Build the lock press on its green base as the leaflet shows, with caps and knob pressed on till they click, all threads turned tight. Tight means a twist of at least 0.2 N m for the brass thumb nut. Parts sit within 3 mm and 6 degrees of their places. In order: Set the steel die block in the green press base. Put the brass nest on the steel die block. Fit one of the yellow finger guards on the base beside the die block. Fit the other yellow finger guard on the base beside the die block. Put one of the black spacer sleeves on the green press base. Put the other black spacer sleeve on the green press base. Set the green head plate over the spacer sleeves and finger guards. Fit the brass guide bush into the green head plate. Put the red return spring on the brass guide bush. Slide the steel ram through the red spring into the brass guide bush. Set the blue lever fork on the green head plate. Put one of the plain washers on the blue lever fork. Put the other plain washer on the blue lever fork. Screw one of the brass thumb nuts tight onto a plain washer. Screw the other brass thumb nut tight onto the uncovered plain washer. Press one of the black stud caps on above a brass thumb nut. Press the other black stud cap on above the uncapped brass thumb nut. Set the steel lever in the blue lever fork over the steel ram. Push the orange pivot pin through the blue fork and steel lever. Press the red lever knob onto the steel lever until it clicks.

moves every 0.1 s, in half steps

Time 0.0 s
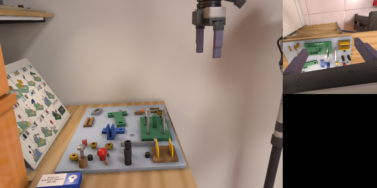C516 R549525428500600500515500401110e605494362

hold
B505499500
B518498500
B534496500
B543495500
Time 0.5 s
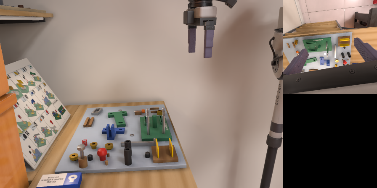C516 R540525428500600500515500401110e598494362

B542494500
B531496500
B515498500
hold
hold
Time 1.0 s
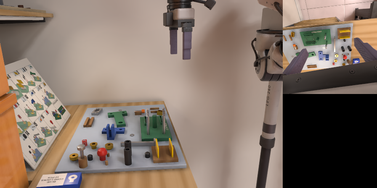C516 R529525427501600500515500401110e584494362

hold
hold
hold
hold
R483510515500492500460
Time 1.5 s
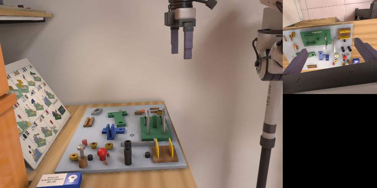C516 R529525428500600500516500401110e585494362

R463522531500484500460
R444532547500476500460e436494525
R432538558500470500500e416506531
R424542566502468501460e402518537
R423544567499468502463e404522543
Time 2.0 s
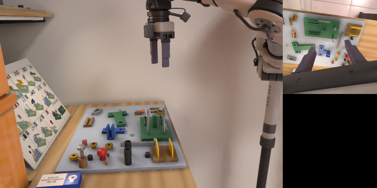C516 R512534442501600500539499408061e567494369

R423544567501468503500e410518547
R423544564502466501500e411530550
R423544564502466501500e418530554
R422546566502466501500e427520562
R422542566501466503500e433512567
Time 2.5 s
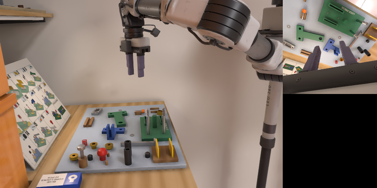C516 R493546460501600500565499424046e545500384

R423542567499466502500e438510570
R423544567502468501500
R422546566502468501500
R423548564502466501500
R423548564499466502500
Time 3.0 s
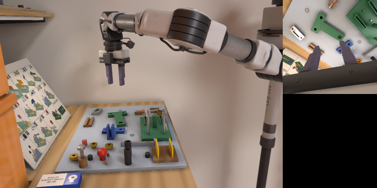C516 R473558478501600499585499447046e530505404

R423550564500468500500
R426554564502468501500
R428558561502468501500
R430562557501470503500
R438566553501474503500
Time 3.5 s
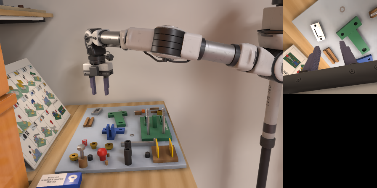C516 R455573494501600499596499473046e520515428

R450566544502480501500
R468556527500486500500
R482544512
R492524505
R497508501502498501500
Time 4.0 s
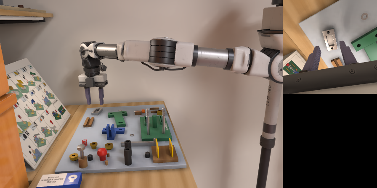C516 R449584499501600499598499481046e518523441

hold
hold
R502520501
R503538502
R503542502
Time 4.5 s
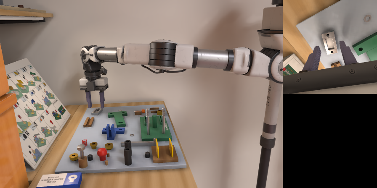C516 R450589500501600500598499481046e518525440

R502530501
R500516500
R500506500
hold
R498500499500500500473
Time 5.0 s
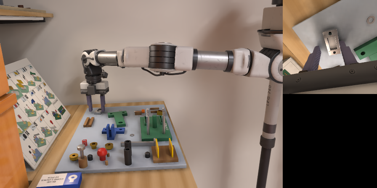C516 R450592500501600500598499481046e518527440

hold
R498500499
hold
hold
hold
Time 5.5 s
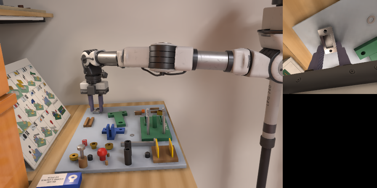C516 R450592500501600500598499481030e518527440

hold
hold
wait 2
R507478497
R516454489
R540442476500496500500
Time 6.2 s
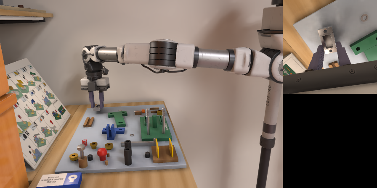C516 R452586498500600500598500482030e518525437

R564446463500492500500
R583460449500492500500
R592474443499492497500
R597486441499490497500
R597492441499488497500
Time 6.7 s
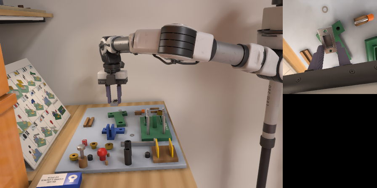C516 R474579484500600499599500490030e524514411

R598496440499490497500
R598498440501490498500
R598504440500490500500
R597506441498490499500
R591512444499490497500
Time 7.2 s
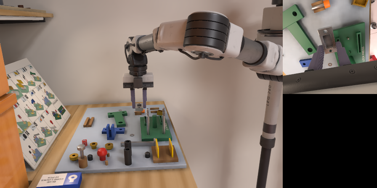C516 R499579468500600499600500499030e537507389

R579518451499492497500e547508438
R556524465501494498500e530530453
R535528479500496500500e515532469
R515518491
hold
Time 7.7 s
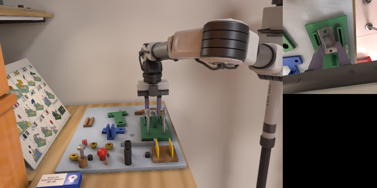C516 R509585460500600499600500503030e545511378

R500500500
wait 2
R501502498497500501500
R502504497494500501500
R501506498
R500508500
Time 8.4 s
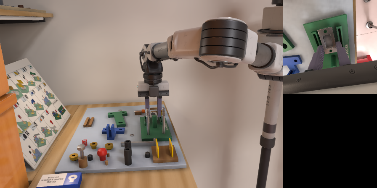C516 R509586460499600496600501503030e544511379

R500506500
hold
hold
R500496500
R501494498
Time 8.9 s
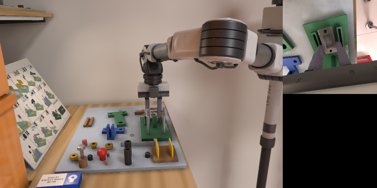C516 R509586460499600496600501503030e544511379

R500494493500502500500
R501496487501502498500
R500502488
R500506496
hold
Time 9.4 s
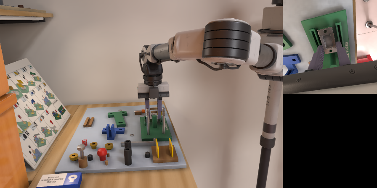C516 R509586458500600497600500502030e545511378

hold
hold
R500508500
R500514500
hold
R500512500499500497500
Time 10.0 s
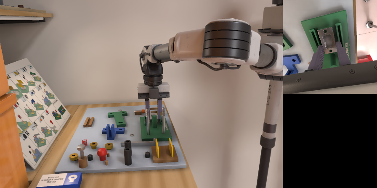C516 R509586458500600497600500502030e545512378

hold
hold
R500506500
R500500500500500500500
R500496500
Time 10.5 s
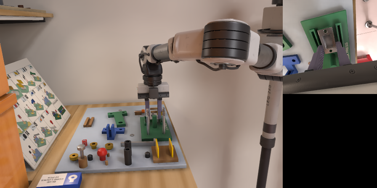C516 R509586458501600497600499502030e545512378

R500492500
R499492497503500499500
R500496493
R499498494503500499500
hold
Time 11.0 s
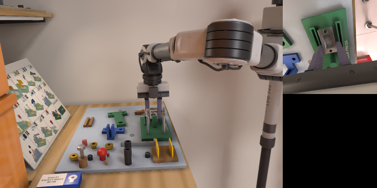C516 R509585457501600498600499502030e546512376

hold
hold
R502502501501500503500
R502504501502500504500
R500508500
R500508500
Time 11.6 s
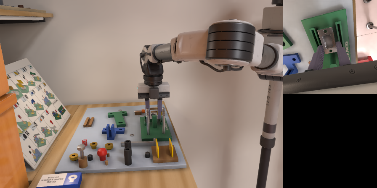C516 R509586457499600499600501502030e547512376

hold
hold
R500500500
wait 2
R500504500
R500510500499500497500
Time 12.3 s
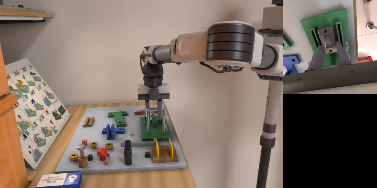C516 R509587457499600499600501502030e547513376

hold
hold
hold
R500500500500500500510
R500500500500500500507
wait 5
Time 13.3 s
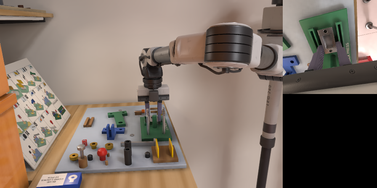C516 R509588457501600499600499502030e546513376

hold
hold
hold
R501486506500494500500
R505474515500486500493
R510472533500466500500
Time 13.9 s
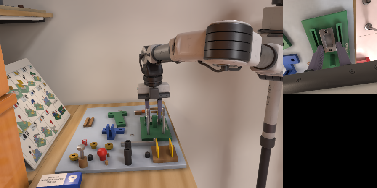C516 R510586459501600499600500507030e546512377

R515480550500446500500
R518488561500436500500
R518494564500432500500
R518498564500430500500e461512542
R518500564500430500500e461518542
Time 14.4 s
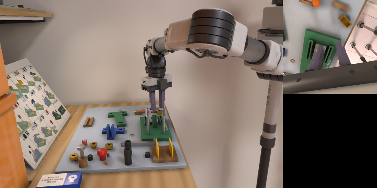C516 R514582474500600499581501559030e538507388

R517506563503432499500
R516510560502436501500
R513518546500452500500
R508522529500468500500
R502516511
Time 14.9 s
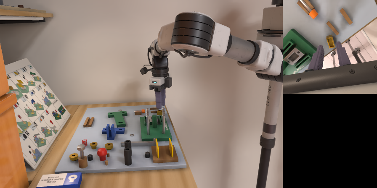C516 R518586487500600499544501590030e531507399

R501506503500496500500
hold
hold
R500512500
R500524500
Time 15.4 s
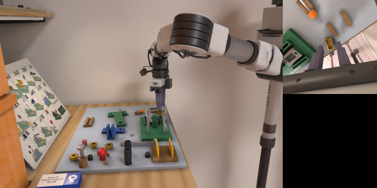C516 R518587487500600499542501591030e531508400

R500526500
R500520500500502500500
R500512500
hold
hold
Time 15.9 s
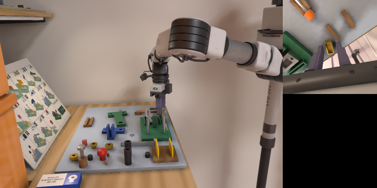C516 R518592487500600499543501590030e530510400

R500498500500500500478
hold
hold
hold
hold
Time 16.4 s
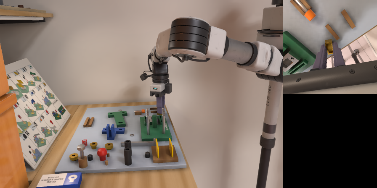C516 R518592487500600499543501590015e530510400

hold
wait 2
R499478497500502500500
R497456493500508500500
R494446480498524503500
R488450464497544505500
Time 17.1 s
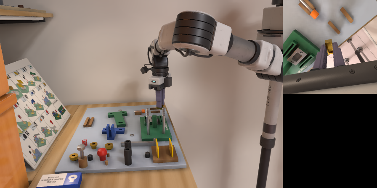C516 R517583485499600499554502584015e532506398

R482464450497560508500
R479480444497568508500
R481492440497570508500
R481498440500572507500
R480504442500572507500
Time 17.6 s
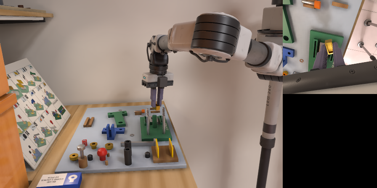C516 R512579470492600501593507537015e541508384

R481510445500568507500
R485516457502552508500
R490520472503534507500
R496516488501518506500
hold
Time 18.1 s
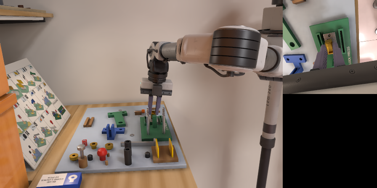C516 R509583462487599506599512503015e548515373

hold
hold
R501508498
R501514498
R504512498501502498500
R505504496
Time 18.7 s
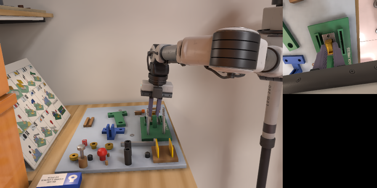C516 R509585461488599506599512503015e548516373

R505502496497500493500
R501504498493500488500
R499508502491500485500
R498510503490500482500
R499508502494500487500
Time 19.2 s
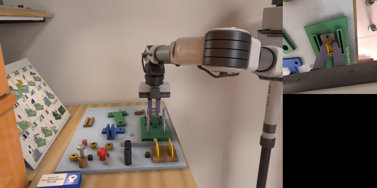C516 R509587461498600500600502502015e544516377

R499506502
hold
hold
R500502500500500500510
R500502500500500500509
hold
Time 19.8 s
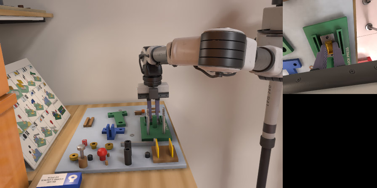C516 R509587461501600499600499502019e543516378

hold
hold
hold
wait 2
R501476498
R500448496500500500496
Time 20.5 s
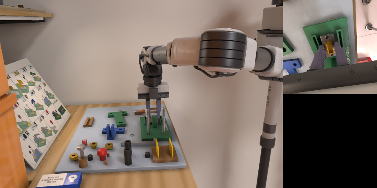C516 R509586461501600499600499502024e544515378

R503422481
R508414462
R513422435
R516438413
R519460396
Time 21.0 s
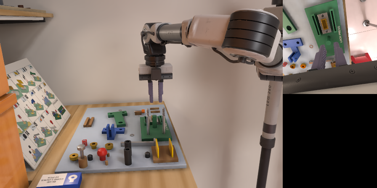C516 R511566448500600500600500502020e557507369

R521480390
R522494388
R520504387
R520520392
R519536400
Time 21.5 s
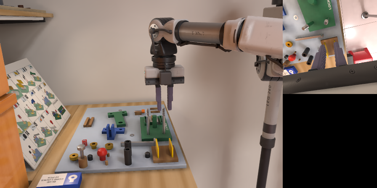C516 R516565419501600500600499502020e581513355

R515554422
R510566447
R506562473497500501500
R502548489
R499526497
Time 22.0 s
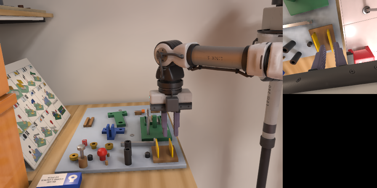C516 R519580406501600499600499502020e591521351

hold
hold
hold
R500516500
R502532501
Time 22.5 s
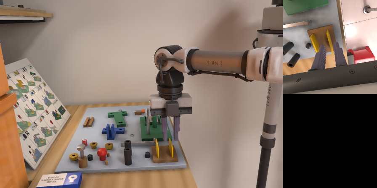C516 R519583406501600499600499502020e590522351

R502534501
R500526500
R500514500
R500504500502498501500
hold
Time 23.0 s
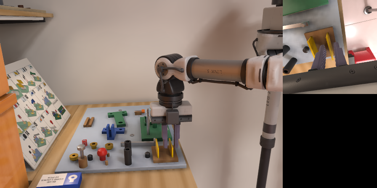C516 R519588406501600500600499503020e590525350

R500500500500500500480
hold
hold
hold
hold
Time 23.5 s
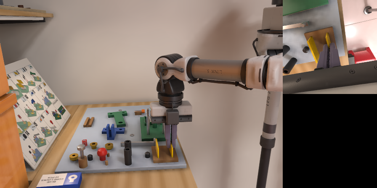C516 R519588406501600499600499502003e590525350

hold
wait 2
R500476500
R501448503
R499420509498500499500
R498404522498500496500
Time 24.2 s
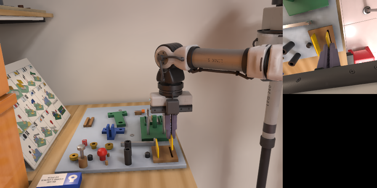C516 R519578407501600499600499503003e590520351

R496404543
R497414564499500494500
R495436585
R491456599498500496500
R491476606498500496500
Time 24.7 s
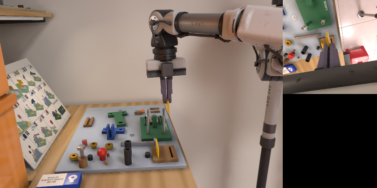C516 R518558425504600497600496503003e576506359

R493492610
R493508610499500497500
R493520607500500496500e403514554
R492542594500500496500e404542550
R493564577499500497500e420544546
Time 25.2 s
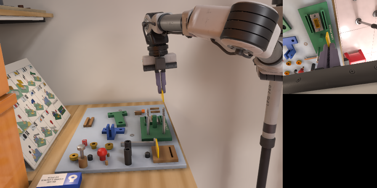C516 R516561453508600496600492503003e552506374

R497578553498500496500
R498580532
R500566514499500497500
R501546506499500497500
R500522500
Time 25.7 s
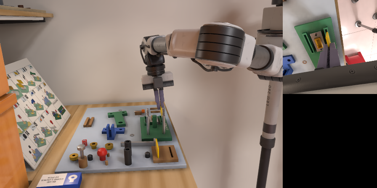C516 R516579461511599493599489503003e542513380

R500508500
hold
hold
R500506500
R499512502
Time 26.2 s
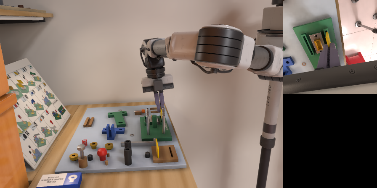C516 R516581461511599494599489503003e542514380

R496512502
R495506504
R498504503502500504500
R502504501505500510500
R504508498509500515500
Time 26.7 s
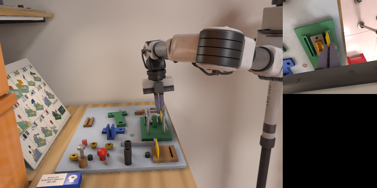C516 R516583462506600496600494503003e542515379

R504510498509500515500
R504510498
R501508498
hold
hold
hold
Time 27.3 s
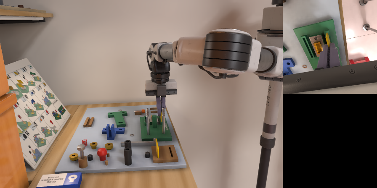C516 R516585461501600499600499502003e545516376

R500500500502500501511
hold
hold
hold
hold
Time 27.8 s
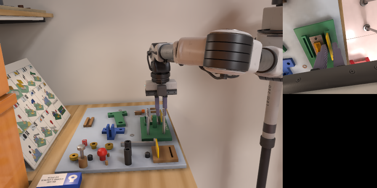C516 R516585461500600500600500502014e546516376

hold
hold
hold
R500482500
R499462497500500500506
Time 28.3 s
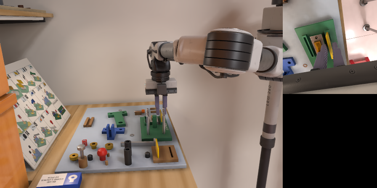C516 R516582461500600500600500502014e546516376

R499442490
R498432477
R494432453
R492442431
R490460413
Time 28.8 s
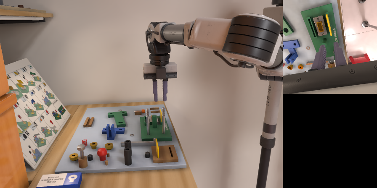C516 R515566450500600500600500503020e555510370

R488474404
R488488400
R488496397
R488504397
R488510400
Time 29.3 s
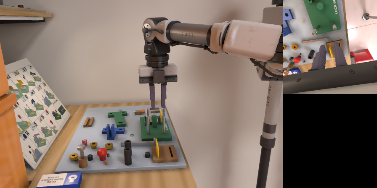C516 R511564423501600501600499502020e572514358

R490526405
R489542417
R492556438
R494562461497498501500
R499556480
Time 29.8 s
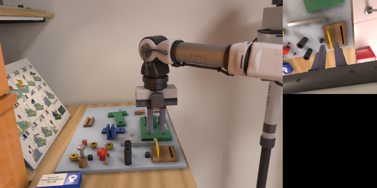C516 R509577406501600500600499503020e582522353

R500542493
R501522498
hold
hold
hold
R499516502
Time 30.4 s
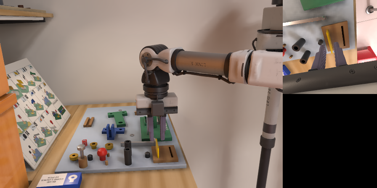C516 R509581406501600499600499503020e582524352

R499532502
R500534500
R501524498
R500514500
hold
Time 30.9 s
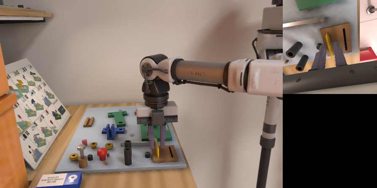C516 R509588406501600499600499503020e582527352

hold
R500500500500502500480
hold
R500500500500500500500
hold
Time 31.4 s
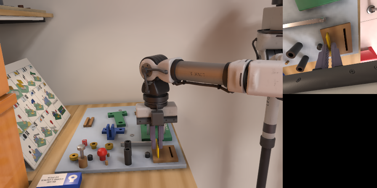C516 R509588406501600499600499503004e582527352

hold
hold
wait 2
R500474500
R501448503
R498420511498500499500
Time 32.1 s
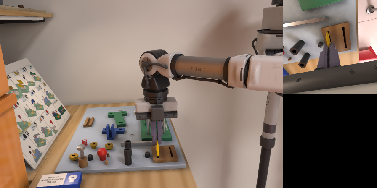C516 R509583406501600499600499503003e582525352

R496406524498500496500
R493404543
R490414563499500494500
R486434584
R484456599498500496500
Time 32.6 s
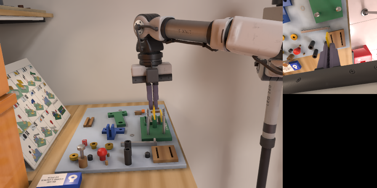C516 R507560419504600498600496503003e572511359

R484476606498500496500
R485492609
R485508609499500497500
R484520606499500497500
R484542595499500497500
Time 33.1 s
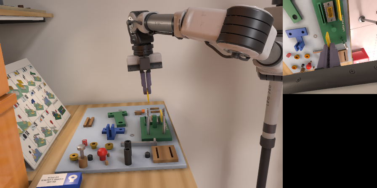C516 R503559448507600496600493503003e551506375

R488564578499500497500
R493578552499500497500
R495580530498500496500
R497566515
R500548507499500497500
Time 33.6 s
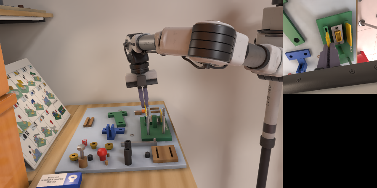C516 R502577461510599493599490503003e539513384

R502524501
R500508500
hold
hold
R499506497
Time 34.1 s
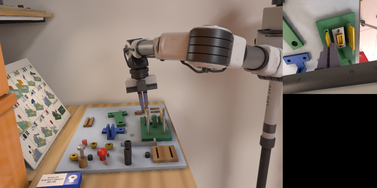C516 R502581461511599493599489503003e538514385

R498512499
R496512502
R494506506
R496502502502500504500
R500504500505500510500
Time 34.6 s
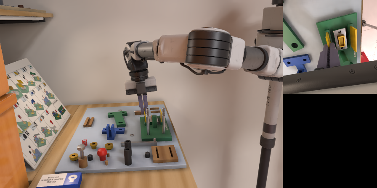C516 R501583461510599494600491503003e538516385

R501508498508500517500
R502510497508500517500
R502510497
R501508498502498504500
R500506500
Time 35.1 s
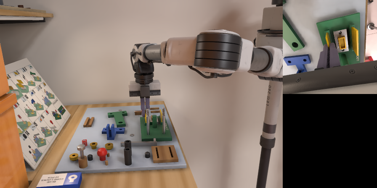C516 R502585461500600499600500503003e542517380

R500502500500500500500
hold
hold
R500500500500500500511
hold
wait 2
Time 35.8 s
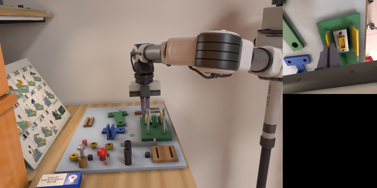C516 R502585461500600499600500503010e542517380

hold
hold
hold
hold
R500498500
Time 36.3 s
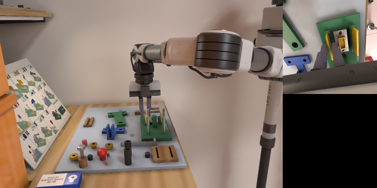C516 R502585461500600499600500503014e542517380

R500482500
R499462497500500500520
R498440492
R496426483
R492430464
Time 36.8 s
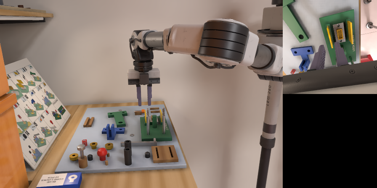C516 R501571458500600499600500503031e544511379

R486442444
R480464420
R477482407
R475494398
R473498397
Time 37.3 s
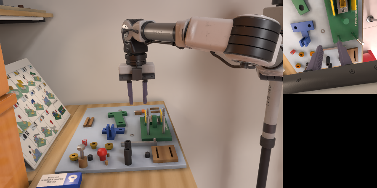C516 R495564436501600500600499503034e555510370

R473502397
R475504398
R477516407
R479532418
R484550440
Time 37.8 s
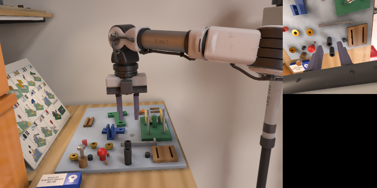C516 R489569412501600500600499503034e564515362

R490560460
R494556480
R498542492
R498522499
hold
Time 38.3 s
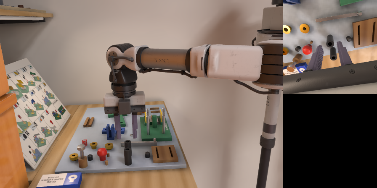C516 R487580408501600499600499503034e565521360

hold
hold
R502520501
R502540501
R500546500
R500534500
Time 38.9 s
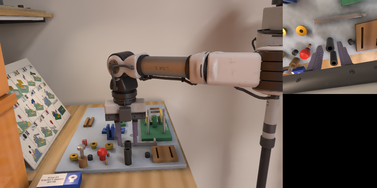C516 R488586408501600499600499503034e565524360

R500518500
R500506500
hold
R500500500500500500476
hold
hold
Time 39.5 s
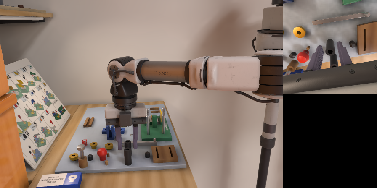C516 R488589408501600499600499503034e564525360

hold
hold
hold
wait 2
R500478500
R502454501
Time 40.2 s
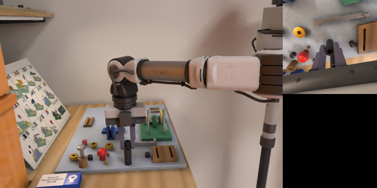C516 R488587408501600499600499503019e564524360

R503426502e502470504
R509410508
R517400518
R529402528
R544420543
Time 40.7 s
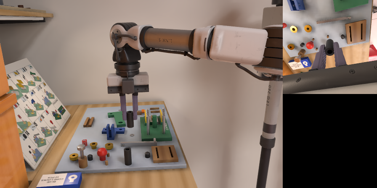C516 R491564411501600499600499503019e566513361

R558442554
R569468566
R575488572
R573504571
R564512563
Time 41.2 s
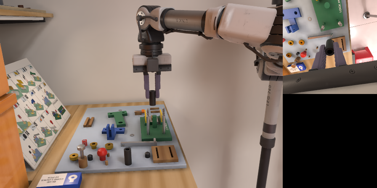C516 R509556428500600499600500503019e570506362

R546520546
R529524528
R513518513
hold
hold
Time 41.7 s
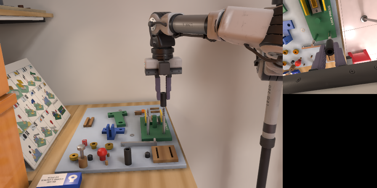C516 R516560435501600499600499503019e570507362

hold
R500504500502500501500
R502508501
R502518501
R500528500
R500532500
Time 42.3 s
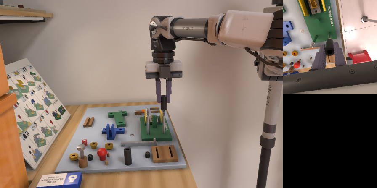C516 R516564435500600500600500503019e570509361

R500530500
R500520500
R500512500
R500506500
hold
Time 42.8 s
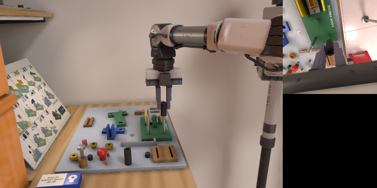C516 R516568435500600500600500503019e569511360

hold
R500496500
R500492500
hold
R498498499498500499500
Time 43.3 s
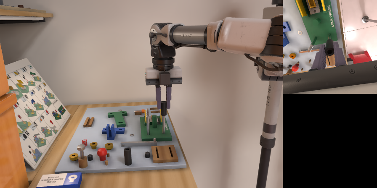C516 R516568435500600500600500503019e570510360

R498502499
R500506500
hold
hold
hold
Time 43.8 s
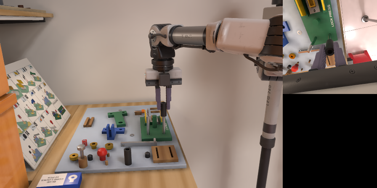C516 R516569434501600499600499503019e569510361

R500516500
R500532500
R500542500
R500544500
R500546500
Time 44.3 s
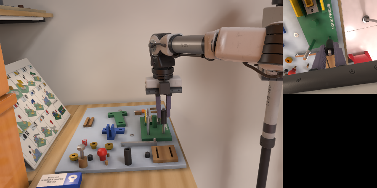C516 R516576434501600499600499503019e568514360

R500544500
R500536500
R500526500
R500514500
hold
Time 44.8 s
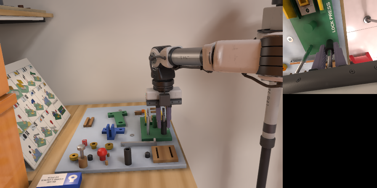C516 R516585434501600499600499503019e567518360

hold
R500500500500500500510
hold
hold
hold
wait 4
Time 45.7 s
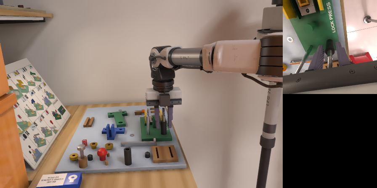C516 R516585434501600499600499503029e567518360

R500480500
R500462500
R500450500
R500450500
R500450500
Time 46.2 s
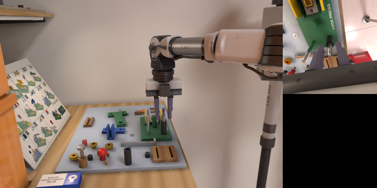C516 R516576435500600499600500503029e568513360

R501452498
R498456496
R491464487500500500505
R475474465
R457482441
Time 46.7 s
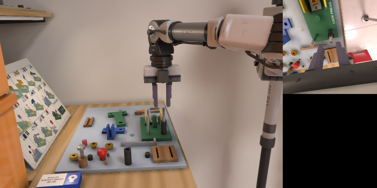C516 R514565431500600499600500503029e571509360

R443492423
R436496414
R435500408
R437504409
R445514422
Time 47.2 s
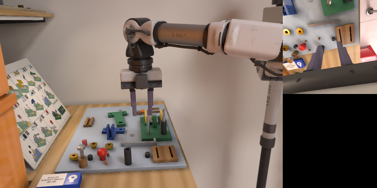C516 R498564409501600500600499503034e572513358

R455520437
R467528455
R476534468
R482542476
R486544484
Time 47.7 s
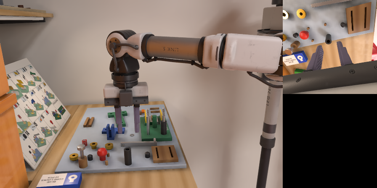C516 R489572398501600500600499503034e570518358

R492544490
R496536495
R498522499
hold
hold
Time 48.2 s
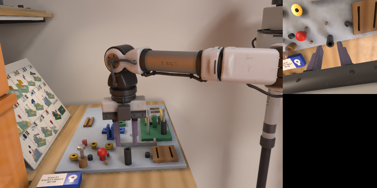C516 R488580396501600499600499503034e570522358

hold
R502520501
R502542501
R502546501
R500536500
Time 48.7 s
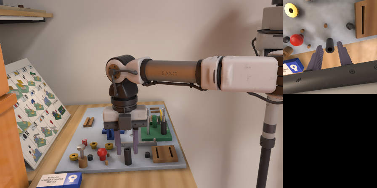C516 R488587397501600499600499503034e570525357

R500520500
hold
hold
R500500500500500500476
hold
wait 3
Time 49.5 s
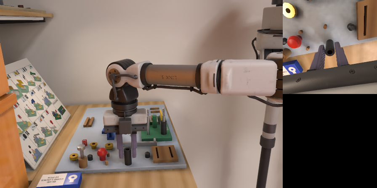C516 R488589397501600499600499503019e570526357

hold
hold
hold
R500478500
R502454501
R502424504
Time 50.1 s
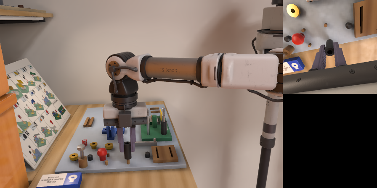C516 R488583397501600499600499503019e570524357

R504408512
R510400525
R516404541
R523420560
R528442578
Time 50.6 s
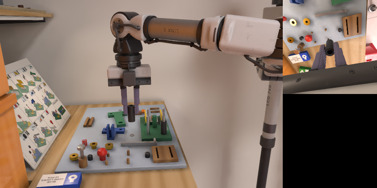C516 R492559407500600499600500503019e570511360

R536470592
R539490599
R537502598
R533510585
R524520563
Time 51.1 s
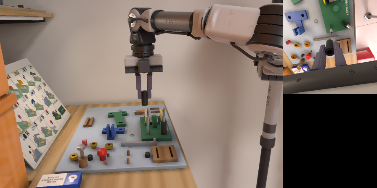C516 R502557431500600499600500503019e564506365

R516524539
R508518517
hold
hold
hold
R498504499
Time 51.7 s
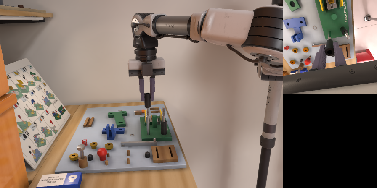C516 R504560434501600499600499503019e563507366

R500508500499500502500
R500518500
R500528500
R500532500
R500528500
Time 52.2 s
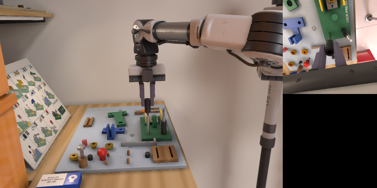C516 R503566434500600499600500503019e562509365

R500520500
R500512500
R500506500
hold
hold
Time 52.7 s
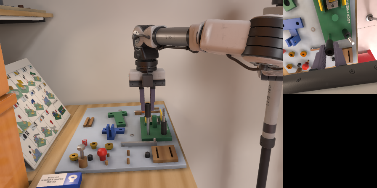C516 R503569434500600499600500503019e562510365

hold
R500522500
R500544500501500498500
R500558500
R500558500
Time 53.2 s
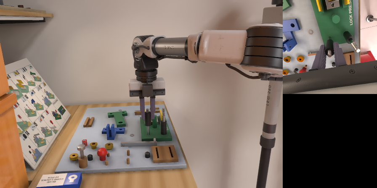C516 R503578434501600499600499503019e561514364

R500552500
R500540500
R500524500
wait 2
R500500500500500500510
hold
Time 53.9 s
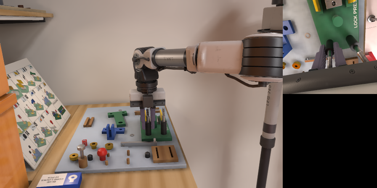C516 R503585434500600499600500503019e560518364

hold
hold
hold
hold
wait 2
R500480500
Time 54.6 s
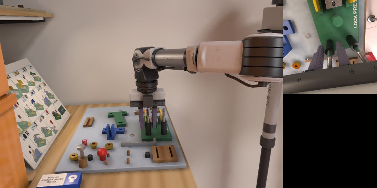C516 R503585434501600499600499503029e560518364

R500460500
R500450500
R500450500
R500450500
R500450500
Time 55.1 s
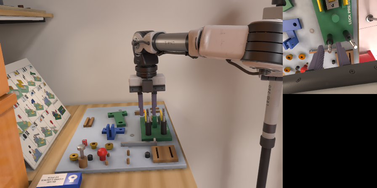C516 R503572434500600499600500503029e561512364

R497456505
R491464511500498500521
R476474534500496500500
R459484559500494500500
R448492581500492500500
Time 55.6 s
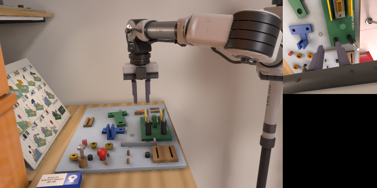C516 R497564443501600499600499506033e555508370

R442496591500490500500
R438498593500488500500
R438500593500488500500
R443508585500490500500
R450518575502492501500
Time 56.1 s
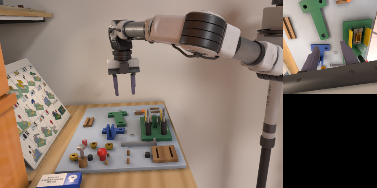C516 R483565467501600499599499516050e536507392

R462526556501494503500
R471530541501496503500
R478534531502496501500
R483540527
R487544520500498500500
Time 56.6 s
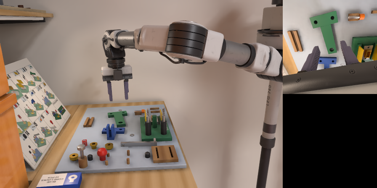C516 R476574477501600500598499519050e528512402

R489546517
R492546512500498500500
R495548508
R498546503
R499538502
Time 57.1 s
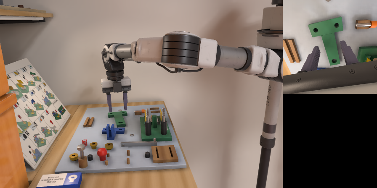C516 R475586480501600499598499520050e525518405

R500522500
hold
R500500500
R500500500
R500502500
R500514500
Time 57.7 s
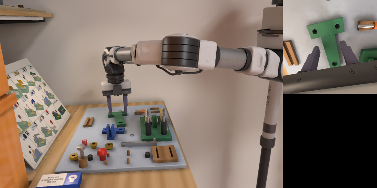C516 R475588480501600499598499520050e525519405

R500528500
R500530500
R500524500499500502500
R500512500
hold
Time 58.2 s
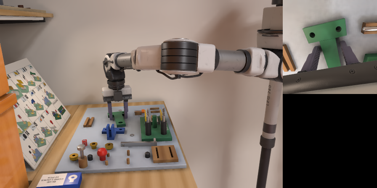C516 R475594480500600499598500520050e525522405

R500500500
R500500500500500500473
hold
hold
hold
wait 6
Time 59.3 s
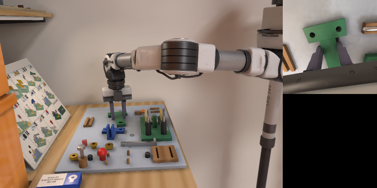C516 R475594480500600499598500520034e525522405

R500472500500498500500
R501444498500494500500
R507410493500484500500
R513394487500470500500
R520396480500450500500
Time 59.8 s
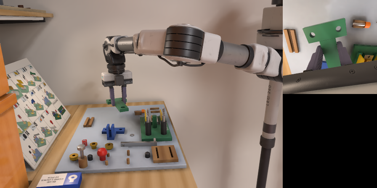C516 R476576478500600499593500536034e527514404

R528412475500436500500
R531434470500430500500e529462469
R531452470500428500500e523490465
R531466470500426500500e523496465
R531474470500426500500e527484470
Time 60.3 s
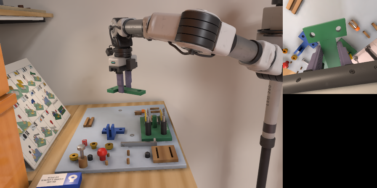C516 R484562470500600499552501586034e534506395

R531480470500426500500e523498467
R531486470500426500500e522502466
R531492470501426498500e525496469
R531492470500426500500e523504467
R531494470500426500500e525504469
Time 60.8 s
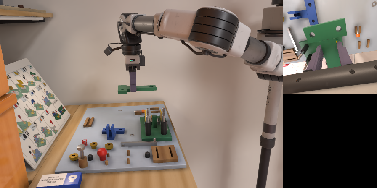C516 R492559462500600499487501599034e541505386

R531496470500426500500e530490472
R531498470501426498500e528496471
R533498471501426498500e525510469
R531500470500426500500e528502471
R531500470498426499500e533490474
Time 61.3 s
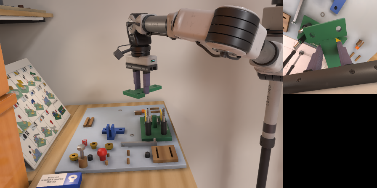C516 R500560454500600500427500569034e548505378

R530500472500426500500e529504473
R530502472500426500500e530508472
R531508470500426500500e535496475
R531512470498430499500
R525520476498444499500
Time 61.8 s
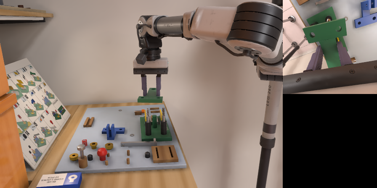C516 R508562446500600499401500510034e557504371

R515524484501460498500
R507516493501480498500
R502504497500494500500
hold
R502496501
hold
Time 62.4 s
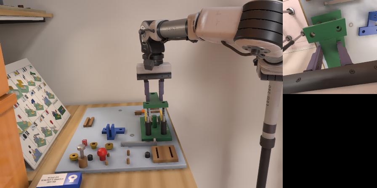C516 R510566444501600499400501497034e560504369

R502500501
R501506498498502499500
R501518498
R500526500
R502528501
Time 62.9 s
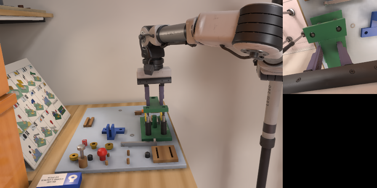C516 R510570444501600498400501498034e559505369

R500524500
R500516500
R500510500
hold
hold
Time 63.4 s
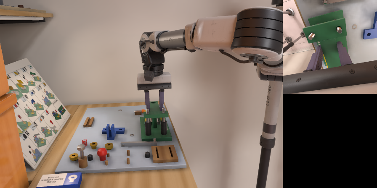C516 R510574444501600499400501498034e558507369

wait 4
R502496501
hold
hold
R501508498502498501500
R500518500
R502522501
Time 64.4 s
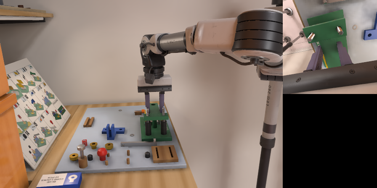C516 R510577444500600499400500498034e558508368

R502518501
R501510498
hold
hold
R502500501500500500510
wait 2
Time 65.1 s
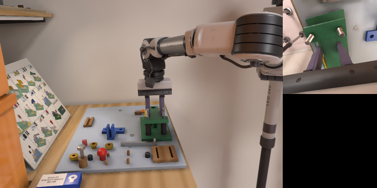C516 R510579444500600499400500498034e558509368

hold
hold
hold
hold
hold
R500480500
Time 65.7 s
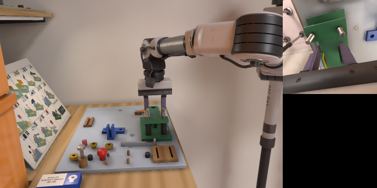C516 R510579444500600499400500498044e558509368

R498458499500502500494e507488500
R488444492500512500500e507488500
R470442483500524500500e502492501
R444448473500542500500
R424460463500556500500
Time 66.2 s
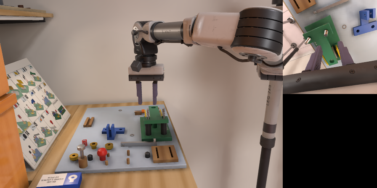C516 R502565440501600500402501520038e558507369

R411476457500566500500
R408486455500570500500
R406496454499570502500
R406502454499570502500
R408514455499570502500
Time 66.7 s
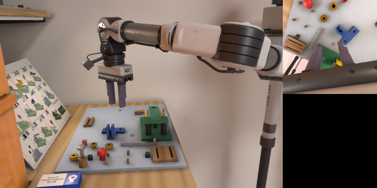C516 R477563429501600500433501574038e549513373

R411528457499568502500
R425548461499556502500
R443560470499544502500
R463560481499530502500
R476554489499518502500
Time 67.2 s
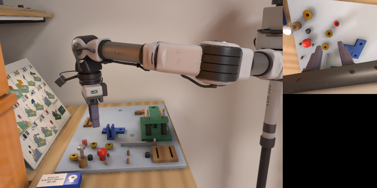C516 R462576422502600499468501595038e541522378

R487550494499508502500
R492548497499506502500
R496544500
R497536501
R498520499
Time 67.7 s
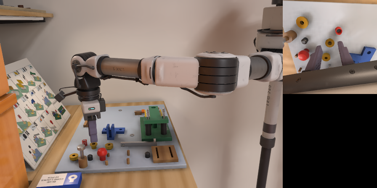C516 R460587421501600499472501596038e540528379

hold
hold
hold
R502510501
R502520501
R500524500
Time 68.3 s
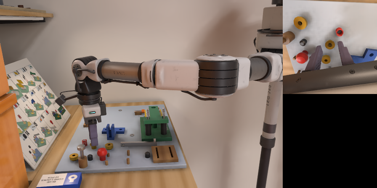C516 R460590421501600499471502596038e540529378

R500518500
hold
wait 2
R500500500500500500475
hold
hold
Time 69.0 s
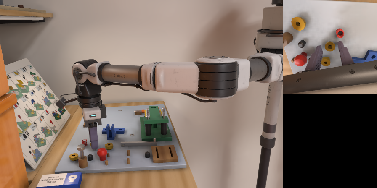C516 R460592421501600499471501596032e540530378

hold
hold
hold
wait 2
R502474501
R507444504
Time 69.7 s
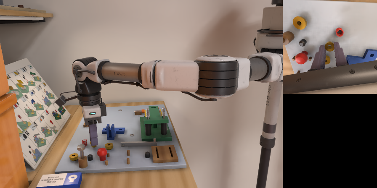C516 R461588421501600499471501596021e540529378

R518418516499502497500e503462502
R532408528499506494500e506462502
R550418544497508493500e505458503
R567436555497510493500
R578458564497512493500
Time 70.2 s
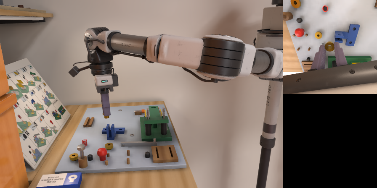C516 R473568431504600497478504597021e542519378

R582474569497512493500
R584488573495514492500
R586496574495514492500
R588502573497512493500
R587506572497512493500
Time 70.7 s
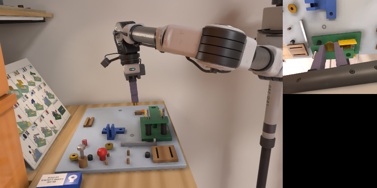C516 R496566450508599492490509599021e543514379

R580512568497512493500
R570518562497512493500e479506522
R550524544497508493500
R530526527496504495500
R512518510498502496500
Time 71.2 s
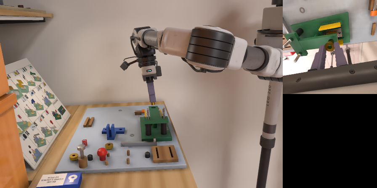C516 R509571461512598487498513599021e538515384

hold
R500500500
hold
R500502500
R500508500
R502514501500498500500
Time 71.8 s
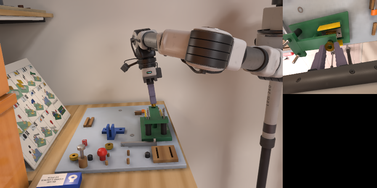C516 R510572461513598487498513599021e538515385

R499510502
R495504504501500503500
R496502502506500506500
R500502500510500511500
R504502498515500517500
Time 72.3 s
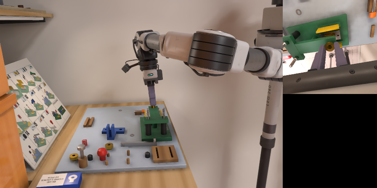C516 R509574462507599492497508600021e539517383

R504502498517500518500
R504500498511500512500
R501500498
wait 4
R498502499
hold
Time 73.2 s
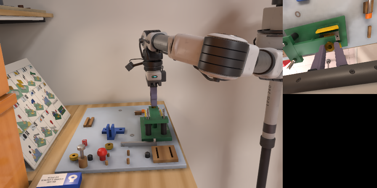C516 R510574461500600499497501600021e544518377

hold
R500496500
R500492500503500502500
R500492500514500516500
R500496500521500526500
R498502499518500521500
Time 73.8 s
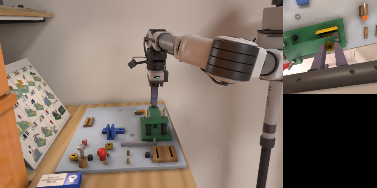C516 R510573461491599508497492600021e549520372

R500508500
R503506499
R505502496
R502502497494500494500
R498504499490500486500
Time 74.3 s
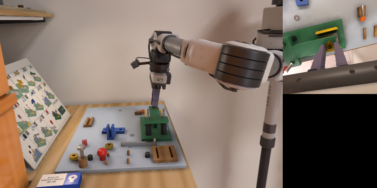C516 R510574461489599510497489599021e550522370

R496504502485500483500
R498502503483500482500
R499500502489500488500
hold
hold
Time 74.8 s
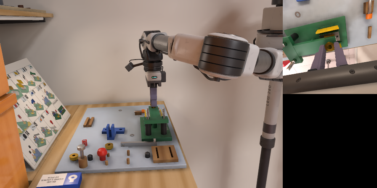C516 R510574461500600500496500600021e544518377

hold
R500502500
R500504500
R500506500
hold
hold
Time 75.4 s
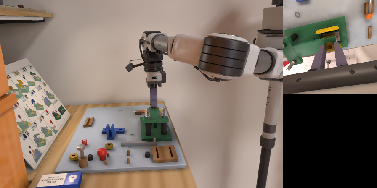C516 R510575461500600500497500600021e544518377

hold
R498502499498530499500
R498504499500560500500
R500502500500572500500e494528498
R500500500500572500500
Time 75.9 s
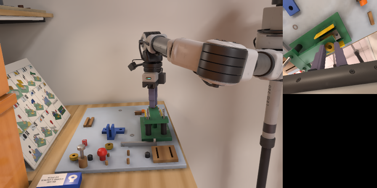C516 R510575461500600499536501593021e543521377

R500500500500574500500
R500500500500568500500
R500500500500544500500
R500500500
hold
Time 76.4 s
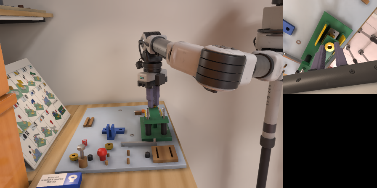C516 R509575461500600499569500572021e543525377

hold
hold
hold
R502498501
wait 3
R500506500
R500510500
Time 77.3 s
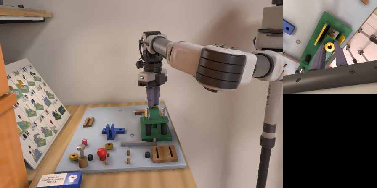C516 R510575461500600499569500572021e543524377

R500508500
hold
hold
R500500500500500500511
hold
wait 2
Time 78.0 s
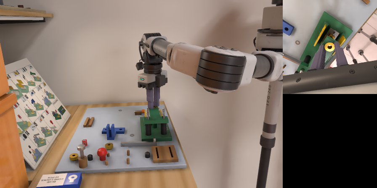C516 R510576461500600499569500572030e543525377

hold
hold
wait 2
R490490494
R476480485500500500497
R451480469
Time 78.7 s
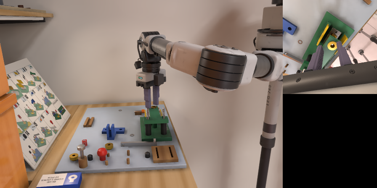C516 R507574460500600499569500572032e543524376

R425486454
R409492442
R404496438
R402498437
R402500437
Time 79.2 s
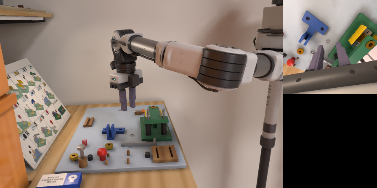C516 R485572446501600500569499572029e543524377

R402502437499498502500
R403506440
R411512445
R426518452
R443522463
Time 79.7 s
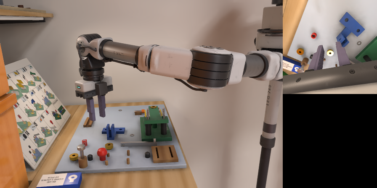C516 R461575431501600500569499573029e537525383

R454528472
R465534480
R473540483
R483540489
R490538494
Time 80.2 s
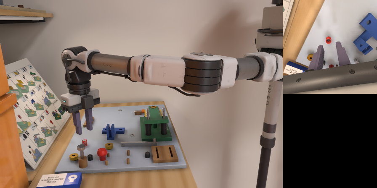C516 R453584426501600499569500573029e534530386

R497524498
hold
hold
hold
R499516502
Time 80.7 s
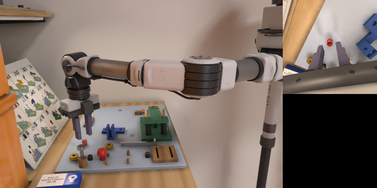C516 R452587426501600499569500573029e534531386

R499534502
R500538500
R500528500
R500514500
hold
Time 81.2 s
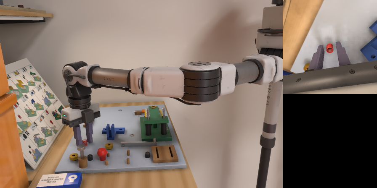C516 R452594426501600499569500573029e534535386

hold
R500500500500500500482
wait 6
R500500500500500500495
R500500500500500500504
hold
hold
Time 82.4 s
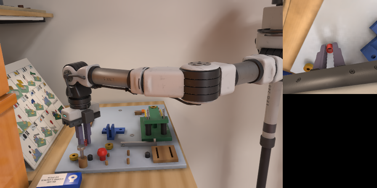C516 R452594426501600499569500573015e534535386

R502476501
R505452503e501486498
R515426510e506470494
R529418518e511458490
R547420530e518460483
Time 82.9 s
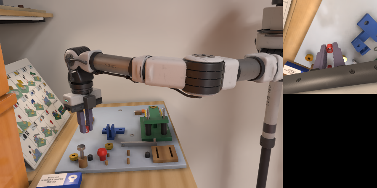C516 R455580428500600499569500573015e535529385

R564432541
R576450549
R581466552
R586482555
R587492556
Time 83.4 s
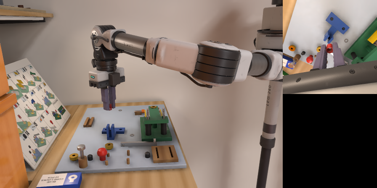C516 R475568440500600499569501573015e541522379

R589498557
R589500557
R589504557
R587508556e501504498
R581514552
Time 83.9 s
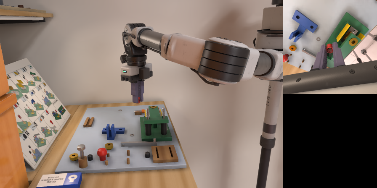C516 R498568454500600499569501573015e544521376

R570520547
R548524533
R529526518
R513518509
hold
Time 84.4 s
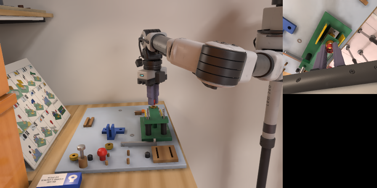C516 R509573461500600499569501573015e543523377

hold
hold
R500502500501500498500
R500506500
R500508500
R500508500
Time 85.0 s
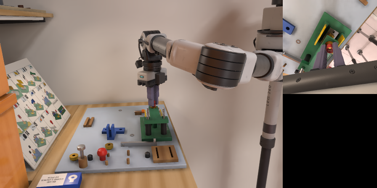C516 R510574461501600500569500573015e543523377

hold
hold
hold
R500500500500500500510
hold
hold
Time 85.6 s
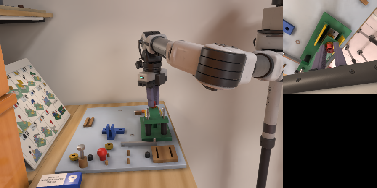C516 R510575461501600500569500573024e543524377

hold
hold
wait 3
R500482500
R498466496500500500511
R484466480500498500500
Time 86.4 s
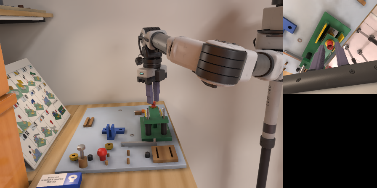C516 R509571461501600500569500573025e543522377

R468480461500496500500
R450488437500492500500
R438492419500490500500
R431494411500490500500
R430498410500490500500
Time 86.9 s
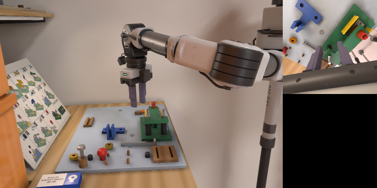C516 R494568442501600500563499578036e549522371

R430498410499490502500
R430500410499490502500
R431500408497490501500
R430502410497490501500
R430502412499490502500
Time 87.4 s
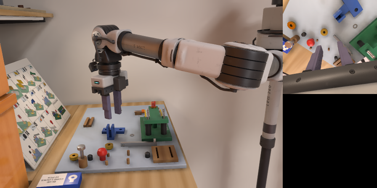C516 R475568419502600500555500583036e550522370

R430506412499490502500
R435510416500490500500
R442514424500492500500
R452518441499494502500
R464522456499494502500
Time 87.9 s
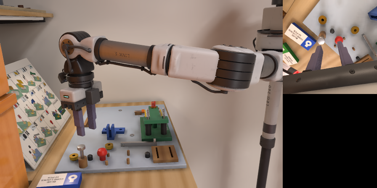C516 R460571399502600500549499587036e546524373

R475526472499496502500
R483528482
R491520492
R497508498
hold
hold
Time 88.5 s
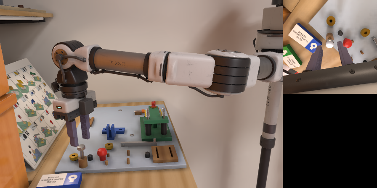C516 R457576396501600500548500588036e544526374

R500514500
R498526499
R498528499
R500522500
hold
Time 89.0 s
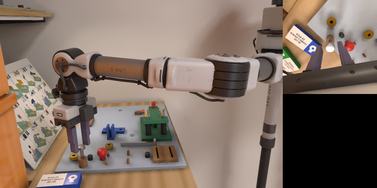C516 R457581396501600499548500588036e545529374

R500504500
hold
R500500500499500502475
hold
R500500500
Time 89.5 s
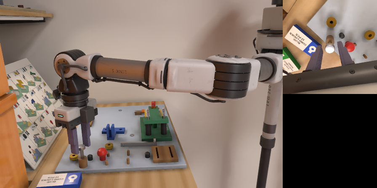C516 R457582396501600499548501588036e545529374

hold
hold
hold
hold
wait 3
R500482500
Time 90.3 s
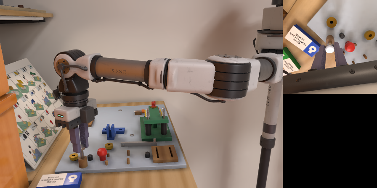C516 R457582396501600499548501588020e545529374

R500460500
R501444503e497480505
R504436505500498500500
R512424518500492500500
R524412532500486500500
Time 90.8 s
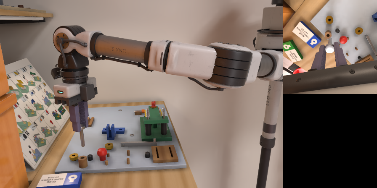C516 R459565399500600499544501590020e545523375

R540418552500478500500
R550434566500470500500e525442495
R558454576501464498500e527442496
R564466582501462498500
R566480585501462498500
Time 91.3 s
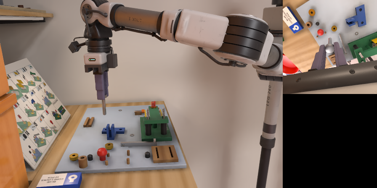C516 R473550417500600499517501599020e551510373

R568488587501462498500
R568494587501460498500
R568498587501460498500e503490502
R569502589503460499500e497494505
R567504588503460499500e495486511
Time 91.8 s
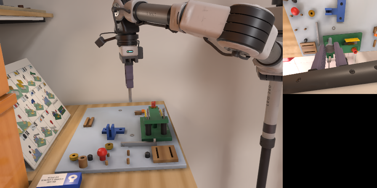C516 R492549439500600499481501598020e553505373

R567504588501460498500e494476517
R567508588501460498500e489478521
R561516579500464500500e481492519
R554522568500470500500e479500518
R536528547501478498500e476518511
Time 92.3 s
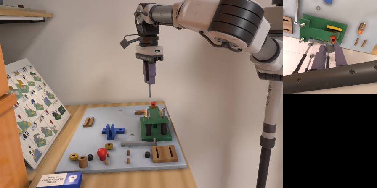C516 R508553459500600499452501587020e550501378

R522528528501486498500e476536504
R509518513e484530499
hold
hold
hold
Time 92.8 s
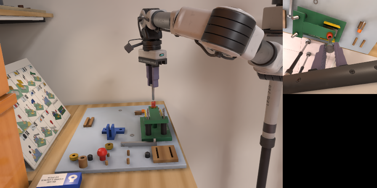C516 R509556461501600499448501585020e546506379

R500502500498500499500
R500506500497500498500
R500510500
R500514500
R500510500
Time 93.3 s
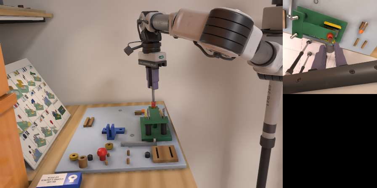C516 R510559461502600498448503585020e546506380

hold
hold
R501504498
R501508498
R498514499
R498518499
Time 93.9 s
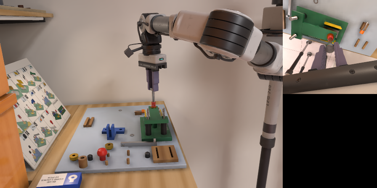C516 R509560461502600498448503585020e546507379

R500516500
R502510501
hold
R500502500
hold
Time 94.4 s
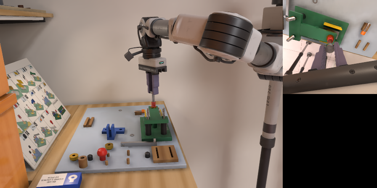C516 R509563461502600498448503585020e545508379

hold
R498518499
R498536499
R498542499
R499532502
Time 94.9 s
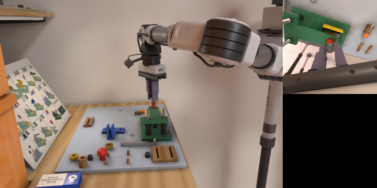C516 R509570461502600498448503585020e545511379

R500518500
hold
R500500500
hold
R500500500501500498511
hold
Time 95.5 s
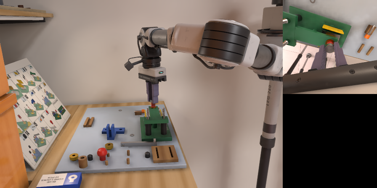C516 R509571461502600498448503585020e544512379

hold
hold
hold
hold
R498486499500498500500
R493472496500494500508
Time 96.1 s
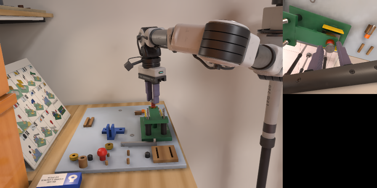C516 R509570461502600498448503585031e544511378

R474472485500480500500
R451480473500464500500
R429490459500448500500e503496499
R414494449501436503500e498500503
R408498448501432503500
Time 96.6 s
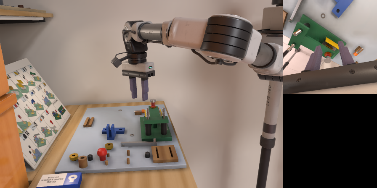C516 R495566453502600499421502561039e545509379

R409504449499434502500
R422512455499442502500
R437522464499452502500
R454530472499464502500
R467534481499476502500
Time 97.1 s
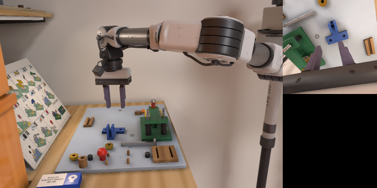C516 R476570443502600499401502516039e542510381

R477540488499484502500
R484544492499488502500
R491542496
R497536498499498502500
R498522499
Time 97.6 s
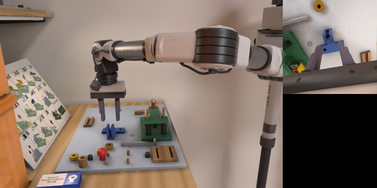C516 R472580441501600499400501507039e540515382

R500508500
hold
hold
R500516500
R500536500
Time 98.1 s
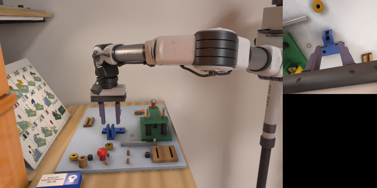C516 R472584441501600499400501507039e540516382

R500548500
R502548501
R502542501
R500530500
R500516500
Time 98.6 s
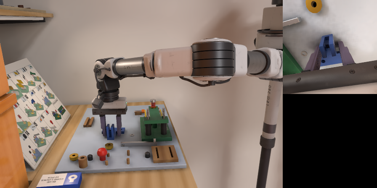C516 R472594441501600498400501507039e539521381

hold
R500500500
R500500500500498500473
hold
hold
hold
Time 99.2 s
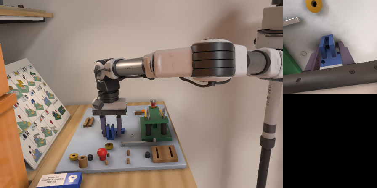C516 R472594441501600499400501506039e539521381

hold
hold
hold
hold
R500472500500502500500
R503442499500506500500
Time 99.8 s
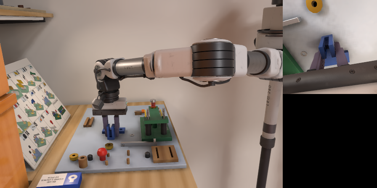C516 R472593441501600498400501507023e539521381

R509408501500518500500
R515394503500534500500e518460495
R522398502502552501500
R529418502501566498500
R531438503500574500500
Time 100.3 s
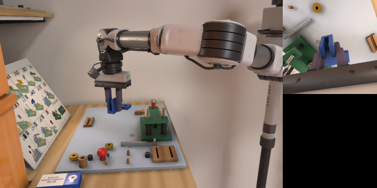C516 R477569441500600499409501542023e544511380

R531454503500574500500
R531468503500574500500
R532476502500576500500
R532484502501576498500
R534488503501576498500
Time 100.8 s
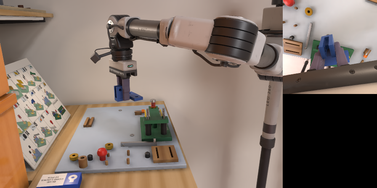C516 R485561442500600499457501590023e547510376

R531490503500574500500
R531494503500574500500
R532496502500576500500
R532498502501576498500
R531498503500574500500
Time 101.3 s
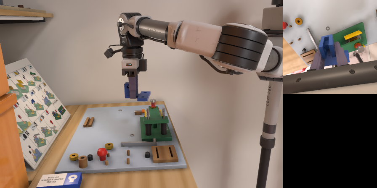C516 R494560442500600500524500597023e550514372

R533498504500574500500
R534500503500574500500e514498490
R532500502498576499500e515490491
R531502503498576499500e511502490
R531504503501574498500
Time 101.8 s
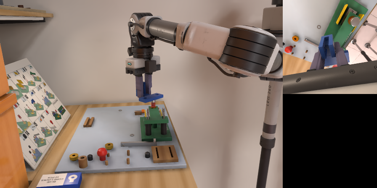C516 R502560443500600499580500560023e553516369

R532508502501574498500
R532512502500572500500e516496489
R527518503500560500500e517486492
R518522502498544499500
R509516501500524500500
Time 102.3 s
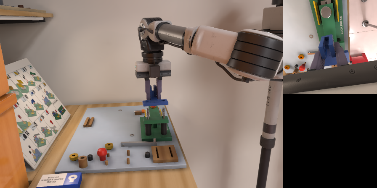C516 R509564443501600499600499507023e556517366

R503506499500508500500
R502498501
hold
hold
hold
R501500498
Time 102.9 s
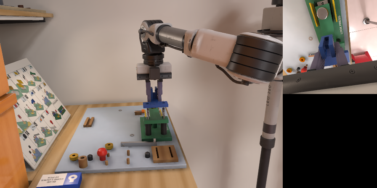C516 R510566443501600499600499503023e556518366

R501506498501502503500
R503516499
R502526501
R500530500
R500528500
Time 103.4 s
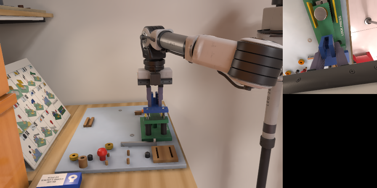C516 R510571443500600500600500502023e557521365

R500518500
R500510500
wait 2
R500498500
hold
R500500500
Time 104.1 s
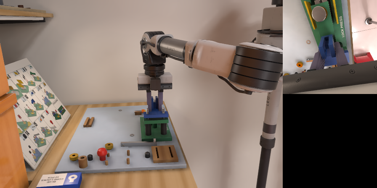C516 R510574443499600500600501502023e557522365

R500506500501500498500
R500512500499500497500
R500508500
hold
hold
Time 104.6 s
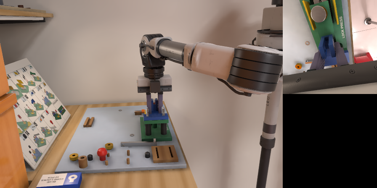C516 R510576443501600499600499502023e556523365

R500500500500500500510
R500500500500500500509
hold
hold
hold
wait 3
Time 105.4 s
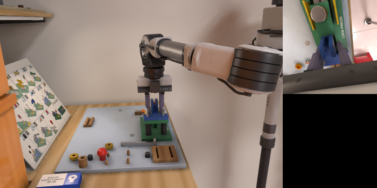C516 R510576443501600499600499502032e556523365

R500482500
R500462500
R500450500
R500450500
R496456500500498500500
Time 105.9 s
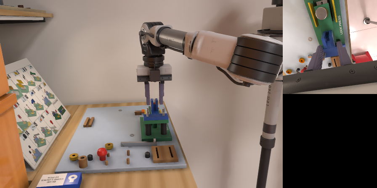C516 R510566443501600500600499502032e556519366

R489462498500492500497
R467472496500474500500
R444484495500458500500
R433496493500452500500
R436506492500454500500
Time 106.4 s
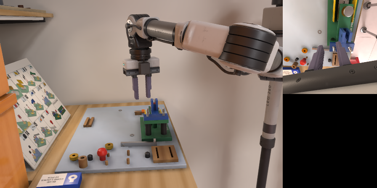C516 R498561442501600500595499532029e553514370

R450522492500462500500
R466538494499472502500
R478546498499482502500
R484546499500490500500
R489548498500494500500
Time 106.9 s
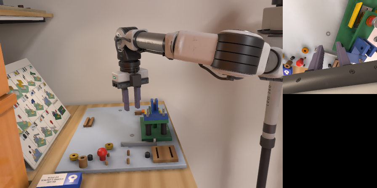C516 R490571441501600499586499550029e549517372

R493550500499494502500
R496550500
R497548501500498500500
R498542499
R500536500
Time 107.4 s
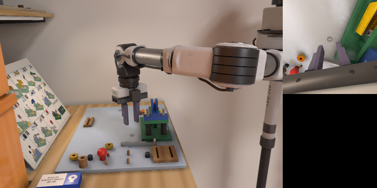C516 R489584441501600499585500552029e548522372

R500522500
hold
hold
hold
R500520500e499518497
R499540497
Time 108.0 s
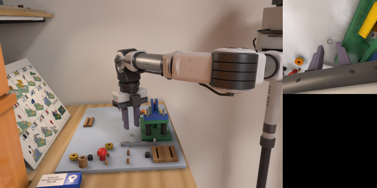C516 R490588441501600499585500552029e548525372

R500546500
R500536500
R502520501
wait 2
R500502500500500500481
hold
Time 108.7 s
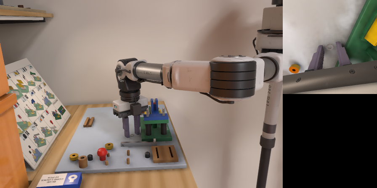C516 R490595441501600499585500552029e547529372

hold
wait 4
R498502499500500500496
hold
hold
hold
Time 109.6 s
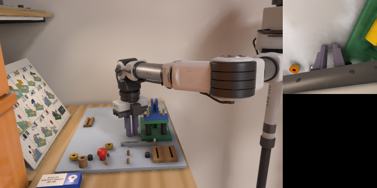C516 R490595441501600499585500552014e547529371

R500474500
R503442499
R508412498500498500500
R514398497500496500500
R527396496500492500500
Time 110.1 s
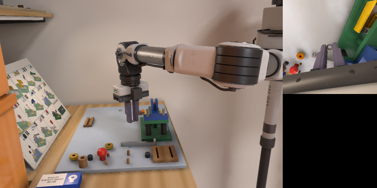C516 R491578440500600499584500554014e549521371

R540404493500488500500
R558432487501484498500
R571460486501482498500
R580486483501478498500
R583502482498476499500
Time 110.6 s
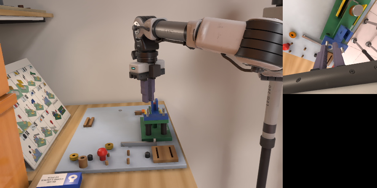C516 R506562437500600500576500566014e561511365

R566516486498482499500
R541522491501490498500
R518518497501494498500
hold
R500500500
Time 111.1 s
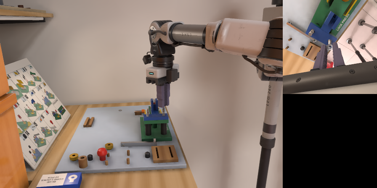C516 R516566435501600499568500573014e569512361

hold
hold
hold
R500502500
R500506500
R500510500
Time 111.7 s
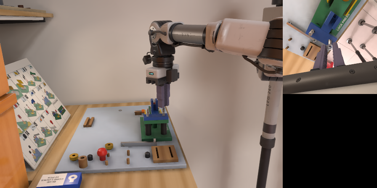C516 R516566434501600499569500573014e569512361

R500512500
R500518500
R500524500
R500528500e495520497
R500528500
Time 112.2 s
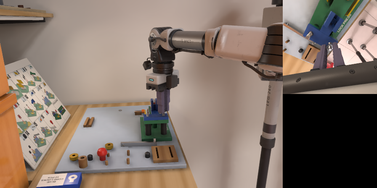C516 R516572434501600499569500573014e568515360

R500518500
hold
hold
R500500500500500500510
hold
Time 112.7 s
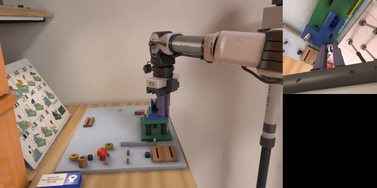C516 R516574434501600499569500573015e568516360

hold
hold
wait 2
R500480500
R500462500
R498452503
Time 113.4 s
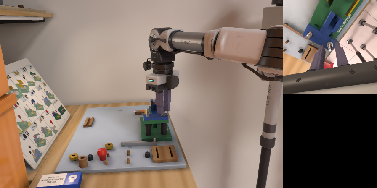C516 R516570434501600499569500573024e568514360

R492454512500498500506
R477460535500496500500
R461466561500494500500
R450478582500492500500
R444488590500490500500
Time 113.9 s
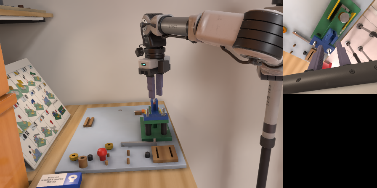C516 R509560446501600499565500576030e557507369

R440496592500490500500
R439500594500490500500
R441500595502490501500
R441500595502490501500
R440500592501490503500
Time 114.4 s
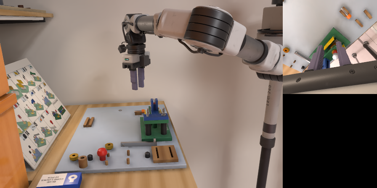C516 R495560472501600499558500581030e537504392

R440502592499490502500
R440510592500490500500
R443520589502490501500
R452532574501492503500
R463540557501494503500
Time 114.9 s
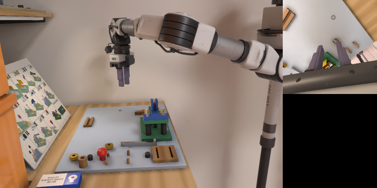C516 R481563495501600499551501586030e525507416

R474544540502496501500
R480544528500496500500
R485544519
R490546515
R492548512502498501500
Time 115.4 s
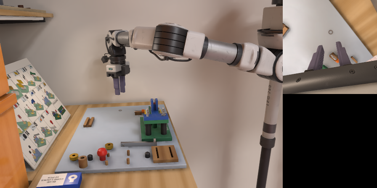C516 R476575503501600498548501588030e521514424

R494548510
R496550507
R497548505
R500544504
R499536502
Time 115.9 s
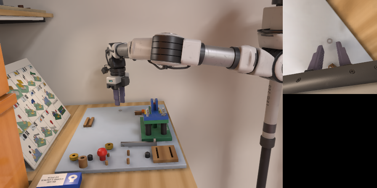C516 R475588505501600499548501588030e519520426

R500522500
hold
hold
hold
R500510500
R500520500
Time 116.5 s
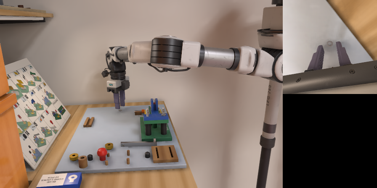C516 R475591505500600499548501588030e519522426

R499520502
R499514502
R500508500
hold
hold
R500502500500500500481
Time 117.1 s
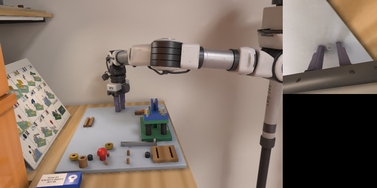C516 R475595505500600499548501588030e519523426

hold
hold
R500502500500500500500
hold
hold
R501500503500500500495
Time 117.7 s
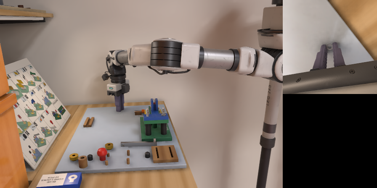C516 R475595504500600499548501588015e519523426

hold
hold
hold
R501476498
R502446497500498500500
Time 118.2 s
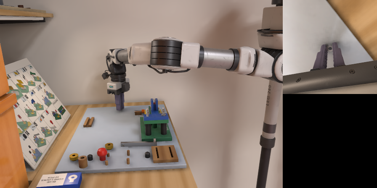C516 R475591505500600499548501588014e519523426

R505418489500494500500
R510404478500488500500
R515404462500480500500e519452463
R522412448500472500500e525454450
R530428431499462497500
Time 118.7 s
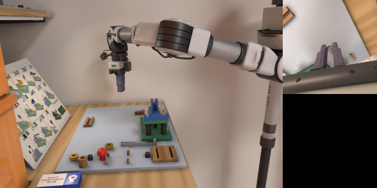C516 R478568495499600499531501595014e523510418

R536442418499456497500
R539460411498452499500e541478414
R542472406500450500500e542498408
R541486403501448498500e550500408
R542494401501446498500e561490413
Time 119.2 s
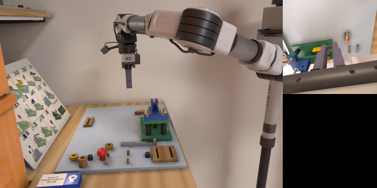C516 R488559471500600500487500599014e534505395

R545498401498446499500e561502416
R545502401498446499500e560520417
R542506401499446497500e567514422
R541510403501448498500e576502430
R539514411500452500500e575498439
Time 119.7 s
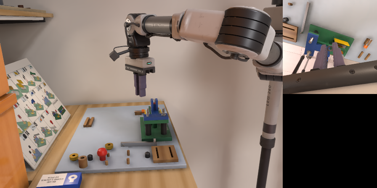C516 R499561445500600500442500581014e552506374

R534520425498460499500e565502451
R522526448498472499500
R513528468500484500500
R506518487500492500500
R502508497
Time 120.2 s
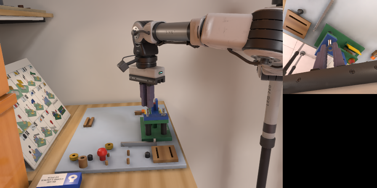C516 R503566434500600500427501569014e563508365

hold
hold
R496502495
R493506493501498498500
R496508495
R498512499
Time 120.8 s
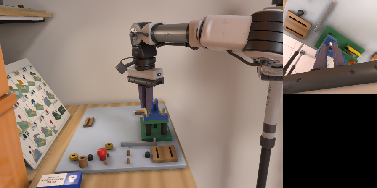C516 R502567433501600500427501568014e562508365

R500518500
R500526500
R500534500
R500534500
R500520500
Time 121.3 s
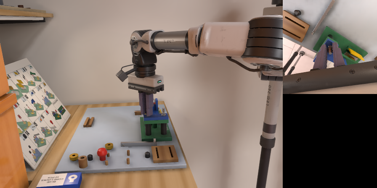C516 R503573434501600500427501568014e562511365

R500506500
hold
hold
R500498500500500500510
hold
R500500500
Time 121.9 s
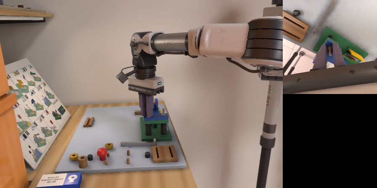C516 R503574434501600500427501568022e562511365

hold
hold
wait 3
R500480500
R498460499
R493456496500498500500
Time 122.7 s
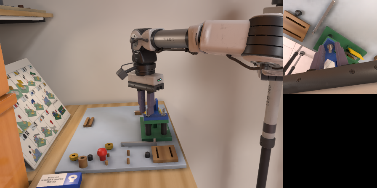C516 R502570433501600500427501568024e562509365

R482466491500496500516
R455476478500490500500
R427486465500482500500
R412496455500478500500
R409504453500478500500
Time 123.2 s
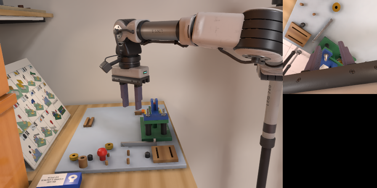C516 R489564427501600500419501559040e558507368

R423516460499482502500
R442528472499486502500
R460538481499492502500
R474544485499494502500e484530502
R482548491499496502500
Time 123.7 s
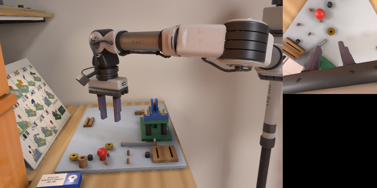C516 R475572420501600500413501549040e551513372

R487550494
R491550496500498500500
R495550497500498500500
R497546498
R498538499
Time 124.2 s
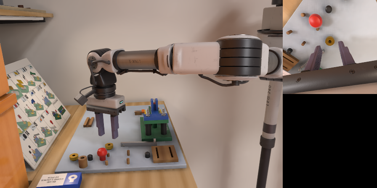C516 R472585419501600499412501548040e549519371

R500522500
hold
R500500500
hold
R500502500
R502514501
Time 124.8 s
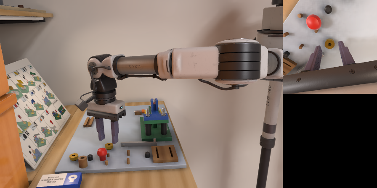C516 R472588419501600499412501548040e549521371

R502528501
R500532500
R500526500
R500514500
hold
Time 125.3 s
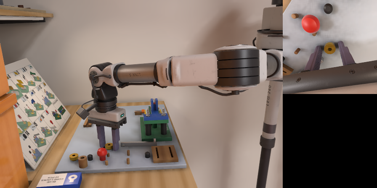C516 R472594419501600499412501548040e549524371

hold
R500500500500500500474
hold
hold
hold
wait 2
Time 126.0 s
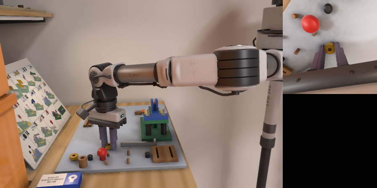C516 R472594419501600499412501548023e549524371

hold
hold
R500476500
R502452501
R508424503500498500500
R514410504500494500500
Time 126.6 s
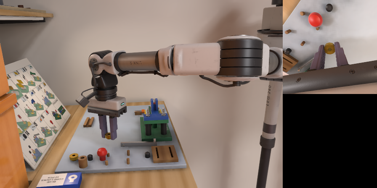C516 R473583419501600499412501547023e550519371

R525404509500490500500
R538410515500488500500
R555424521500482500500
R571440527501476498500
R584460533501472498500e542472482
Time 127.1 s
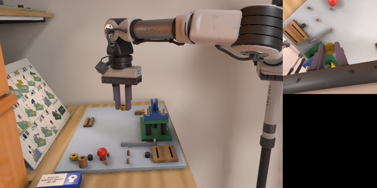C516 R487562424500600500405500532023e558506369

R590480537501468498500e538504474
R593494536500468500500e539510473
R593502533499468497500e538494482
R586508532499470497500e535486487
R574516529501474498500
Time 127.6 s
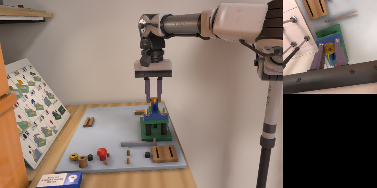C516 R511562433500600499400500505023e568504364

R551522521503482499500
R530524512501490498500
R515516507
R505506503500498500500
hold
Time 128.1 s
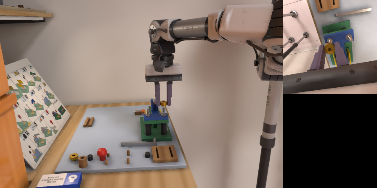C516 R516565435500600499400500497023e571504362

hold
R498502499
R498506499503500499500
R498508499
R500510500
R500514500
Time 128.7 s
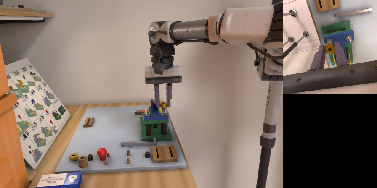C516 R516567435501600501400501497023e571505362

R500518500
R500522500
R500522500
R500516500
hold
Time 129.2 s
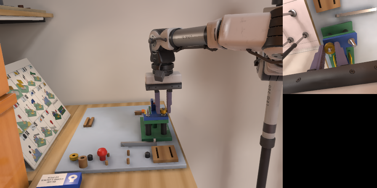C516 R516572435501600500400501498023e570507362

hold
hold
hold
R498500499500546500500
R498500499500592500500
R498500499502612501500
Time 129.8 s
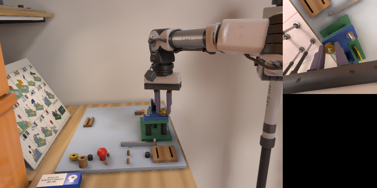C516 R516572435501600500408501538023e569509361

R498500499501614503500e491544492
R498500499501614503500
R498500499501614503500
R498500499501614503500
R497498501502614504500
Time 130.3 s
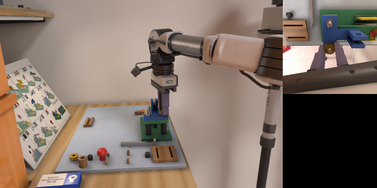C516 R516572435502600500486500599023e567519360

R497498501503614502500
R497498501503614502500e492542497
R497498501502614504500
R497498501502614504500e499522497
R497498501502614501500e503490499
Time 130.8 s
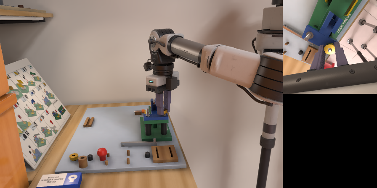C516 R516572435501600500578499563023e565527359

R497498501502614501500
R497498501502614501500
R497498501502614501500e501500498
R497498501502614501500e503488499
R497498501501614503500
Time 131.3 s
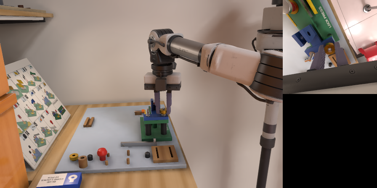C516 R516572435502600500594498465023e565526359

R497498501501614503500e498510499
R499498502502614501500e504490498
R499498502503614502500
R499498502502614504500
R500498500501616503500e504498498
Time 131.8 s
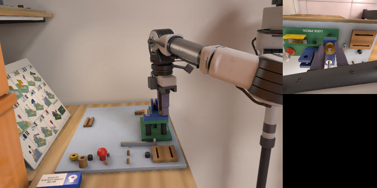C516 R516572435501600500518500402023e565528359

R500498500502616501500e506484499
R500498500502614501500
R498498499502606501510
R498498499502568501508
R498498499502518501500
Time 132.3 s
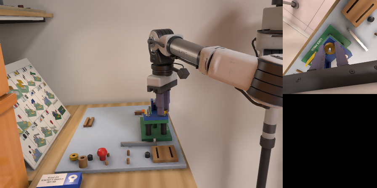C516 R516572435501600500441501420023e564529359

R498498499502458501500
R500498500500410500500
R502500501501388498500
R500500500501384498500
R500500500501382498500
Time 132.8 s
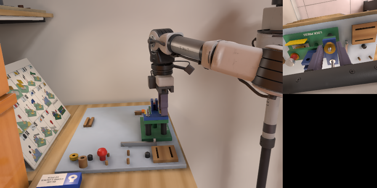C516 R516572435501600501521500402031e566524359

R500500500498382499500
R500500500498384499500
R500500500501384498500
R502500501501384498500
R502500501499384497500
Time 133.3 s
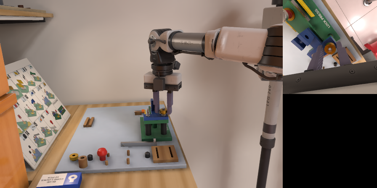C516 R516572435501600501595499470031e568514360

R500500500498384499500
R500500500498384499500
R500500500500384500500e508472505
R500500500500384500500e502496501
R500500500501384498500e503496499
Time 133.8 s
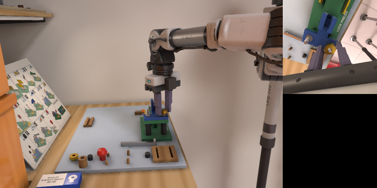C516 R516572435501600500573499568031e570507362

R500500500501384498500e498508499
R500500500498382499500
R500500500498382499500e498506499
R500500500498384499500e501500498
R500500500501384498500e499508497
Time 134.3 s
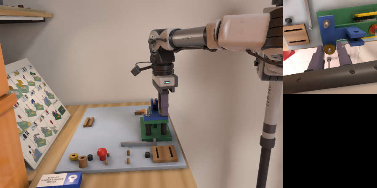C516 R516572435501600500476500597031e570507362

R500500500499384497500e498504499
R500500500498384499500
R500500500498384499500e503496499
R500500500498384499500e500498500
R500502500501384498500
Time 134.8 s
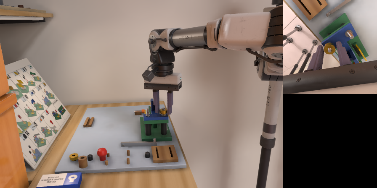C516 R516572435501600501404501527031e570506362

R500500500498390499483e506476506
R500498500498430499500
R500500500500474500500
hold
R500500500
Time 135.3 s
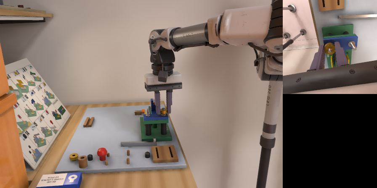C516 R516572435501600501401501486023e571503363

hold
hold
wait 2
R500498500500546500500
R500498500502594501500e490542489
R500498500502614501500
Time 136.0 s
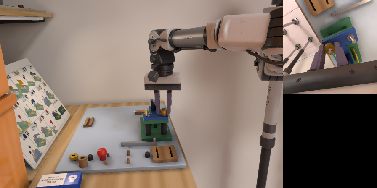C516 R516572435501600500404501529023e570507362

R499498502501616503500
R499498502501616503500
R497498501503616502500
R498498499503616502500
R498498499502616504500e494542494
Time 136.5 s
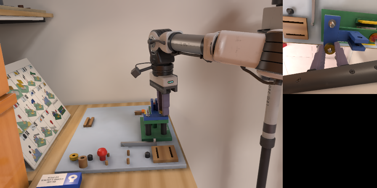C516 R516572435502600500477500597023e568517360

R498498499502616504500
R497498501501616503500
R497498501502616501500
R498496499502616501500
R498496499502616504500
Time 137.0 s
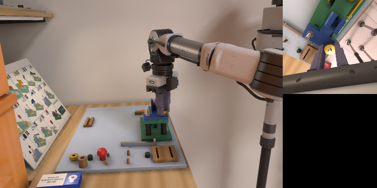C516 R516572435502600500573499568023e565525359

R498496499503616502500e504504498
R498496499502616501500e503492499
R498496499501616503500
R498496499501616503500e497508501
R498496499501616503500e503492499
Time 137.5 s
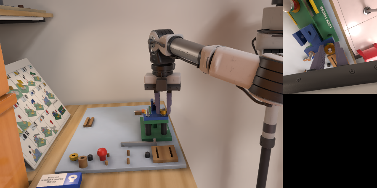C516 R516573435502600500595499470023e565528359

R498496499501616503500
R498496499501616503500
R498496499501616503500e502490501
R498496499501616503500e506482499
R498496499501616503500
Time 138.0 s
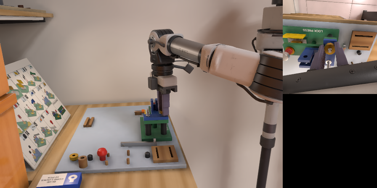C516 R516573435501600500521500402023e565526359

R498496499502616501500e500500500
R498496499503616502500e504490500
R498496499503608502510
R498496499501570503508
R498496499501520503500
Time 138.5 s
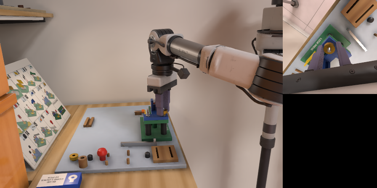C516 R516572435501600500442500419033e565528359

R502498501500458500500
R502502501501410498500
R500502500501388498500
R500500500501384498500
R500500500499382497500
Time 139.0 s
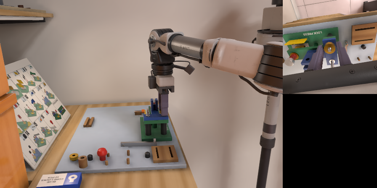C516 R516572435501600501522500402031e567522359

R500500500499382497500
R500500500498384499500
R502500501500384500500
R502500501501384498500
R500500500501384498500
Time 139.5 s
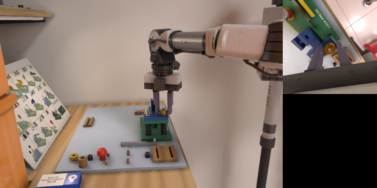C516 R516572435501600501596499472031e569513360

R500500500498384499500
R500500500498384499500e506474506
R500498500501384498500e504492500
R500500500501384498500
R500500500498384499500e500498500
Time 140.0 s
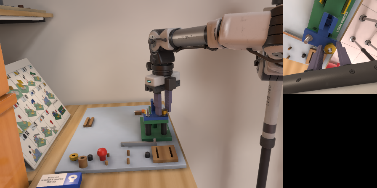C516 R516572435501600501572499569031e570506362

R500500500498384499500e499500502
R500500500500384500500e499510497
R500500500498382499500e501498498
R500500500499382497500e497502501
R500500500499384497500e498502499
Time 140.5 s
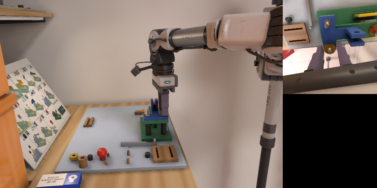C516 R516572435501600501474500597031e570506362

R500500500500384500500e503492502
R500500500498384499500e500500500
R500500500498384499500e499498502
R499500502498384499500e497508498
R500500500500384500500e500502500
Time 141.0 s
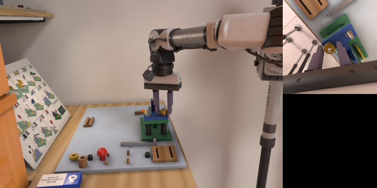C516 R516572435501600500403501526031e570506362

R500500500501390498483
R500500500501430498500
R500500500498474499500
hold
R500500500500500500500
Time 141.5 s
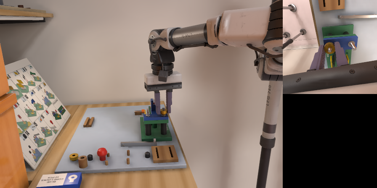C516 R516572435501600500401501484023e571504363

hold
hold
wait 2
R500500500502548501500
R500500500502594501500
R498500499502614501500
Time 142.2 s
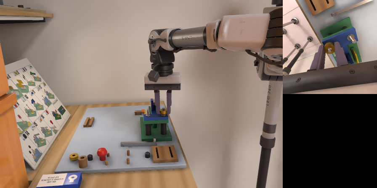C516 R516572435501600500404501527023e570507362

R498500499501616503500e490546489
R498498499501616503500
R498498499501616503500
R498498499502616504500
R497498501503618502500
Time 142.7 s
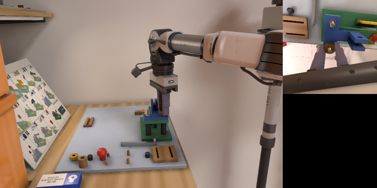C516 R516572435501600500476500597023e567517360

R497498501503618502500
R497498501503616502500e492542497
R497498501502616504500
R497498501503616502500
R497498501503616502500
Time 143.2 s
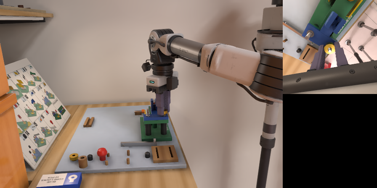C516 R516572435501600500573499568023e565526359

R497498501502616501500e501498498
R497498501502618501500
R497498501502618501500
R497498501503616502500e506492499
R499498502503616502500e508480498
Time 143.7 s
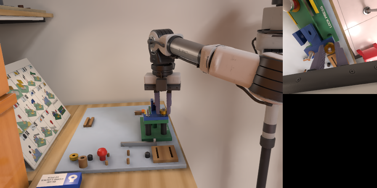C516 R516572435502600501595499470023e565527359

R499498502501616503500
R499498502501618503500e498510499
R499498502501618503500e504492498
R500498500502616504500
R500496500503616502500
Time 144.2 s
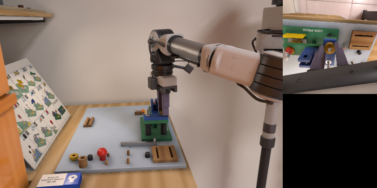C516 R516572435501600500521500402023e565526359

R500496500502616501500e503494499
R500496500502616501500e502488501
R500496500502608501510
R500496500502570501508
R500496500502520501500
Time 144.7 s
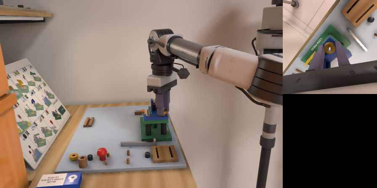C516 R516572435501600500442501419033e565528359

R500498500502458501500
R500502500500410500500
R500502500499388497500
R500500500499384497500
R500500500501384498500
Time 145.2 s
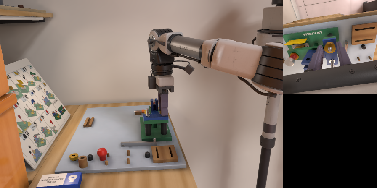C516 R516572435501600500522500402031e566523359

R500500500500384500500
R500500500498384499500
R502500501499384497500
R500500500501384498500
R500500500500382500500e511456509
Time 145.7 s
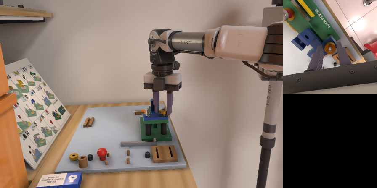C516 R516572435501600501596499471031e568513360

R500500500498384499500
R502500501499384497500e507468507
R500500500501384498500e504494500
R500500500500384500500
R500500500498384499500e500500500
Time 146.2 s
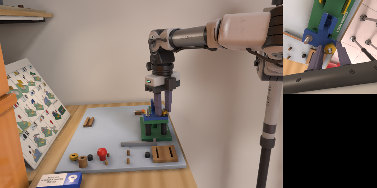C516 R516572435501600500573499569031e570506362

R500498500498384499500e498502499
R498500499500384500500e501502498
R500500500500382500500e501502498
R502500501499382497500e502496501
R500500500499384497500e498504499
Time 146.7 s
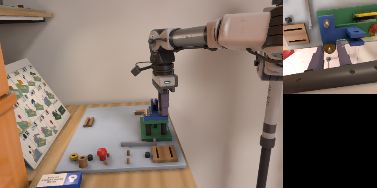C516 R516572435501600501475500597031e570506362

R500500500498384499500e503494499
R500500500498384499500e499506497
R500500500498384499500e500500500
R498500499500384500500e500502500
R500500500500384500500e501500498
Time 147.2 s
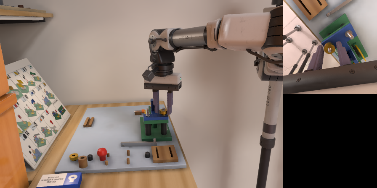C516 R516572435501600500404500526031e570506362

R500500500501390498483
R500500500499430497500
R500500500
R500500500500496500500
hold
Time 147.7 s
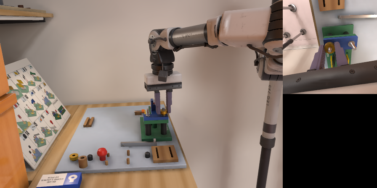C516 R516572435501600500401501485023e571504362

hold
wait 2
R500500500500548500500
R500500500501594503500e492540490
R500500500501614503500
R498500499502616501500
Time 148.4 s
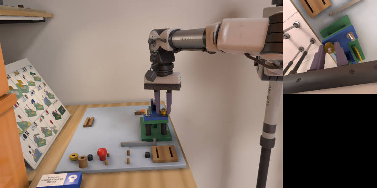C516 R516572435501600500407501537023e569510361

R498500499502618501500
R498500499502616504500
R498500499502616504500
R497500501502616504500e491544496
R497498501502616501500
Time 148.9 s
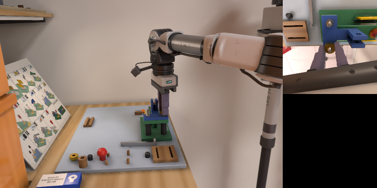C516 R516572435501600500487500599023e567520359

R497498501502616501500
R498498499503616502500
R497498501503616502500
R497498501503618502500e498518499
R497498501503618502500e502496501
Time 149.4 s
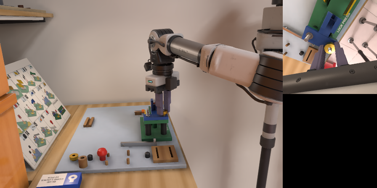C516 R516572435502600500580499560023e565527359

R497498501503616502500
R497498501501616503500
R497498501501616503500e503490499
R499498502501616503500
R499498502501616503500
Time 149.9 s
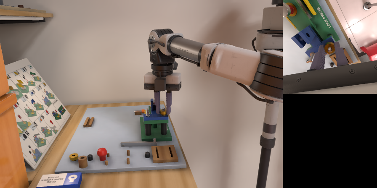C516 R516572435501600500592499460023e565526359

R499498502502618501500e501500498
R499498502503618502500e506488499
R500498500503616502500
R500498500501616503500e497514501
R500498500501616503500e502492501
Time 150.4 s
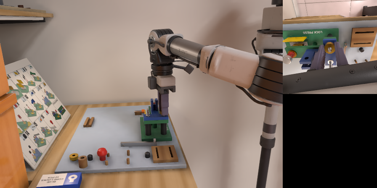C516 R516572435502600500510500401023e565528359

R500498500502616501500e504492498
R500498500502610501510
R500498500502570501508
R500498500502520501500
R500498500502462501500
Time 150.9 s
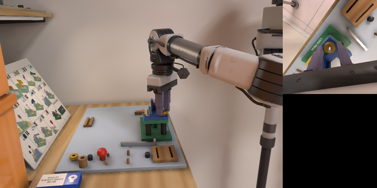C516 R516572435501600500442501418033e565528359

R500500500501418498500
R500500500499396497500
R500500500498392499500
R500500500500392500500
R500500500501392498500
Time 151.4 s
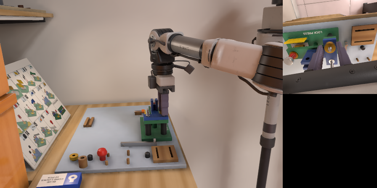C516 R516572435501600500525500403031e566522359

R500500500501390498500
R500500500498392499500
R502500501498392499500
R502500501501392498500
R500500500501392498500
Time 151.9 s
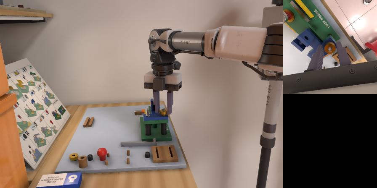C516 R516572435501600500594499467031e568513360

R498500499498392499500
R500500500498392499500
R500500500500392500500e505488503
R500500500501392498500e504496500
R500500500501392498500e503492502
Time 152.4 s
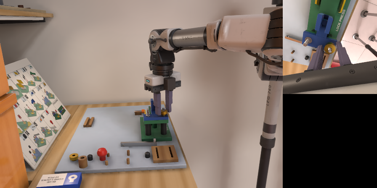C516 R516572435501600501580499560031e570507362

R500500500498392499500e497502501
R500500500498392499500
R500500500500392500500e499510497
R500500500500392500500
R500502500499392497500e497510498
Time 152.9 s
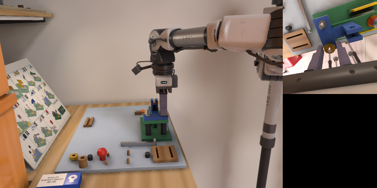C516 R516572435501600501494499600031e570507362

R500500500499392497500e498506499
R500500500498392499500
R500498500498400499483e497502501
R500498500500436500500e496518495
hold
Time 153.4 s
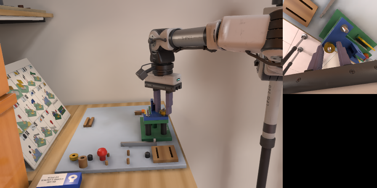C516 R516572435501600501421500561031e570508361

R500500500500496500500
hold
hold
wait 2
R499500502500542500500
R499500502502586501500
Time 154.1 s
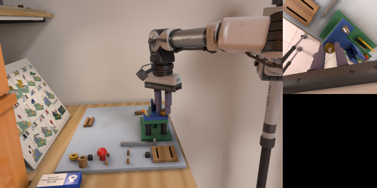C516 R516572435501600500426501567023e570509361

R499500502501604503500
R500500500501606503500e493538493
R500500500502606501500
R500500500502606501500
R500498500502604501500
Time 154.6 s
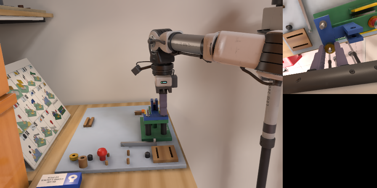C516 R516572435501600500512500599023e567518360

R500498500502604501500
R500498500502604501500
R500498500502606501500
R500498500502606501500e495534497
R498498499502604501500
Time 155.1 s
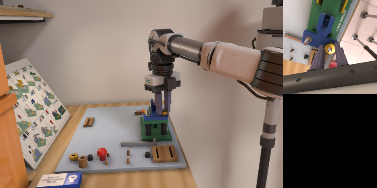C516 R516572435501600500588499548023e565526359

R498498499502604501500e500500500
R498498499502602501500e507486497
R498498499501590503500
R498498499501578503500
R498498499501572503500
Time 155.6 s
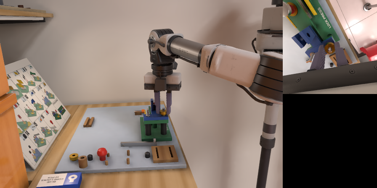C516 R516572435502600501594499465023e565527359

R498498499501572503500e503494499
R498498499501572503500e504482500
R498498499501570503500
R498498499501570503500
R500500500500494500500
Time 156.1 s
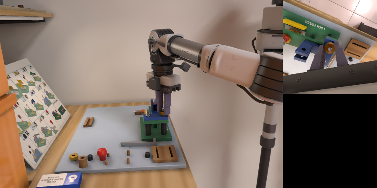C516 R516572435501600500555500416023e565527359

hold
hold
hold
hold
R500500500500510500500
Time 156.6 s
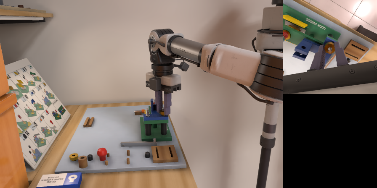C516 R516572435501600500566499425023e565526359

R500500500500520500500
R500500500500518500500
hold
hold
R500500500500504500510
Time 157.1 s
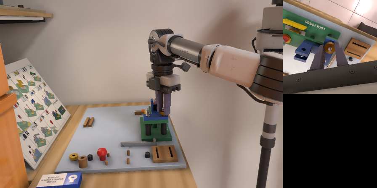C516 R516572435502600500559499419023e565527359

hold
hold
hold
hold
hold
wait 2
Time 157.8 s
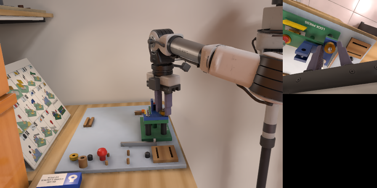C516 R516572435502600500558499419033e565527359

R500482500
R498466499500498500500
R489464495500492500500e501462506
R474474488500484500507e506448506
R449484476500468500500e499456509
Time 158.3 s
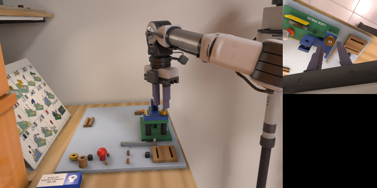C516 R514566434501600500563499422033e566520360

R427490465500452500500
R413494458500442500500
R405496455500440500500
R402498453499438502500
R402498453497438501500
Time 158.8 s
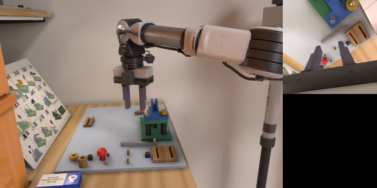C516 R491564423501600501592499462040e560515365

R403500454497438501500
R403502454499438502500
R405506455499438502500
R411510457499442502500
R427516465499454502500
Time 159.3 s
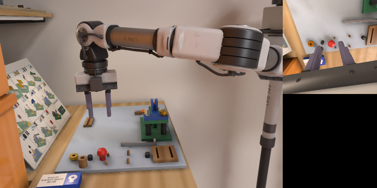C516 R466565412501600500599499517040e548515374

R442522472499464502500
R454524480499470502500
R461528482499474502500
R466530486500478500500
R471534486500482500500
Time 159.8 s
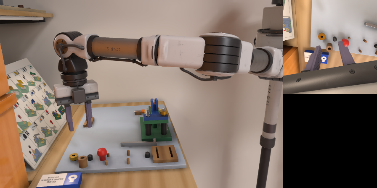C516 R454572407501600500590499543040e541518380

R474540488499486502500
R479544489499488502500
R485544493500490500500
R491544496500492500500
R492542497
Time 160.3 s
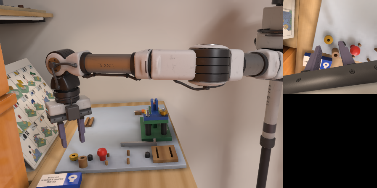C516 R449583405501600500585499552040e537524383

R497536498
R500522500498500499500
hold
R499500502500500500500
hold
R500502500
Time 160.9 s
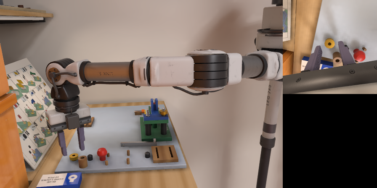C516 R449588404501600499585499553040e537527383

R499514502
R499528502
R499532502
R500526500
hold
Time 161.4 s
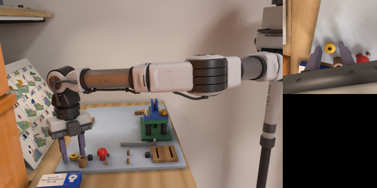C516 R449594405501600499585499553040e536530383

R500504500
hold
R500500500502500501474
hold
hold
hold
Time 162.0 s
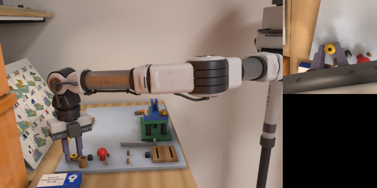C516 R449594405501600500585499553023e537530383

hold
hold
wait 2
R500476500
R502448501500498500500
R508420505500492500500
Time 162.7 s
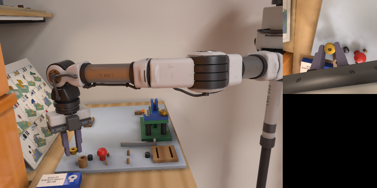C516 R449587405501600500584500554023e537527383

R517406511500482500500
R531402518500470500500
R546408525500458500500
R558424532500444500500
R568442539501434498500
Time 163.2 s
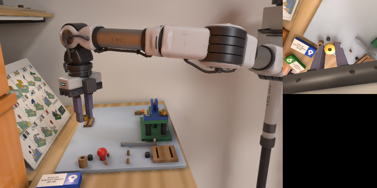C516 R460564411500600499559501581023e543514379

R574462540501430498500
R574476540501430498500
R573488542501428498500
R573496542501428498500e536478481
R573500542501428498500e531500477
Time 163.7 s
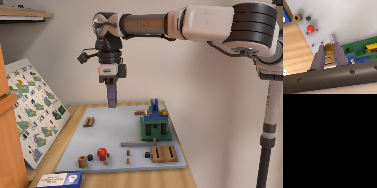C516 R479559421500600499499501600023e555504372

R573502542501430498500e530500479
R573504542501430498500e525506480
R573506542500430500500e524504482
R569512540500432500500e520500487
R563518536501438498500e514506490
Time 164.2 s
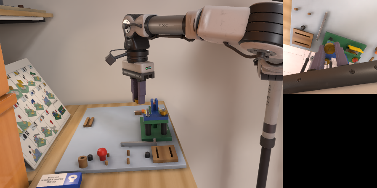C516 R498561432500600499440501580023e561505367

R546524525501454498500e505522489
R526528515501472498500e499526490
R510518506
R503506502500496500500
hold
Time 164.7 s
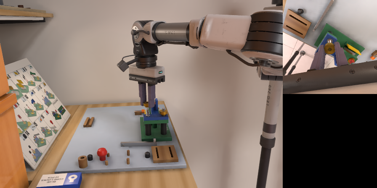C516 R503566435500600499427501568023e562508365

R500500500
hold
R500502500
R500506500498500499500
R500508500
R498510499
R500514500
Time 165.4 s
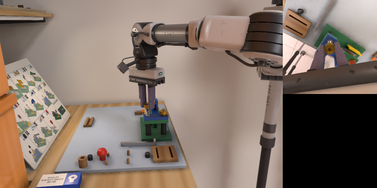C516 R503567434501600498427502568023e562509365

R500518500
R500522500
R500522500
R500514500
hold
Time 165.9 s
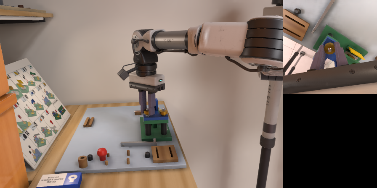C516 R503572434501600499427502568023e561511365

R500502500
hold
R500502500500508500500
R500502500500546500500
R500502500500588500500
R500502500500610500500
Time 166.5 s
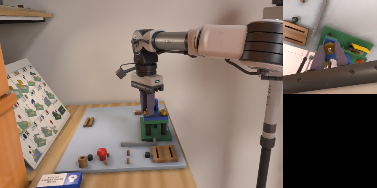C516 R503572434501600498452502587023e561513365

R500502500500614500500
R500502500500616500500
R500502500500616500500e491534499
R500500500499616497500
R500500500499614497500
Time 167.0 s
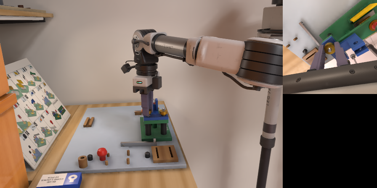C516 R503572434501600498551501586023e559521364

R499500502500614500500
R499500502500614500500
R499500502501614498500
R500500500501614498500
R500500500498614499500e496504502
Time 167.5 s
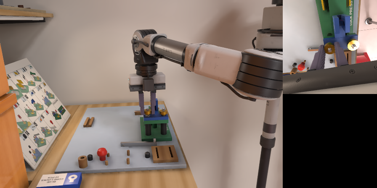C516 R503572434500600499600500501023e558526363

R499500502499614497500e499490502
R499500502499614497500
R500500500499614497500
R500500500499614497500
R502500501499614497500e503484499
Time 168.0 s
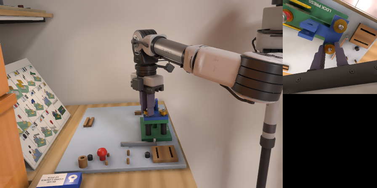C516 R503572434500600499552499414023e558528363

R502500501498614499500
R502500501498614499500e500496500
R500500500499616497500
R500500500499608497510
R500500500498568499508
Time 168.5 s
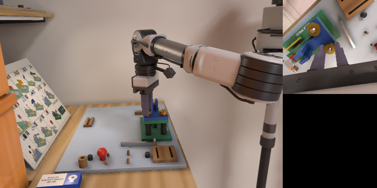C516 R503572434501600499454499411023e558528364

R500500500500518500500
R500500500500458500500
R500500500500410500500
R500500500500388500500
R500500500500384500500
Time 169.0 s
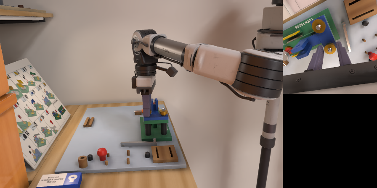C516 R503572435501600499494499400031e558525364

R501500498500384500500
R500500500499384502500
R502500501499384502500
R502500501502384501500
R500500500502382501500
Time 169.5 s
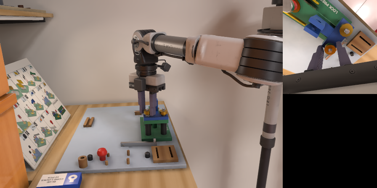C516 R503572435501600498584499445031e560518364

R498500499500382500500
R500500500500384500500
R502500501499384502500
R500500500499384502500e505478503
R500500500501384503500
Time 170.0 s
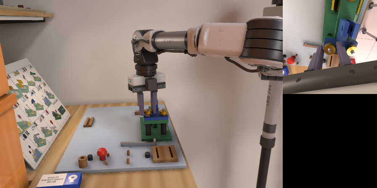C516 R503572434501600498588500547031e561511365

R500500500502384501500
R500500500500384500500e506474506
R500500500500384500500e499498502
R500500500499384502500
R500500500499384502500e502494501
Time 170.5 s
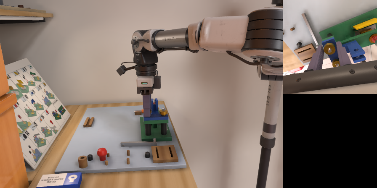C516 R503572434501600498503502600031e562507366

R500500500499384502500e498504499
R500500500500382500500
R500500500500382500500e499506497
R500500500499384502500e502504497
R500500500499384502500
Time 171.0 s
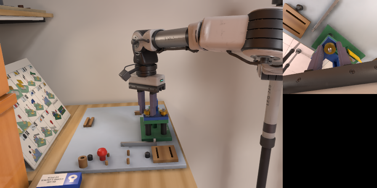C516 R503572434501600498414501552031e562507366

R500500500499384502500e500500500
R500500500499392502483e499508497
R500502500500430500500
hold
R500498500500496500500
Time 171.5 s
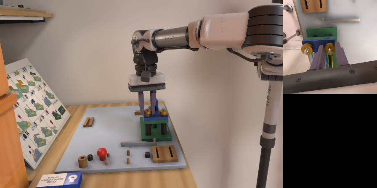C516 R503572434501600498402500481023e562506366

hold
hold
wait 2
R502498501500546500500
R500498500500594500500
R500498500501616498500
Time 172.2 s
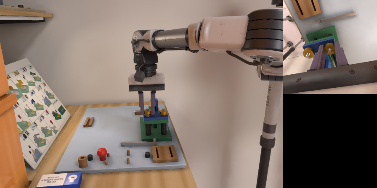C516 R503572434500600498401501513023e562508366

R500498500501616498500
R500498500501616498500e493536493
R500498500501616498500
R500498500501616498500
R500498500499616497500
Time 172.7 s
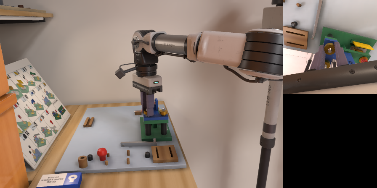C516 R503573434500600499463501593023e560517364

R500498500498616499500
R500498500500616500500
R500498500501616498500e494528498
R500498500498616499500
R500496500498616499500
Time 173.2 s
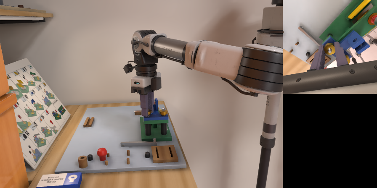C516 R503573434500600498562501578023e559524363

R500496500501616498500
R500496500501616498500
R500496500498616499500e499492502
R500496500498616499500e503484499
R500496500499616497500
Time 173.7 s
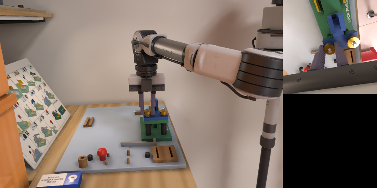C516 R503573434500600498599500485023e558525363

R500496500499616497500
R500496500499616497500e500494500
R500496500500616500500e501484503
R500496500500616500500
R500496500499618497500
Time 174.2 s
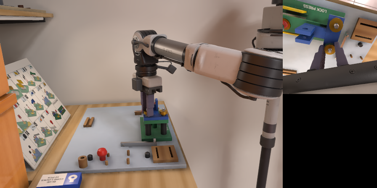C516 R503573434500600499536499407023e558526363

R500496500498618499500
R500496500498616499500
R500496500498608499510
R500496500500570500508
R500496500500520500500
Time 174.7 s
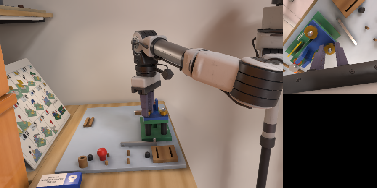C516 R503573434500600499447499415030e557530364

R500498500500458500500
R500502500500410500500
R500500500500388500500
R502500501500384500500
R500500500500382500500
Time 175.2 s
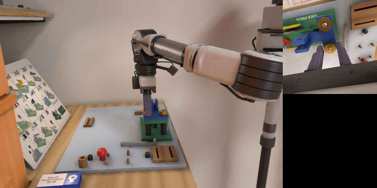C516 R503572434501600499516498401031e558526364

R500500500500382500500
R501500498500384500500
R500500500499384502500
R500500500499384502500
R502500501502384501500
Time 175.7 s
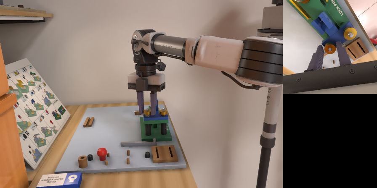C516 R503572434501600498594499466031e559519364

R503500499502384501500
R500500500499384502500
R499500502500384500500
R499500502500384500500e504478505
R500500500499384502500
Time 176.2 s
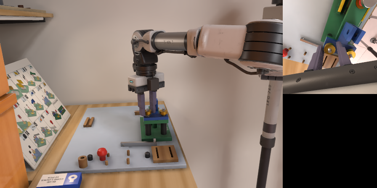C516 R503572434501600498576500565031e561512365

R500500500499384502500
R500500500501382503500
R500500500502382501500e504488500
R500500500500384500500e499504497
R500500500500384500500
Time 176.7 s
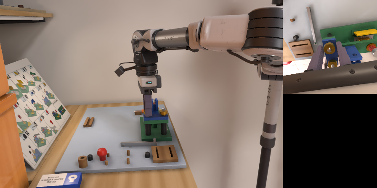C516 R503572434501600499480502598031e562507366

R500500500499384502500e498506499
R501498498499384502500
R500502500500384500500e501494503
R500500500500384500500e497506501
R500500500499384502500
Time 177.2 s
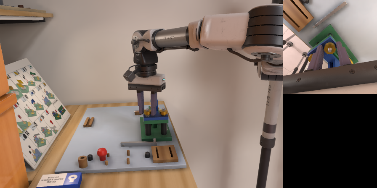C516 R503572434501600499405501531031e562507366

R500500500499390502483e504482505
R500500500500430500500
R500500500500474500500
hold
hold
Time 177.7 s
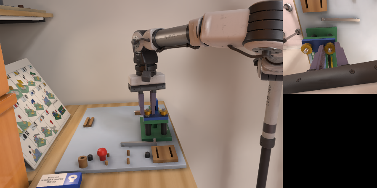C516 R503572434500600498402500479023e563504367

hold
hold
hold
R502500501500546500500
R500500500501594498500
R500500500501616498500
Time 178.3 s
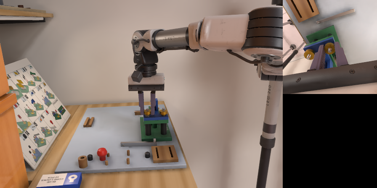C516 R503572434500600498402501522023e562507366

R500498500501616498500
R500498500501616498500
R500498500500616500500
R500498500498616499500e492534495
R500498500498616499500
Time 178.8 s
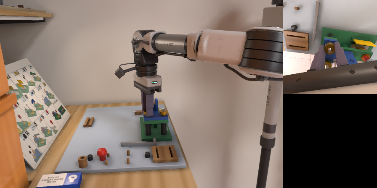C516 R503573434500600498471502596023e560515364

R500498500499616497500
R500498500499616497500
R500498500500616500500
R500498500500618500500
R500498500501618498500
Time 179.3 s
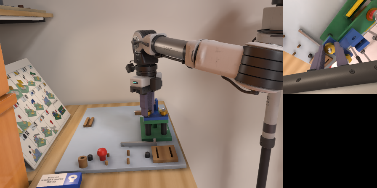C516 R503573434500600498569501572023e559522363

R500498500501616498500
R500498500498616499500
R500496500498616499500
R500498500499616497500e499492502
R500496500499616497500
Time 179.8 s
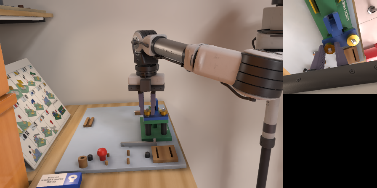C516 R503573434500600498597499476023e558526363

R500496500499616497500
R500496500499616497500
R500496500501616498500e499496502
R500496500500616500500e504476500
R500496500498616499500
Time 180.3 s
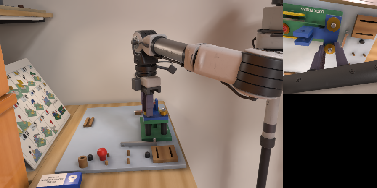C516 R503573434500600499527499404023e558525363

R500496500498618499500
R500496500498618499500
R500496500498608499510
R500496500498570499508
R500496500500520500500
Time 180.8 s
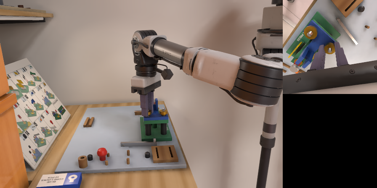C516 R503573434500600499446499416023e558529364

R500496500500458500500
R500496500500410500500
R500500500500388500500
R500502500500384500500
R502500501500382500500
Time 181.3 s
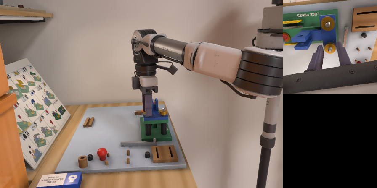C516 R503572434501600499528498404031e558525364

R503500499500382500500
R501500498499384502500
R500500500500384500500
R499500502502384501500
R500502500500384500500
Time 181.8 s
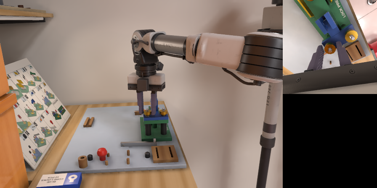C516 R503572434501600499597499477031e560518364

R500500500499384502500
R500500500499384502500e505476503
R500500500501384503500
R500500500502384501500
R502500501500384500500
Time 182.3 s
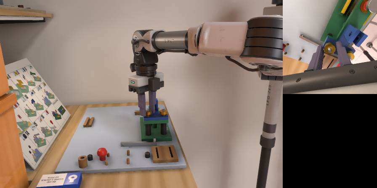C516 R503572434501600499568501573031e561511365

R500500500500384500500
R500500500499384502500e503490502
R500500500499382502500e501504498
R500500500500382500500
R500498500502384501500e500500500
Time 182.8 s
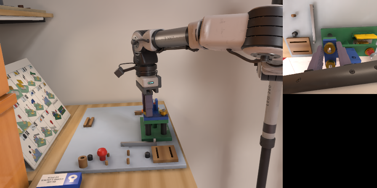C516 R503572434501600498469502595031e562506366

R500498500499384502500e499504497
R500502500499384502500e500500500
R500502500499384502500e497506501
R500500500500384500500
R500500500500384500500
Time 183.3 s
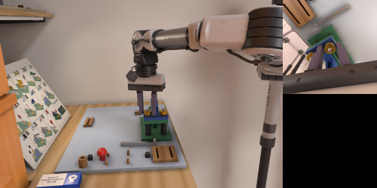C516 R503572434501600499402501520031e562507366

R500500500499390502483e505468510
R502500501499430502500
R500500500500474500500
hold
hold
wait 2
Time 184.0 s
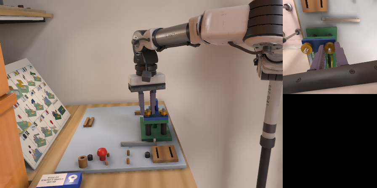C516 R503572434500600498402500479023e563502367

R502500501501546498500
R500500500501594498500
R500498500501616498500
R500498500501616498500
R500498500501616498500
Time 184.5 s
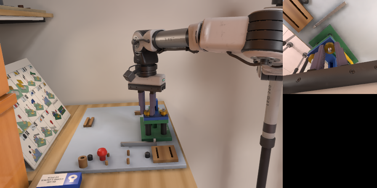C516 R503573434500600499414501551023e562509365

R500498500498616499500
R500498500500616500500
R500498500500616500500
R500498500498616499500e491536496
R500498500498616499500
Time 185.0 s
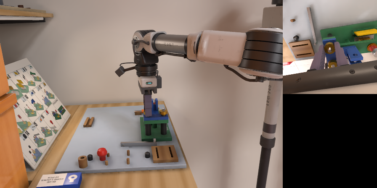C516 R503573434500600498502502600023e560517364

R500498500501616498500
R500498500501618498500
R499498502499618497500
R499498502500616500500
R499496502500616500500
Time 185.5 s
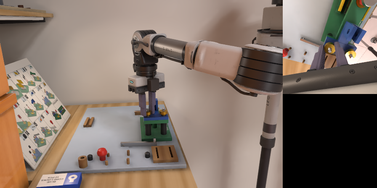C516 R503573434501600498588500548023e559524363

R499496502501616498500
R499496502501616498500
R499496502501616498500e503488499
R500496500501616498500
R500496500498616499500
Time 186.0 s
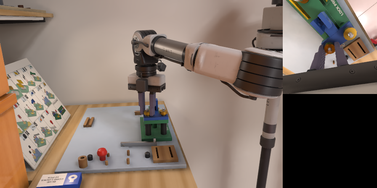C516 R503573434500600499585499447023e558525363

R502496501498618499500
R502496501499618497500e499492502
R502496501499616497500e501478503
R502496501499616497500
R500496500498616499500
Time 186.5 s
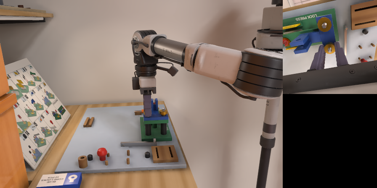C516 R503573434500600499496499400023e558526363

R500496500498608499510
R500496500498570499508
R500496500500520500500
R500496500500458500500
R500496500500410500500
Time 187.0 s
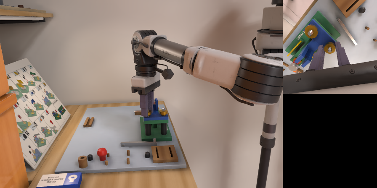C516 R503572434500600499458499409031e558527363

R503500499500388500500
R501502498500384500500
R500500500500384500500
R500500500500384500500
R500500500500384500500
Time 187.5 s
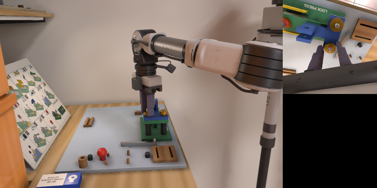C516 R503572434501600498556498417031e559521364

R500500500499384502500
R500500500499382502500
R502500501501382503500
R502500501502384501500
R500500500500384500500
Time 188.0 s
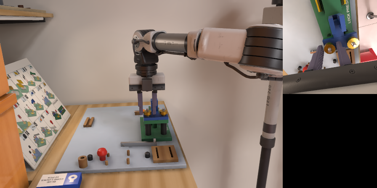C516 R504572435500600498600500509031e561514364

R498500499500384500500
R500500500499384502500
R502500501499384502500
R502500501501384503500e504492500
R500500500502384501500e499510497
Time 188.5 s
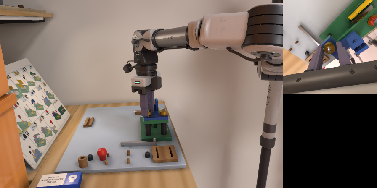C516 R503572435500600498541502591031e562506366

R498500499500384500500
R500500500500384500500e498504499
R500500500499384502500e499506497
R500500500499384502500e502494501
R500498500499384502500e500500500
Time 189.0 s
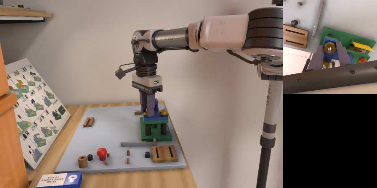C516 R503572434501600498441502581031e562506366

R502500501499382502500
R500502500500382500500e498504499
R500500500500384500500e498506499
R498500499500392500483
R500500500499430502500e503488502
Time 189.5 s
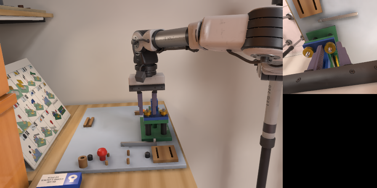C516 R503572434501600499400501490031e562506366

hold
R500500500500496500500
hold
hold
hold
hold
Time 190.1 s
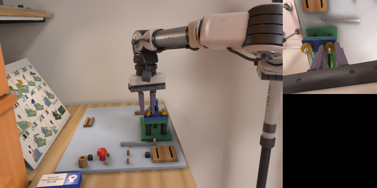C516 R503572434501600498402500478023e562506366

R500500500500544500500
R500500500501588498500
R500500500501606498500
R500498500501606498500
R500498500500608500500
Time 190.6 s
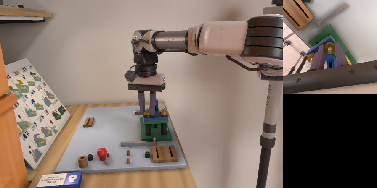C516 R503572434501600499411501546023e561511365

R500498500500608500500
R500498500500606500500e493532496
R500498500498606499500
R500498500498608499500
R500498500498608499500
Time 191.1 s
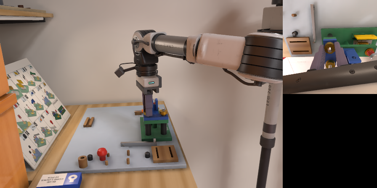C516 R503573434500600498488502599023e560519364

R500498500499608497500
R500498500499608497500
R500498500500608500500
R500498500500606500500
R500498500501606498500e496524500
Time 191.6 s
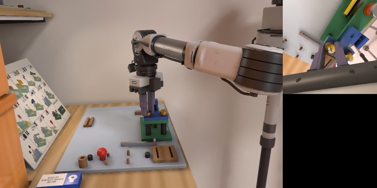C516 R503573434500600498575501566023e559524363

R500498500501608498500
R499498502501608498500e500498500
R500498500501604498500e501482503
R500498500498592499500
R500496500498578499500
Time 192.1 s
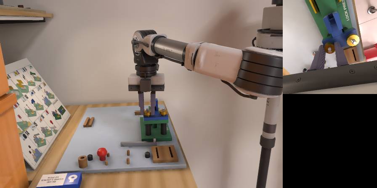C516 R503573434500600498598499479023e559525363

R500496500501570498500
R500496500501570498500
R500500500500500500500
hold
hold
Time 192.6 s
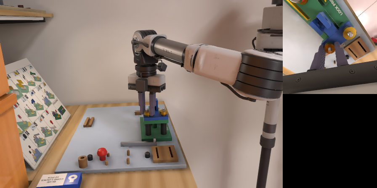C516 R503573434500600498589499454023e558526363

hold
hold
R500500500500500500500
R500500500500510500500
R500500500500520500500
R500500500500518500500
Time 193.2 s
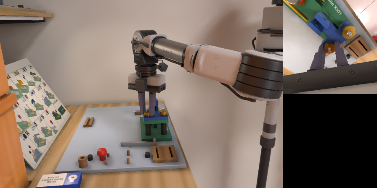C516 R503573434500600499586499448023e558526363

hold
hold
R502500501500504500510
hold
hold
R500500500
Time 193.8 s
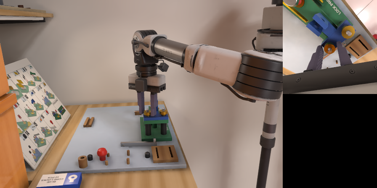C516 R504573434500600499585499447033e558526363

hold
hold
hold
R500480500
R501462498
R500460488500508500500e510468499
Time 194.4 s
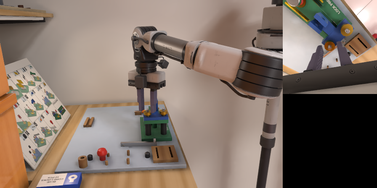C516 R503569434500600499584499446033e558524364

R499470476500522500496e524462492
R498480451500544500500e534482484
R498488432500564500500e545488479
R498496422501574498500e551490476
R498502422500574500500e547500478
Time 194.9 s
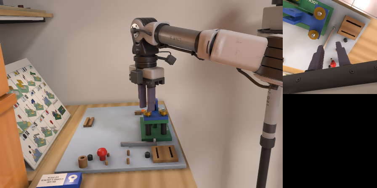C516 R503564421500600499554499416029e568519359

R497516431500566500500
R499528442500556500500
R498538458498540499500
R500544471498528499500
R499548480500518500500
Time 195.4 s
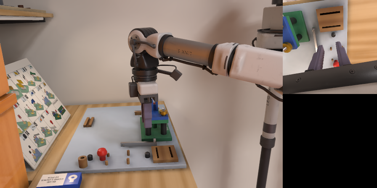C516 R502572407501600499512499401029e575526355

R499548487500512500500
R501550491499508502500
R502550494499506502500
R500546496
R500538500
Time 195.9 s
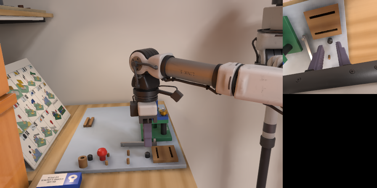C516 R502585405501600499504499400029e577533354

R499522502500500500500
hold
hold
hold
R498514499500502500500
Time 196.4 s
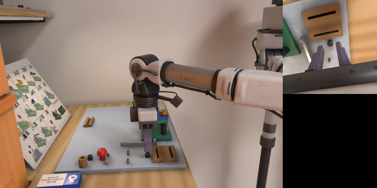C516 R502588405501600499504499400029e577534354

R497530498
R498534499
R500526500
R500514500
R500504500498500499500
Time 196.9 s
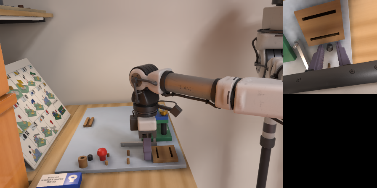C516 R502594405501600499503499400029e577537354

hold
R500500500500500500478
hold
hold
hold
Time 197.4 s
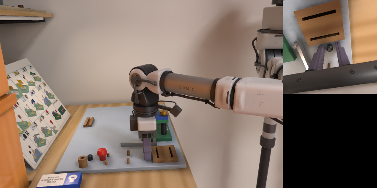C516 R502594405501600499503499400021e577537354

hold
hold
hold
hold
R500476500
R502450501
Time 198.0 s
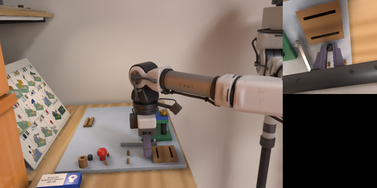C516 R502591404501600499503499400014e577536354

R502424504500498500500
R505410510500494500500
R508404522500490500500
R513408532501484498500
R521424545501478498500e494432513
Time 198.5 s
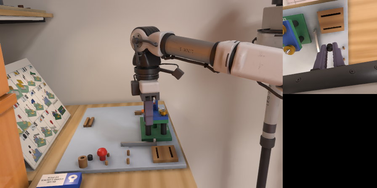C516 R504567410501600499513499401014e575524355

R527444558501472498500e495428516
R533468574500464500500e489444517
R537488583500460500500
R537502579501460498500
R534510569501464498500e472496513
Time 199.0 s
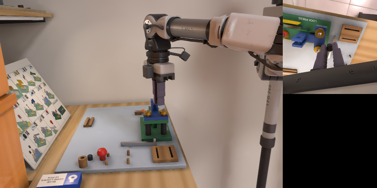C516 R513562429501600499544499410014e572510359

R525518550501474498500e476508508
R514522530500486500500
R506516513502494501500
hold
hold
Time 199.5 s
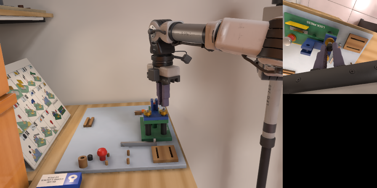C516 R516565435501600500553499415014e568512361

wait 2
R500502500
R498506499499500502500
R500510500
R500512500
R500514500
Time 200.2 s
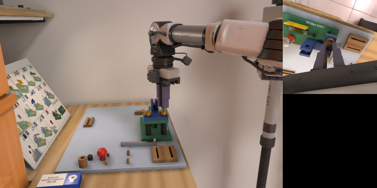C516 R516567435500600499553499415014e568512360

R500514500
R500514500
R500514500
R500518500
R500522500
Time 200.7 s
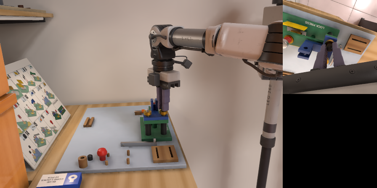C516 R516569435500600499553500415014e568513360

R500522500
hold
hold
R500514500
R500506500
R500500500
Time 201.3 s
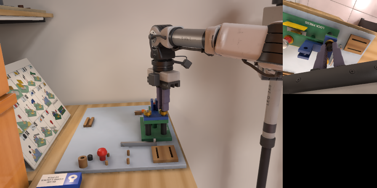C516 R516569435500600499553499415014e568513360

R500498500
R500496500
hold
hold
R500500500
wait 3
R500500500500500500510
hold
hold
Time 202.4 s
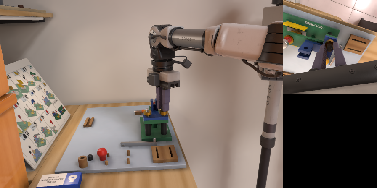C516 R516569435500600499553499415024e568513360

hold
hold
hold
R500482500
R495468497500500500505
R474468485
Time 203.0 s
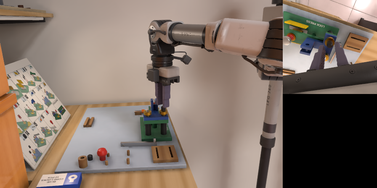C516 R515565434500600499553499415025e568512360

R451480473
R427490458
R409494449
R401496443
R399498442
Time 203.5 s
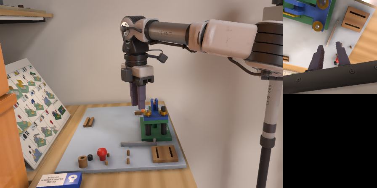C516 R494562422501600500553499415029e563513363

R399502442
R401504443
R409512449
R422518455
R439524465
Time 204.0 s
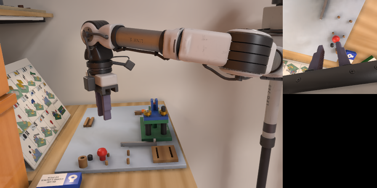C516 R471565410501600500553499415029e552516370

R454528475
R464534479
R470538481
R475542487
R479544489498500499500
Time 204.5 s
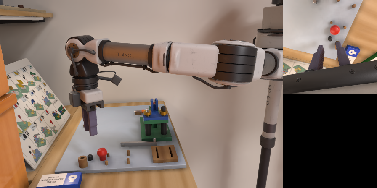C516 R462575405501600499553499415029e547521373

R485548493
R490548494
R493546496
R497538498
R500524500
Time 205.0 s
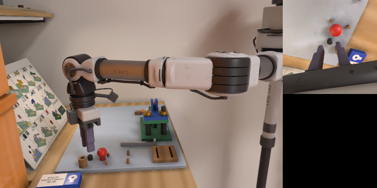C516 R460586404502600499552498415029e545527374

hold
hold
hold
R500516500
R502534501
R502538501
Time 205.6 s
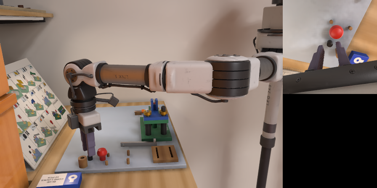C516 R460590404502600499552498415029e545529374

R500530500
R500516500
R500506500
hold
R500500500502500501478
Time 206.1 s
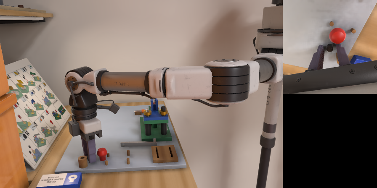C516 R460594404502600499552498415029e545531373

hold
hold
hold
hold
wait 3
R500474500
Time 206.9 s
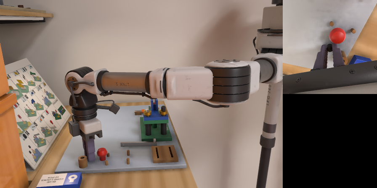C516 R460594404501600499552499415013e545532373

R502446501
R508418505
R516406513
R529402521
R542408532
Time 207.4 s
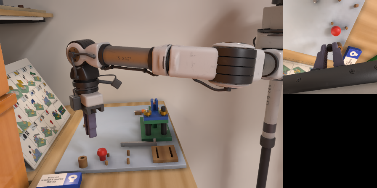C516 R464574407501600499553499415013e547521372

R557426541
R570444550
R579468558
R586484562
R588496564
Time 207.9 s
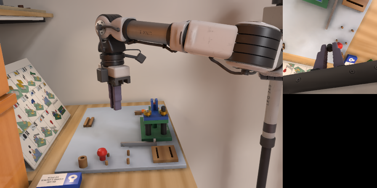C516 R482561420500600499553499415013e556513368

R586502562
R581510559
R571518553
R550524537
R531526522
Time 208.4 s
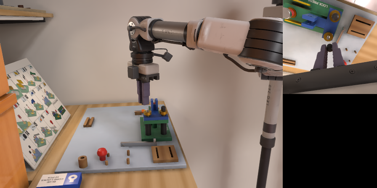C516 R501563433500600499553499415013e561512365

R514518511
hold
hold
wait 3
R498500499
hold
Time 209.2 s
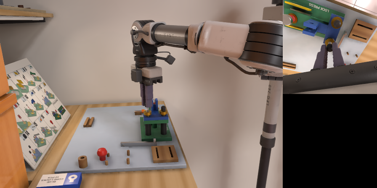C516 R503565434501600500553499415013e561513364

hold
hold
R500504500
R500506500
R500510500
R500512500
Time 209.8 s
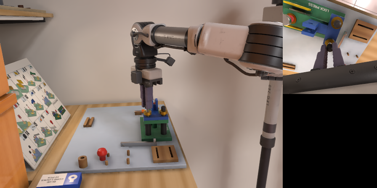C516 R503567434501600500553499415013e561513364

R500514500
R500514500
R500518500
R498516499
R498520499
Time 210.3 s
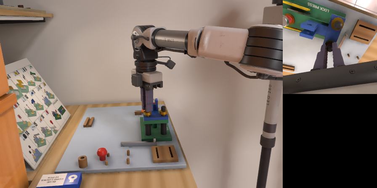C516 R503569434500600500553499415013e561515364

R498524499
hold
R498524499
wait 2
R498514499
R498506499
R498502499
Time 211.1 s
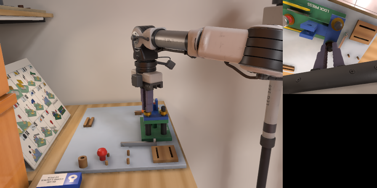C516 R503569434501600500553499415013e561515364

R498498499
hold
hold
R500500500
hold
hold
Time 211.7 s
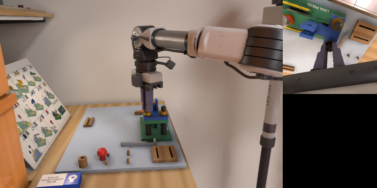C516 R503569434501600499553499415013e561515364

hold
R500500500500500500511
hold
hold
hold
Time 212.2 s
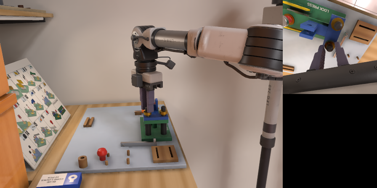C516 R503569434501600499553499415024e561514364

hold
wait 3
R500482500
R497466498500504500500
R486464484500520500500
R473476471500540500500
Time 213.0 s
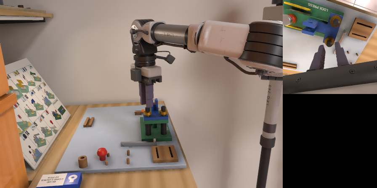C516 R502564433501600499548499412024e561513364

R465490458500554500500
R462500456500558500500
R469518463498548499500
R477534473499536502500
R485546483499524502500
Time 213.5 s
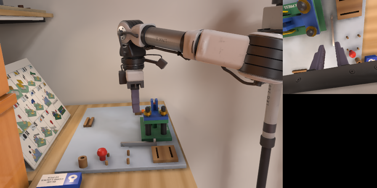C516 R494566424501600499506499400024e560519363

R491550487500516500500
R494550494500510500500
R494550494499506502500
R498550496499504502500
R499550497500504500500
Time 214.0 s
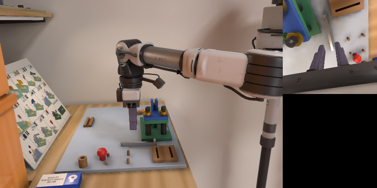C516 R492580422501600499496499400024e560526362

R498546499
R498538499
R500522500
hold
hold
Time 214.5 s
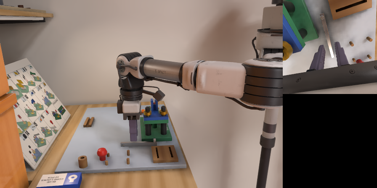C516 R492588422501600499495499400024e560530362

R500500500
R500502500
R500516500
R502530501
R502532501
R502524501
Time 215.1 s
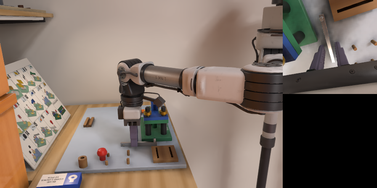C516 R492593422501600499495499400024e560532362

R500514500
hold
hold
R500500500500500500476
hold
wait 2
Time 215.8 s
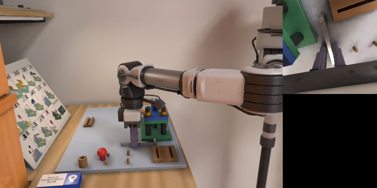C516 R492594422501600499495499400009e560533362

hold
hold
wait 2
R500474500
R499444502500498500500
R501416506497492501500
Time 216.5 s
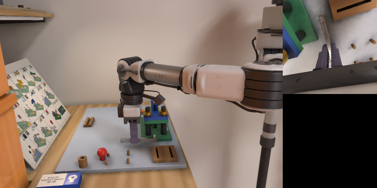C516 R492589422501600499496499400007e560530362

R505400510496486500500
R510394521496474500500
R515398531497460498500
R521416542497444498500
R522436550497434498500
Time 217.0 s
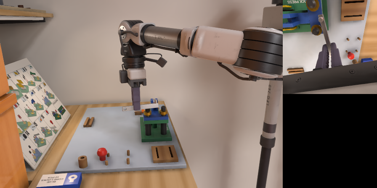C516 R495563428502600496526495403007e558514366

R525460554497430498500
R526476552497428498500
R526490552497426498500
R527496553498426496500
R526502555498428496500
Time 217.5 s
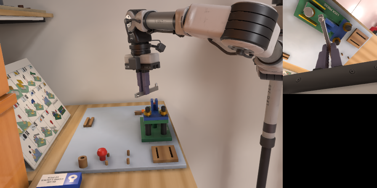C516 R502557442506600494579491439007e554503373

R525504554498428496500e479492522
R525506554499428497500e478506516
R525512550500432496500e480510513
R520520539500446496500e482514510
R513524525500464496500e482530503
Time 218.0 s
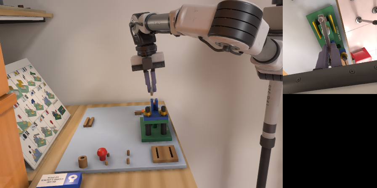C516 R509560455512599498599488495007e549503378

R507516512499482497500e487528499
R502506504
hold
hold
R498506499502502501500
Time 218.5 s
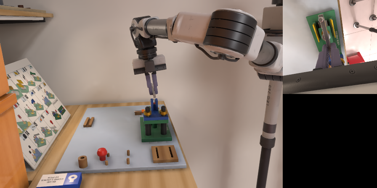C516 R510562457513599499599487503007e547507378

R498514499
R498512499
R496504500501500503500
R496502500501500510500
R500504500499500516500
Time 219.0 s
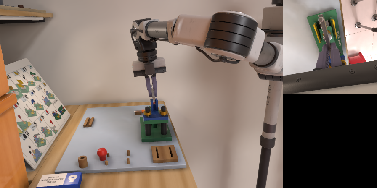C516 R509564457510599500599490502007e547508377

R500502500499500513500
hold
hold
R500514500500500504500
R500526500500500507500
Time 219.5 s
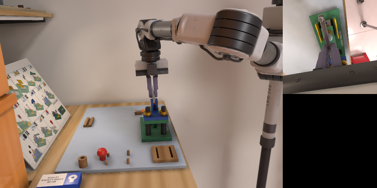C516 R509566457503600499600497502007e549507376

R500522500501500506500
hold
hold
R500500500500500500510
hold
hold
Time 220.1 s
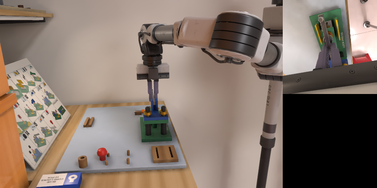C516 R509568457500600499600500502007e549508375

hold
hold
hold
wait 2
R500482500
R500464500
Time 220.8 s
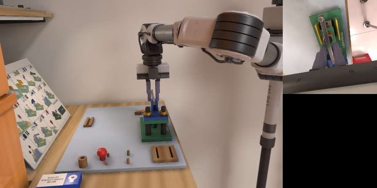C516 R509567457501600499600499502017e549508375

R500458504500494500500
R497466512500484500513
R492476528500464500500e480490523
R488484545500442500500e464500534
R487492553500432500500e461496542
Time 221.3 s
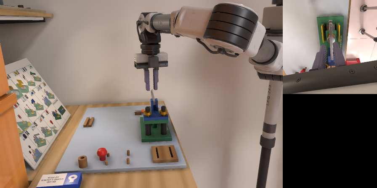C516 R508559462500600499596500527024e546504380

R486496555500430500500e459506542
R487498553500428500500e463504543
R487500553500428500500e467496543
R487502553500428500500e466506542
R486506555500428500500e466506545
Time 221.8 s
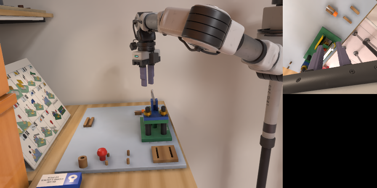C516 R505559477501600499561500580030e537504392

R486518551500432500500e474496545
R487526546499438502500e478492541
R491534537499450502500
R493540529500462500500
R496544521502472501500
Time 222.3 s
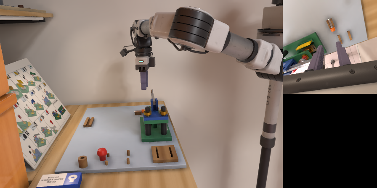C516 R502566488501600498514501599030e531504402

R496546517502480501500
R498546511500486500500
R497548508500488500500
R498548506500492500500
R500546504500494500500
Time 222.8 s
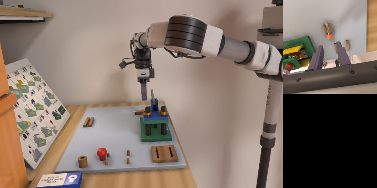C516 R502579491500600499500501600030e528509405

R499542502
R500536500
R500522500
hold
hold
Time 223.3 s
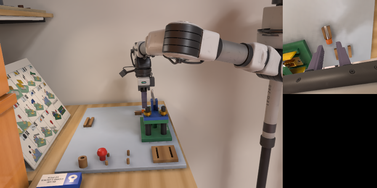C516 R501586491500600499499501600030e527512406

hold
R498516499502498501500
R498532499502496501500
R500534500500496500500
R501524503
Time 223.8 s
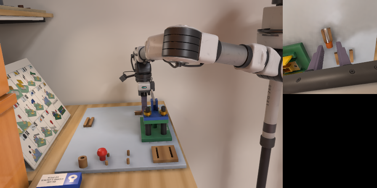C516 R501592491500600499497501600030e526514405

R500514500
hold
R500500500
R500500500500500500477
R500500500
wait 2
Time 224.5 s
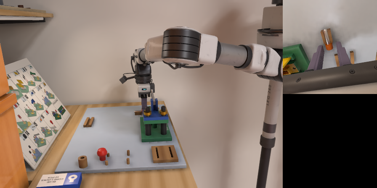C516 R501593491500600499497501600026e526515406

hold
hold
hold
hold
R500474500
R500448500
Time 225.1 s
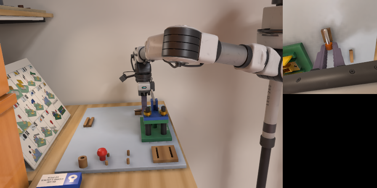C516 R501589491500600499497501600014e526514405

R502420497
R504404491
R508396484e522464481
R513400475e518488471
R522416462e523494460
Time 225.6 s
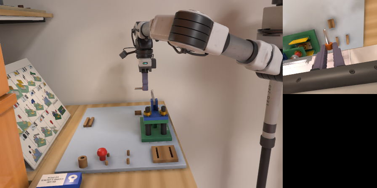C516 R503564487500600500497500600014e531506401

R529436447
R538464434
R544484424
R548498414
R551502409500502500500
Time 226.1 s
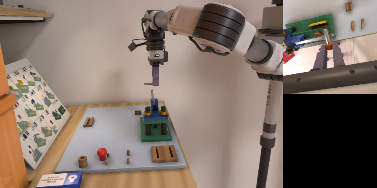C516 R514557467500600500497500600014e543504384

R554506409
R551512414
R541530429
R528544449e541538458
R516546472e521532475
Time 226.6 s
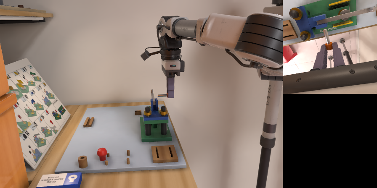C516 R524564449500600500498500600014e560510366

R508538488
R502522497
R500508500
hold
R500500500
hold
R496500500
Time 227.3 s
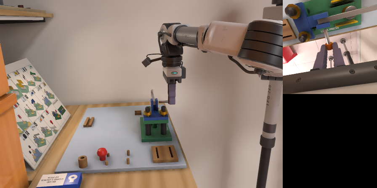C516 R524568448500600500498500600014e561512365

R491500499
R488500500
R487500499
R487500499
R488500500
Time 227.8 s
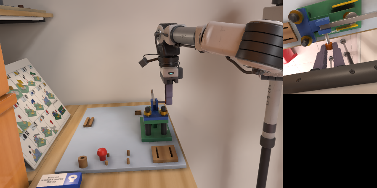C516 R522568448500600500498500600014e560513365

R488500500
R488500500
R488500500
R488500500
R488500500
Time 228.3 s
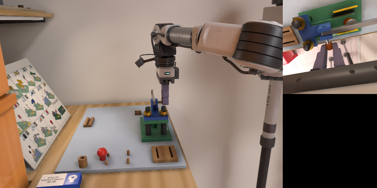C516 R519568448500600500498500600014e559513366

R488500500
R488500500
R488500500
R488498500
hold
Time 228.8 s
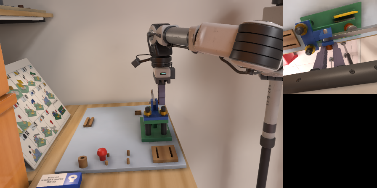C516 R516568448500600500498500600014e557513367

R497500501
R497500501500500500500
hold
R497500501500500500510
hold
hold
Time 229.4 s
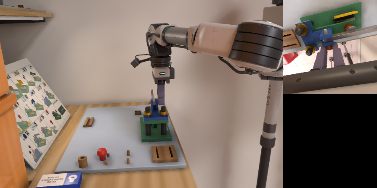C516 R515568448501600499498501600014e557513367

hold
hold
R500500500
hold
hold
R500482500
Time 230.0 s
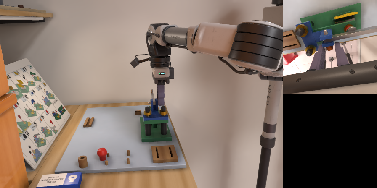C516 R515568448501600499498501600024e557513367

R497466498500498500520
R485464486500488500500
R471472472500476500500
R449478450500458500500
R433484433500446500500
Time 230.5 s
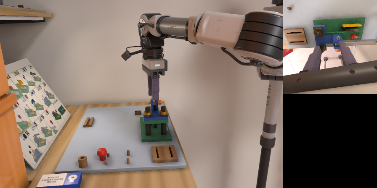C516 R507560440501600500475500597044e559509367

R424490425500438500500
R421496423500434500500e503496499
R421498423499434502500e495498504
R422502421497436501500
R423508424497436501500
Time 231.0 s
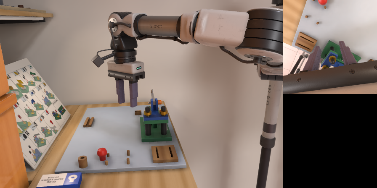C516 R486560420501600499425501567044e560507367

R427516429500438500500
R438524441499450502500
R452530453499462502500
R465534466499472502500
R473538475500478500500
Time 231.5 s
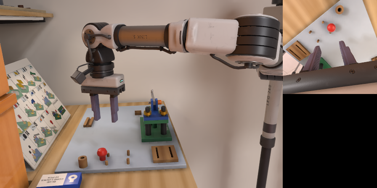C516 R473567407501600499406501534044e555510369

R479542481500482500500
R485544486499486502500
R490546489499490502500
R493546493
R493544496500496500500
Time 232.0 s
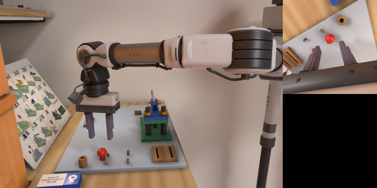C516 R469579404501600499403501524044e553515369

R497538498
R501522498
hold
R500500500
hold
R500504500
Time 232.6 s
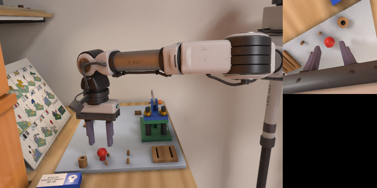C516 R469583404501600499403501523044e553518369

R500520500
R500540500
R502546501
R502538501
R500520500
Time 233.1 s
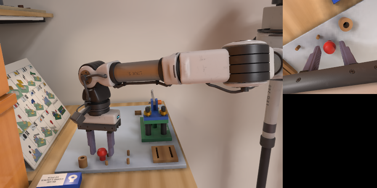C516 R469591404501600499403501523044e552522368

hold
hold
R500500500500500500474
hold
hold
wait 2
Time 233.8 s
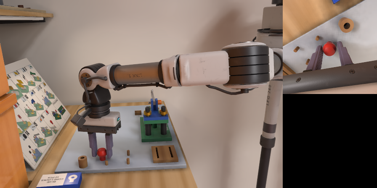C516 R469592404501600499403501523029e552522368

hold
hold
hold
R500472500
R501442503
R505412510
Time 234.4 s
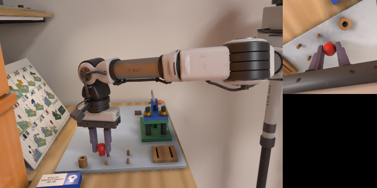C516 R469586404501600499403501523028e552519369

R510398518
R517394532e508450510
R525402547e507454512
R535416563e507456512
R542428575
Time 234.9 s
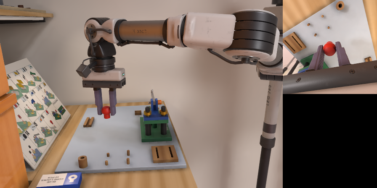C516 R475561414500600499403501523028e555507371

R549446586
R551464595e495486511
R553480598e484506511
R555490600e479504515
R555496600e479492522
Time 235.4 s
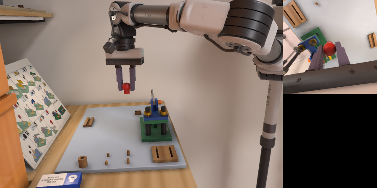C516 R489552438500600499403501523028e553502375

R555500602
R555504602e466502530
R555506600e456518531
R550514592e458514535
R545520581e465504537
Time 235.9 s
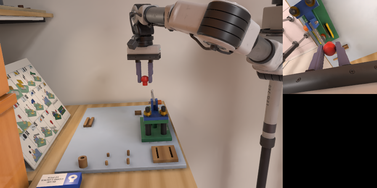C516 R504553464500600499403500523028e544503383

R533526559e474502529
R521528535
R507520514
R502508504
hold
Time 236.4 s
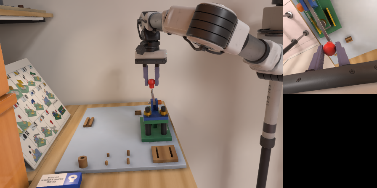C516 R509558473500600499403501523028e540503388

hold
R500502500
R500506500502500501500
R500510500
R500510500
R500506500
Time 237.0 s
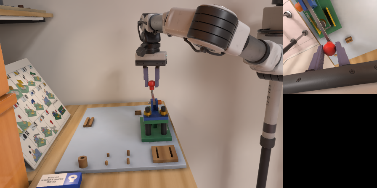C516 R509560473500600500403500523028e540504387

hold
hold
R500506500
R500512500
R500514500
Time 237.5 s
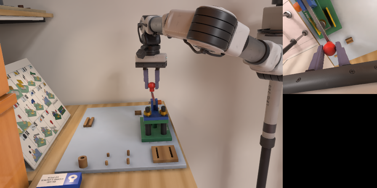C516 R509562473500600500403500523028e540505387

R500512500
R500512500
R500514500
R500520500
R500526500
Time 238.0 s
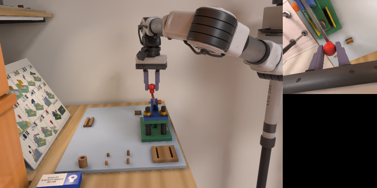C516 R509563473499600500403499523028e540505387

hold
hold
R499512497
R499502497
R499500497
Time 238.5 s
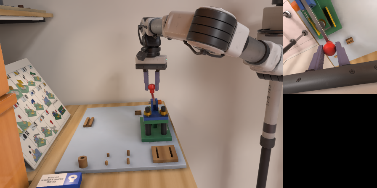C516 R509563473500600500403500523028e540505387

hold
hold
R500502500498500499511
hold
hold
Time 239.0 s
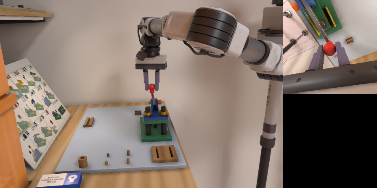C516 R509563473500600500403500523028e540505387

hold
hold
hold
hold
hold
R500478500
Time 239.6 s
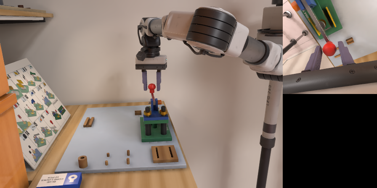C516 R509563473500600500403500523039e540505387

R500456500500500500540
R503434502500500500540
R508424505498500499540e507470512
R521418516500500500535e506466516
R536422526500500500500e507462519
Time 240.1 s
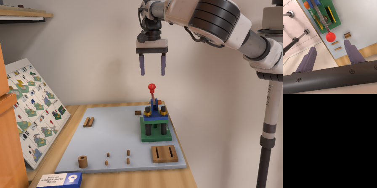C516 R511546475500600500403500523073e542498389

R544434528
R542448527
R533464523
R522476517
R513488509
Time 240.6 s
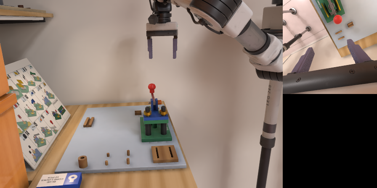C516 R521533481500600500403500523079e543490394

hold
hold
hold
hold
hold
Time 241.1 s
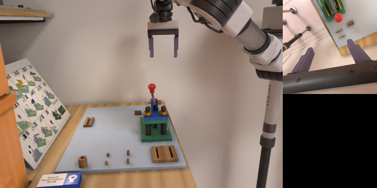C516 R521533481500600500403500523079e543490394

hold
hold
hold
hold
hold
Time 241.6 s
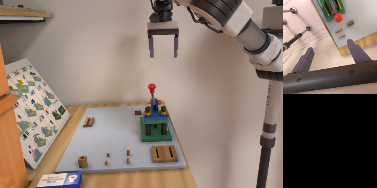C516 R521533481500600500403500523079e543490394

done
